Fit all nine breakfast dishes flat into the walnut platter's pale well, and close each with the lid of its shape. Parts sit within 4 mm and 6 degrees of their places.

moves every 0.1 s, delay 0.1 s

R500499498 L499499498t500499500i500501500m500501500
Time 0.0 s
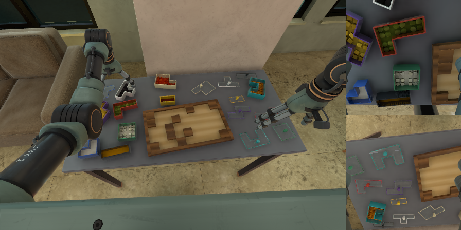C559 R586614310500600500400500496126t500425646i512574647m488574647e634531251 L433646379500600500600500504126t500575645i512426647m488426647e436595299

L497501494500503500500t500491500i500509500m500509500
L493505487500508500500t500488500i500512500m500512500
L487511475500516500500t500489500i500511500m500511500
L480516462500524500500t500498501i500501501m500501501
L475521453500529499500t500490502i500507502m500507502
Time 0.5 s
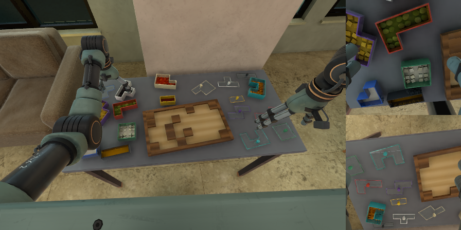C559 R586614310500600500400500496126t500425646i512574647m488574647e634531251 L429650371500600500599500486108t500563646i512438647m488438647e434601294

L474523449500533499500t500500499i500502500m500502500
L473524448500534500500t500499499i500502499m500502499
L474523450500533500500i500497499m500497499
L473524448499534500500t500489501i500507501m500507501
L473523450499534500500t500500499i500499500m500499500
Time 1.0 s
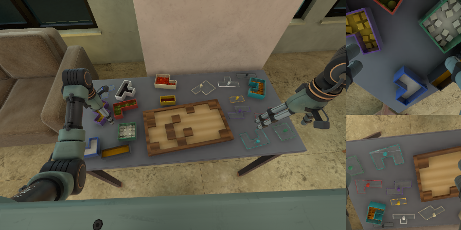C559 R586614310500600500400500496126t500425646i512574647m488574647e634531252 L415663344500600501573500431105t500562646i512439647m488439647e422620269

L474523450499533500500t500493500i500506500m500506500
L476522452500531500500t500505499i500497499m500497499
L480518460500527500500i500498499m500498499
L486511473500518499500
L492506486500509499500
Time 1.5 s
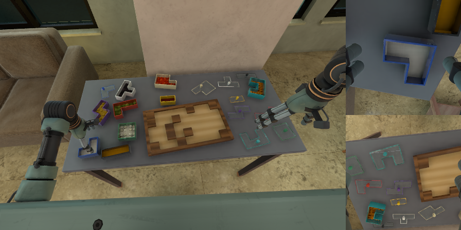C559 R586614310500600500400500496126t500425646i512574647m488574647e634530252 L403674321500600500525500403101t500560646i512441647m488441647e405623242

hold
hold
hold
hold
hold
hold
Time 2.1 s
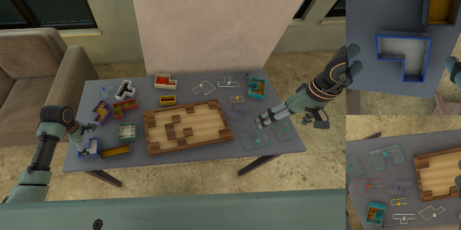C559 R586614310500600500400500496126t500425646i512574647m488574647e634530252 L401675318500600500520500402103t500561646i512440647m488440647e402621238

L499499498
hold
hold
Lt500499500
L499503500500501501500t500494500i500504500m500504500
L499509500
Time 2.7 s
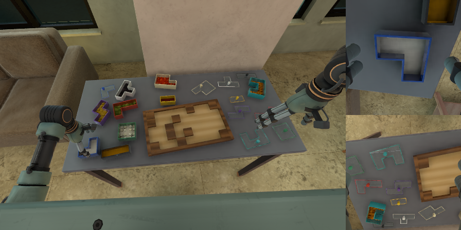C559 R586614310500600500400500496126t500425646i512574647m488574647e634530252 L401675318501600500520500402103t500560646i512440647m488440647e401621238

L500516500t500496500i500505500m500505500
L499520499i500505500m500505500
L499520499t500499500i500505500m500505500
L500518499i500505500m500505500
L500512499t500497500i500505500m500505500
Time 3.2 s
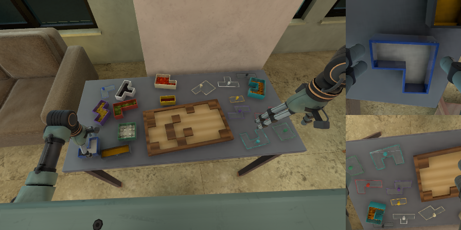C559 R586614310500600500400500496126t500425646i512574647m488574647e634530252 L401684318500600500519500402091t500555646i512447647m488447647e405623239

L500507499t500497500i500505500m500505500
Lt500496500i500505500m500505500
Lt500497500i500502500m500502500
Lt500488500i500509500m500509500
Lt500479499i500515499m500515499
Lt500476499i500518499m500518499
L500493499t500475498i500520499m500520499
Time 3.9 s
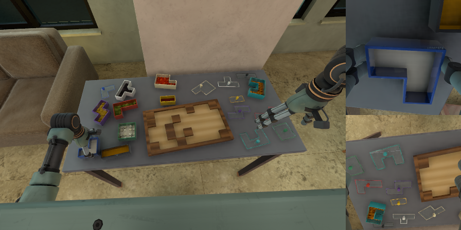C559 R586614310500600500400500496126t500425646i512574647m488574647e634530252 L401687318500600500519500402083t500552645i512452646m488452646e407624239

L500485499t500475498m500520499
L499477499
L500471499t500474498
L501469499500503500500
L503474499500507500500
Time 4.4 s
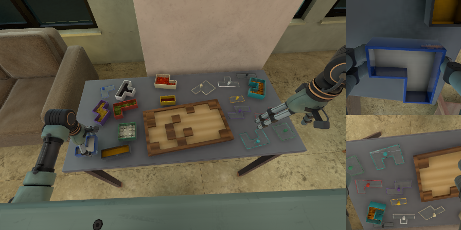C559 R586614310500600500400500496126t500425646i512574647m488574647e634530252 L401679318500600500519500402082t500552646i512453647m488453647e403622238

L506483499500517500500
L511492499500527500500
L515497498500535500500
L517499498500539501500
L517499498500539501500
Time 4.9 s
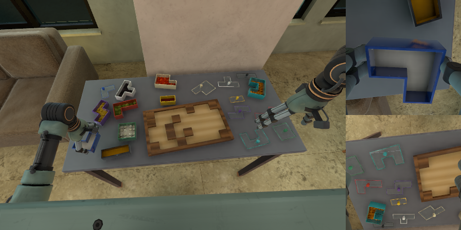C559 R586614310500600500400500496126t500425646i512574647m488574647e634530252 L406671318500600501481500402082t500552646i512453647m488452647e404623238

L515499498500536500500
L511499498500527500500
L506499498500517501500
L503499499500509500500
hold
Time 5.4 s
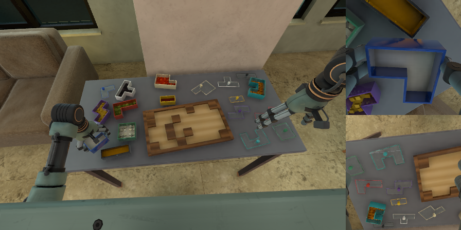C559 R586614310500600500400500496126t500425646i512574647m488574647e634530252 L413671317499600501431500428082t500552646i512453647m488452647e412626238

hold
hold
B501499497
B503495487
B507489474
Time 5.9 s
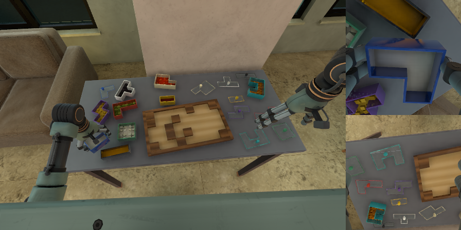C559 R586614310500600500400500496126t500425646i512574647m488574647e634530253 L413671318499600501429500430082t500552646i512453647m488452647e412626238

B511483460
L503498500500500501500 B514479449
B515475439
L502498499 B517471432
B518469427
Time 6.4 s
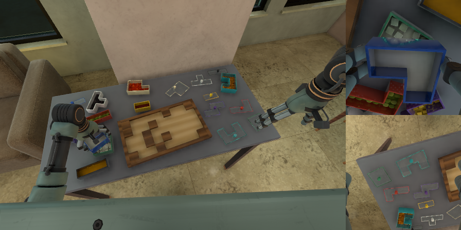C559 R586614310500600500400500496126t500425646i512574647m488574647e632530254 L413671317499600501429500430082t500552646i512453647m488452647e410626234

B518470427
R501499497 B517471428
B517471431
B515474439
B513478446
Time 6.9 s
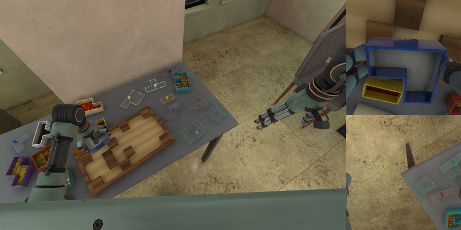C559 R586614310500600500400500496126t500425646i512574647m488574647e632531254 L413671317499600501429500430082t500552646i512453647m488452647e410626235

B510484458
B508488469
B505494484
hold
hold
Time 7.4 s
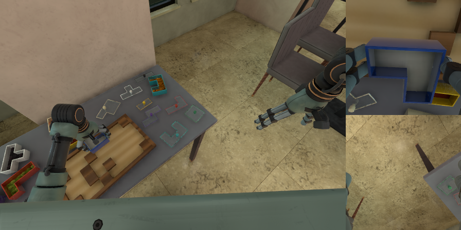C559 R585614310500600500400500496126t500425646i512574647m488574647e633531251 L412671317499600501429500430082t500552646i512453647m488452647e410626238

hold
hold
hold
hold
hold
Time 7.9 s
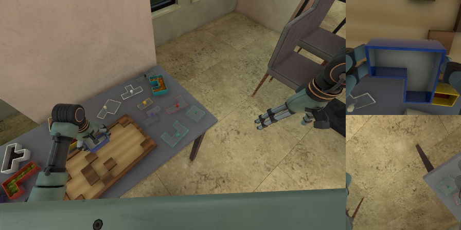C559 R586614310500600500400500496126t500425646i512574647m488574647e634531252 L413671317499600501429500430082t500552646i512453647m488452647e412626238

hold
hold
L500508499
L501516499500500499500
L501519498
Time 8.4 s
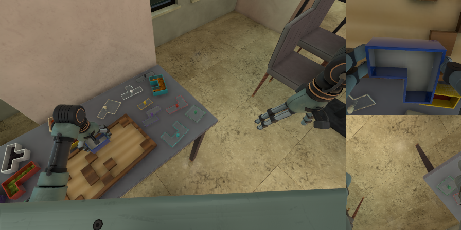C559 R586614310500600500400500496126t500425646i512574647m488574647e634531252 L413674317499600501429500429082t500552646i512453647m488452647e412626238

L500517499
L500514499
L500511498
L499509498
L499507499
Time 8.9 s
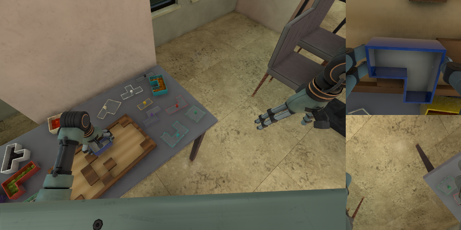C559 R586614310500600500400500496126t500425646i512574647m488574647e634531252 L413682317500600501429500430082t500552646i512453647m488452647e415627237

L500504499
hold
L500500499
hold
Lt500481499i500515499m500515499
Lt500493500i500505500m500505500
L500498499t500501500i500499500m500499500
L499493499t500502500i500498500m500498500
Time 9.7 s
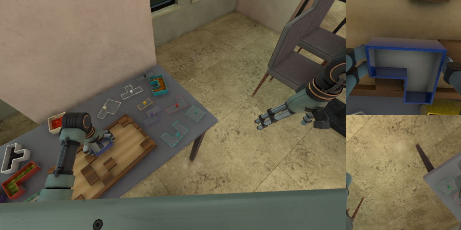C559 R586614310500600500400500496126t500425646i512574647m488574647e634531252 L413684317500600501429500430083t500552645i512452647m488452647e415627237

L499488499t500503500i500497500m500497500
L498482499500499500500t500504500i500496500m500496500
L495479499500496500500t500509500i500490500m500490500
L485485499500487500500t500507500
L473493498500476500500t500504500
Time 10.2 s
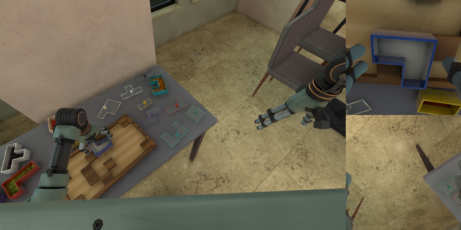C559 R586614310500600500400500496126t500425646i512574647m488574647e634531252 L412676317500600501433500426098t500560646i512444647m488444647e412626237

L461497498501465499500
L452499497500456499500t500499500
L449500497500453499500
L449499497500453500500
L450499497500453500500
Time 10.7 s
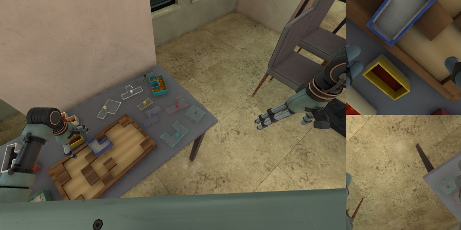C559 R586614310500600500400500496126t500425646i512574647m488574647e634531252 L389675316500600501500501400103t500561646i512440647m488440647e393617236

L449499497500452500500
L450499497500453500500
L449499497500453500500
L450499497500453500500
L451499497500454501500
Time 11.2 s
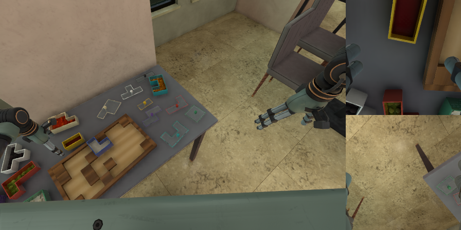C559 R586614310500600500400500496126t500425646i512574647m488574647e634531252 L361675315500600500578500437103t500561646i512440647m488440647e380605238

L452499497500455501500
L456499497500458501500
L467499498500469501500
L479499498501480501500
L491499498501490501500
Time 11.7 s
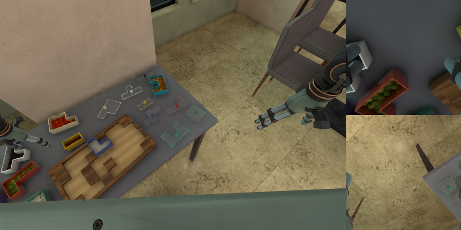C559 R586614310500600500400500496126t500425646i512574647m488574647e634531252 L339675314500600500600500505103t500561646i512440647m488440647e377599246

hold
hold
hold
hold
L500499500
B504501504
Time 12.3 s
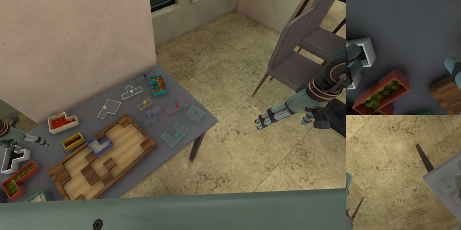C559 R586614310500600500400500496126t500425646i512574647m488574647e634531252 L337675314500600500599500510103t500561646i512440647m488440647e376599246

B515503516
B531506532
B543508544
B548510549
B547510549
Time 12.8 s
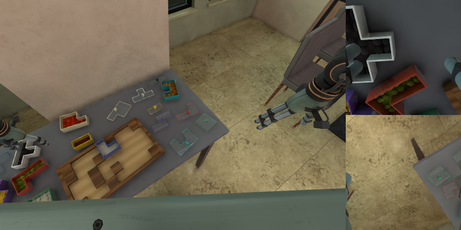C558 R586614311500600501400500496126t500425646i512574647m488574647e635531248 L337675315499600501599501510103t500561646i512440647m488440647e377599248

B538508540
B525504526
hold
hold
hold
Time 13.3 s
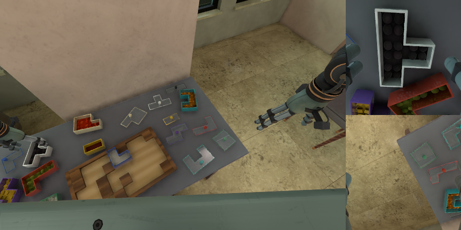C559 R586614309500600499400500496126t500425646i512574647m488574647e636532249 L338676312500600500599500510103t500561646i512440647m488440647e377598243

hold
hold
hold
hold
hold
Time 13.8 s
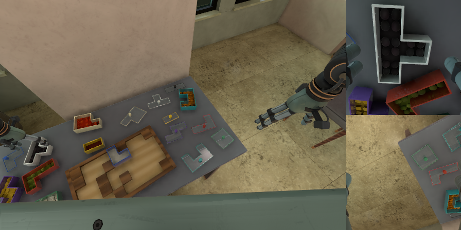C559 R586614310500600500400500496126t500425646i512574647m488574647e634530251 L337676314500600500599500510103t500561646i512440647m488440647e377599246

L501497495500500500500
hold
L500500499t500495500i500505500m500505500
L499505499
L499511497i500505500m500505500
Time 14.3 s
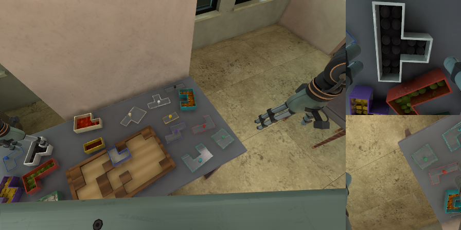C559 R586614310500600500400500496126t500425646i512574647m488574647e634531252 L337676314500600500599500510099t500559646i512442647m488442647e376599247

L500516496t500497500i500505500m500505500
L500519497i500505500m500505500
L501519499t500498500i500505500m500505500
L500517500t500497500i500505500m500505500
L500511499t500496500i500505500m500505500
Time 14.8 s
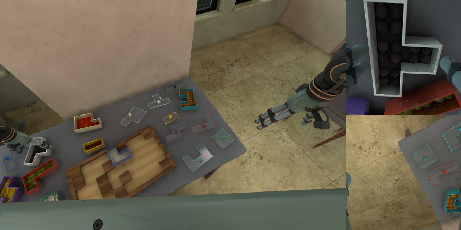C559 R586614310500600500400500496126t500425646i512574647m488574647e634531252 L337685313500600500599500510088t500555645i512450646m488449646e380602250

L500505499t500496500i500505500m500505500
Lt500498500i500502500m500502500
Lt500489500i500508500m500508500
Lt500480500i500515500m500515500
Lt500476499i500518499m500518499
L501498499i500518499m500518499
L500492499t500474498i500520499m500520499
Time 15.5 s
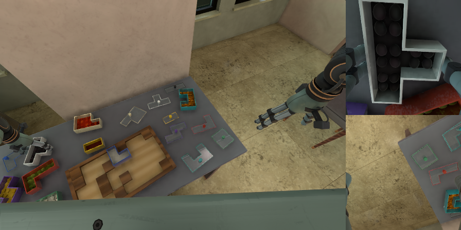C559 R586614310500600500400500496126t500425646i512574647m488574647e634531252 L337688313500600500599500510082t500552645i512452646m488452646e381603252

L500484499
L500474499
L501469499
L505469498500502500500
L515475495500506500500
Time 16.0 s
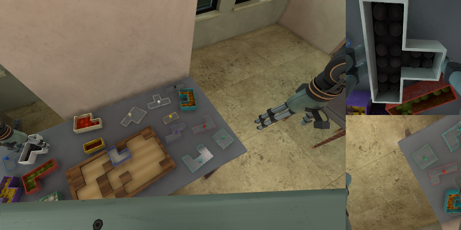C559 R586614310500600500400500496126t500425646i512574647m488574647e634531252 L337678313500600500599500510082t500552646i512453647m488453647e377600247

L532484491500513500500
L548493487500520499500
L559497484500525499500
L565498482500527500500
L567499482500528500500
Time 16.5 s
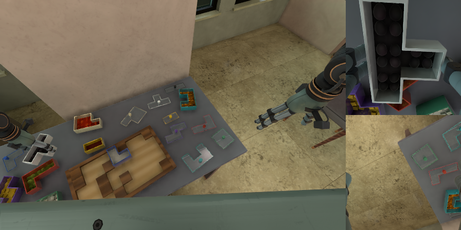C559 R586614310500600500400500496126t500425646i512574647m488574647e634531252 L356672308499600500598501482082t500552646i512453647m488453647e372595232

L566499482500528499500
L567499482500528499500
L564498483500527499500
L563498483500527499500
L555499485500523500500
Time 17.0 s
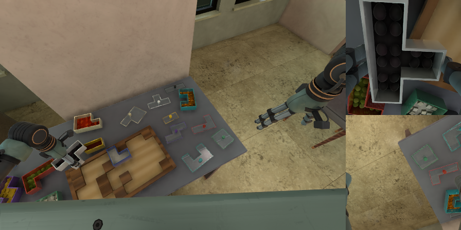C559 R586614310500600500400500496126t500425646i512574647m488574647e634531252 L393672298499600500576501434082t500552646i512453647m488453647e379603220

L539499490500516500500
L524499493500510500500
L510499497500505500500
hold
hold
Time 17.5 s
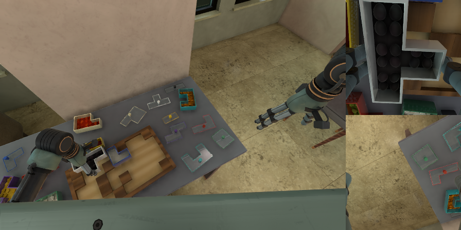C559 R586614310500600500400500496126t500425646i512574647m488574647e634531252 L411671294499600501555501416082t500552646i512453647m488453647e396616215

L499499499
L500500499
L500503499500500499500
L500506499
L499509499
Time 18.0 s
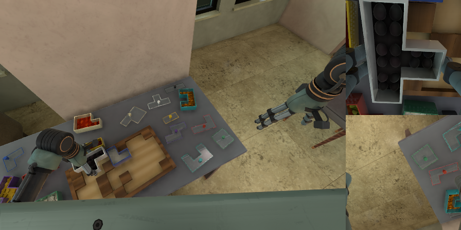C559 R586614310500600500400500496126t500425646i512574647m488574647e634531252 L411672294500600501554501416082t500552646i512453647m488453647e396617215

L499511499
L500513499
L500514499
L500513499
L500511499
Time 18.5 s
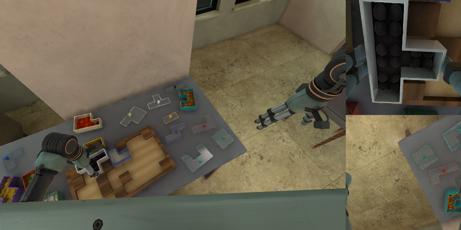C559 R586614310500600500400500496126t500425646i512574647m488574647e634531252 L411679294500600500554500416082t500552646i512453647m488453647e401619215

L500510499
L500508499
hold
hold
hold
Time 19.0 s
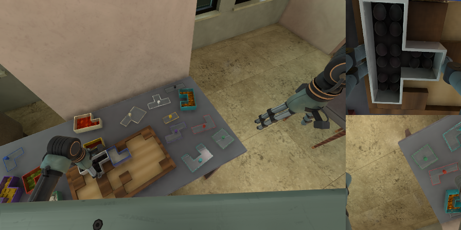C559 R586614310500600500400500496126t500425646i512574647m488574647e634531252 L411684294500600501554500416082t500552646i512453647m488453647e404620215

Lt500477499i500518499m500518499
L499499499t500489500i500508500m500508500
L499494499t500501500i500499500m500499500
L500488499t500502500i500498500m500498500
L500481500t500503500i500497500m500497500
L498478503t500503500i500497500m500496500
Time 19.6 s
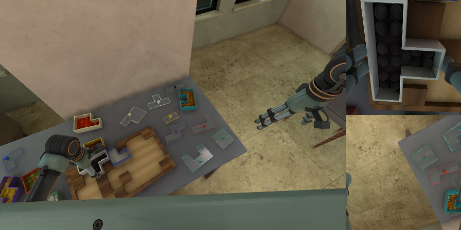C559 R586614310500600500400500496126t500425646i512574647m488574647e634530252 L411681294500600500555500416086t500554645i512451647m488451647e402620214

L492483515500502500500t500508500i500491500m500491500
L486492529500504500500i500490500m500490500
L481498542500506500500t500504500m500493500
L477500551500508500500
L475499554500508500500
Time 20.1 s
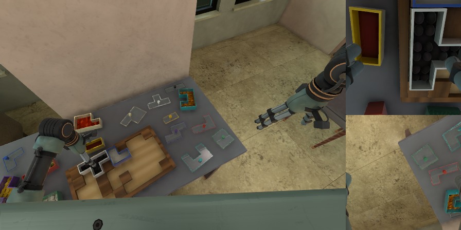C559 R586614310500600500400500496126t500425646i512574647m488574647e634531252 L404675309500600500548500412103t500561646i512441647m488441647e399620227

L475498555500508500500
L475499555500508501500
L476499554501508501500
L477499552501508501500
L478499547501507501500
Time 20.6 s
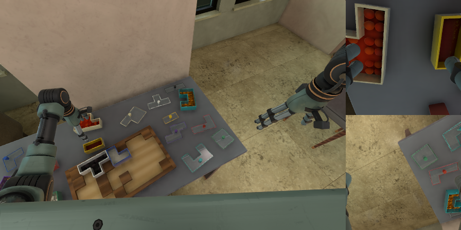C559 R586614310500600500400500496126t500425646i512574647m488574647e634531252 L391675339501600500534499406104t500561646i512440647m488441647e404618258

L483499535501505501500
L489499522501504500500
L495499510
L498499502
L499499499500500501500
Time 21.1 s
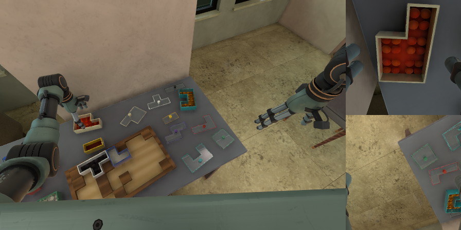C559 R586614310500600500400500496126t500425646i512574647m488574647e634531251 L385675353501600500527500404104t500561646i512440647m488441647e406609277

hold
hold
hold
hold
L500504499t500493500i500504500m500504500
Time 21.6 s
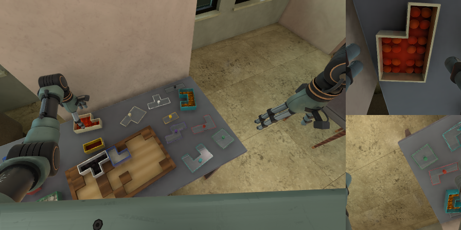C559 R586614310500600500400500496126t500425646i512574647m488574647e634531251 L384675353500600499527500404104t500561646i512440647m488441647e407609277

L500509499
L500515499i500504500m500504500
L500519499t500498500i500504500m500504500
L500520499i500505500m500504500
L499517499t500499500m500504500
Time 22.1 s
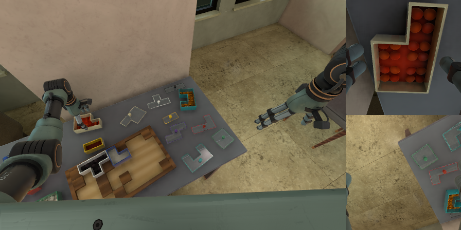C559 R586614310500600500400500496126t500425646i512574647m488574647e634531251 L384683353500600499527499404092t500555646i512445647m488446647e408608279

L499512498t500498500i500505500m500504500
L500506499501500500500t500502500i500505500m500504500
Li500505500m500504500
L500500499i500505500m500505500
Li500501500m500505500
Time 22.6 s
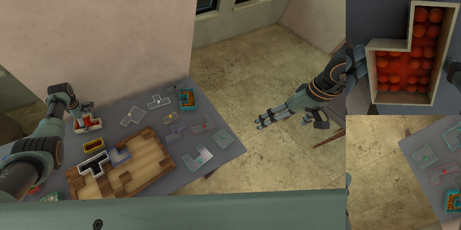C559 R586614310500600500400500496126t500425646i512574647m488574647e634531251 L384688353500600500527500404088t500556646i512451647m488451647e409607281

Li500499500m500505500
Lt500493500i500503500m500502500
Lt500484500i500510500m500508500
Lt500475499i500517499m500515499
Lt500474498i500519498m500519498
L500497499t500474498i500520498m500521498
L500492499
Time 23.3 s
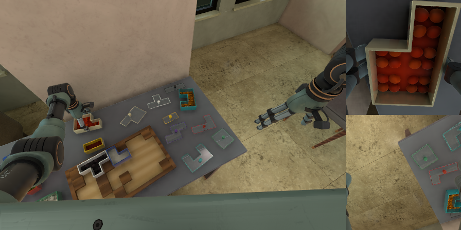C559 R586614310500600500400500496126t500425646i512574647m488574647e634531252 L384688353500600500527500404082t500553645i512453647m488453647e409607281

L500485499
L500476499i500520498
L499470498
L499468496500497500500
L500474492500493500500
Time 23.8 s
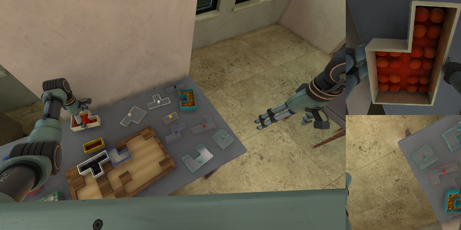C559 R586614310500600500400500496126t500425646i512574647m488574647e634531251 L384679353500600500527500404082t500553645i512454647m488454647e407609277

L500484485500485500500
L499493476499476500500
L499497469499470500500
L499498466500466500500
L499499465500465499500
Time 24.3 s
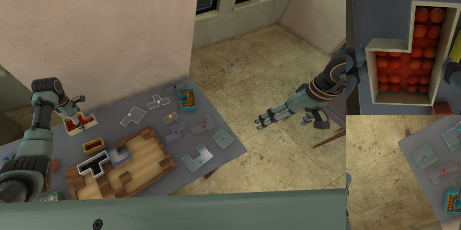C559 R586614310500600500400500496126t500425646i512574647m488574647e634531251 L384672343500600500558500419082t500553645i512454647m488454647e402613265

L499499465499465499500
L499499465499465500500
L499499466499465500500
L499498466499464500500
L499498466500465500500
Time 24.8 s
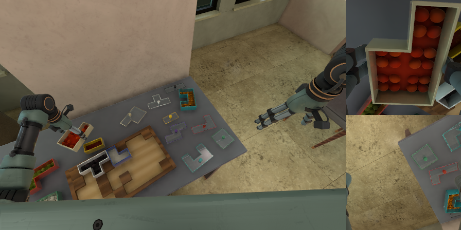C559 R586614310500600500400500496126t500425646i512574647m488574647e634531252 L384672325500600499596500472082t500553645i512454647m488454647e393615246

L499499467500466500500
L499499468499468500500
L499498477499476500500
L500498485500484500500
L500499493500493500500
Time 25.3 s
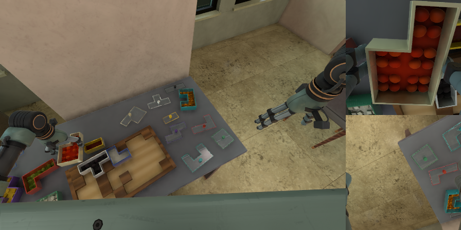C559 R586614310500600500400500496126t500425646i512574647m488574647e634531252 L383672309500600499595500530082t500553645i512454647m488454647e382607230

hold
hold
hold
hold
B497492506
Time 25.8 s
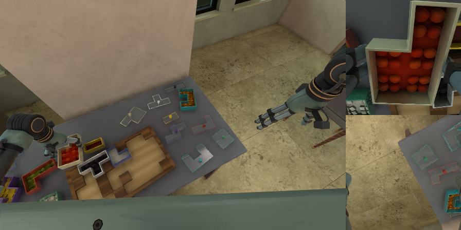C559 R586614310500600500400500496126t500425646i512574647m488574647e634531252 L383672307500600499593500536082t500553645i512454647m488454647e381606229

B491479517
B485465528
B481455536
B478448541
B479448541
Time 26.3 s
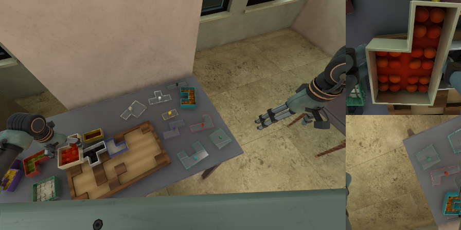C559 R587614310500600500400500496126t500425646i512574647m488574647e634532250 L384672307500600499593500536082t500553645i512454647m488454647e380606231

B480452539
B484462532
B489473522
B495486512
hold
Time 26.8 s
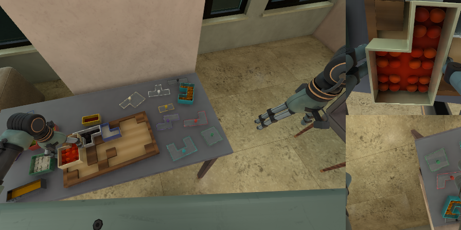C559 R585614310500600500400500496126t500425646i512574647m488574647e632530252 L382672308500600499593501536082t500553645i512454647m488454647e379606230

hold
hold
hold
hold
hold
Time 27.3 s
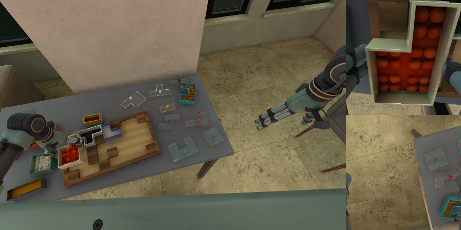C559 R586614310500600500400500496126t500425646i512574647m488574647e635531252 L384672307500600499593500536082t500553645i512454647m488454647e382606229

hold
hold
hold
L499502499
L499505499500500499500
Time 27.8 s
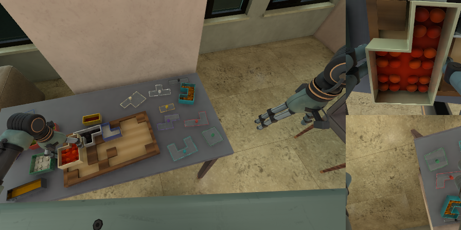C559 R586614310500600500400500496126t500425646i512574647m488574647e634531252 L383672307500600499593500536082t500553645i512454647m488454647e381606229

L499508498
L500510499
L501513499
L500514499
L500513499
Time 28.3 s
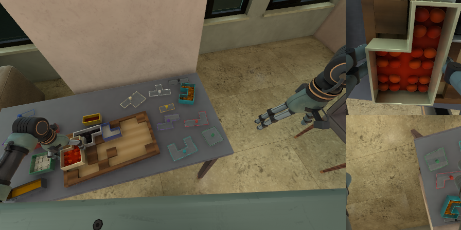C559 R586614310500600500400500496126t500425646i512574647m488574647e634531252 L383679307501600499593500536082t500553645i512454647m488454647e384609229

L500511499
L501509499
L500507499
L500504499
hold
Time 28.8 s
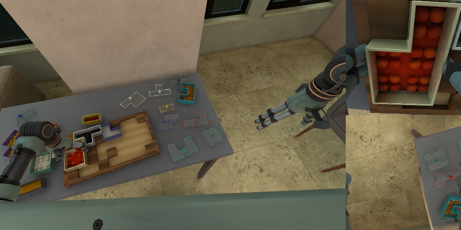C559 R586614310500600500400500496126t500425646i512574647m488574647e634531252 L383685307501600499593500536082t500553645i512454646m488454647e388613230

hold
Lt500487500i500510500m500511500
L499498499t500499500i500500501m500500501
L499493499t500501500i500498500m500498500
L500487499t500503500i500497500m500497500
L499480499t500504500i500497500m500497500
L494477498t500507500i500492500m500492500
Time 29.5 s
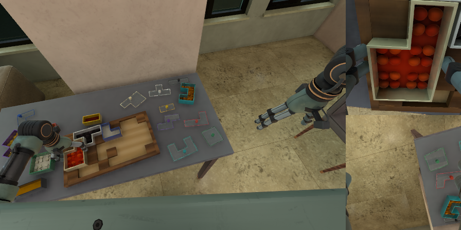C559 R586614310500600500400500496126t500425646i512574647m488574647e634531252 L383682307501600499593500536087t500555645i512451647m488451647e387611229

L481484494500501500500t500507500i500489500m500489500
L468492490500502500500t500504500
L455497488500503500500t500501500i500495499m500495499
L447499486501504500500
L445499486501504500500
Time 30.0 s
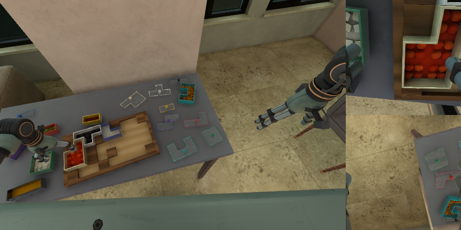C559 R586614310500600500400500496126t500425646i512574647m488574647e634531252 L370675304500600499594500533104t500562645i512440647m488440647e375599227

L449499487501503500500
L463499490501502501500
L476499493500502501500
L489499496
hold
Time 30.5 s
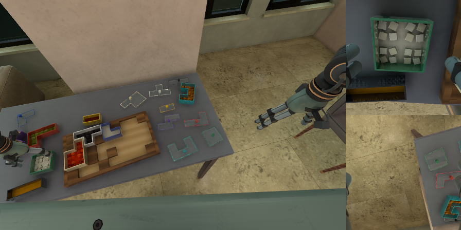C559 R586614310500600500400500496126t500425646i512574647m488574647e634531252 L347675299500600500596500528105t500562645i512440646m488440646e368588227

hold
hold
hold
hold
L502499499
hold
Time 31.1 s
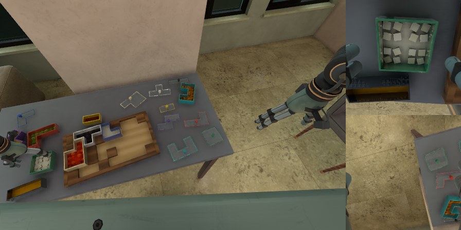C559 R586614310500600500400500496126t500425646i512574647m488574647e634531252 L346675298500600500596500528105t500562645i512440646m488440646e368588228

hold
hold
L500503499t500492500i500506500m500506500
L500509500
L500515500t500494500i500506500m500506500
L500520499i500506500m500506500
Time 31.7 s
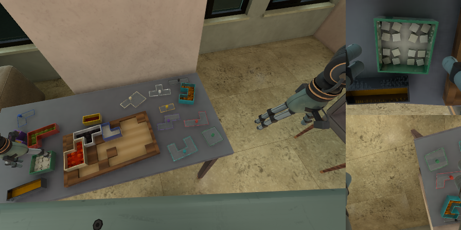C559 R586614310500600500400500496126t500425646i512574647m488574647e634531252 L346677298500600500596500528095t500556645i512444646m488444646e369590228

L501520499i500506500m500506500
L501518499i500506500m500506500
L500511499t500498500i500506500m500506500
L501506499t500496500i500506500m500506500
Lt500499500i500502500m500501500
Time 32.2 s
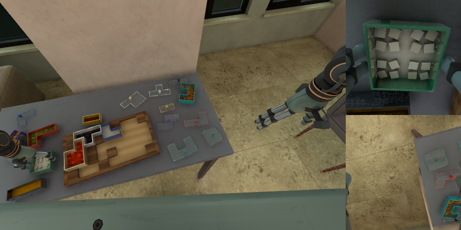C559 R586614310500600500400500496126t500425646i512574647m488574647e634531252 L346687298500600500596500528086t500554645i512451646m488451646e375599230

Lt500491501i500507501m500507501
L500500499t500482500i500513500m500513500
Lt500475498i500518499m500519499
L500499499i500518499m500518499
L500494499t500474497i500521498m500520498
L500486499t500474498
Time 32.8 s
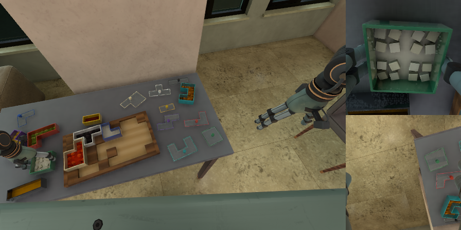C559 R586614310500600500400500496126t500425646i512574647m488574647e634531252 L346687298500600500596500528082t500552645i512453646m488453646e375599230

L499476499
L501470499501500500500m500521498
L505468501501502500500
L511472505500505500500
L526483513500511500500
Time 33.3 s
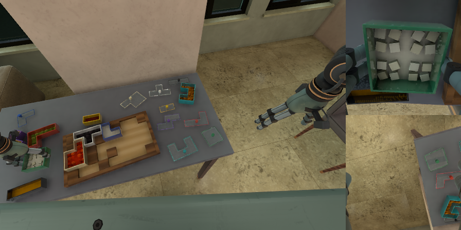C559 R586614310500600500400500496126t500425646i512574647m488574647e634531252 L348674299500600500597500525082t500552645i512453646m488453646e368588227

L542493520500518500500
L552497526500523500500
L557498529500526500500
L561498531500527500500
L562498531500528500500
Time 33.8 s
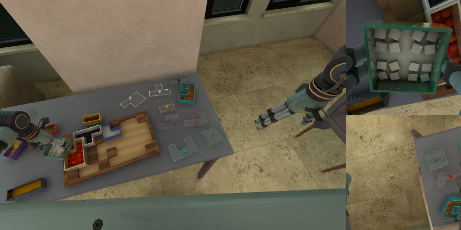C559 R586614310500600500400500496126t500425646i512574647m488574647e634531252 L373672312500600500599500486082t500552645i512453646m488453646e377601232

L560498530500527500500
L560499530500527500500
L561499531500527500500
L559499530500526500500
L560498530500527500500
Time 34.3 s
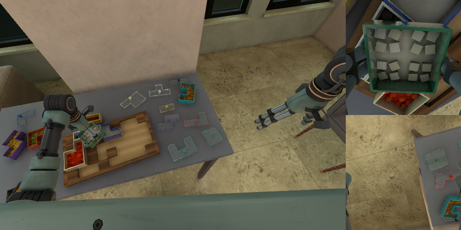C559 R586614310500600500400500496126t500425646i512574647m488574647e634531252 L406672329499600500580501440082t500552645i512453646m488453646e406622248

L559498530500527500500
L557499529500526500500
L554499527501525500500
L540498520501519500500
L524498511500511499500
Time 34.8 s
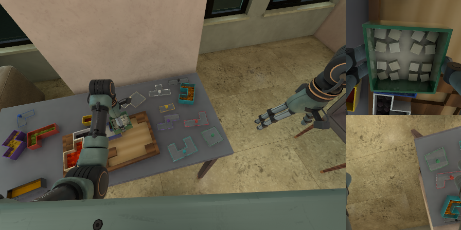C559 R586614310500600500400500496126t500425646i512574647m488574647e634531251 L436671345499600500542501409082t500552645i512453646m488453646e437624265

L510499504500505499500
L502499500
hold
hold
hold
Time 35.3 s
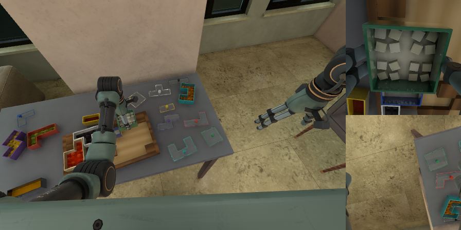C559 R586614310500600500400500496126t500425646i512574647m488574647e634531252 L441671347500600500536500407082t500552645i512453646m488453646e443622268

hold
L498499499
hold
L498499499
hold
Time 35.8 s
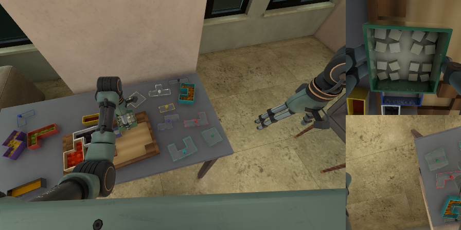C559 R586614310500600500400500496126t500425646i512574647m488574647e634531251 L440671347500600500536500407082t500552645i512453646m488453646e442622268

hold
hold
L499502499
L499505499
L499509499
L499511499
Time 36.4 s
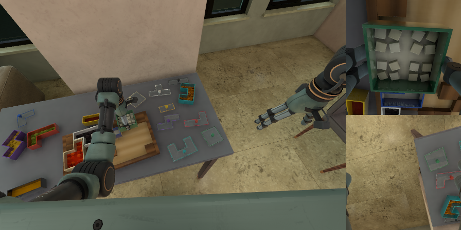C559 R586614310500600500400500496126t500425646i512574647m488574647e634531251 L440673348500600500536500407082t500552645i512453646m488453646e442622268

L499512499
L499513499
L500513499
L500512499
L499510499
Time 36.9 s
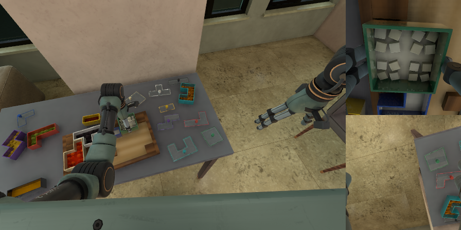C559 R586614310500600500400500496126t500425646i512574647m488574647e634531251 L440681348500600500536500407082t500552645i512453646m488453646e442622268

L499508499
hold
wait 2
L499500499
L499501499t500480499i500515499m500515499
L499500499t500493500i500505500m500505500
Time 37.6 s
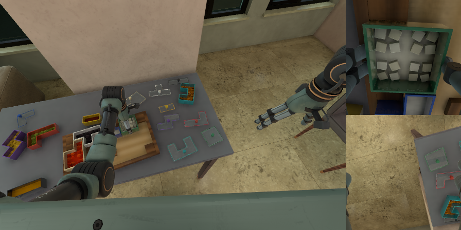C559 R586614310500600500400500496126t500425646i512574647m488574647e634531252 L440684348500600500536500407082t500552645i512453646m488453646e441622268

L499498499t500501500i500499500m500499500
L499494499t500502500i500498500m500498500
L499488499t500503500i500497500m500497500
L498481498t500503500i500496500m500496500
L495478495t500508500i500491500m500491500
L485484487500501500500t500504500
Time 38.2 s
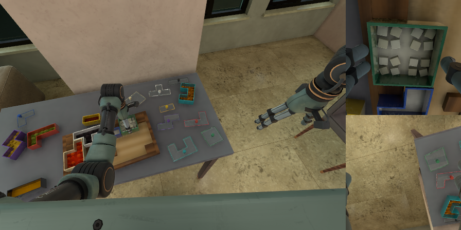C559 R586614310500600500400500496126t500425646i512574647m488574647e634531251 L440680348500600500536500407089t500556645i512450646m488450646e441622267

L474493477500502500500
L461498467500503499500t500499500i500498500
L452499460500504499500
L449499457500504500500
L451499458500504500500
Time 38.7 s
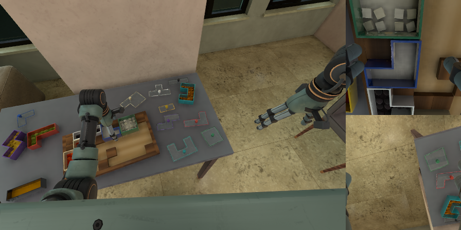C559 R586614310500600500400500496126t500425646i512574647m488574647e634531251 L424675334500600501532501405100t500560645i512442646m488442646e427627254

L451500459499504500500
L450500458499503500500
L451500458500503500500
L451499458500504500500
L451499458500504500500
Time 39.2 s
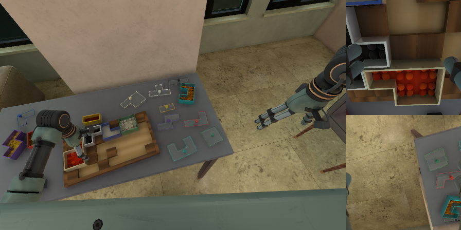C559 R586614310500600500400500496126t500425646i512574647m488574647e634531252 L397675311500600500525500403100t500560645i512442646m488442646e395618232

L455499462500503500500
L467499472500502499500
L479499482
L490499492500501500500
hold
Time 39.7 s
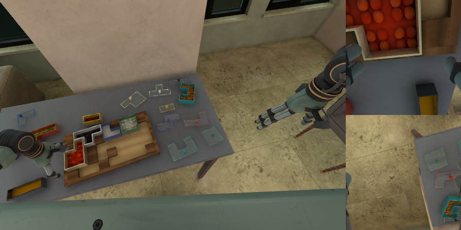C559 R586614310500600500400500496126t500425646i512574647m488574647e634531252 L378676295501600501520500402100t500560645i512442646m488442646e370590220

hold
L500499498
L500499498
B500501501
B502508511
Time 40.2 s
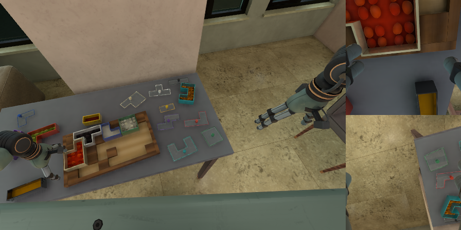C559 R586614310500600500400500496126t500425646i512574647m488574647e634531252 L377675294500600500520500402100t500560645i512442646m488442646e369588220

B506520528
B509532545
B511539553
B511539553
B509533545
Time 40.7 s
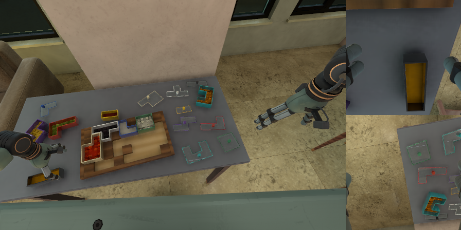C559 R585614310500600500400500496126t500425646i512574647m488574647e632530252 L376675294500600500520500402100t500560645i512442646m488442646e367588220

B505519527
hold
hold
hold
hold
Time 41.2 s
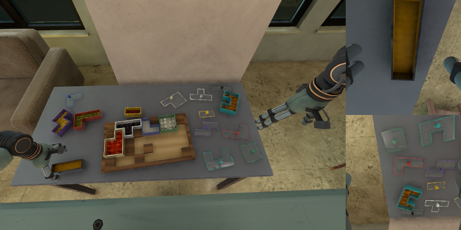C559 R587614310500600500400500496126t500425646i512574647m488574647e636532252 L378675294501600501520501402100t500560645i512442646m488442646e370587220

hold
hold
hold
hold
hold
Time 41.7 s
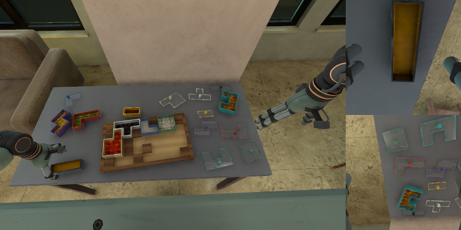C559 R586614310500600500400500496126t500425646i512574647m488574647e635530252 L377676294501600500520500402100t500560645i512442646m488442646e370588220

hold
L501501499t500492500i500507500m500507500
L500504499t500487500i500513500m500513500
L499508499i500513500m500513500
L500512499t500493500i500513500m500513500
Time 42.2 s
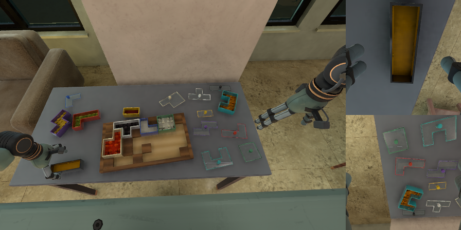C559 R586614310500600500400500496126t500425646i512574647m488574647e634531252 L377676294500600500520500402088t500553645i512448646m488448646e369589220

L501514499t500496500i500512500m500512500
L501515499t500496500i500512500m500512500
L500515499t500494500i500505500m500505500
L500514499t500492500i500505500m500505500
L500510499i500500501m500500501
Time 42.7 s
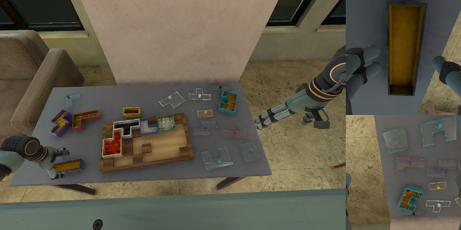C559 R586614310500600500400500496126t500425646i512574647m488574647e634531252 L377684294500600500520500402062t500544645i512465646m488465646e376599219

L500506499t500495500i500506500m500506500
L500502499i500502500m500502500
Lt500497499i500503499m500503499
Lt500488498i500508498m500508498
Lt500498500i500501500m500501500
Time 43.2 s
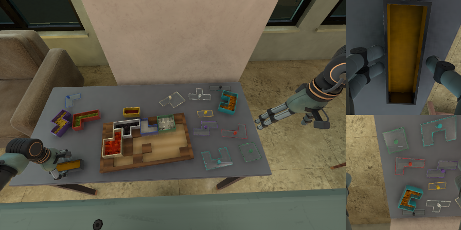C559 R586614310500600500400500496126t500425646i512574647m488574647e634531252 L377688294500600500520500402051t500537645i512468647m488468647e379602219

Lt500498501i500503501m500503501
L500500499i500499501m500499501
Lt500492499i500506499m500506499
L500500499t500482496i500512497m500512497
Lt500495500i500501500m500501500
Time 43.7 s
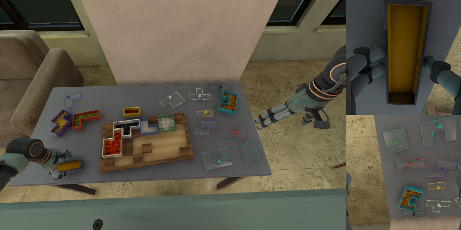C559 R586614310500600500400500496126t500425646i512574647m488574647e634531252 L377688294500600500520500402042t500531645i512472647m488472647e379602219

Lt500494499i500505499m500505499
Lt500486496i500511497m500511497
L500499499t500479493i500518495m500518495
L500493499i500517495m500517495
L500485499t500479493i500518495m500518495
L500477499
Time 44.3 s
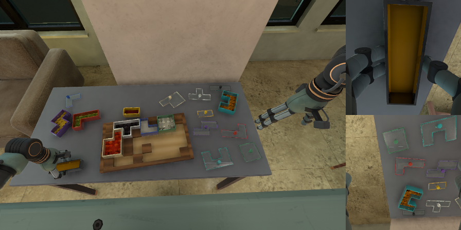C559 R586614310500600500400500496126t500425646i512574647m488574647e634531252 L377686294500600500520500402037t500528645i512474646m488474646e378601218

L500471499
L503470500499503500500
L508474500499507500500
L519483499500517500500
L530492498501528500500
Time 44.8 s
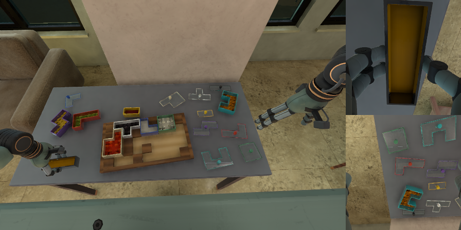C559 R586614310500600500400500496126t500425646i512574647m488574647e634531252 L379672294500600500512500401037t500528645i512474646m488474646e368587220

L538497497500535500500
L542498497500538500500
L543499498500539499500
L539499499500536499500
L528499499500527500500
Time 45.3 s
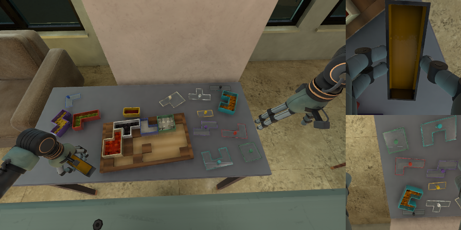C559 R586614310500600500400500496126t500425646i512574647m488574647e634531252 L400672293501600500447500415037t500528645i512474646m488474646e379602216

L518499499501517500500
L508499499500508500500
hold
hold
hold
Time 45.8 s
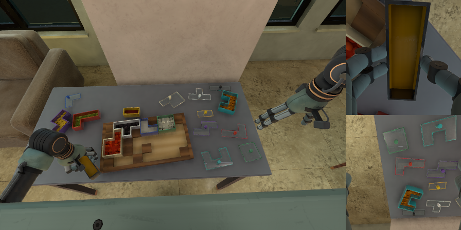C559 R586614310500600500400500496126t500425646i512574647m488574647e634531252 L407672293500600500429500429037t500528645i512474646m488474646e389612215

L500499499 B501497493
B503492481
B504486468
B506481457
B507475445
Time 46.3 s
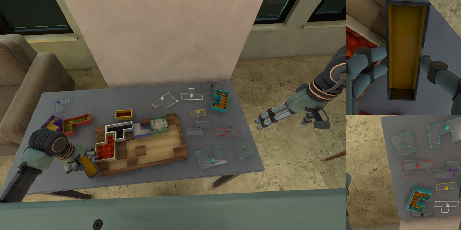C559 R586614310500600500400500496126t500425646i512574647m488574647e634530254 L408672293501600500430501429037t500528645i512474646m488474646e390612213

B508471436
B508469430
B508468428
B508467425
B508468428
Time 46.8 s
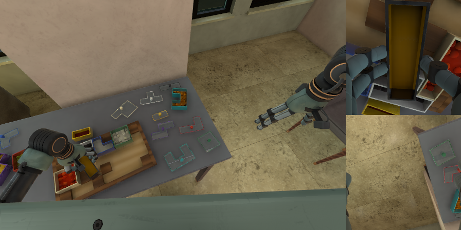C559 R586614310500600500400500496126t500425646i512574647m488574647e631531255 L407672293501600500430500429037t500528645i512474646m488474646e388611211

B508470431
B507472436
B506475445
B505480456
B504486467
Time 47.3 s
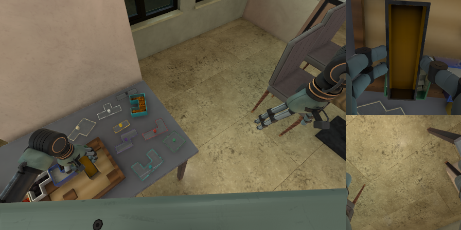C559 R585614310500600500400500496126t500425646i512574647m488574647e632531253 L407671293500600500430500429037t500528645i512474646m488474646e387611213

B503492480
hold
hold
hold
hold
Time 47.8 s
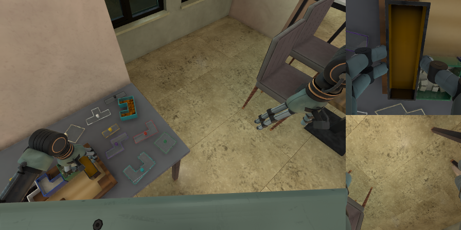C559 R586614310500600500400500496126t500425646i512574647m488574647e634531252 L407672293500600500430500429037t500528645i512474646m488474646e389611215

hold
hold
L503502501502501501500
L504506502504501502500
L503509501
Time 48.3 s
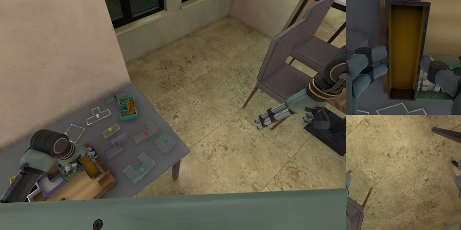C559 R586614310500600500400500496126t500425646i512574647m488574647e634531252 L408673294500600502429501430037t500528645i512474646m488474646e390612215

L501511499
L500513499
L500514499
L499513499
L500512499
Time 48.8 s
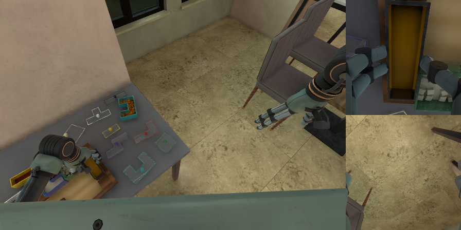C559 R586614310500600500400500496126t500425646i512574647m488574647e634531252 L408680294499600503429501430037t500528645i512474646m488474646e397616213

L500511499
L500509499
Li500516496m500516496
L499507499500500500500
hold
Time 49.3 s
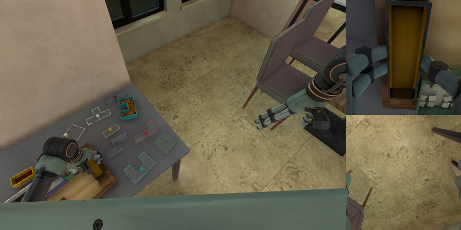C559 R586614311500600500400500496126t500425646i512574647m488574647e633531253 L408683295498600504429501430037t500529645i512475646m488474646e399618214

hold
L499501499
L499495499
L499494499
L500494499
hold
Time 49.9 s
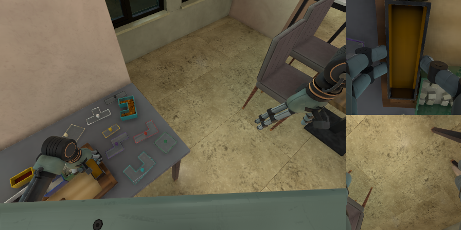C559 R586614310500600500400500496126t500425646i512574647m488574647e634530252 L408681294498600504429501430037t500528645i512474646m488474646e399617213

L500497499
L500498499
hold
hold
L500500499499500498500
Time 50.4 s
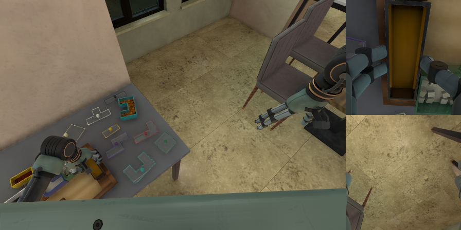C559 R586614310500600500400500496126t500425646i512574647m488574647e634531252 L408681294498600504429501430037t500528645i512474646m488474646e398617213

L500502499499501497500
L499504499
L500506499
L500507500
L500508499
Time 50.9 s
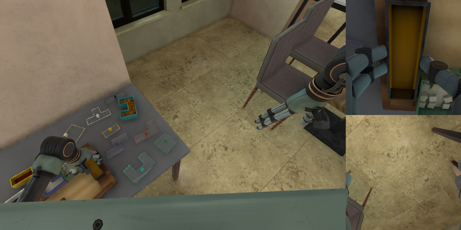C559 R586614310500600500400500496126t500425646i512574647m488574647e634531252 L408683294501600503428502431037t500528645i512474646m488474646e398617214

L500508499
hold
hold
Lt500489497i500508498m500508498
L500506499t500499500i500500501m500500501
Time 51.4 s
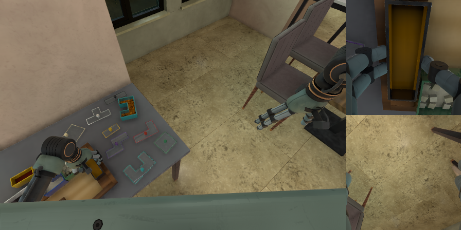C559 R586614311500600500400500496126t500425646i512574647m488574647e634531253 L408683295501600503428502431037t500529645i512475646m488475646e398618215

L500500499t500501500i500498500m500498500
L500492500t500502500i500497500m500497500
L500482501t500503500i500496500m500496500
L502477505500501500500t500508500i500491500m500491500
L507483517500504500500t500516500i500484500m500484500
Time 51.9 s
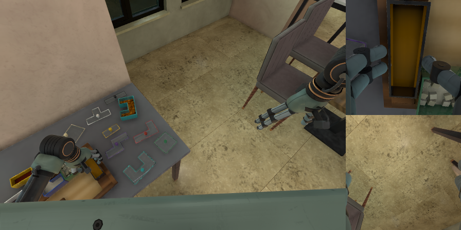C559 R586614310500600500400500496126t500425646i512574647m488574647e634530252 L409680294501600503428503430043t500532645i512471646m488472646e397616214

L513492530500506500500t500522500i500477500m500477500
L518498543499508501500t500524500i500475500m500475500
L521499551499510501500t500516500
L523499554500511500500t500508500
L523499553500511500500
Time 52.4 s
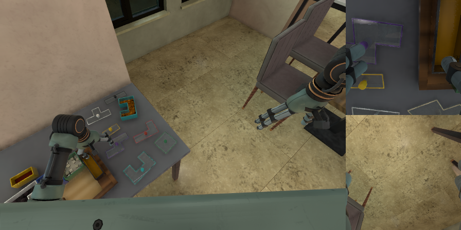C559 R586614310500600500400500496126t500425646i512574647m488574647e634530252 L416675313501600501420502440099t500559646i512443647m488443647e413627233

L522499552500511501500
L522499553500511501500
L522499553500511501500
L521499553501511500500
L521499551501510500500
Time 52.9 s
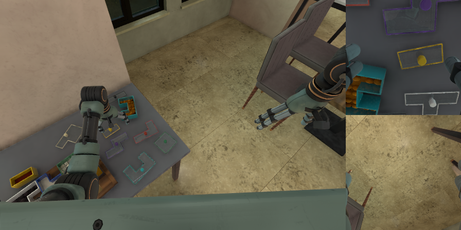C559 R586614310500600500400500496126t500425646i512574647m488574647e634531252 L428675343500600500409500458104t500561646i512440647m488440647e432624263

L519499547500509500500
L514499534500507500500
L509499522501505500500
L503500508
L500499501
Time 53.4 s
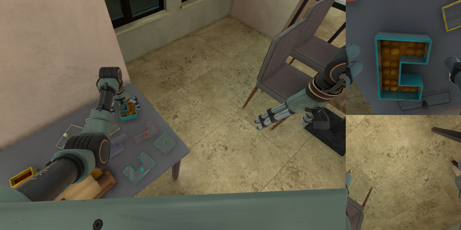C559 R586614310500600500400500496126t500425646i512574647m488574647e634531251 L437675364500600499404500473104t500561646i512440647m488440647e439611285

hold
L499499498500500500500
L499500499t500494500i500504500m500504500
L499504499t500493500i500505500m500505500
L499509499
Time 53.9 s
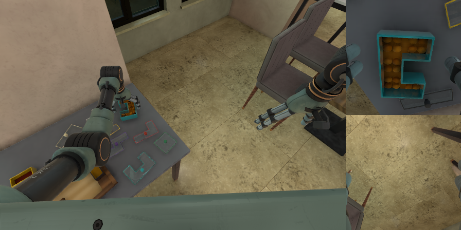C559 R586614310500600500400500496126t500425646i512574647m488574647e634531251 L438675365500600500404500473102t500560646i512441647m488441647e439610286

L499515499t500498500i500505500m500505500
L499520499i500505500m500505500
L499520499t500499500i500505500m500505500
L499517499t500498500i500505500m500505500
L499512498t500497500i500505500m500505500
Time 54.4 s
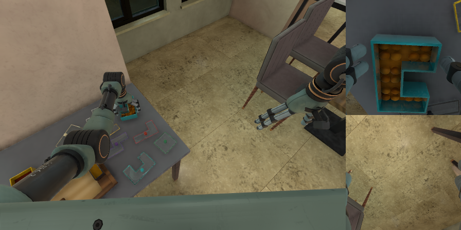C559 R586614310500600500400500496126t500425646i512574647m488574647e634531251 L437684365500600500404500473089t500555646i512448647m488448647e439609287

L500507498t500502500i500505500m500505500
Lt500502500i500501500m500501500
Lt500491500i500506500m500506500
Lt500481500i500512500m500512500
Lt500474498i500518499m500518499
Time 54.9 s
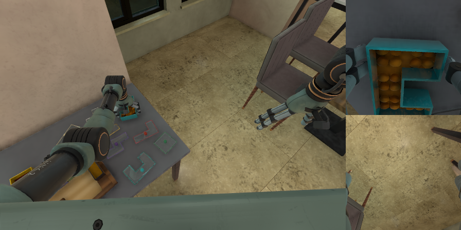C559 R586614310500600500400500496126t500425646i512574647m488574647e634531251 L437688365500600500404500473084t500554646i512453646m488453646e438608288

L499498499i500518499m500518499
L499492499t500474498i500521498m500521498
L500485499
L500477499
L499471498m500520498
L498469495
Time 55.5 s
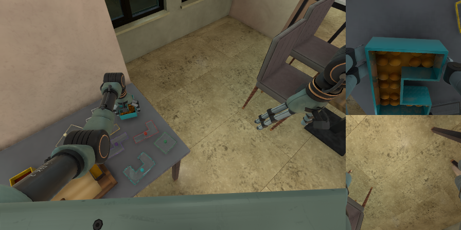C559 R586614310500600500400500496126t500425646i512574647m488574647e634531251 L438683365500600500404500473082t500552645i512453646m488453647e439609286

L498473489501498500500
L496483476501495500500
L493492462501493501500
L491497453502492501500
L490498448502491501500
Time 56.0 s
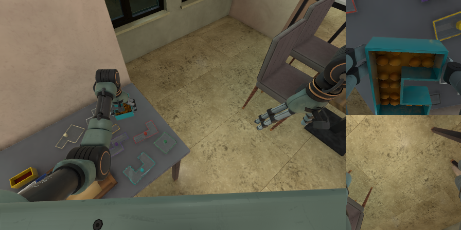C559 R586614310500600500400500496126t500425646i512574647m488574647e634531251 L436672355499600501406500467082t500553645i512453646m488453647e439618275

L490499445502491501500
L490499445502491501500
L491498449503491501500
L491498453502492501500
L493499464501494500500
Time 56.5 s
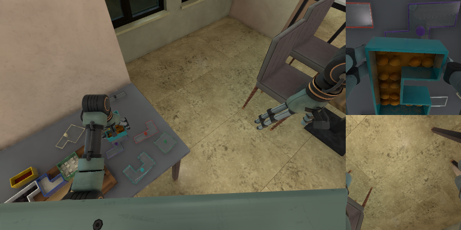C559 R586614310500600500400500496126t500425646i512574647m488574647e634531252 L431672327497600505413500451082t500553645i512453646m488453647e436629246

L496499478501496500500
L497499490
L499499497
hold
hold
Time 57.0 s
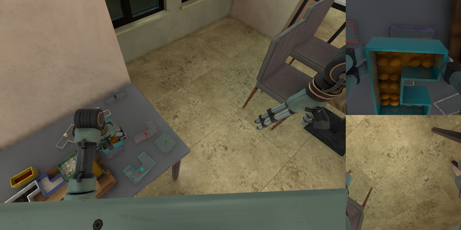C559 R586614310500600500400500496126t500425646i512574647m488574647e634531252 L429672316496600506416500446082t500553645i512453646m488453647e433630235

B499500501
B491501508
B477503520
B462504532
B450504541
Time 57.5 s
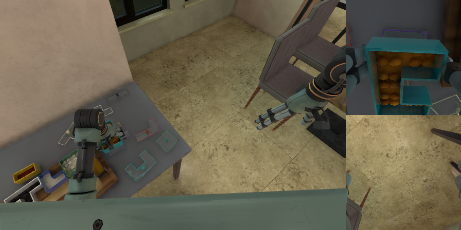C559 R585615309500600499400500496126t500425646i512574647m488574647e633531249 L429672315496600505416500446082t500553645i512453646m488453647e432630232

B446504544
B449505542
B457504536
B472502524
B488501512
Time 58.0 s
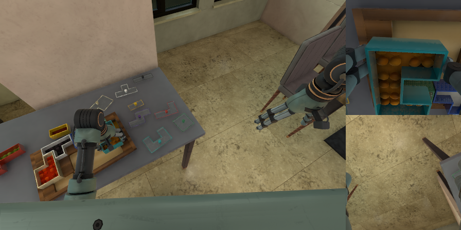C558 R586613311500600501400500496126t500425646i512574647m488574647e635531255 L430671317497600507416501446082t500553645i512453646m488453647e434631238

hold
hold
hold
hold
hold
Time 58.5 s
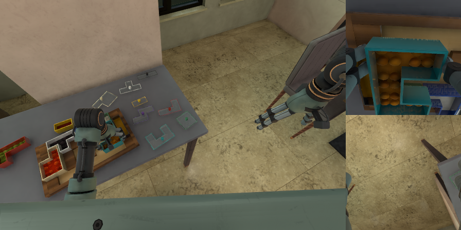C559 R586614310500600499400500496126t500425646i512574647m488574647e634530250 L429672316496600505416500446082t500553645i512453646m488453647e433630234

hold
hold
hold
hold
L500502499
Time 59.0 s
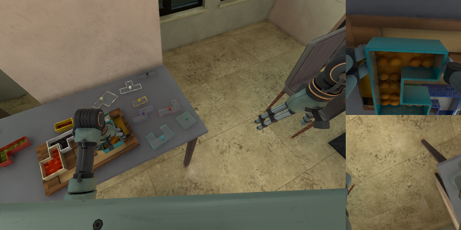C559 R586614310500600500400500496126t500425646i512574647m488574647e634531252 L429672316496600506416500446082t500553645i512453646m488453647e433630235

L500505498
L500509498
L499510499
L499513499
L499514499
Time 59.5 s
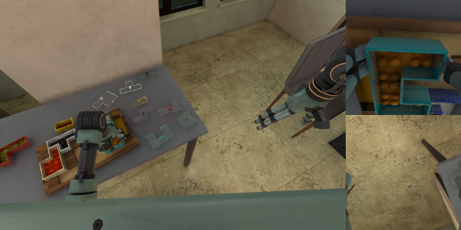C559 R586614310500600500400500496126t500425646i512574647m488574647e634531252 L429676316496600506416500446082t500553645i512453646m488453647e433630235

L500513499
L500511499
L499510499
L499509499
L499504499
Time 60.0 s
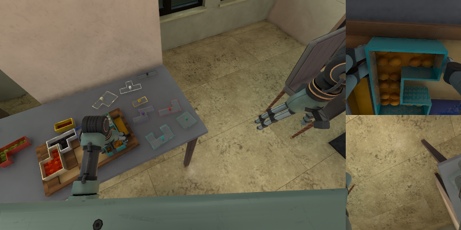C559 R586614310500600500400500496126t500425646i512574647m488574647e634531252 L429683316497600506416500446082t500553645i512453646m488453647e434631233

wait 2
Lt500487500i500510500m500510500
L499498499t500500501i500500501m500500501
L499493499t500502500i500499500m500498500
L499487499t500502500i500498500m500498500
L498481499500499500500t500503500i500497500m500497500
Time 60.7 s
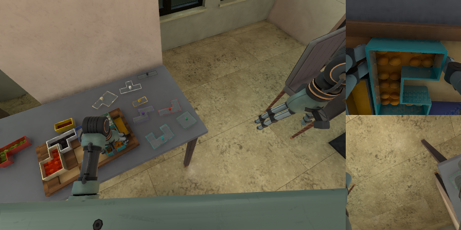C559 R586614310500600500400500496126t500425646i512574647m488574647e634531252 L429683316496600506416500446086t500555646i512452647m488452647e434630233

L494478499500495500500t500506500i500491500m500492500
L483484501500485499500t500507500i500489500m500489500
L470492503500475498500t500504500
L458497504500465497500
L451499504501459497500
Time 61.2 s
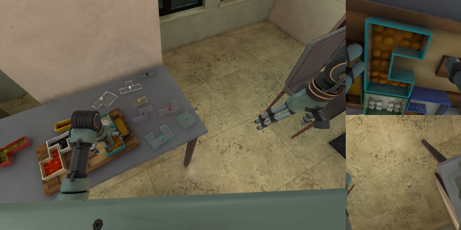C559 R586614310500600500400500496126t500425646i512574647m488574647e633531252 L422675317496600505429501429103t500561646i512441647m488442647e424629235

L449499505501457497500
L449499505500456497500
L449499505500455498500
L450499505500455498500
L450499505500456498500
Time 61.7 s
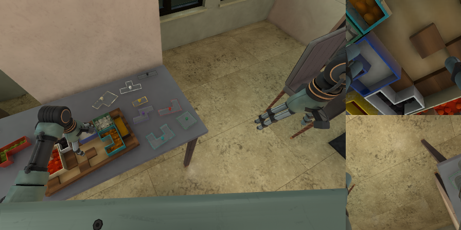C559 R586614310500600500400500496126t500425646i512574647m488574647e634531252 L395675320498600503502503400104t500561646i512440647m488440647e398620239

L449499505500456499500
L449499504500455499500
L450499504500456499500
L452499505500457499500
L457499504499461499500
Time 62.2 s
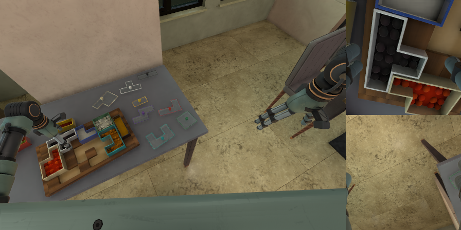C559 R586614310500600500400500496126t500425646i512574647m488574647e634531252 L368675323499600501577501436104t500561646i512440647m488440647e386609245

L467499503499471500500
L479499502500482501500
L491499500500491501500
hold
L500499498
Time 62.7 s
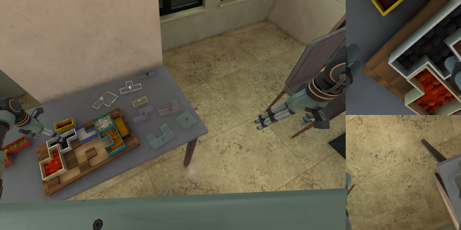C559 R586614310500600500400500496126t500425646i512574647m488574647e634531252 L352675325500600500598500478104t500561646i512440647m488440647e383605252

hold
B500501500
B501507504
B503519511
B506533518
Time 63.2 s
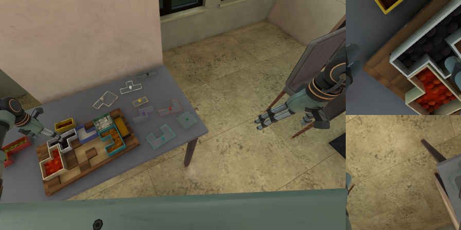C559 R585614310500600500400500496126t500425646i512574647m488574647e633531252 L352675325500600500598500478104t500561646i512440647m488440647e382605253

B508545524
B509554529
B510560532
B510560532
B510559533
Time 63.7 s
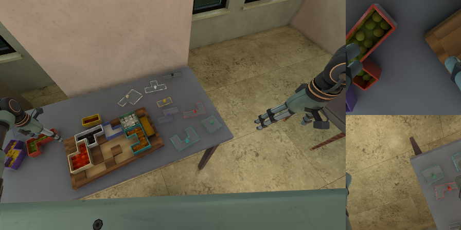C559 R586614310500600500400500496126t500425646i512574647m488574647e634530251 L352676325500600499598500478104t500561646i512440647m488440647e384605252

B508552529
B507543524
B505534519
B504521513
L504497499 B501508505
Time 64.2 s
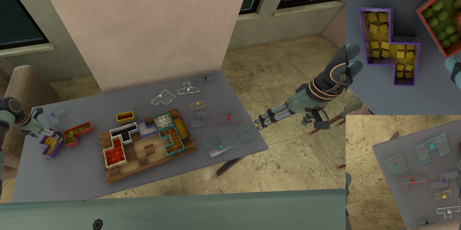C559 R586614310500600500400500496126t500425646i512574647m488574647e636531251 L353676325500600500597500478104t500561646i512440647m488440647e385605252

hold
hold
hold
hold
hold
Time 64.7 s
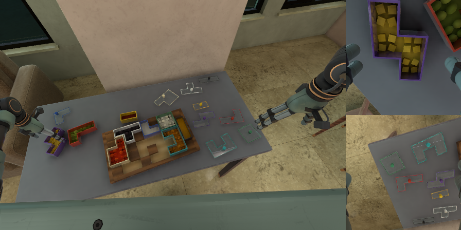C559 R585614310499600500400499496126t500425646i512574647m488574647e633531252 L352675325499600500597500478104t500561646i512440647m488440647e382605253

hold
hold
hold
hold
L498503500t500494500i500505500m500504500
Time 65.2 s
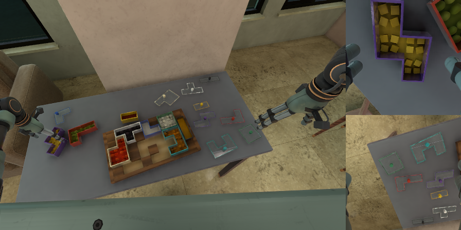C559 R586614310500600500400500496126t500425646i512574647m488574647e634531252 L352675325500600500597500478104t500561646i512440647m488440647e384605252

L496509500
L497515500i500505500
L499519500i500505500m500504500
L500520499i500505500m500504500
L500517499t500499500i500505500
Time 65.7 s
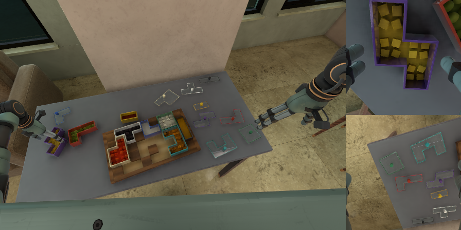C559 R586614310500600500400500496126t500425646i512574647m488574647e634531252 L351682325500600499598500478094t500556646i512446647m488444647e386606256

L501511500501500500500t500497500i500505500m500504500
L500507499t500497500i500505500m500504500
Lt500496500i500505500m500504500
Lt500501500i500501500m500504500
Lm500504500
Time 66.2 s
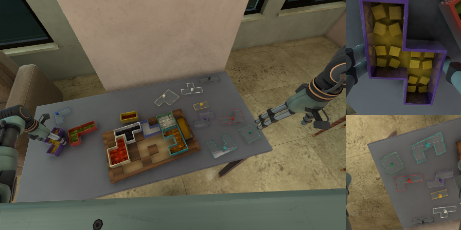C559 R586614310500600500400500496126t500425646i512574647m488574647e634531252 L351688325500600500597500478086t500554646i512451646m488450647e388607258

Lm500504500
Lt500497500i500501500m500500499
Lt500488500i500508500m500506500
L501499499t500479499i500515499m500513499
Lt500474498i500519499m500519499
L500498499i500519499
L500492499t500474498i500521499m500520499
L500485499
L500476499
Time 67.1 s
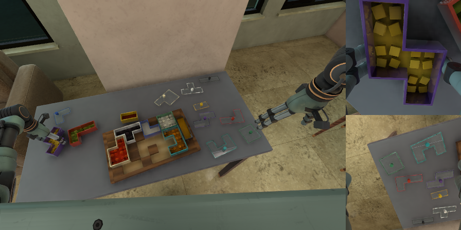C559 R586614310500600500400500496126t500425646i512574647m488574647e634531252 L351686325500600500598500478082t500552645i512453647m488453647e388607257

L501470499
L505469499500501500500
L511474498500502500500
L526483498500505500500
L542492498500508499500
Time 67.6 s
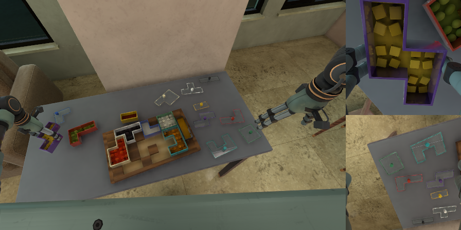C559 R586614310500600500400500496126t500425646i512574647m488574647e634531252 L354672325499600500597501476082t500552645i512453647m488453647e383605251

L554497497500511499500
L558498497500512500500
L560499497500511500500
L561499497500511500500
L559498497500512499500
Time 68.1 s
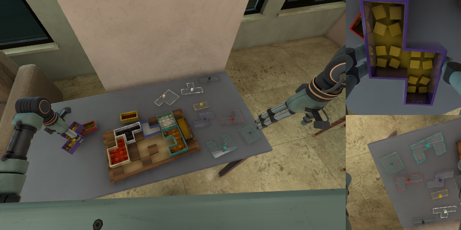C559 R586614310500600500400500496126t500425646i512574647m488574647e634531252 L384672324499600500590501456082t500552645i512453647m488453647e391613245

L560499496500512499500
L559499497500512500500
L559499497500512500500
L559498497500511499500
L554498497499510499500
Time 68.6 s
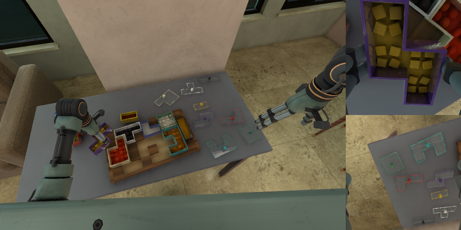C559 R586614310500600500400500496126t500425646i512574647m488574647e634531252 L417672323500600501578501437082t500552645i512453647m488453647e415626244

L539499498499508500500
L526499498500505500500
L511499498
hold
hold
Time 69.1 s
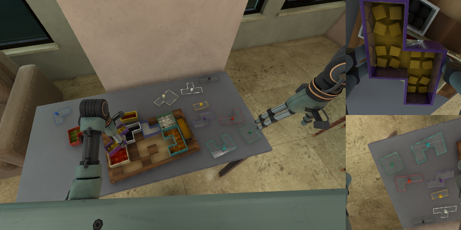C559 R586614310500600500400500496126t500425646i512574647m488574647e634531252 L433671322500600500571500430082t500552645i512453647m488453647e435630244

hold
B500500499
B496499491
B490497477
B483494461
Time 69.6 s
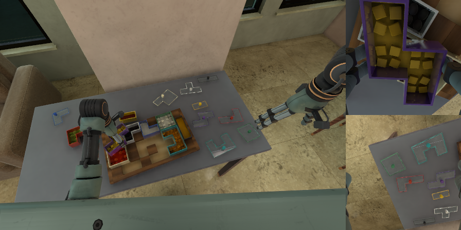C559 R586614310500600500400500496126t500425646i512574647m488574647e634531252 L433672322500600500571500430082t500552645i512453647m488453647e435630243

B477492447
B472491438
B469491432
B469491431
B471492435
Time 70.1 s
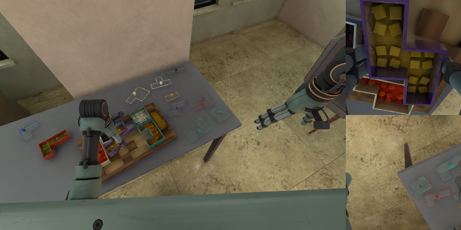C559 R585614310500600500400500496126t500425646i512574647m488574647e632531257 L432671322500600500571500430082t500552645i512453647m488453647e433630244

B475493443
B480494453
B487496469
B494498485
hold
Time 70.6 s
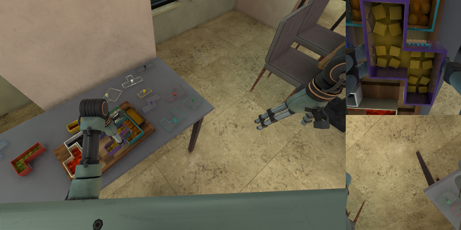C558 R585614311500600500400500496126t500425646i512574647m488574647e633530254 L432671323500600500571500430082t500552645i512453647m488453647e434630246

hold
hold
hold
hold
hold
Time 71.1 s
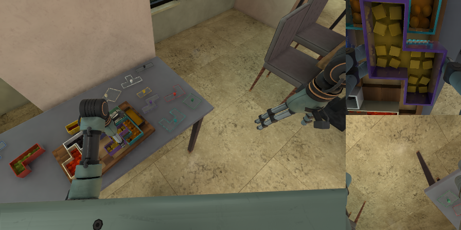C559 R586614310500600500400500496126t500425646i512574647m488574647e634531251 L433672322500600500571500430082t500552645i512453647m488453647e436630244

hold
hold
hold
L499503502
L499506503501501499500
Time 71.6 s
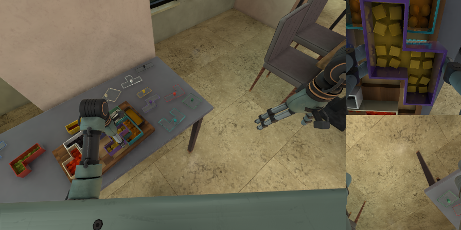C559 R586614310500600500400500496126t500425646i512574647m488574647e634531252 L433672322500600500571500430082t500552645i512453647m488453647e435630244

L499509501
L499511499
L499513499
L499513499
L500513499
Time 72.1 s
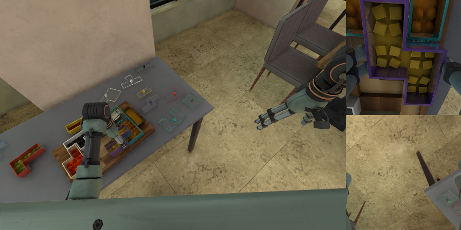C559 R586614310500600500400500496126t500425646i512574647m488574647e634531252 L433678323501600501571500429082t500552645i512453647m488453647e435630244

L500511499
L499510499
L499509499
hold
hold
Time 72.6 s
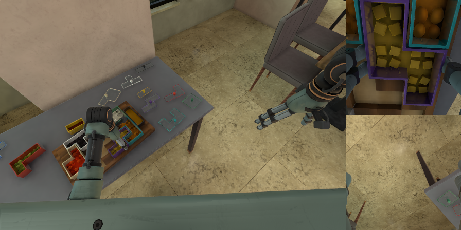C559 R586614310500600500400500496126t500425646i512574647m488574647e634531252 L433684323501600501571500429082t500552645i512453647m488453647e435630243

Lt500480499i500515499m500515499
L500498499t500493500i500505500m500505500
L499493499t500501500i500499500m500499500
L499487499t500502500i500498500m500498500
L498481500500501500500t500503500i500497500m500497500
L494478501500504500500t500504500i500496500m500496500
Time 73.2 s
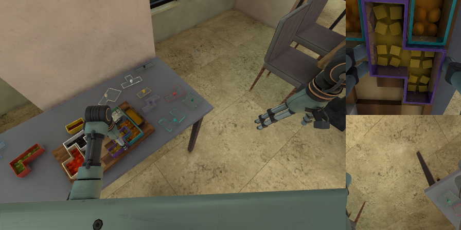C559 R586614310500600500400500496126t500425646i512574647m488574647e634531252 L433681323501600501570500429087t500555645i512451647m488451647e435630243

L483484505500513500500t500508500i500489500m500489500
L472492510500522500500t500506500
L462497514500529500500t500503500
L455499516500534500500
L452500517500537501500
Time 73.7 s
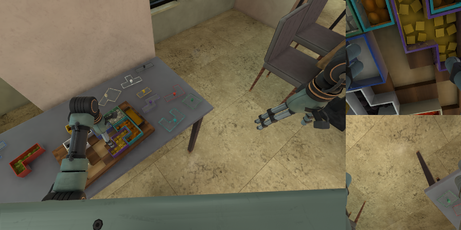C559 R586614310500600500400500496126t500425646i512574647m488574647e634531252 L419675329501600500540500408103t500561645i512441647m488441647e424628249

L452499517500538500500
L453499517500537500500
L452499517501537500500
L453499517501537500500
L453499517501538501500
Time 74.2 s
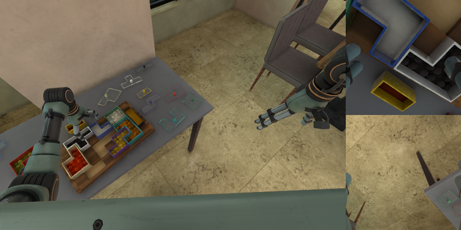C559 R586614310500600500400500496126t500425646i512574647m488574647e634531252 L393675338501600500471500404104t500561645i512440647m488440647e407619259

L455499516500537501500
L458499515500534501500
L468498511500526500500
L480499507500517500500
L491499502501508501500
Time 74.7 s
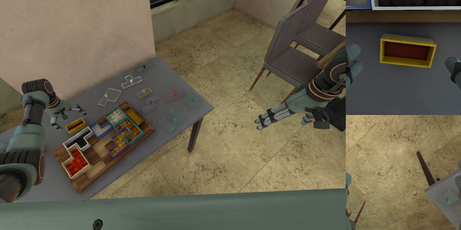C559 R586614310500600500400500496126t500425646i512574647m488574647e634531251 L372675346501600499423500436104t500561645i512440647m488440647e399608271

hold
hold
hold
hold
hold
L501499500
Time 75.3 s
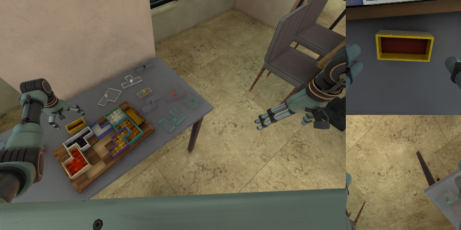C559 R586614310500600500400500496126t500425646i512574647m488574647e634531252 L371675347500600500421500439104t500561645i512440647m488440647e399607273

hold
hold
hold
L500504499t500493500i500504500m500505500
L500509499
L501515499i500505500
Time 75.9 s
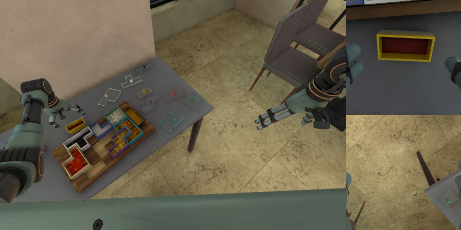C559 R586614310500600500400500496126t500425646i512574647m488574647e634531252 L371676347500600500421500439102t500560645i512441647m488441647e399607273

L501519499t500498500i500505500m500505500
L500520499i500505500m500505500
L500518499t500499500i500505500m500505500
L500512499t500498500i500505500m500505500
L500506499t500502500i500505500m500505500
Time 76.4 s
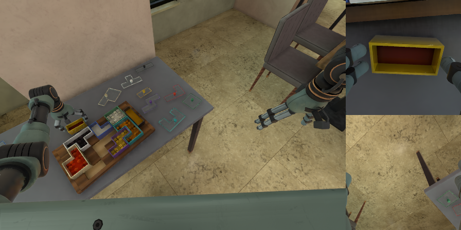C559 R586614310500600500400500496126t500425646i512574647m488574647e634531251 L371686347500600500421500439089t500555645i512448647m488449647e402606276

L500501499i500505500m500505500
Li500505500m500501500
Li500505500m500499500
Lt500495500i500501500m500501500
Lt500486500i500506500m500508500
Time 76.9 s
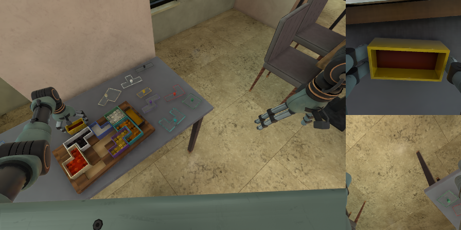C559 R586614310500600500400500496126t500425646i512574647m488574647e634531252 L371688347500600500421500439087t500557645i512454647m488452647e402606277

Lt500477499i500513499m500515499
Lt500473498i500519498m500519498
Lt500475499
Lt500474498i500521498m500521498
Lm500520498
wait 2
L500492498
L500484498
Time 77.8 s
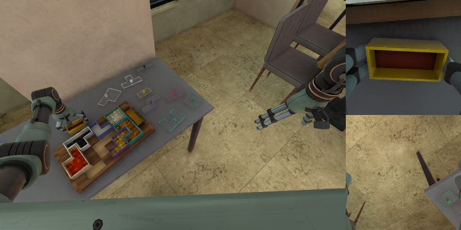C559 R586614310500600500400500496126t500425646i512574647m488574647e634531251 L371688347500600500421500439082t500553645i512454646m488454646e402606277

L500476499
L500471498
L502470496
L506475490500499500500
L514484478500498500500
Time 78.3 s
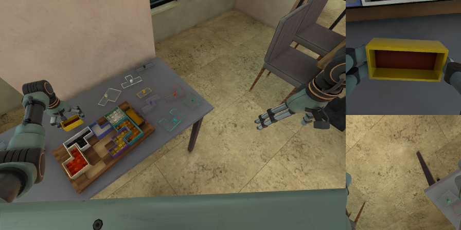C559 R586614310500600500400500496126t500425646i512574647m488574647e634531251 L372676346500600500421500439082t500553645i512454646m488454646e399608272

L523493466500498499500
L529498456500497499500
L532499452500497500500
L534499450499497500500
L535499450499497499500
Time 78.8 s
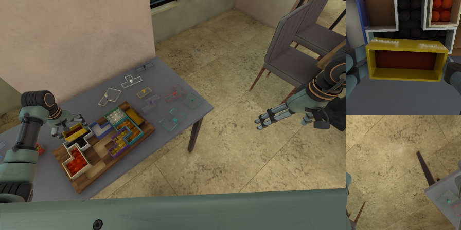C559 R586614310500600500400500496126t500425646i512574647m488574647e634531252 L384672328499600500423500436082t500553645i512454646m488454646e395615249

L534499451500497499500
L534500451500497499500
L533500452500497499500
L530499455500497499500
L523499466
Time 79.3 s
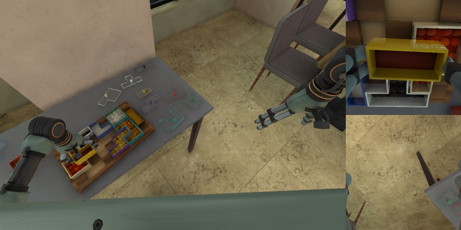C559 R586614310500600500400500496126t500425646i512574647m488574647e634531252 L403672302500600500427500431082t500553645i512454646m488454646e392615223

L514499480500499500500
L507500490499499500500
hold
hold
L499499499500500499500
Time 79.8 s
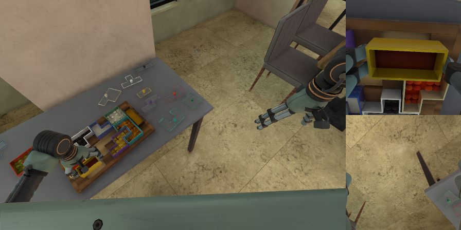C559 R586614310500600500400500496126t500425646i512574647m488574647e634530252 L410672292500600500429500430082t500553645i512454646m488454646e393614214

hold
hold
L500503499
L500506500
L500509500
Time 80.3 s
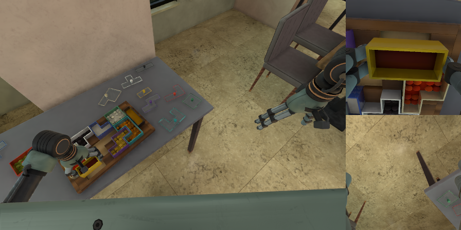C559 R586614310500600500400500496126t500425646i512574647m488574647e634531252 L410672292501600500429500430082t500553645i512454646m488454646e393614214

L500511499
L500514499
L499514499
L500513499
L500512499
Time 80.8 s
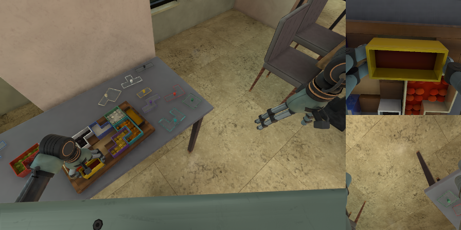C559 R586614310500600500400500496126t500425646i512574647m488574647e634531252 L410679292501600500429500430082t500553645i512454646m488454646e398617213

L500511499
L499509499
hold
L500501499
L500500499
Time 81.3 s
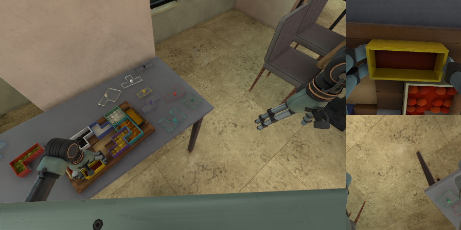C559 R586614310500600500400500496126t500425646i512574647m488574647e634531252 L410684292501600500429500430082t500553645i512454646m488454646e401619213

hold
L500500499500500499500t500480499i500516499m500515499
Lt500493500i500505500m500505500
L500498499t500501500i500499500m500499500
L500493499t500502500i500498500m500498500
L499487499t500503500i500497500m500497500
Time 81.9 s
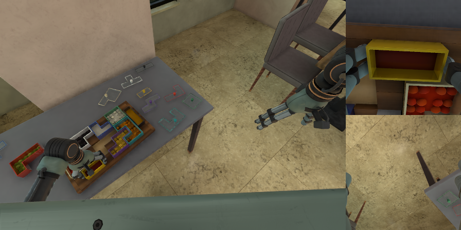C559 R586614310500600500400500496126t500425646i512574647m488574647e634530252 L410684292501600500429501430084t500554645i512453646m488453646e401619213

L497480499500499500500t500503500i500496500m500496500
L492477499500496500500t500509500i500488500m500488500
L478483500500488500500t500506500
L461493500500479500500t500503500
L446498501500471500500
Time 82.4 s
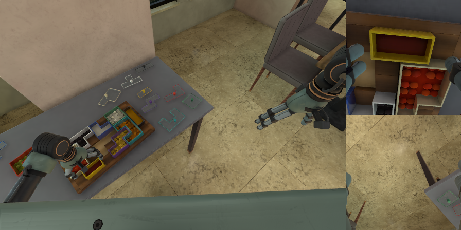C559 R586614310500600500400500496126t500425646i512574647m488574647e634531252 L405676292501600500435501424102t500562645i512443647m488443647e389611214

L436499501500466500500
L433499501500464500500t500499500
L432499501500463500500
L432498501500463501500
L435498501500464501500
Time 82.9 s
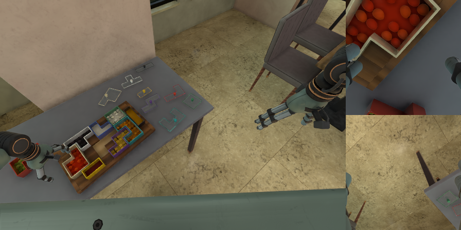C559 R586614310500600500400500496126t500425646i512574647m488574647e634531252 L372675293501600500492500400104t500561645i512440646m488440646e367584221

L434499501500464501500
L434500500500465501500
L435500500500465501500
L441499500500468501500
L457500500500476501500
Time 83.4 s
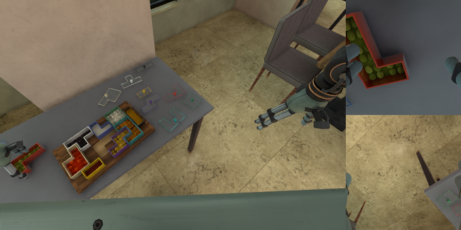C559 R586614310500600500400500496126t500425646i512574647m488574647e634531252 L336675294501600500557500418104t500561645i512440646m488440646e366584228

L474500499500485501500
L489500499500493501500
hold
hold
hold
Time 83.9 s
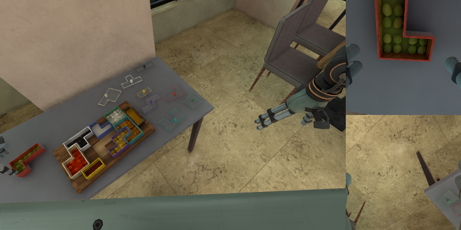C559 R586614310500600500400500496126t500425646i512574647m488574647e634531252 L322675294500600500577500436104t500561645i512440646m488440646e368589235

hold
L500499499
L500501499t500495500i500505500m500505500
L501505499
L501512500i500505500m500506500
L500518500t500497500i500505500m500506500
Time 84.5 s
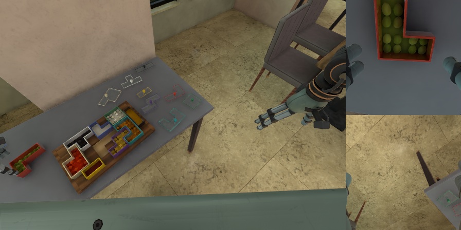C559 R586614310500600500400500496126t500425646i512574647m488574647e634531252 L322676294500600500577500436097t500558645i512443646m488443646e369590236

L501520499i500505500m500506500
L501519499i500506500m500506500
L500515499t500497500i500506500m500506500
L500509499t500496500i500506500m500506500
L501504499t500500501i500506500m500506500
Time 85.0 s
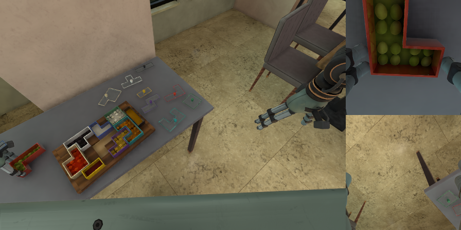C559 R586614310500600500400500496126t500425646i512574647m488574647e634531252 L322686294500600500577500436087t500555645i512450646m488451646e374597242

Lt500499500i500501500m500501500
Lt500489501i500507500m500507500
Lt500479500i500512500m500513500
Lt500474499i500518499m500518499
L500496499
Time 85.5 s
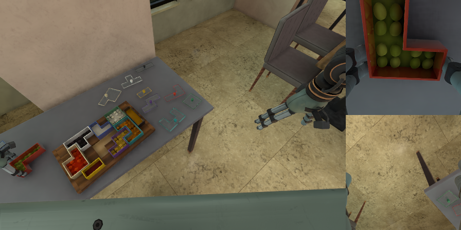C559 R586614310500600500400500496126t500425646i512574647m488574647e634531252 L322688294500600500577500436083t500553645i512453646m488453646e374597243

L500490499t500474498i500520499m500521499
L499480499m500521498
L500472499500500500500i500520498
L503468500
L508470501
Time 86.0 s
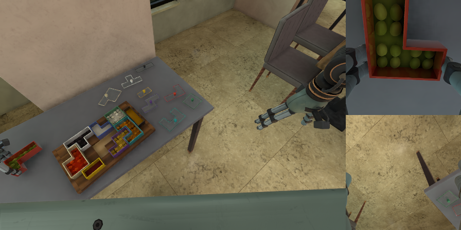C559 R586614310500600500400500496126t500425646i512574647m488574647e635531252 L322679294500600500576500436082t500553645i512454647m488454646e371593238

L519477504
L536487508501501499500
L552495511501502499500
L562498513501502499500
L564498515501502499500
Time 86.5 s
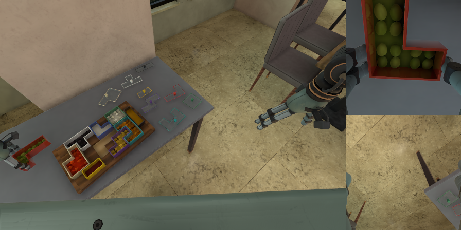C559 R586614310500600500400500496126t500425646i512574647m488574647e634531252 L340672298500600500575500434082t500553645i512454647m488454646e366584229

L564498515501502499500
L565499515501502498500
L565499515501502498500
L564498515501502499500
L564498515501502499500
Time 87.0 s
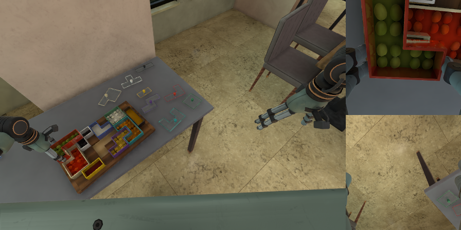C559 R586614310500600500400500496126t500425646i512574647m488574647e634531252 L376672307502600502573500431082t500553645i512454647m488454646e373597227

L562498514501502499500
L561499514501502499500
L551499512
L537498508501501499500
L519499503
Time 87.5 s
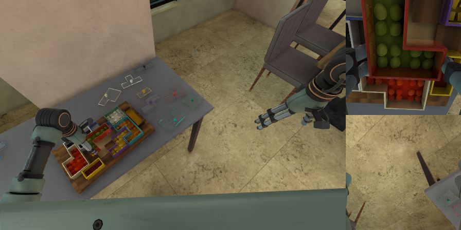C559 R586614310500600500400500496126t500425646i512574647m488574647e634531252 L406671315503600503571500429082t500553645i512454647m488454646e398620233

L507499501
L500499499
hold
hold
hold
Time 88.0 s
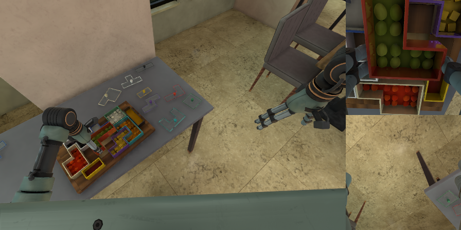C559 R586614310500600500400500496126t500425646i512574647m488574647e634531252 L409671315503600503570500429082t500553645i512454647m488454646e404623234

L499502499501500500500
L499506499501501500500
L499509499501501500500
L500511499
L500513499
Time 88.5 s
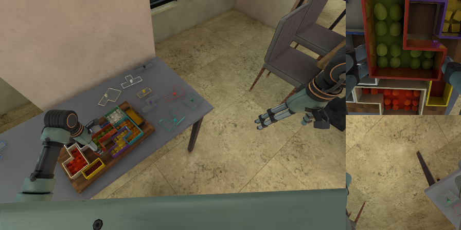C559 R586614310500600500400500496126t500425646i512574647m488574647e634531252 L409675315503600504570501428082t500553645i512454647m488454646e404623234

L499513500
L499513499
L500511499
L500510499
L500508499
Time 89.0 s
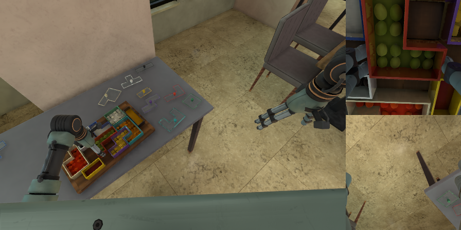C559 R586614310500600500400500496126t500425646i512574647m488574647e634531252 L409682315503600504570501428082t500553645i512454647m488454646e407624233

L500505499
hold
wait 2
L500500499t500487500i500510500m500510500
L500498499t500499500i500500501m500500501
L500493499t500501500i500498500m500498500
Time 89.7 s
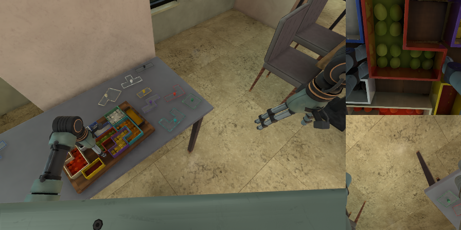C559 R586614310500600500400500496126t500425646i512574647m488574647e634531252 L409684316503600504570501429082t500553645i512453647m488453646e408625234

L500486499t500503500i500498500m500498500
L501476496t500504500i500497500m500497500
L505471491500501500500t500507500i500492500m500492500
L515471478499503501500t500505500i500491500m500491500
L524475464498504501500t500502500
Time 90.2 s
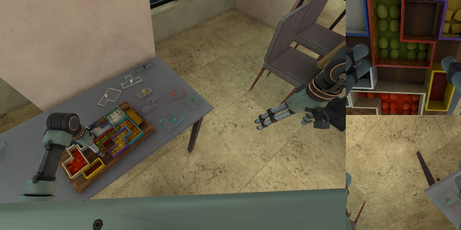C559 R586614310500600500400500496126t500425646i512574647m488574647e634531252 L410675314503600505569501428092t500558645i512449647m488449647e405623232

L531484455498505501500
L534492451497505502500t500499500
L527498461497504502500
L517499476
L507500489499501500500
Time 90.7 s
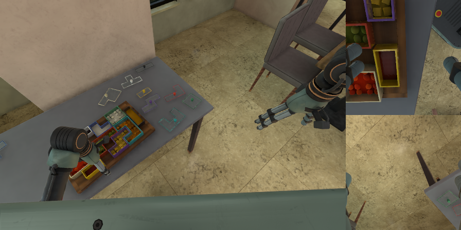C559 R586614310500600500400500496126t500425646i512574647m488574647e634531252 L425668293500600501563501423100t500559645i512442647m488442647e416626215

hold
L499500499
hold
hold
B500500506
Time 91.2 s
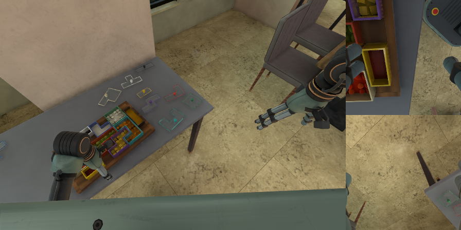C559 R586614310500600500400500496126t500425646i512574647m488574647e634530252 L427668290500600500563500422100t500559645i512442647m488442647e420626212

B500500516
B500500527
B500500537
B501500548
B501500556
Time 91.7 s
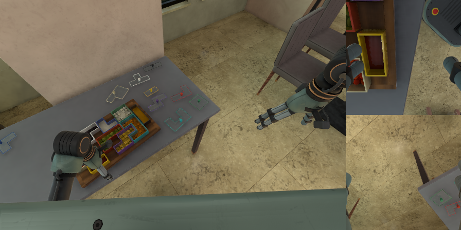C559 R586614310500600500400500496126t500425646i512574647m488574647e634531252 L427668290500600500563500422100t500559645i512442647m488442647e420626213

B500500562
B500500570
B501500574
B501500576
B500500580
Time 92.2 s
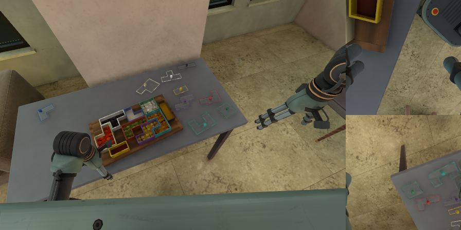C559 R586614310500600500400500496126t500425646i512574647m488574647e634531252 L427668290500600500563500422100t500559645i512442647m488442647e420626213

B500500579
B501500575
B501500574
B501500568
B500500561
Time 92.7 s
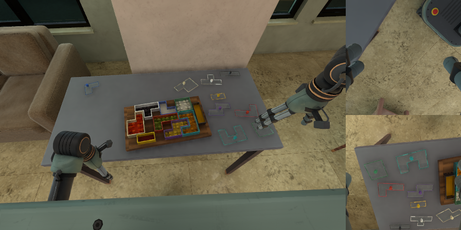C559 R586614310500600500400500496126t500425646i512574647m488574647e634530252 L427668290500600500563500422100t500559645i512442647m488442647e420626213

B500500553
B500500543
B501500534
B500500524
B500500513
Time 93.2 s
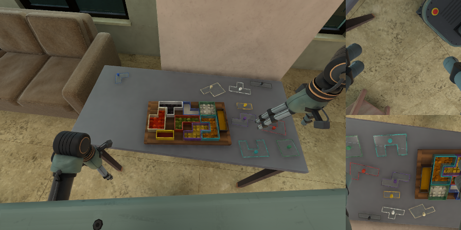C559 R586614310500600500400500496126t500425646i512574647m488574647e634530252 L427668290500600500563500422100t500559645i512442647m488442647e420626213

hold
hold
hold
hold
hold
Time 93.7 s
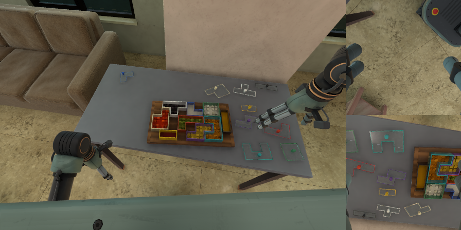C559 R586614310500600500400500496126t500425646i512574647m488574647e634531252 L427668290500600500563500422100t500559645i512442647m488442647e420626213

hold
R498499498500500501500
R495500498500501502500
R490502498500501505500
R485503497499501508500
R479503497499502511500
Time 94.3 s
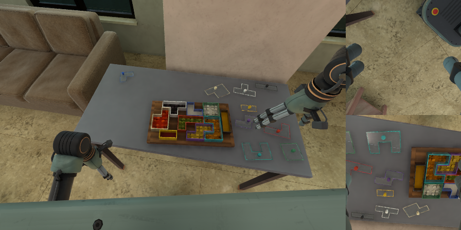C559 R584615310496600500400496497126t500425646i512574647m488574647e634531252 L427668290500600500563500422100t500559645i512442647m488442647e420626213

R475503497499504513500
R470502497499505516500
R466501499499506519500
R465498501499508521500
R462495503498510523500
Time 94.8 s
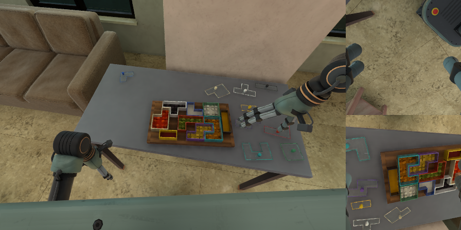C559 R569616309470595499405470505126t500425646i512574647m488574647e635535252 L427668290500600500563500422100t500559645i512442647m488442647e420626213

R461492505498512524500
R463489510499514524500
R466485515499517526500
R471483519498520526500e504524492
R478483523497523526500e502520495
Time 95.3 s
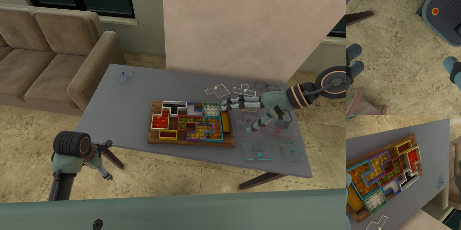C559 R549611314432573509431432527126t500425646i512574647m488574647e636542251 L427668290500600500563500422100t500559645i512442647m488442647e420626213

R487484528496525525500e502518494
R495486533495528524500e501520492
R505491535494531522500e501520492
R516498536492534520500e501521491
R527507534489535518500e500521489
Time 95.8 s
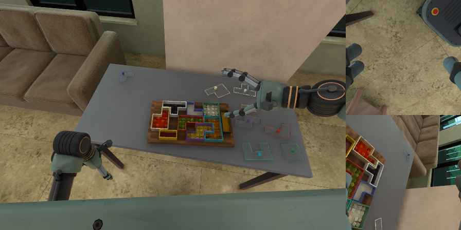C559 R543603332419539543489417554126t500425646i512574647m488574647e637552248 L427668290500600500563500422100t500559645i512442647m488442647e420626213

R535516529487536515500
R542525523485537513500
R546534514482536511500e498519487
R548542504480536509500e497520485
R548546494478535508500e497519486
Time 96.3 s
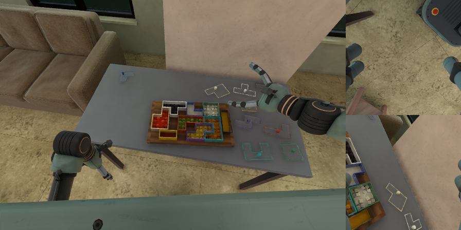C559 R564614348452537580551438560126t500425646i512574647m488574647e636563242 L427668290500600500563500422100t500559645i512442647m488442647e420626213

R546545486478534508500e496519486
R541541480478533508500e495519486
R534537476479532509500e494521487
R528532475480531510500
R521527474482529510500
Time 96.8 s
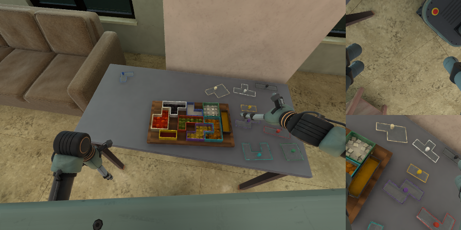C559 R588639340494566575590471533126t500425646i512574647m488574647e634574234 L427668290500600500563500422100t500559645i512442647m488442647e420626213

R514522473483527509500
R507519472483525509500
R501518471483523509500
R497516471484520509500
R494513471484518508500
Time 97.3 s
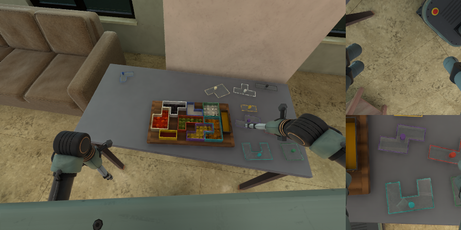C559 R596652325511587547599493490126t500425646i512574647m488574647e628587230 L427668290500600500563500422100t500559645i512442647m488442647e420626213

R491511472485516508500
R488508474486513507500
R488506476487511506500
R488504478488509506500
R488503481489507505500
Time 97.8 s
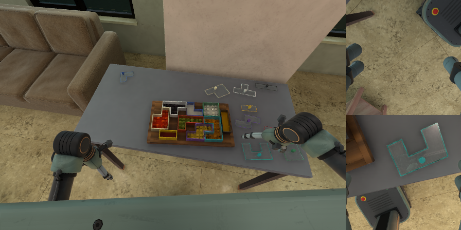C559 R591659310507598519593500464126t500425646i512574647m488574647e622597228 L427668290500600500563500422100t500559645i512442647m488442647e420626213

R489501484491506504500
R491500487493505503500
R493500489494504503500
R494500492495502502500
R497499495497501501500
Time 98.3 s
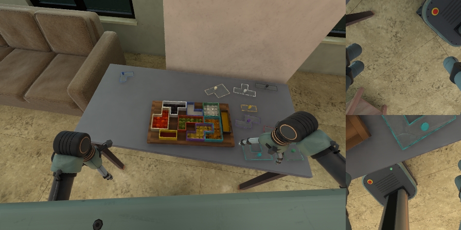C559 R585660302501600503588501453126t500425646i512574647m488574647e619601228 L427668290500600500563500422100t500559645i512442647m488442647e420626213

hold
hold
R499499499
hold
R502499500t500506500i500494500m500494500
R510501502t500512500i500488500m500488500
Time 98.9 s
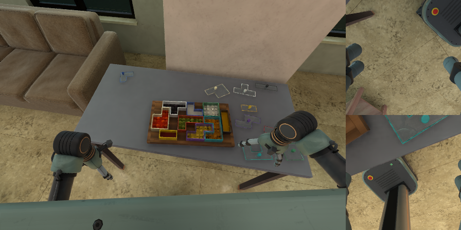C559 R585660301500600500588500453126t500425646i512574647m488574647e618602229 L427668290500600500563500422100t500559645i512442647m488442647e420626213

R521503504t500511500i500489500m500489500
R538507507t500510499i500490499m500490499
R551509510t500507500i500489500m500489500
R558510513t500506500i500489500m500489500
R559509514t500505500i500488500m500488500
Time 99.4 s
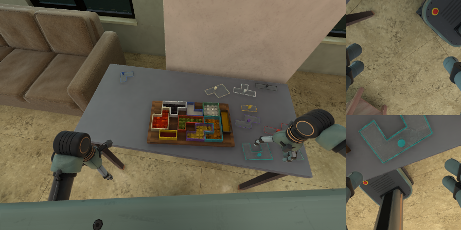C559 R603664305500600500588500453098t500441646i512556647m488556647e629586233 L427668290500600500563500422100t500559645i512442647m488442647e420626213

R559509513t500506500i500489500m500489500
R560509513t500507500i500489500m500489500
R555509512t500508500i500488500m500488500
R551509510t500509500i500488500m500488500
R537507507t500509500i500488500m500488500
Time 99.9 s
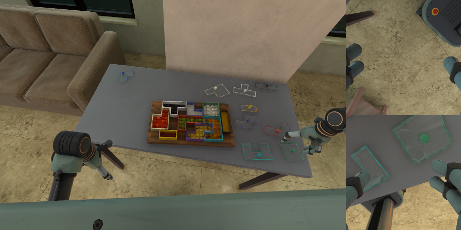C559 R635669312499600500588501453071t500451646i512539647m488539647e631582237 L427668290500600500563500422100t500559645i512442647m488442647e420626213

R520503504t500509500i500488500m500488500
R508501501t500509500i500493500m500493500
Rt500511500i500494500m500494500
Rt500512500i500496500m500496500
R499498499t500512500
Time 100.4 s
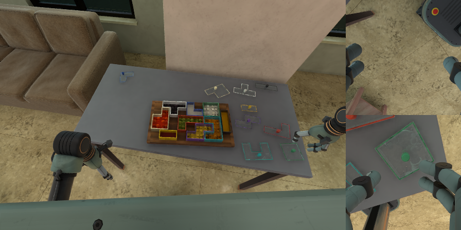C559 R644671314500600500588500453044t500465646i512526647m488526647e628587240 L427668290500600500563500422100t500559645i512442647m488442647e420626213

Rt500504499i500495499m500495499
Rt500501500i500499500m500499500
R499498499t500503500
R499497499
hold
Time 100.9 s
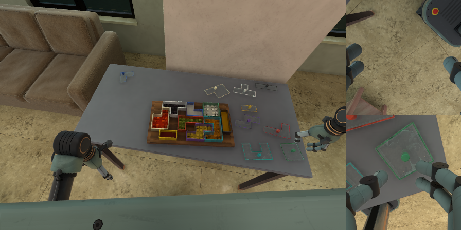C559 R644671314500600500588500453033t500473646i512523647m488523647e628587240 L427668290500600500563500422100t500559645i512442647m488442647e420626213

hold
hold
R499506498t500506500i500495500m500495500
R500514498
R500522499t500506500i500495500m500495500
R500528499t500506500i500494500m500494500
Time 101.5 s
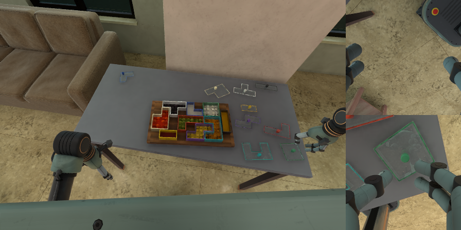C559 R644674314500600500588500453024t500479646i512520647m488520647e627590240 L427668290500600500563500422100t500559645i512442647m488442647e420626213

R499529499t500506500i500495500m500495500
R499527499t500506500i500494500m500494500
R499518499t500506500i500494500m500494500
R499508499t500506500i500494500m500494500
R499503499t500501500i500499500m500494500
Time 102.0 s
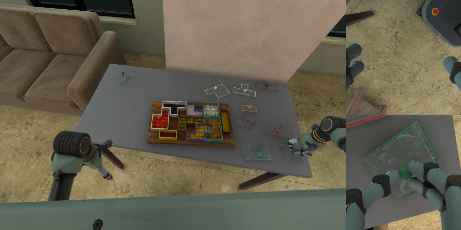C559 R644688314499600500588500453008t500487646i512513647m488513647e619601244 L427668290500600500563500422100t500559645i512442647m488442647e420626213

Rt500504498i500497499m500497499
Rt500508496i500494497m500494497
Rt500512494i500492496m500492495
R499499499m500492496
R499493499
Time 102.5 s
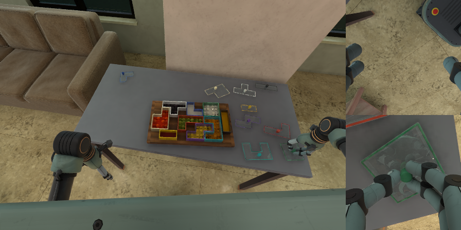C559 R644689314500600500588500453004t500489645i512511646m488511647e618602244 L427668290500600500563500422100t500559645i512442647m488442647e420626213

R499485499
R499476499
R499469499
R496467501
R490469505
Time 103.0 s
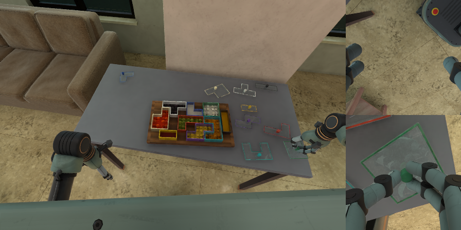C559 R644680314500600500588500453004t500490645i512511646m488511646e623596241 L427668290500600500563500422100t500559645i512442647m488442647e420626213

R477472513500501500500
R463478520
R453487526500501499500
R448495529
R446498531500501500500
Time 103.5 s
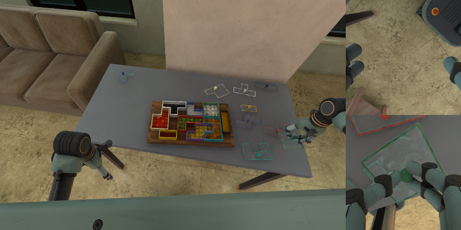C559 R629668322501600500588499452004t500490645i512511646m488511646e622597244 L427668290500600500563500422100t500559645i512442647m488442647e420626213

R446498530500502500500
R445499530
R447499530500501499500
R447499530
R447498530500501499500
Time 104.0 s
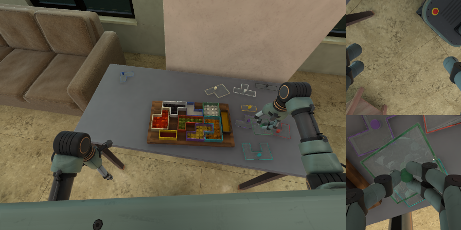C559 R600668339501600500586499449004t500490645i512511646m488511646e597616260 L427668290500600500563500422100t500559645i512442647m488442647e420626212

R447498530500501499500
R447499530500501499500
R446499530500501500500
R448499529500501500500
R448498529500501499500
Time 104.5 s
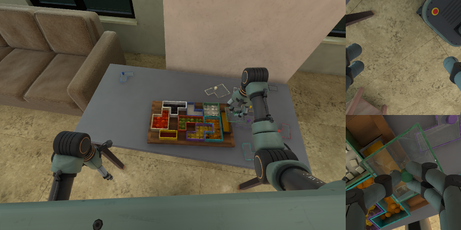C559 R572668356502600499585497448004t500490645i512511646m488511646e569619278 L427668290500600500563500422100t500559645i512442647m488442647e420626212

R453498526500501499500
R465499519501501500500
R479499511
R491499504
R498498501
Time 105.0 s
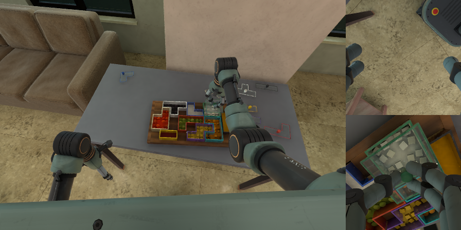C559 R550668368503600498584496446004t500490645i512511646m488511646e553611290 L427668290500600500563500422100t500559645i512442647m488442647e421626212

hold
hold
hold
hold
R501500498
hold
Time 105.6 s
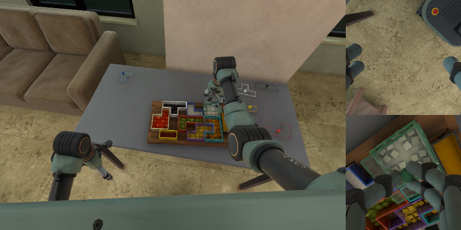C559 R549668369503600499584497446004t500490645i512511646m488511646e552610290 L427668290500600500563500422100t500559645i512442647m488442647e420626212

hold
hold
R501508499500500499500
R501517499
R500517499
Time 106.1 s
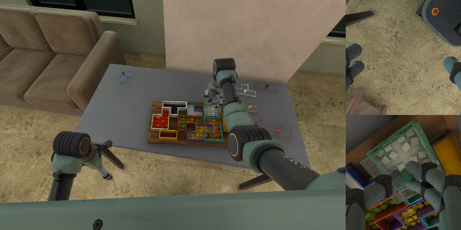C559 R550671369504600499584496446004t500490645i512511646m488511646e552611290 L427668290500600500563500422100t500559645i512442647m488442647e420626212

R500513499
R500509499
R500507499
R500505499
R500505498
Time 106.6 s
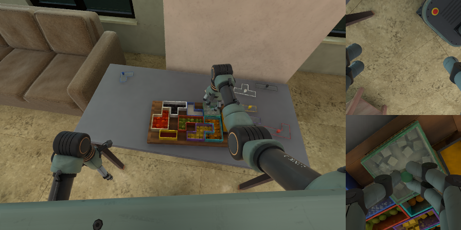C559 R549677369504600499584496446004t500490645i512511646m488511646e552610291 L427668290500600500563500422100t500559645i512442647m488442647e420626212

hold
Rt500509496
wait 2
Rt500507497i500494498m500494497
R501501499t500502499i500498499m500498499
R501500499t500499500i500501500m500501500
R501499499t500498500i500502500m500502500
R500495499t500497500i500503500m500503500
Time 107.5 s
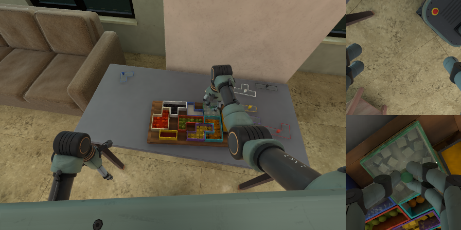C559 R550678369504600499584496446006t500489645i512512646m488512646e553610291 L427668290500600500563500422100t500559645i512442647m488442647e420626213

R500490498t500496500i500504500m500504500
R500484498t500488500i500512500m500512500
R502482497i500509500m500510500
R508487490500499500500m500507500
R516494481
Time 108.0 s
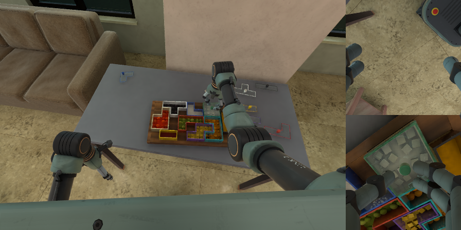C559 R550672369504600499584496446026t500479645i512521646m488521646e553611290 L427668290500600500563500422100t500559645i512442647m488442647e420626212

R527498468
R537498457500499501500
R541499452
R543499450500499501500
R543500450500499501500
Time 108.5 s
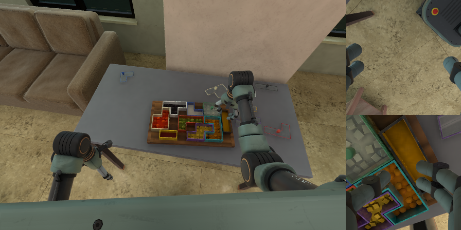C559 R565671351503600499585497448031t500475645i512523646m488523646e565622272 L427668290500600500563500422100t500559645i512442647m488442647e420626212

R543500450500499501500
R543500450500499501500
R542499451500499501500
R540499453500499501500
R537499455500499501500
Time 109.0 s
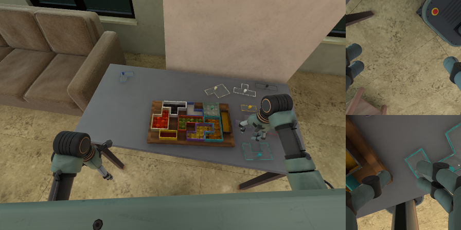C559 R588671324502600500586499450031t500475645i512523646m488523646e596620245 L427668290500600500563500422100t500559645i512442647m488442647e420626213

R528499466
R517499479
R507499490499500501500
hold
R500499500
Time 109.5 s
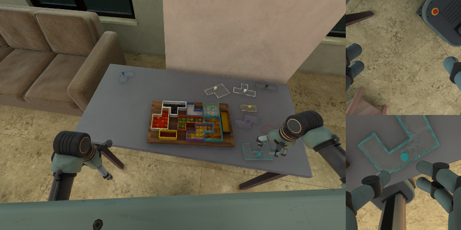C559 R601671309500600500587500450031t500475645i512523646m488523646e619602232 L427668290500600500563500422100t500559645i512442647m488442647e420626213

R500499499
R500500499t500503500i500497500m500496500
R500506499t500504500i500496500
R501513499m500496500
R500522499t500504500i500496500m500496500
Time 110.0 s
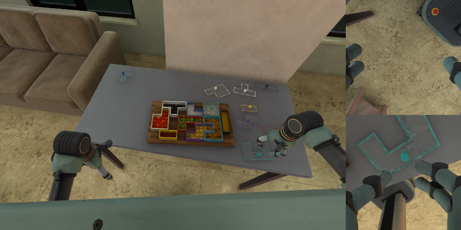C559 R601672309500600500587500450027t500478645i512522646m488521646e618603232 L427668290500600500563500422100t500559645i512442647m488442647e420626213

R500529499501499500500t500504500i500496500m500496500
R500530499t500504500i500496500m500496500
R500526499t500504500i500496500m500496500
R499518499t500504500i500496500m500496500
R499509499t500504500i500496500m500496500
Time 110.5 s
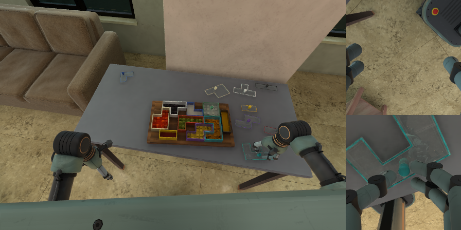C559 R602687309499600500587500451016t500483645i512516646m488516646e609612231 L427668290500600500563500422100t500559645i512442647m488442647e420626213

R500503499t500504500i500496500m500496500
Rt500504500i500496500m500496500
Rt500499500i500496500m500495500
Rt500501500i500499500m500499500
Rt500505498i500497498m500497498
Rt500510496i500495497m500496497
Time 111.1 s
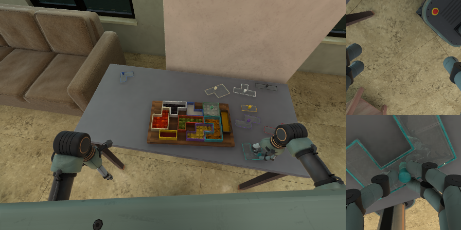C559 R602689309500600500587500451007t500487645i512512647m488511647e607613231 L427668290500600500563500422100t500559645i512442647m488442647e420626213

R499498499t500511495i500493497m500493497
R499493499
R500485500t500509496
R500477499
R499470500i500493497
R496468502500497500500
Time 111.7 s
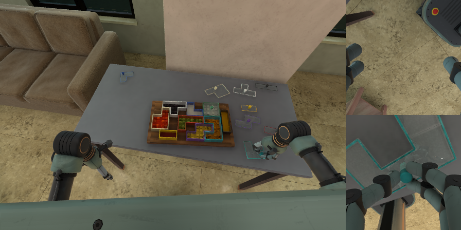C559 R602684309500600500587500451005t500489644i512511646m488510646e610610231 L427668290500600500563500422100t500559645i512442647m488442647e420626213

R491468505500492500500
R478474514501480500500
R465480523501468500500
R455489529501460501500
R451495532502456501500
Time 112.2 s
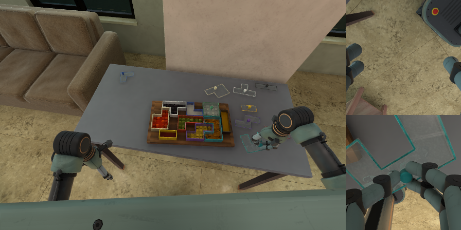C559 R593670315500600501598501478005t500489644i512511646m488510646e608612236 L427668290500600500563500422100t500559645i512442647m488442647e420626213

R450498532502455500500
R449499533503453499500
R449499532503453499500
R452499530503456500500
R464498523503467500500
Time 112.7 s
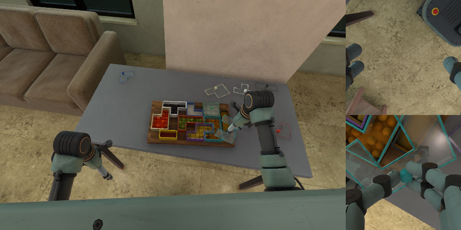C559 R566669333497600503581500559005t500489644i512511646m488510646e572628253 L427668290500600500563500422100t500559645i512442647m488442647e420626212

R477498515502477500500
R490499506501488500500
hold
hold
hold
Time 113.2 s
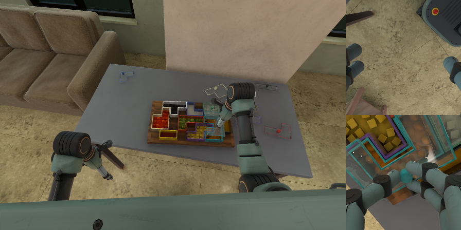C559 R554668340496600504554498584005t500489644i512511646m488510646e560627260 L427668290500600500563500422100t500559645i512442647m488442647e420626212

R500508497500499499500
R500517496500498498500
R501518497
R501514499
R500510499
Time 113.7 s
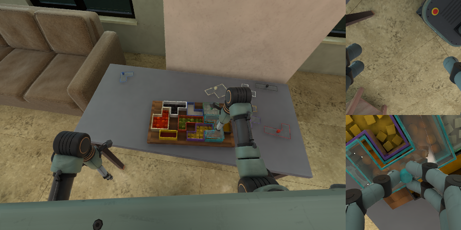C559 R555674340498600504552498585005t500489644i512511646m488510646e559628258 L427668290500600500563500422100t500559645i512442647m488442647e420626212

R500507499
R500505499
R500503499
R500502499
hold
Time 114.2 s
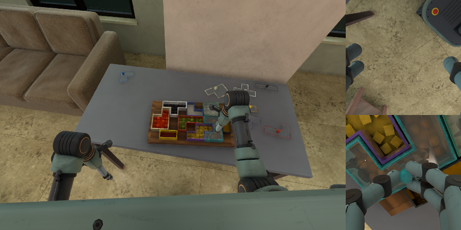C559 R555678340498600505552497585004t500489644i512511646m488510646e559628258 L427668290500600500563500422100t500559645i512442647m488442647e420626213

hold
Rt500506498i500495499m500495498
R500501499t500502499i500498499m500498499
R500500499t500499500i500501500m500501500
R500499499t500498500i500502500m500502500
R500495499t500497500i500504500m500504500
R500490499t500496500i500505500m500505500
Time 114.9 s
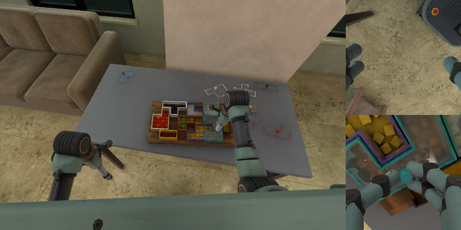C559 R555678340498600504552498585008t500487645i512512646m488512646e559628258 L427668290500600500563500422100t500559645i512442647m488442647e420626213

R501484499t500490500i500511500m500512500
R503482499500501500500i500509501m500510501
R513486499500504500500t500493501
R527493499499507500500
R545497499499512500500
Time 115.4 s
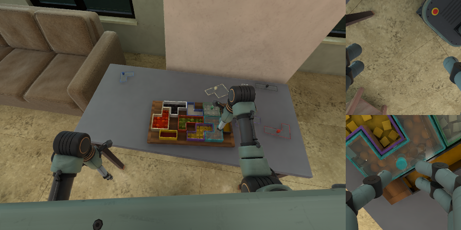C559 R559671340498600504556497583029t500477645i512523647m488523647e562628259 L427668290500600500563500422100t500559645i512442647m488442647e421626213

R557499500499516500500t500499500
R564500499499518500500
R564499499499519500500
R564499499499519500500
R562499500499518500500
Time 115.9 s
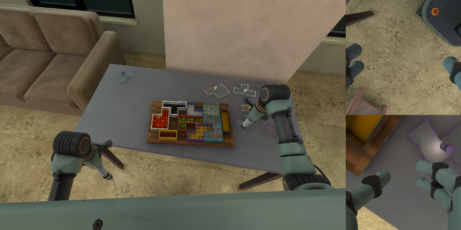C559 R590671340499600502579499562031t500475645i512523647m488523647e588621259 L427668290500600500563500422100t500559645i512442647m488442647e420626212

R563499499499518500500
R563499499499518500500
R563499499499518499500
R556499499500516499500
R541498499500512499500
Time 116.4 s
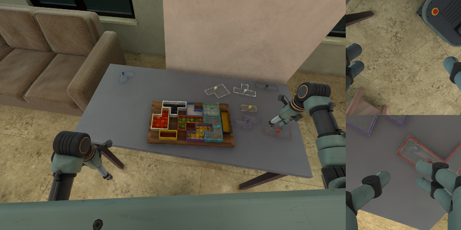C559 R624671340499600500595501531031t500475645i512523647m488523647e607609261 L427668290500600500563500422100t500559645i512442647m488442647e420626212

R526498499500508499500
R511498499
R503499499500501499500
hold
hold
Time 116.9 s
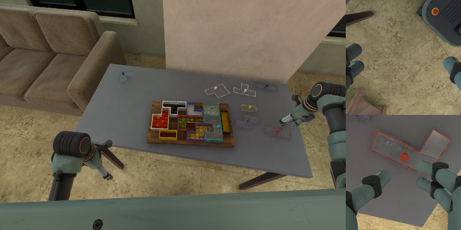C559 R635671340500600500598500521031t500475645i512523647m488523647e610604264 L427668290500600500563500422100t500559645i512442647m488442647e420626212

hold
hold
R498498499
hold
R498498499
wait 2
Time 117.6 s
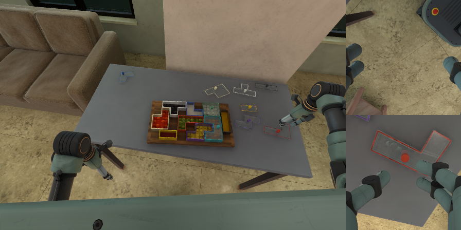C559 R634671340500600500598500522031t500475645i512523647m488523647e610604264 L427668290500600500563500422100t500559645i512442647m488442647e420626212

hold
R500506499t500505500i500495500m500495500
R501514498500499500500
R500522499t500505500i500495500m500495500
R500528499t500505500i500495500m500495500
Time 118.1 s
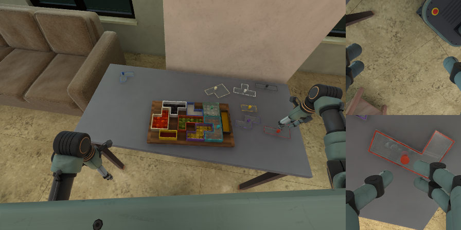C559 R635675340500600500597500522023t500479645i512519647m488520647e609605265 L427668290500600500563500422100t500559645i512442647m488442647e420626213

R499530499t500505500i500495500m500495500
R499526499t500505500i500495500m500495500
R499517499t500505500i500495500m500494500
R500509499t500505500i500495500m500495500
Rt500505500i500494500m500494500
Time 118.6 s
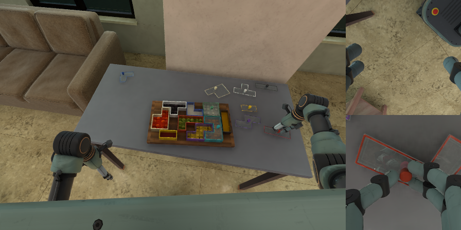C559 R634689340500600500597500522010t500486645i512513647m488513647e603607270 L427668290500600500563500422100t500559645i512442647m488442647e420626212

R499500499t500499500i500497500m500499500
Rt500504498i500497498m500497498
Rt500508496i500494497m500494497
R499498499t500512495i500493496m500492496
R499492499i500493497
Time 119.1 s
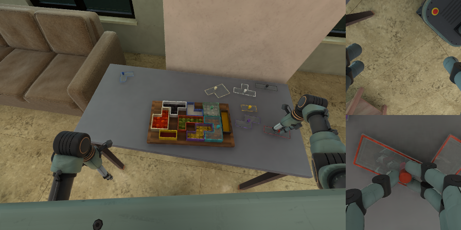C559 R634689340500600500597500522006t500488645i512510646m488511646e603607270 L427668290500600500563500422100t500559645i512442647m488442647e420626212

R500485499
R500477499t500509496i500492497
R500470499m500492497
R496468498500497500500
R492467498500492500500
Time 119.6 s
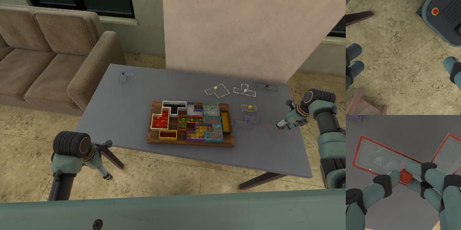C559 R634679340500600500597500523004t500489645i512511646m488510646e606607266 L427668290500600500563500422100t500559645i512442647m488442647e420626212

R482474496500481501500
R472480494500470501500
R464488493499461501500
R460494493500456501500
R459498492500455501500
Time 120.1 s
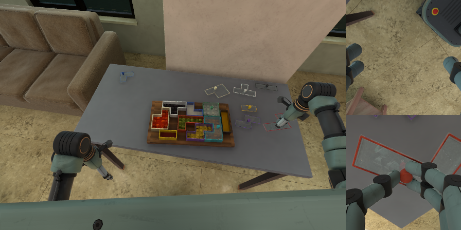C559 R621668338499600500574501568004t500489645i512511646m488510646e609607260 L427668290500600500563500422100t500559645i512442647m488442647e420626213

R457499492500454501500
R458499493500454501500
R459499492500455501500
R459499492501455502500
R459499492501454502500
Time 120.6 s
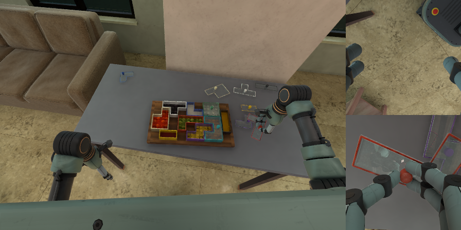C559 R598668334498600499496501600004t500489645i512511646m488510646e601615255 L427668290500600500563500422100t500559645i512442647m488442647e420626213

R460499492500455501500
R459499493501454501500
R458499493501454502500
R459499492501455502500
R458499492501454502500
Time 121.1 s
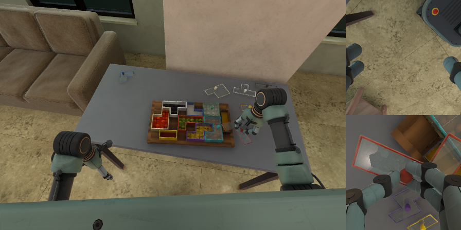C559 R576668330496600498422498563004t500489645i512511646m488510646e586624253 L427668290500600500563500422100t500559645i512442647m488442647e420626213

R459499492501454502500
R460499493502455502500
R464499493502460502500
R473499495501470501500
R484499496500481500500
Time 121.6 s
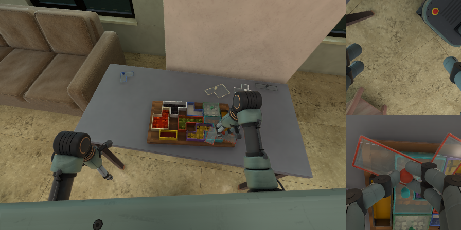C559 R555668326495600497401494488004t500489645i512511646m488510646e564629251 L427668290500600500563500422100t500559645i512442647m488442647e420626213

R493499497500490501500
R498499499
hold
hold
hold
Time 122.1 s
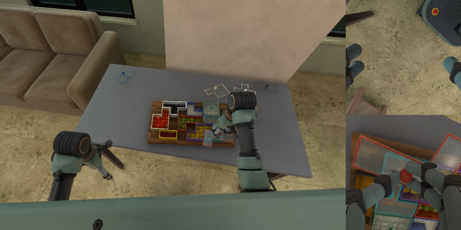C559 R552668326495600497403494475004t500489645i512511646m488510646e559630251 L427668290500600500563500422100t500559645i512442647m488442647e420626213

hold
R501499499
hold
R501500499
hold
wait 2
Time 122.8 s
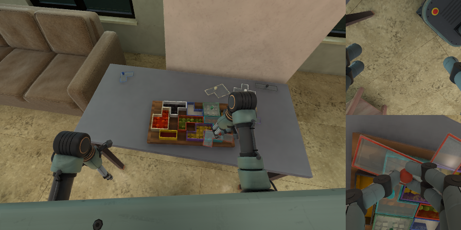C559 R552669326495600497403494475004t500489645i512511646m488510646e559630251 L427668290500600500563500422100t500559645i512442647m488442647e420626213

B503501505
B513502519
B525505537
R499500503 B534508550
B538509554
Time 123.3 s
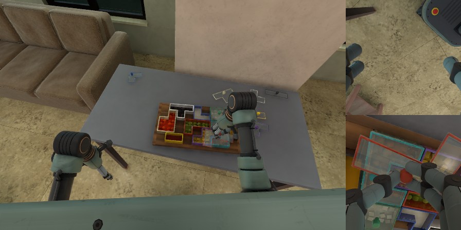C558 R552668327494600497403494475004t500489645i512511646m488510646e559630250 L427667291499600500563501422100t500559645i512442647m488442647e420626215

B534507548
B524505535
B511502517
hold
hold
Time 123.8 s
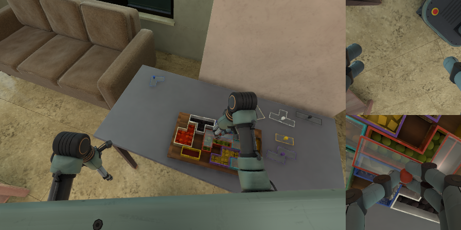C559 R553668324495600496403494475004t500489645i512511646m488510646e560629248 L428668288500600499563500422100t500559645i512442647m488442647e421625210

R502499499501500500500
hold
hold
hold
hold
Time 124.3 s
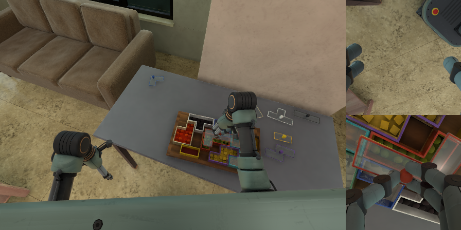C559 R553669326495600497403494475004t500489645i512511646m488510646e559629250 L427668290500600500563500422100t500559645i512442647m488442647e420626212

hold
hold
R499508499500501500500
R498517500
R498518499501501500500
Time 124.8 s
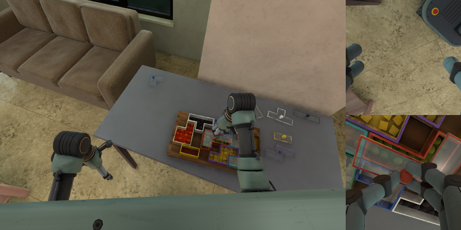C559 R552671326495600497403494476004t500489645i512511646m488510646e559630250 L427668290500600500563500422100t500559645i512442647m488442647e420626213

R500514499
R501510499
R501507499
R500505499
R500504499
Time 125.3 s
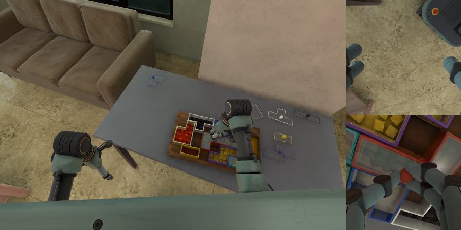C559 R552678326495600498403495476004t500489645i512511646m488510646e558630248 L427668290500600500563500422100t500559645i512442647m488442647e420626213

R500502499
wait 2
R500501499t500504498i500495498m500497499
Rt500499500i500499500m500499500
R500500499t500499500i500502500m500502500
R500498499t500498500i500503500m500503500
R500495499t500497500i500504500m500504500
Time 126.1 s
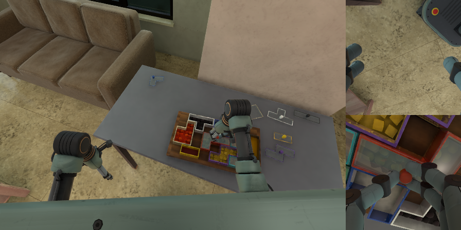C559 R552678326495600498403495476007t500487645i512511646m488511646e558630249 L427668290500600500563500422100t500559645i512442647m488442647e420626213

R501490499t500492500i500509500m500509500
R501484499t500490500i500511500m500511500
R503482498i500509500
R513487497500501500500i500505500m500505500
R526494495
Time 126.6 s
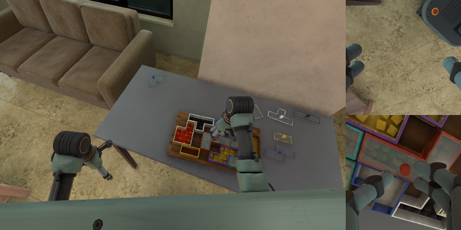C559 R552672326495600498403495476027t500478645i512522646m488522646e559630249 L427668290500600500563500422100t500559645i512442647m488442647e420626213

R542498492500502499500
R556499489500503499500
R562499488500504499500
R563499487501504499500
R562499488501503499500
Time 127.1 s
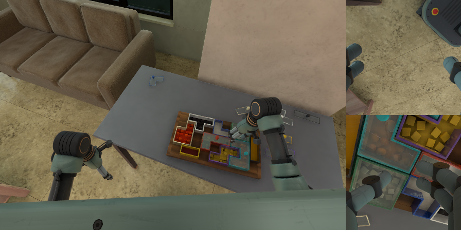C559 R576671322497600498402496481030t500476645i512524647m488523646e587625245 L427668290500600500563500422100t500559645i512442647m488442647e420626213

R562499488500503499500
R561499488500504499500
R560499488501503499500
R560499488501503498500
R555498489501503498500
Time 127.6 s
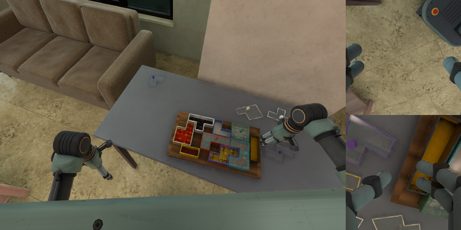C559 R610671316498600499401498487030t500476645i512524647m488523646e619601238 L427668290500600500563500422100t500559645i512442647m488442647e420626213

R541498492
R526498495500502499500
R511499497
hold
R499499499
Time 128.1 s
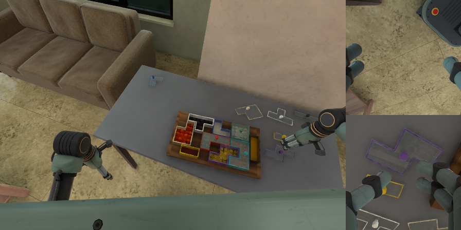C559 R629671312500600500400500491030t500476645i512524647m488523646e628587237 L427668290500600500563500422100t500559645i512442647m488442647e420626213

hold
hold
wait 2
R498499499
hold
hold
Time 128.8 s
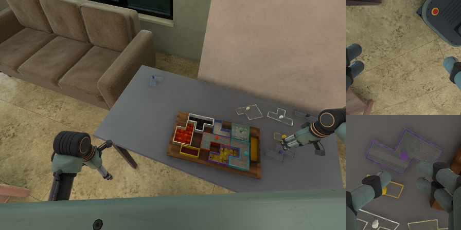C559 R629671312500600500400500491030t500476645i512524647m488523646e628587237 L427668290500600500563500422100t500559645i512442647m488442647e420626213

hold
R500505498t500504500i500495500m500496500
R501513498
R500522498i500495500m500496500
R500529499t500503500i500495500m500496500
R499530499t500503500i500495500m500496500
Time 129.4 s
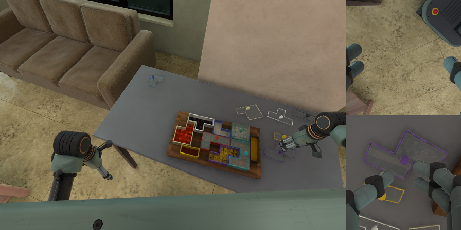C559 R630677312500600500400500491023t500480645i512520647m488520646e625594237 L427668290500600500563500422100t500559645i512442647m488442647e420626213

R499526499t500503501i500495500m500496500
R499517499t500503501i500495500m500496500
R499509499t500504500i500495500m500496500
R499503499t500505500i500495500m500496500
Rt500505500i500495500m500496500
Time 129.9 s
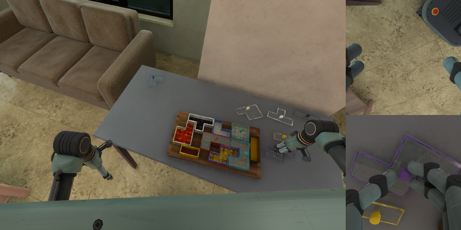C559 R630689312500600500400500491013t500484646i512513647m488515646e617604238 L427668290500600500563500422100t500559645i512442647m488442647e420626213

Rt500500501i500495500m500496500
Rt500499500i500500499m500495500
Rt500504498i500497498m500498499
R500499499t500510496i500495498m500497498
Rt500511496m500497498
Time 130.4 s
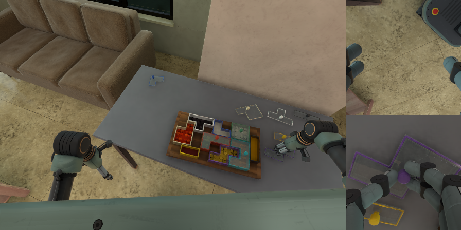C559 R629689312500600500400500491008t500485646i512510646m488511647e617604238 L427668290500600500563500422100t500559645i512442647m488442647e420626213

Ri500495498m500496498
R499497499t500507497m500495498
R499492499i500494498m500494498
R500485499
R499477499
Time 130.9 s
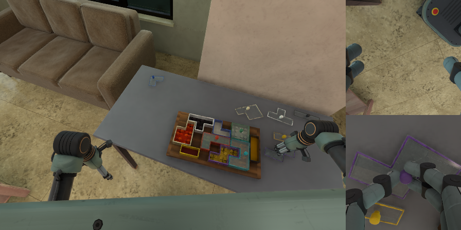C559 R629688312500600500400500491005t500488645i512509646m488512646e618603238 L427668290500600500563500422100t500559645i512442647m488442647e420626213

R499470499
R495468499t500508497
R488469498500499501500t500509496i500493497m500493497
R472473497500498501500t500510496m500492497
R456480496500497501500
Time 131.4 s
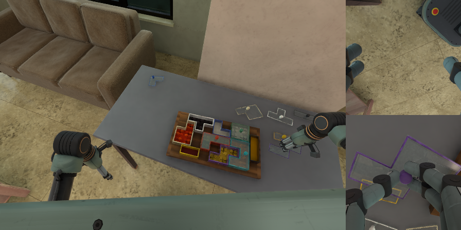C559 R627674312500600500400500491005t500488645i512509647m488512646e627591236 L427668290500600500563500422100t500559645i512442647m488442647e420626213

R444489495500496501500i500492497m500491497
R438495495500495501500
R435498495500495501500
R435499495500496501500
R437499495499496501500
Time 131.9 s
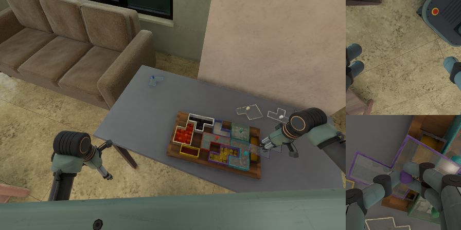C559 R598669310499600500401499483004t500489645i512508646m488511646e618603233 L427668290500600500563500422100t500559645i512442647m488442647e420626213

R440499495499496501500
R440499495500496501500
R444499495500496501500
R455499496500497501500
R470499497500498500500
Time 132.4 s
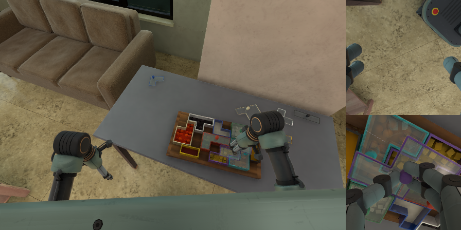C559 R566669307497600499403497476004t500488645i512508646m488511646e579627231 L427668290500600500563500422100t500559645i512442647m488442647e420626213

R485499498
hold
hold
hold
hold
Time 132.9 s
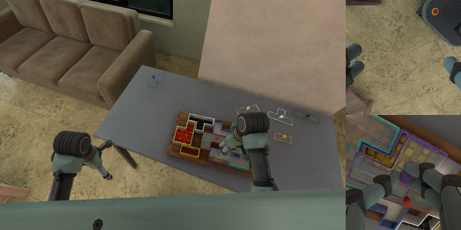C559 R557668307497600499403497474004t500489645i512508646m488511646e566630231 L427668290500600500563500422100t500559645i512442647m488442647e420626213

hold
R500500499
R501500499
hold
hold
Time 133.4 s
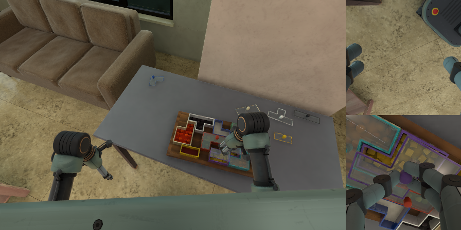C559 R558669307497600499403497474004t500489645i512508646m488511647e566630231 L427668290500600500563500422100t500559645i512442647m488442647e420626213

hold
R502508499500498500500
R503517498501497500500
R502518498
R501513499
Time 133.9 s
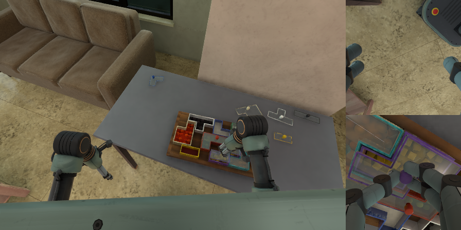C559 R558674306497600499404497472004t500489645i512508646m488511647e567630229 L427668290500600500563500422100t500559645i512442647m488442647e420626213

R500509499
R500507499
R500505499
R500504499
hold
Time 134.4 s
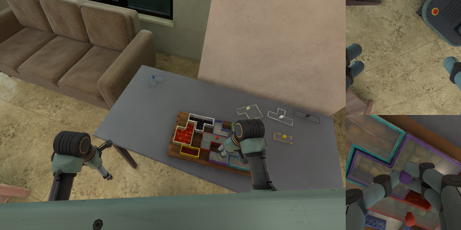C559 R559678307497600500404497471004t500489645i512508646m488511646e566630228 L427668290500600500563500422100t500559645i512442647m488442647e420626213

Ri500494498m500491496
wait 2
Rt500505498i500497499m500495498
Rt500499500i500499500m500500501
R500500499t500498500i500501500m500502500
R501499499t500497500i500503500m500503500
R501495499t500497500i500505500m500504500
R500490499t500493500i500511500m500508500
R500484499t500490500i500514500m500511500
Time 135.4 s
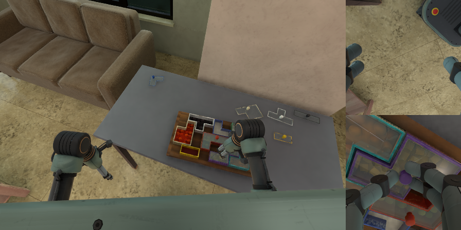C559 R559678307497600500404497471010t500485645i512511646m488514647e567630228 L427668290500600500563500422100t500559645i512442647m488442647e420626213

R503482500t500492500i500511500m500508500
R512486503500504500500i500506500m500504500
R523494506499509500500
R538498511499515500500
R550499515500519500500
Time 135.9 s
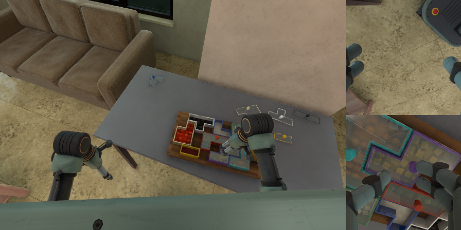C559 R564671308497600500403497478031t500476645i512523646m488523647e576628231 L427668290500600500563500422100t500559645i512442647m488442647e421626213

R555499516500521500500
R555499516500522500500
R556499516500523499500
R554499516500522499500
R555499517500522499500
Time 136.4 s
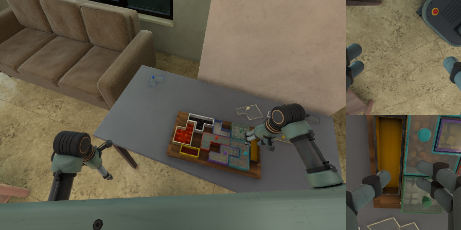C559 R592671317498600500402498517031t500476646i512524646m488523647e606614239 L427668290500600500563500422100t500559645i512442647m488442647e420626213

R555499516500522499500
R555499516500522499500
R554499516500521499500
R554498516501521498500
R548498514501519498500
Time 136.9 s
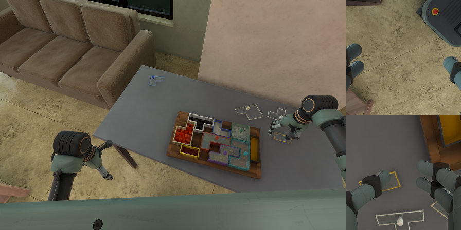C559 R623671327498600499417499556031t500476646i512524646m488523647e616604248 L427668290500600500563500422100t500559645i512442647m488442647e420626213

R536499510500514499500
R522499506500509499500
R509499502500505499500
hold
hold
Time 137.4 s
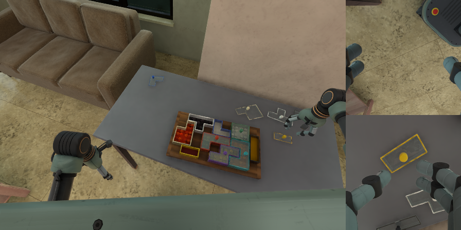C559 R640671332499600500433500574031t500476646i512524646m488523647e616601257 L427668290500600500563500422100t500559645i512442647m488442647e420626212

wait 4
R499498499
hold
hold
hold
R500505499t500505500i500495500m500495500
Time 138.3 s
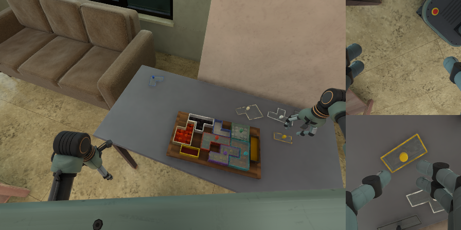C559 R640671332500600500433500574031t500476646i512524646m488523647e616601257 L427668290500600500563500422100t500559645i512442647m488442647e420626213

R500513499
R500523499t500505500m500495500
R500529499t500505500i500495500m500495500
R499529499t500505500i500495500m500495500
R499526499t500505500i500495500m500495500
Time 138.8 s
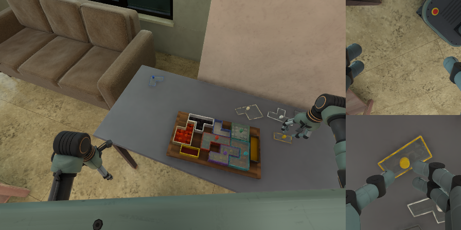C559 R641680332500600500433500574020t500481645i512518646m488518647e612605260 L427668290500600500563500422100t500559645i512442647m488442647e420626213

R499517499t500505500i500495500m500495500
R499509499t500505500i500495500m500495500
R499503499t500505500i500495500m500495500
Rt500500499i500499500m500494500
Rt500504498i500498499m500497499
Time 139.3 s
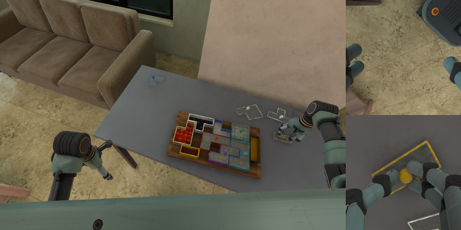C559 R640689332500600500433500574007t500488646i512512647m488512647e608607263 L427668290500600500563500422100t500559645i512442647m488442647e420626212

Rt500508496i500495497m500495497
R500498499
R500492499i500495498
R500484499m500495498
R499477499
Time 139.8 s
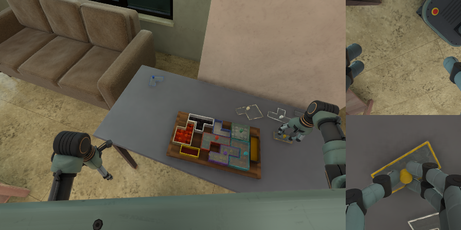C559 R640688332500600500433500574006t500489645i512511646m488511646e609607262 L427668290500600500563500422100t500559645i512442647m488442647e420626212

R498471498
R496468497
R490469495501501500500
R476473490501503500500
R462480483500505501500
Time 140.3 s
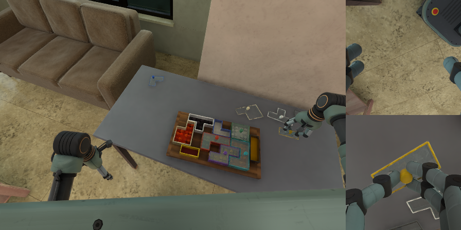C559 R639674331501600501433500575005t500489645i512511646m488511646e616602255 L427668290500600500563500422100t500559645i512442647m488442647e420626212

R452488478500506501500t500508497i500493498m500493497
R447495476500506501500t500510496m500492497
R444499475500506501500i500492497
R444499476501507501500
R445499476501507501500
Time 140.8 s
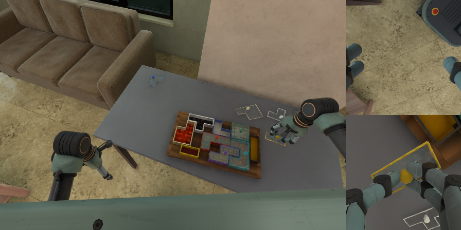C559 R613669320500600501441499581005t500489645i512511646m488511646e619601241 L427668290500600500563500422100t500559645i512442647m488442647e420626213

R445499476500507501500
R445499476500507501500
R446499476500506501500
R445499475500506501500
R446499477501507501500
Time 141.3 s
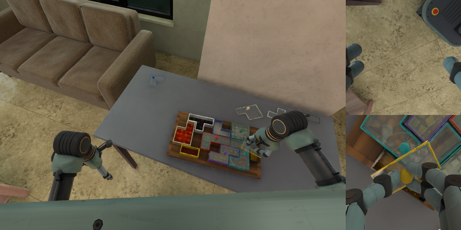C559 R584669307499600502452498588005t500489645i512511646m488511646e605614229 L427668290500600500563500422100t500559645i512442647m488442647e420626213

R448499478501506500500
R452499479500506500500
R464499483500505500500
R476499489500503500500
R488500494
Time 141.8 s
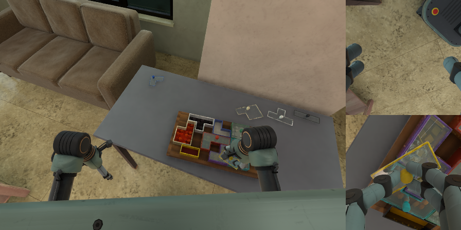C559 R558668296499600504463496593005t500489645i512511646m488511646e567628217 L427668290500600500563500422100t500559645i512442647m488442647e421626213

hold
hold
hold
hold
hold
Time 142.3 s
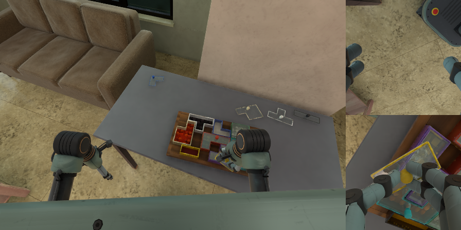C559 R555668295499600503464497593005t500489645i512511646m488511646e559628215 L427668290500600500563500422100t500559645i512442647m488442647e420626213

hold
R500500500
hold
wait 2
B500500506
B500500520
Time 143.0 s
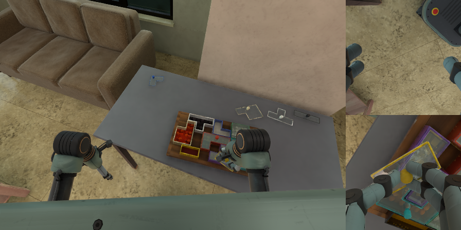C559 R555669295499600503463497593005t500489645i512511646m488511646e559628216 L427668290500600500563500422100t500559645i512442647m488442647e420626213

B500500536
R500499499 B500500550
B500500560
B500500568
B500500569
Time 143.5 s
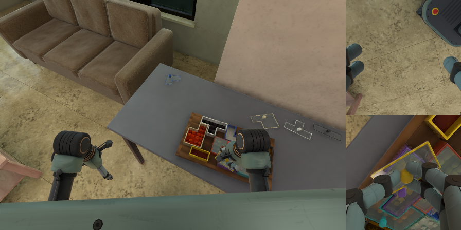C559 R555669295499600503463497593005t500489645i512511646m488511646e559628216 L427668290500600500563500422100t500559645i512442647m488442647e420626213

B500500566
B500500562
B500500550
B500500537
B500500523
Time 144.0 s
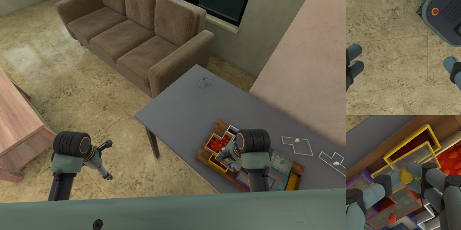C559 R555669295499600503463497593005t500489645i512511646m488511646e559628216 L427668290500600500563500422100t500559645i512442647m488442647e420626213

hold
hold
hold
hold
hold
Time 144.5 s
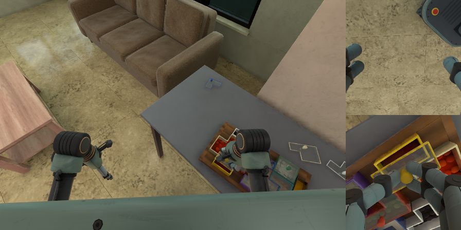C559 R555669295499600503464497593005t500489645i512511646m488511646e559628216 L427668290500600500563500422100t500559645i512442647m488442647e420626213

R501509497500499501500
R502517496500498501500
R502518497500498501500
R501514499
R500510499
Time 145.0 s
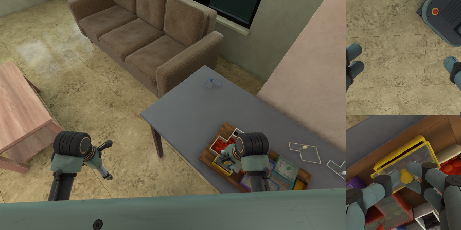C559 R556674294498600503462496592005t500489645i512511646m488511646e561627214 L427668290500600500563500422100t500559645i512442647m488442647e420626213

R500507499
R500506499
R500504500
R500502499
hold
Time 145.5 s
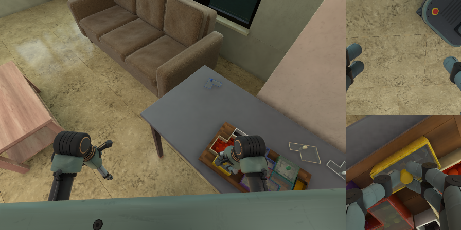C559 R556678294498600503461496592004t500489645i512511646m488510646e562627213 L427668290500600500563500422100t500559645i512442647m488442647e420626213

hold
Rt500506498i500494498m500494498
R500501499t500502499i500498499m500498499
R500500499t500499500i500501500m500501500
R500499499t500498500i500502500m500502500
R500495499t500497500i500503500m500503500
R500490499t500496500i500504500m500504500
R501484500t500489500i500512500m500512500
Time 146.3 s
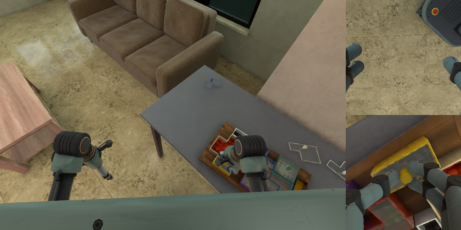C559 R555677294498600503461496592010t500486645i512514646m488513646e561627213 L427668290500600500563500422100t500559645i512442647m488442647e420626213

R503482500i500509500m500510500
R513487503
R525493505
R537498508499501500500
R545500510
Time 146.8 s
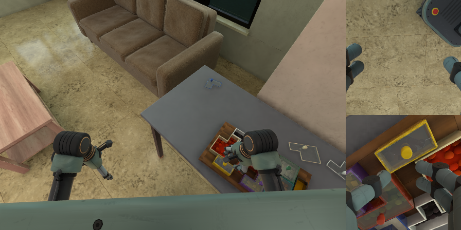C559 R563671296498600503461496592030t500476645i512523646m488523647e574626216 L427668290500600500563500422100t500559645i512442647m488442647e421626213

R549500510
R552499510500501500500
R554499511
R557499512499501500500
R562499513499501499500
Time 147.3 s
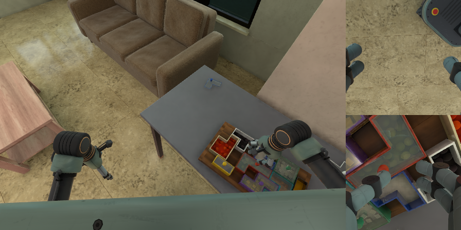C559 R590671302498600502463497593031t500476645i512523646m488524647e613606225 L427668290500600500563500422100t500559645i512442647m488442647e420626213

R563499514500501499500
R561499513
R561498513500501500500
R563498513500501499500
R561499513500501499500
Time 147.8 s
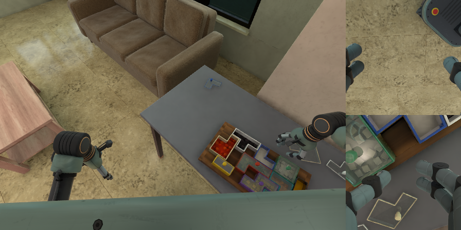C559 R625671310498600501465499594031t500476645i512523646m488524647e630584235 L427668290500600500563500422100t500559645i512442647m488442647e420626213

R562499513500501499500
R558499512500501499500
R553499511
R538500508499501499500
R523500504
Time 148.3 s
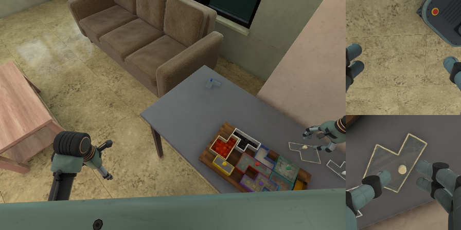C559 R656671317499600501467499594031t500476645i512523646m488524647e627589245 L427668290500600500563500422100t500559645i512442647m488442647e420626213

R509499501
hold
hold
R499499499
R499501500t500504500i500496500m500495500
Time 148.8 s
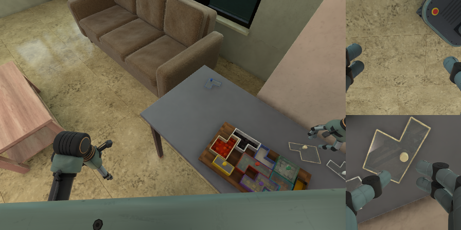C559 R661671318499600500467500595031t500476645i512523646m488524647e625592250 L427668290500600500563500422100t500559645i512442647m488442647e420626213

R499506499
R500513498t500504500m500495500
R500523499t500504500i500496500m500495500
R499529499t500504500i500496500m500495500
R499529499t500504500i500496500m500495500
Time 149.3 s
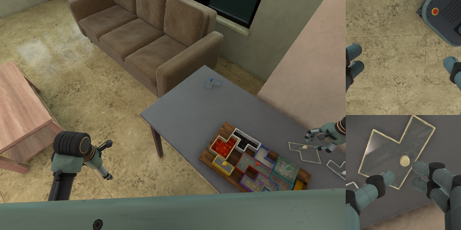C559 R661679318499600500467500595020t500481645i512518646m488518647e622595253 L427668290500600500563500422100t500559645i512442647m488442647e420626213

R499525499t500504500i500496500m500495500
R499517499t500504500i500496500m500495500
R499508499t500504500i500496500m500495500
Rt500504500i500496500m500495500
R499500499500500499500t500499500i500501500m500495500
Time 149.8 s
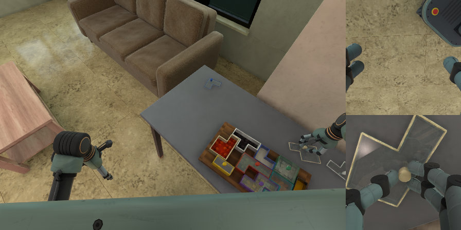C559 R661690317499600500467500595009t500486645i512513646m488510647e616600259 L427668290500600500563500422100t500559645i512442647m488442647e420626213

R499499499i500501500m500498500
Rt500504499i500497499m500498499
Rt500509497i500494498m500496498
Rt500507498
Rt500506498i500494498m500496498
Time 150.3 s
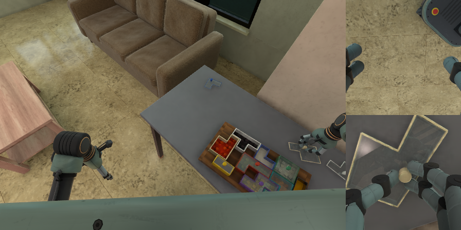C559 R661690317500600500467500595006t500488645i512513646m488508646e616601259 L427668290500600500563500422100t500559645i512442647m488442647e420626213

R499497499i500493498m500496498
Rt500507497m500496498
hold
Ri500492497
hold
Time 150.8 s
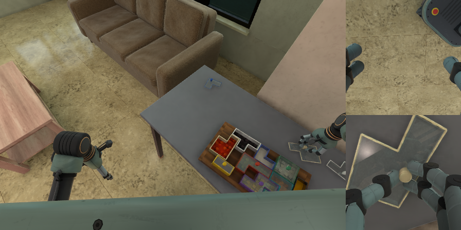C559 R661689317500600500467500595005t500488645i512513646m488506645e616601259 L427668290500600500563500422100t500559645i512442647m488442647e420626213

Rt500508497
R499494499
R499488499
R500480499i500491497m500496499
R500472498
R497468499501502500500t500510496i500490496
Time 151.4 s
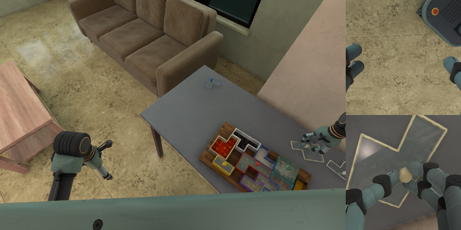C559 R661684317500600500467500595004t500488645i512513646m488506646e618599256 L427668290500600500563500422100t500559645i512442647m488442647e420626212

R492467499501504500500
R479471499500512500500m500496498
R463476499500522501500
R450484498500529501500
R444493498500533501500
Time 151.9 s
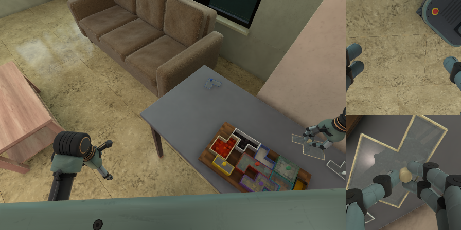C559 R649669317501600500491500600004t500489645i512512646m488506646e626590245 L427668290500600500563500422100t500559645i512442647m488442647e419626213

R443498499500535500500
R440499499500537501500
R438499498500538501500
R437498498500539500500
R438498499500539500500
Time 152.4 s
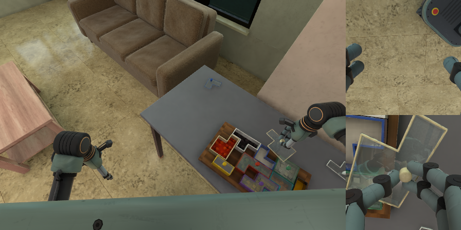C559 R617669317501600500555500583004t500489645i512512646m488506645e624595239 L427668290500600500563500422100t500559645i512442647m488442647e420626213

R438498499501538501500
R436499499501539501500
R439499499500538500500i500489496m500497500
R439499499500537500500
R441498499500536500500
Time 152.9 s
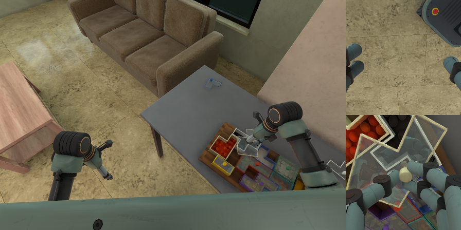C559 R584668317501600501596499527004t500489645i512512647m488506646e601618238 L427668290500600500563500422100t500559645i512442647m488442647e420626213

R448498498500532501500
R464499498500522500500
R480500498500512500500
R492500499
hold
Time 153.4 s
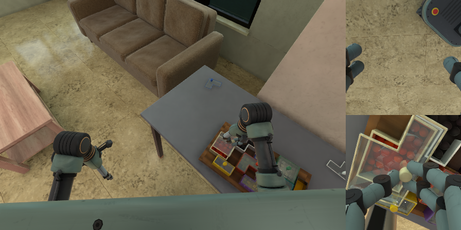C559 R564668316501600500599499485004t500488645i512512647m488506647e572629239 L427668290500600500563500422100t500559645i512442647m488442647e421626213

hold
R501499499500500500500
R500503498499501500500
R500511497497502500500
R501516497497503500500
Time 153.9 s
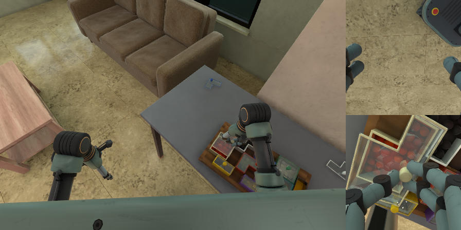C559 R564670316501600499599499484004t500488645i512512647m488506647e571629239 L427668290500600500563500422100t500559645i512442647m488442647e420626213

R501516498
R500513499
R500509499
R500505499
R500504499
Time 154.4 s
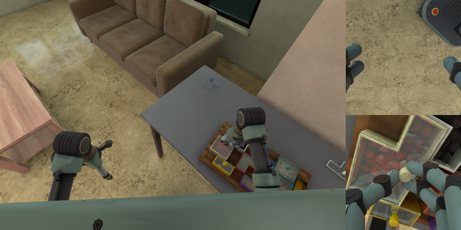C559 R564677316501600497598499481004t500488645i512512647m488506647e570630239 L427668290500600500563500422100t500559645i512442647m488442647e420626213

R500503499
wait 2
Rt500505498i500493498m500499499
Rt500501500i500499500m500499500
R500499499t500499500i500501500m500501500
R500498498t500497500i500503500m500503500
R500494499t500496500i500504500m500504500
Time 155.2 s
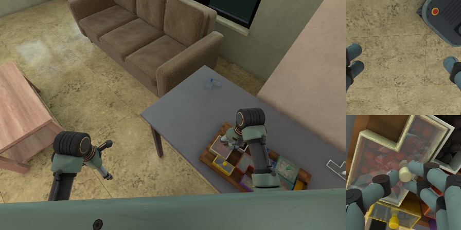C559 R564678316501600497598499481006t500487646i512514647m488506647e570630239 L427668290500600500563500422100t500559645i512442647m488442647e420626213

R500489499t500493500i500507500m500512500
R500484499t500490500i500510500m500516500
R502482500500501500500i500507500
R509487508500506500500m500508500
R518493517500512500500i500501500
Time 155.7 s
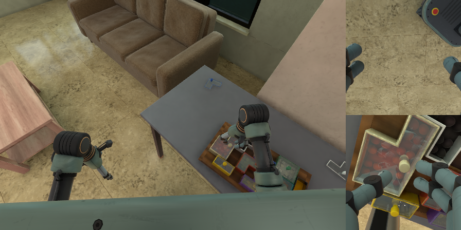C559 R565671316500600497598499480029t500477645i512523647m488522646e571629240 L427668290500600500563500422100t500559645i512442647m488442647e420626213

R528498526500520500500
R537499535501526499500
R542499540501529499500
R542499540501530500500
R542499539502530500500
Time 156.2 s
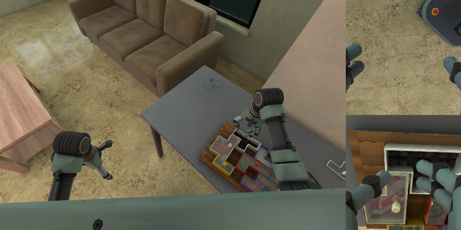C559 R583671334500600497580498440031t500476645i512524647m488523647e584624255 L427668290500600500563500422100t500559645i512442647m488442647e420626213

R541499538502529499500
R539498537501528499500
R536498535501526499500
R527499526501520499500
R517499515501513499500
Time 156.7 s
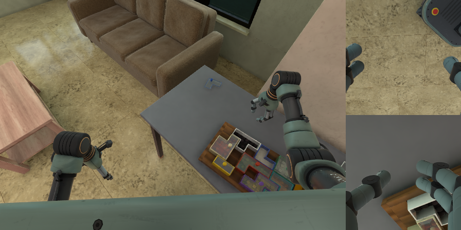C559 R604671354499600499539499408031t500476645i512524647m488523647e591613275 L427668290500600500563500422100t500559645i512442647m488442647e420626212

R508499506501506499500
hold
hold
hold
R499499499
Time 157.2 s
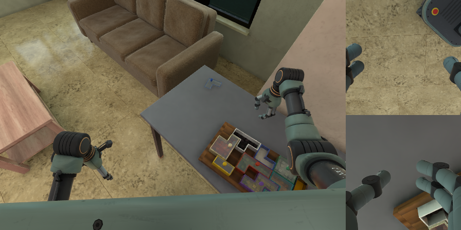C559 R607671357500600500531500405031t500476645i512524647m488523647e591610280 L427668290500600500563500422100t500559645i512442647m488442647e420626212

hold
B503500502
B512502507
B525504514
B538506521
B548508526
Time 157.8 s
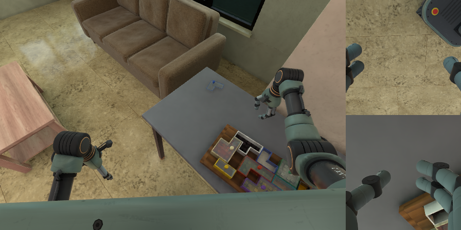C558 R607670359500600500532500405031t500476645i512524647m488523647e590610282 L427667291500600501563501422100t500559645i512442647m488442647e419626215

B555510530
B560511533
B558510532
B554509531
B549508528
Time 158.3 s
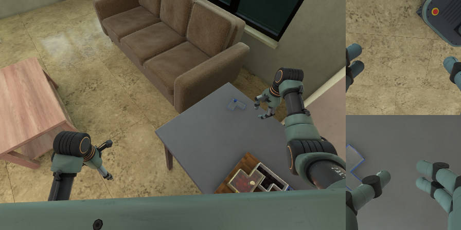C559 R607671357500600499532499405031t500476645i512524647m488523647e591610278 L427668289500600500563500422100t500559645i512442647m488442647e420626211

B540507523
B529505517
B516503509
hold
hold
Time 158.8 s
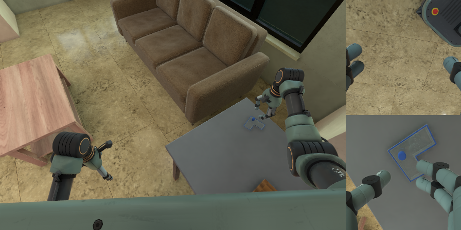C559 R607671356500600499532499405031t500476645i512524647m488523647e592610276 L427668288500600499563500422100t500559645i512442647m488442647e420625209

hold
hold
hold
hold
hold
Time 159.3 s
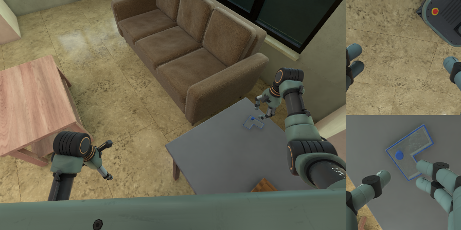C559 R607671358500600500532500405031t500476645i512524647m488523647e591610280 L427668290500600500563500422100t500559645i512442647m488442647e420626213

hold
hold
hold
R501506503t500505500i500494500m500495500
R502514507
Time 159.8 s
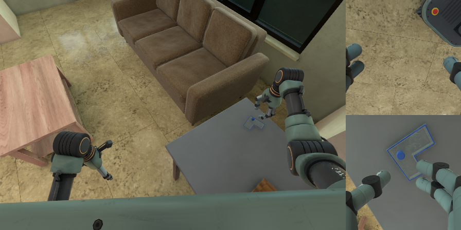C559 R607671357500600500532500405031t500476645i512524647m488523647e591610280 L427668290500600500563500422100t500559645i512442647m488442647e420626212

R501523504t500505500i500494500m500495500
R500529501t500505500i500494499m500495500
R499530498t500505500i500494500m500495500
R500526499t500505500i500494500m500495500
R499518499t500505500i500495500m500495500
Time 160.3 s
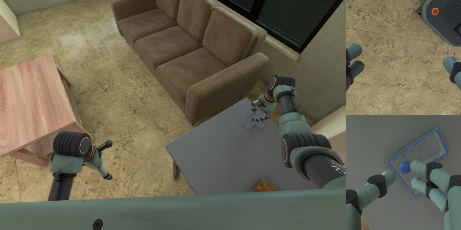C559 R608684359500600499532499405016t500483645i512515647m488516647e587608284 L427668290500600500563500422100t500559645i512442647m488442647e420626212

R499509499t500505500i500494500m500495500
R500502499t500505500i500494500m500495500
Rt500501500i500499500m500499500
R500500498t500504498i500497498m500496498
Rt500508496i500494497m500493497
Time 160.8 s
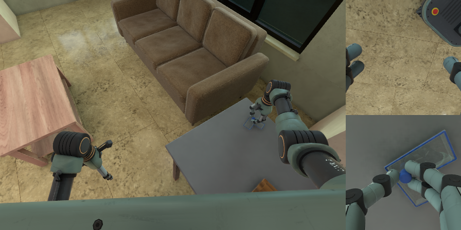C559 R608689359500600500532500405007t500487646i512510647m488512647e586607286 L427668290500600500563500422100t500559645i512442647m488442647e420626212

Rt500511495i500492496m500492496
Ri500493497m500493497
R500496499i500492497m500492497
R500489499i500493497
R500480499t500510496
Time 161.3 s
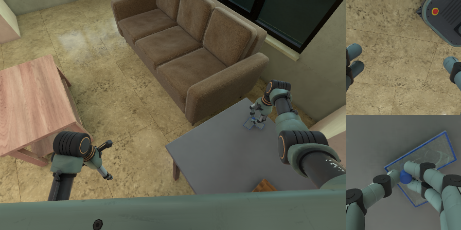C559 R608689359500600499532499405004t500489645i512509646m488511646e586607286 L427668290500600500563500422100t500559645i512442647m488442647e420626212

R500473499
R498468497501498500500
R495467494500495500500
R489471486500487500500
R480477474500474500500
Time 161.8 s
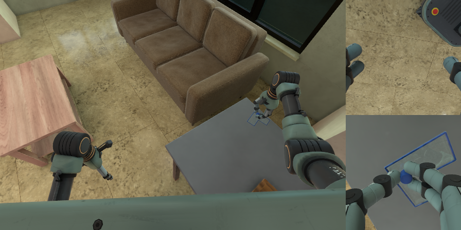C559 R606674357500600500537500407004t500489645i512509646m488511646e590610280 L427668290500600500563500422100t500559645i512442647m488442647e420626212

R472484463500464499500
R467492456500458498500
R464497453499454498500
R464499454499454499500
R465500455499454499500
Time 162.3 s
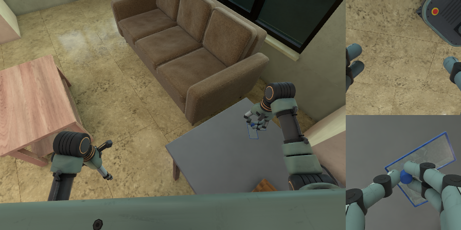C559 R590668336503600501590498456004t500489645i512509646m488512646e591620259 L427668290500600500563500422100t500559645i512442647m488442647e420626213

R464500454498454499500
R464499454498454498500
R466499457498457498500
R472499463498464499500
R481499475499475499500
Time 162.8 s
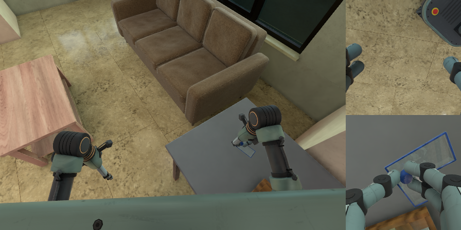C559 R571669312505600502593494538004t500489645i512509646m488512646e581627236 L427668290500600500563500422100t500559645i512442647m488442647e420626213

R490500487499486500500
R496500494499494500500
hold
hold
hold
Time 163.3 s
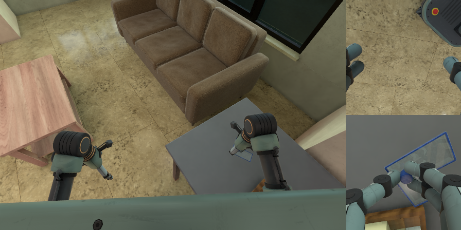C559 R568669307506600502584494554004t500489645i512509646m488512646e575628229 L427668290500600500563500422100t500559645i512442647m488442647e420626213

hold
hold
R500500500
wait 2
R500499499
hold
B499500499
B494496491
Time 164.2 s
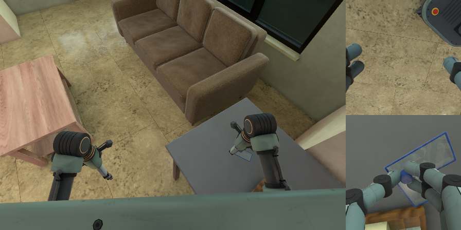C559 R568669307506600502584494554004t500489645i512509646m488512646e575628229 L427668290500600500563500422100t500559645i512442647m488442647e420626213

B485490477
B473483462
B463478449
B455474438
B452472433
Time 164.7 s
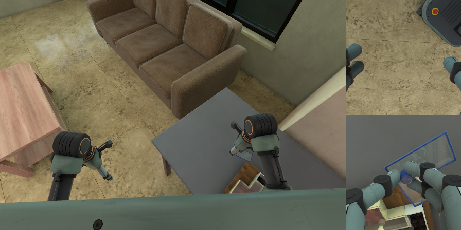C559 R568669306506600502584494554004t500489645i512509646m488512646e574628231 L428668289500600500563500422100t500559645i512442647m488442647e419626211

B452472432
B454474434
B459477442
B467481453
B477486466
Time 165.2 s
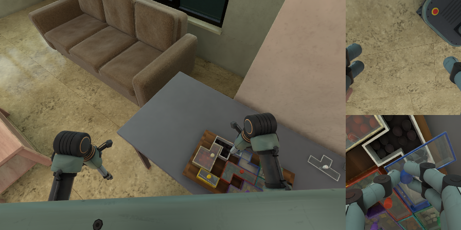C559 R567669307505600502584495554004t500489645i512509646m488512646e573628233 L427668290499600500563500422100t500559645i512442647m488442647e418626214

B489493482
hold
Ri500494498m500491496
hold
hold
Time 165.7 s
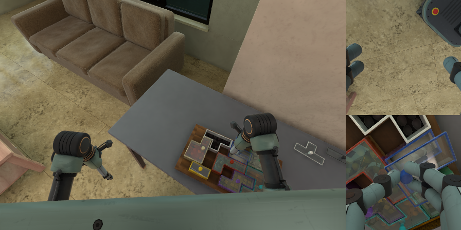C559 R568669307506600502584494554004t500489645i512509646m488511646e575628229 L427668290500600500563500422100t500559645i512442647m488442647e421626212

hold
hold
hold
hold
hold
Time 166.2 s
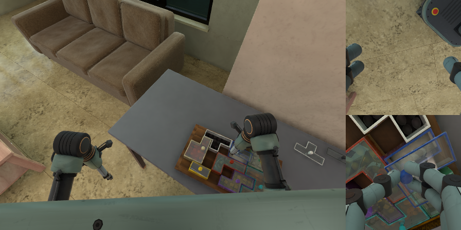C559 R568669307505600502584494554004t500489645i512509646m488511646e575628230 L427668290500600500563500422100t500559645i512442647m488442647e420626213

R500500499
R500507497499497501500
R500514495499495502500
R500516496499497502500
R500513498500499501500
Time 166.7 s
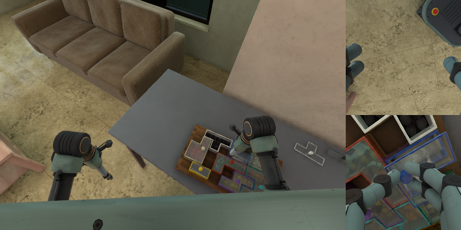C559 R568673306504600501582497558004t500489645i512509646m488511646e575628228 L427668290500600500563500422100t500559645i512442647m488442647e420626213

R499510499
R499507499
R500505500
R500504499
hold
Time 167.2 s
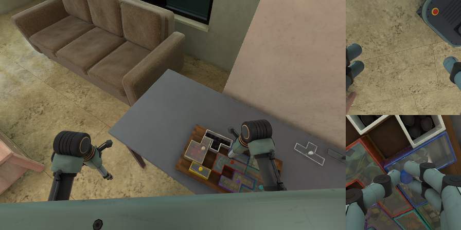C559 R567678306503600501582497558004t500489645i512509646m488511646e575628227 L427668290500600500563500422100t500559645i512442647m488442647e420626213

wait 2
Rt500505498i500497499m500495498
Rt500501500i500499500m500499500
R501499499t500498500i500502500m500501500
R501498499t500497500i500503500m500503500
R500494499t500496500i500504500m500504500
R500489499t500492500i500510500m500508500
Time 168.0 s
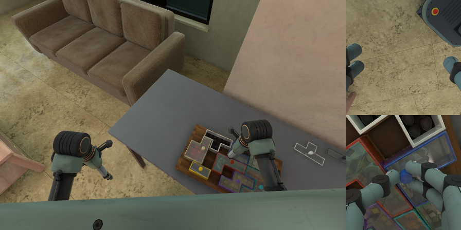C559 R567678306503600501582497558009t500486645i512511647m488514646e575628227 L427668290500600500563500422100t500559645i512442647m488442647e420626213

R500485499t500490500i500512500m500511500
R502483500m500507500
R511488500500501500500t500495500
R524494501500502500500
R539498501500503501500
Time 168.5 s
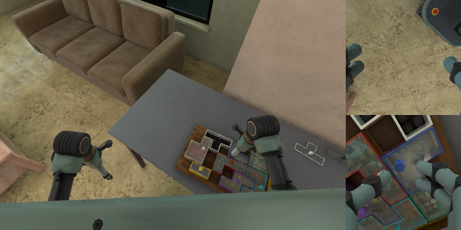C559 R571671306503600501582497557030t500476645i512523647m488523647e580627229 L427668290500600500563500422100t500559645i512442647m488442647e420626213

R551499501500504501500
R559500501500504501500
R561500502500504501500
R563499503500505501500
R564498503500505501500
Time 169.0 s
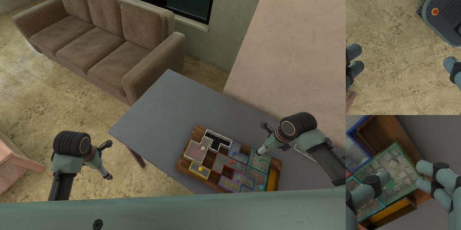C559 R600671308502600500586498551031t500476645i512524647m488523647e615605231 L427668290500600500563500422100t500559645i512442647m488442647e419626213

R567498502500505500500
R566498502500505500500
R566499503500505500500
R566499503501505500500
R565499502501505500500
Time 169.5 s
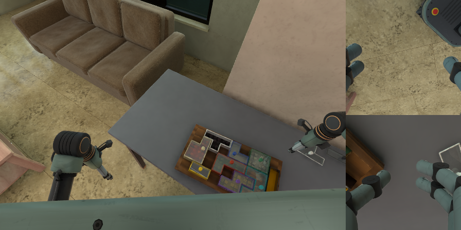C559 R636671310501600500591500542031t500476645i512524647m488523647e631582236 L427668290500600500563500422100t500559645i512442647m488442647e420626213

R564498502500505500500
R549499501500504500500
R533500500
R517500499500501499500
hold
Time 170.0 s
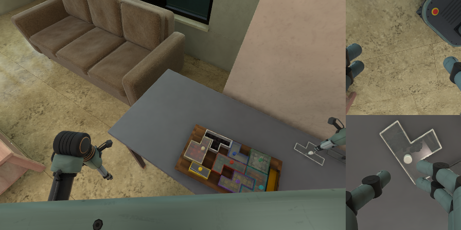C559 R663671311499600500593501536031t500476645i512524647m488523647e628586244 L427668290500600500563500422100t500559645i512442647m488442647e419626213

R500498499
hold
Rt500501500i500499500m500499500
R498503499t500505500i500495500m500495500
R499510498
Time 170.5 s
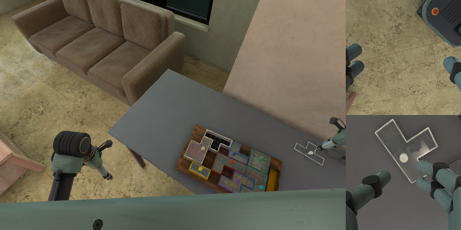C559 R664671311500600500594500535030t500476645i512523647m488523646e628587245 L427668290500600500563500422100t500559645i512442647m488442647e420626213

R500519498t500505500i500495500m500495500
R500526499t500505500i500495500m500495500
R499529499t500505500i500495500m500495500
R499527500t500505500i500495500m500495500
R499521500t500505500i500495500m500495500
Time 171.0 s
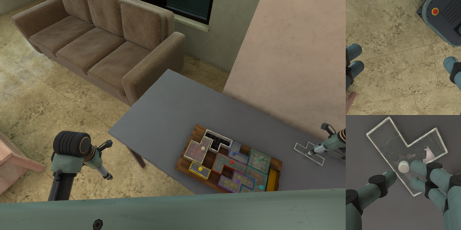C559 R664684311500600500594500535015t500484645i512516647m488515647e622595249 L427668290500600500563500422100t500559645i512442647m488442647e420626213

R499512499t500505500i500495500m500495500
R499505498t500499500i500495500m500495500
Rt500501500i500499500m500499500
R499499499t500505498i500497498m500498498
Rt500510496i500495498m500496498
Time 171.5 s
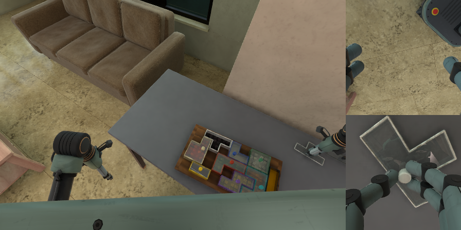C559 R664689311500600500594500535007t500487646i512511647m488511647e619599253 L427668290500600500563500422100t500559645i512442647m488442647e420626213

Rt500512495i500493497m500493497
R499494500
R499488499i500492497
R500479498t500509496m500492497
R500472498
R497468500500498500500
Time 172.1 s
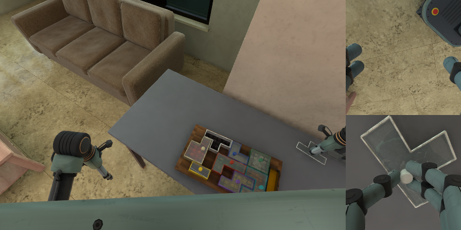C559 R664685311500600500594500535005t500489645i512511646m488511646e621597250 L427668290500600500563500422100t500559645i512442647m488442647e420626212

R493468500500495500500
R482472502500485500500
R466476504499472501500
R453484506499461501500
R448493506500456501500
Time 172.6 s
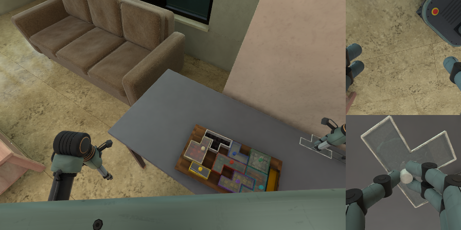C559 R656670312500600500582500557005t500489645i512511646m488511646e629585242 L427668290500600500563500422100t500559645i512442647m488442647e420626213

R446497507500453501500
R444499508499452501500
R444499508500452502500
R445499507500452502500
R444498508500452501500
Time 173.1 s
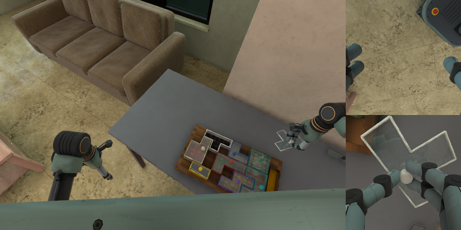C559 R627669316499600499509502600005t500489645i512511646m488511646e626592240 L427668290500600500563500422100t500559645i512442647m488442647e420626213

R445498508500453501500
R444499507500451502500
R443499507500451502500
R444499508500452502500
R445499508500452502500
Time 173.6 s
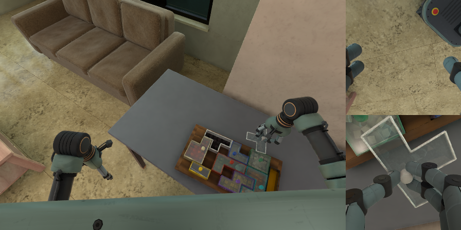C559 R597669321498600497427501568005t500489645i512511646m488511646e607613243 L427668290500600500563500422100t500559645i512442647m488442647e420626213

R444499507501451502500
R446498507501452502500
R445498507501452502500
R447499507501454502500
R457499505500462502500
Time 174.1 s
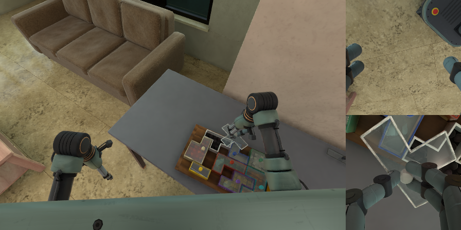C559 R567669325497600496401497485005t500489645i512511646m488511646e575628250 L427668290500600500563500422100t500559645i512442647m488442647e420626213

R471499503500473501500
R486499502501486500500
hold
R500500499
R501500499500500501500
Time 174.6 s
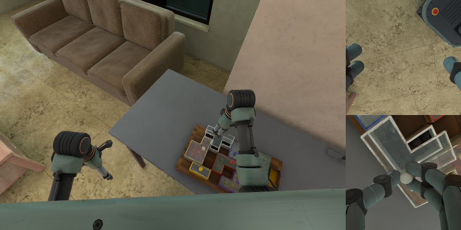C559 R554668327498600496416496445005t500489645i512511646m488511646e559629252 L427668290500600500563500422100t500559645i512442647m488442647e420626212

hold
R500499499500500500500
hold
hold
R501504499500499500500
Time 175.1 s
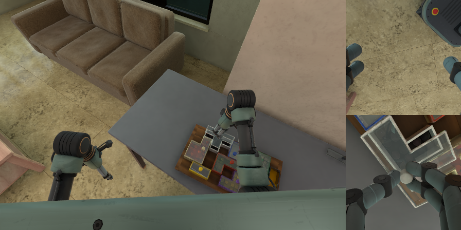C559 R554669327497600496416495445005t500489645i512511646m488511646e559629253 L427668290500600500563500422100t500559645i512442647m488442647e420626212

R503513498501498500500
R503517498501498501500
R501514498
R501511499
R500508499
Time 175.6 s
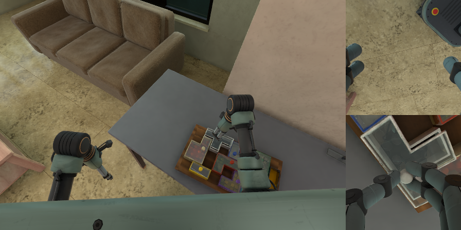C559 R554675327496600496418495443005t500489645i512511646m488511646e560630251 L427668290500600500563500422100t500559645i512442647m488442647e420626213

R500506499
R500505499
hold
R500501499
hold
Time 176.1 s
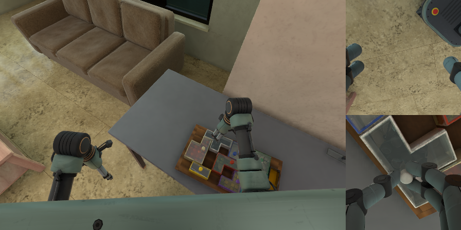C559 R554678327496600497418495443004t500489645i512511646m488511646e560630250 L427668290500600500563500422100t500559645i512442647m488442647e420626213

hold
Rt500506498i500494498m500495498
R500500499t500502499i500498499m500498499
R500499499t500499500i500501500m500501500
R501498499t500498500i500502500m500502500
R501494499t500497500i500504500m500503500
R500489499t500496500i500505500m500505500
R500484499t500489500i500511500m500511500
R503483499i500509500m500509500
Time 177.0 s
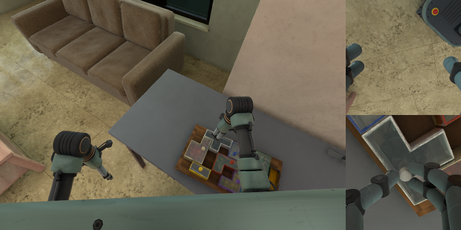C559 R554676327496600497418495443012t500486645i512515646m488514646e560630250 L427668290500600500563500422100t500559645i512442647m488442647e420626213

R513487499500504499500
R525493499500509499500
R541497498500514499500
R553499498500518499500
R560500498500521499500
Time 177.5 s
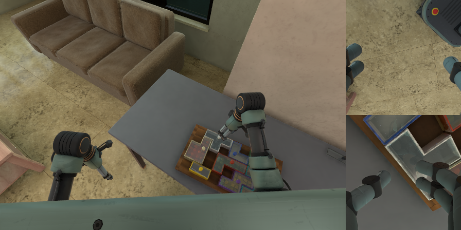C559 R565671327498600497411497454030t500476645i512523647m488523646e572628251 L427668290500600500563500422100t500559645i512442647m488442647e420626212

R561500498500522499500
R559499498500521500500
R559498498501521499500
R561499498501521499500
R559499498500521499500
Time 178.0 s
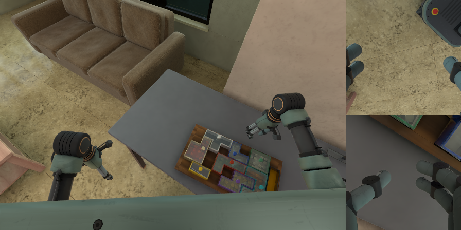C559 R598671326498600498400498493031t500476645i512524647m488523646e603616248 L427668290500600500563500422100t500559645i512442647m488442647e420626213

R559499498500521499500
R558499499501521499500
R558499499501521499500
R559498498501521499500
R557498498501520498500
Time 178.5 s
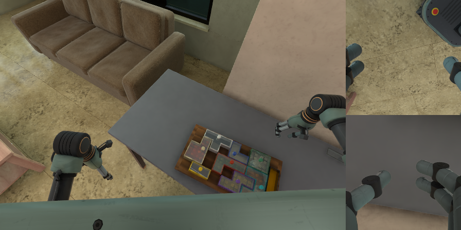C559 R630671326498600499405499533031t500476645i512524647m488523646e618601249 L427668290500600500563500422100t500559645i512442647m488442647e420626213

R553499498500519498500
R538499498500514499500
R524499499501508499500
R511498499500504499500
hold
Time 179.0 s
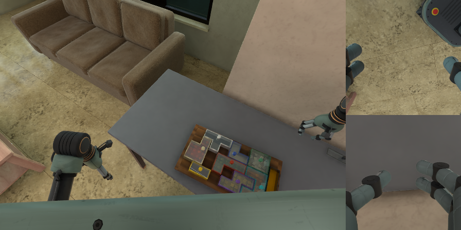C559 R655671326499600500419499559031t500476645i512524647m488523646e620596255 L427668290500600500563500422100t500559645i512442647m488442647e420626212

hold
hold
hold
B500499500
B497493500
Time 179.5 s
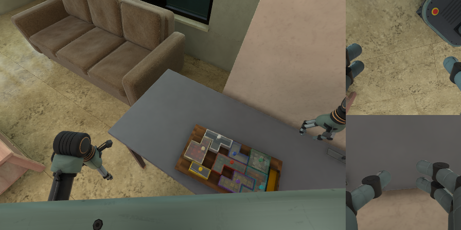C559 R656671326500600499420500560031t500476645i512524647m488523646e620596256 L427668290500600500563500422100t500559645i512442647m488442647e420626213

B491482500
B484469500
R505501496 B479458500
B476450500
B474447500
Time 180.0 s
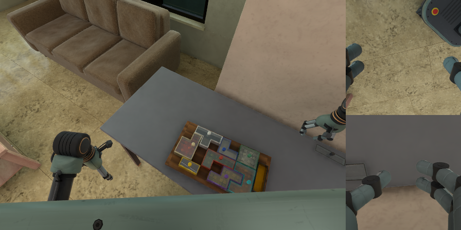C559 R656670325500600499420501560031t500476645i512524647m488523646e619596256 L428668289500600500563500422100t500559645i512442647m488442647e418626213

B474447500
B475449500
B479456500
R498498499 B484467500
B490479500
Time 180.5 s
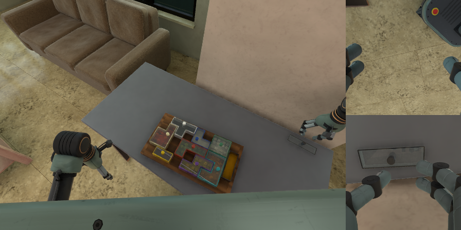C559 R655671326500600500420500560031t500476645i512524647m488523646e617596258 L426667290499600500563500422100t500559645i512442647m488442647e416626214

B496491500
hold
hold
hold
hold
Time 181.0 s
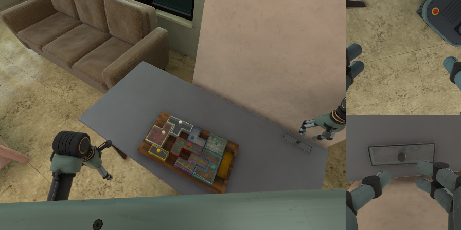C559 R656670325500600499420501560031t500476645i512524647m488523646e622596255 L427668290500600500563500422100t500559645i512442647m488442647e420626212

hold
hold
hold
hold
R499505499t500502500i500497500m500497500
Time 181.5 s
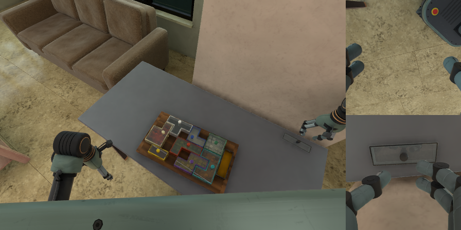C559 R655671326500600499420500560031t500476645i512524647m488523646e620596256 L427668290500600500563500422100t500559645i512442647m488442647e419626213

R501513497t500504500i500495500m500496500
R501522497501500500500m500496500
R500529499t500504500i500495500m500496500
R499530500t500504500i500495500m500496500
R499525500t500504500i500495500m500496500
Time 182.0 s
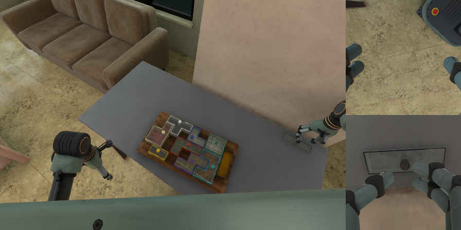C559 R656682325499600500420500560021t500480645i512518647m488518646e616599260 L427668290500600500563500422100t500559645i512442647m488442647e420626213

R499518499t500504500i500495500m500496500
R499509499t500504500i500495500m500496500
R499503498t500504500i500495500m500496500
Rt500504500i500495500m500496500
Rt500502500i500498500m500496500
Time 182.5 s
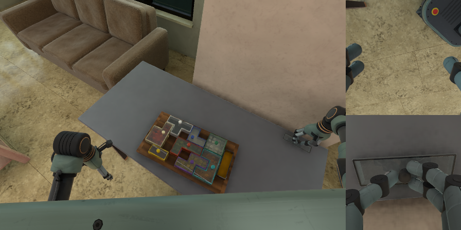C559 R656689325500600500420500560009t500486645i512512647m488513646e612602265 L427668290500600500563500422100t500559645i512442647m488442647e420626212

Rt500499500i500500499m500496500
Rt500501500i500498499m500499500
Rt500505498i500495498m500498499
Rt500509497i500493498m500496498
hold
R499497499
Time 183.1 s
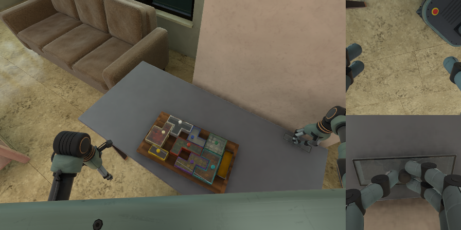C559 R656689325500600500420500560006t500487645i512510646m488511646e612602265 L427668290500600500563500422100t500559645i512442647m488442647e420626213

R499492499i500494498m500495498
R500485499
R499476499
R499470499
R495467498500498500500
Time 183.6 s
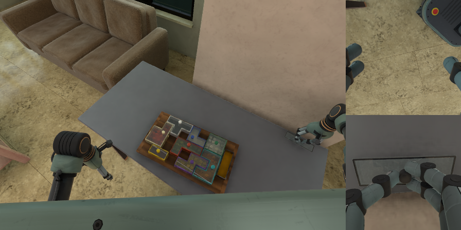C559 R656684325500600500420500560005t500488645i512510647m488511646e615601261 L427668290500600500563500422100t500559645i512442647m488442647e420626212

R488468496500494500500t500508497i500493498m500494498
R473473492500486500500t500509496i500492497m500493497
R457480487500479501500t500510496
R444488483499473501500i500492497m500492497
R437495481499469501500
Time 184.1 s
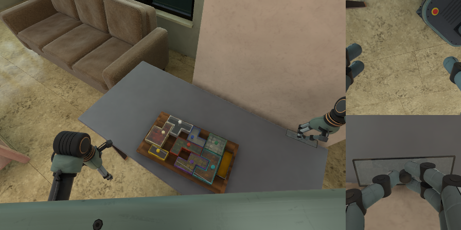C559 R645669322501600500410500543005t500488645i512509647m488510646e624594247 L427668290500600500563500422100t500559645i512442647m488442647e420626212

R435499481499468502500
R435499482499468502500
R437499483500468501500
R436499482500467501500t500508496i500493497m500494497
R437499482500469502500t500507497i500494498m500495498
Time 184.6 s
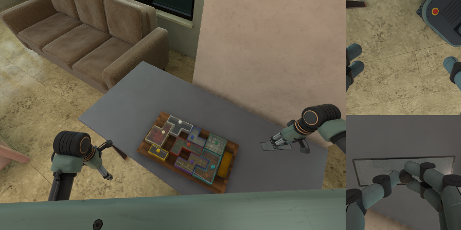C559 R611669312500600499401500485005t500488645i512509647m488510646e623596236 L427668290500600500563500422100t500559645i512442647m488442647e420626213

R437498482500469502500
R438499482499469501500
R442499483499471501500
R445499485500473501500
R449499485500474501500
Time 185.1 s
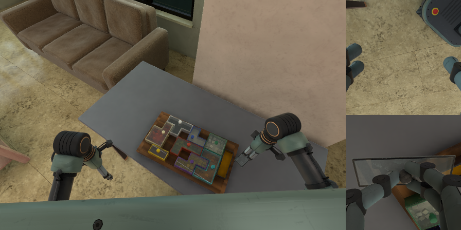C559 R577669303499600497426497433005t500488645i512510647m488510646e598619228 L427668290500600500563500422100t500559645i512442647m488442647e420626213

R456499487500478501500
R468499490500485501500
R482499494499491500500
R494500498500496500500 L501499499
hold
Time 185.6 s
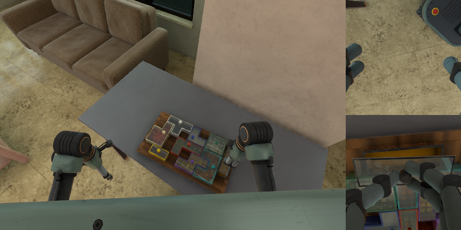C559 R558668297499600497453496412005t500488645i512510647m488510646e566629222 L427668290500600500563500422100t500559645i512442647m488442647e421626213

R501500499
hold
R500504499499499500500
R501512500499497501500
R501517500499496501500
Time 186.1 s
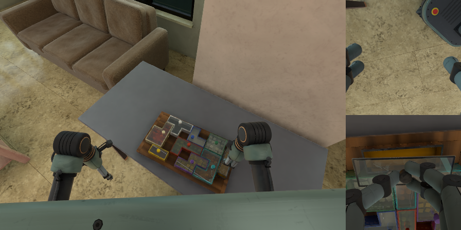C559 R557669297498600496455496411005t500488645i512510647m488510646e564629222 L427668290500600500563500422100t500559645i512442647m488442647e420626213

R501516499
R500512499
R500508499
R500506499
R500505499
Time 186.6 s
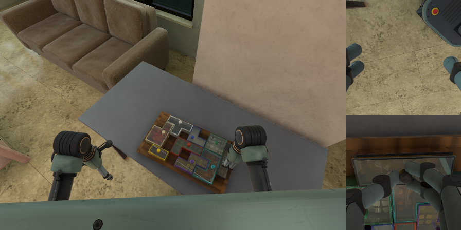C559 R557677297497600495458495409005t500488645i512510647m488510646e565629221 L427668290500600500563500422100t500559645i512442647m488442647e420626213

R500505499
Rt500508497i500492497m500494498
R500504499t500509497m500493498
Ri500491496
hold
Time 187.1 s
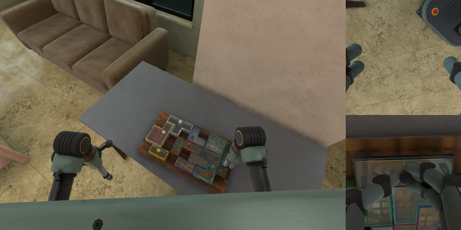C559 R557678298497600496458495409004t500488645i512510647m488510646e565629222 L427668290500600500563500422100t500559645i512442647m488442647e420626213

R500497499
R500485499t500509496
R500477500
R500479500
R500486499
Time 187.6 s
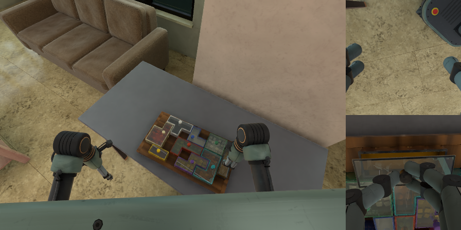C559 R557671297498600496458495409004t500488645i512509647m488510646e565629222 L427668290500600500563500422100t500559645i512442647m488442647e420626213

R500493499
hold
hold
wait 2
R500507498
R501514498500501500500
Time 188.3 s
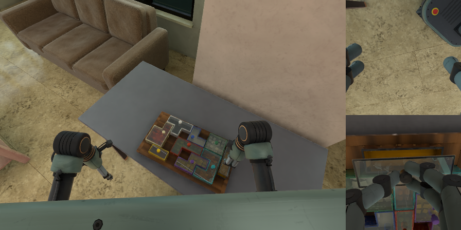C559 R557669297498600495458495409004t500488645i512509647m488510646e566629223 L427668290500600500563500422100t500559645i512442647m488442647e420626213

R501515498
R501512499
R500509499501500500500
R500506499
R500504499
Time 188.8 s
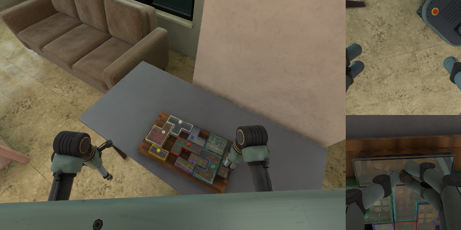C559 R558676297498600496457495410004t500488645i512509647m488510646e565629221 L427668290500600500563500422100t500559645i512442647m488442647e420626213

R500503499m500492496
R500503499
R500503500
Rt500508497i500493497m500494498
Rt500506498i500494498m500495498
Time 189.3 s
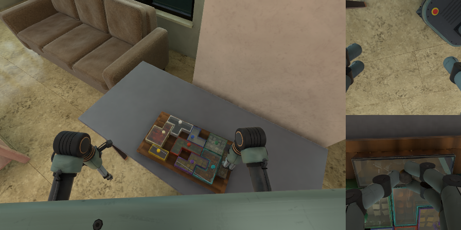C559 R558678297498600496457495410004t500488645i512509647m488510646e565628221 L427668290500600500563500422100t500559645i512442647m488442647e420626213

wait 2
Rt500503499i500497499m500497499
R500499499t500501500i500499500m500499500
Rt500499500i500501500m500502500
R501497499t500497500i500503500m500503500
R501492499t500496500i500504500m500504500
R500485499t500492500i500511500m500508500
R501477499500499500500t500484500i500517500m500516500
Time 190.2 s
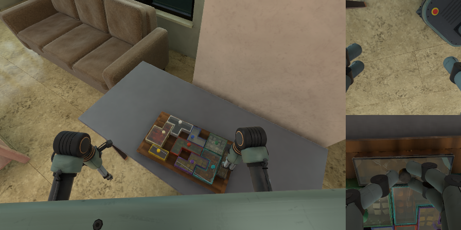C559 R558677297498600496457495410011t500485645i512512647m488513647e565628221 L427668290500600500563500422100t500559645i512442647m488442647e420626213

R504471499500496500500t500478500i500522500m500522500
R510470497501490500500t500474500i500525500m500525500
R518469495502484499500t500480500i500522500m500522500
R523469494503480499500
R524470494503478500500
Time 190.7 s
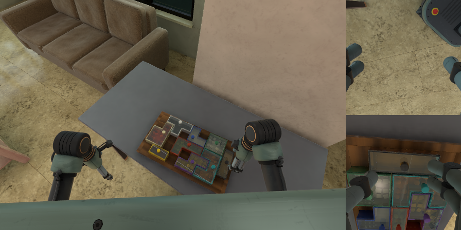C559 R562662296499600497470497405067t500456646i512541647m488541647e576627222 L427668290500600500563500422100t500559645i512442647m488442647e420626213

R518476494501482500500
R511482496500488500500
R505489498500494500500
hold
hold
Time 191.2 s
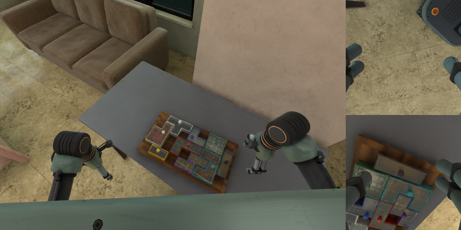C559 R570651294500600500498500400079t500452646i512548647m488548647e603615226 L427668290500600500563500422100t500559645i512442647m488442647e420626213

hold
hold
hold
hold
hold
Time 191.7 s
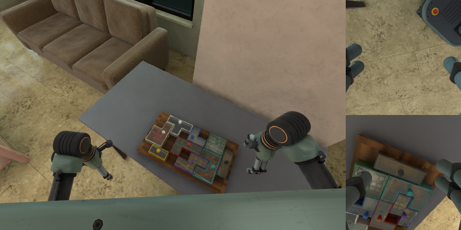C559 R570651294500600500498500400079t500452646i512548647m488548647e604615226 L427668290500600500563500422100t500559645i512442647m488442647e420626213

hold
hold
hold
hold
hold
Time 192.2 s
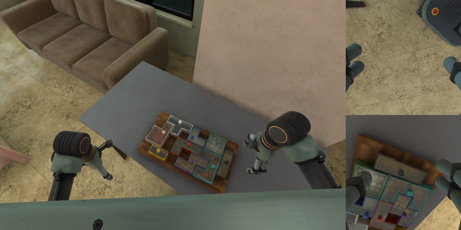C559 R570651294500600500498500400079t500452646i512548647m488548647e604615226 L427668290500600500563500422100t500559645i512442647m488442647e420626213

done
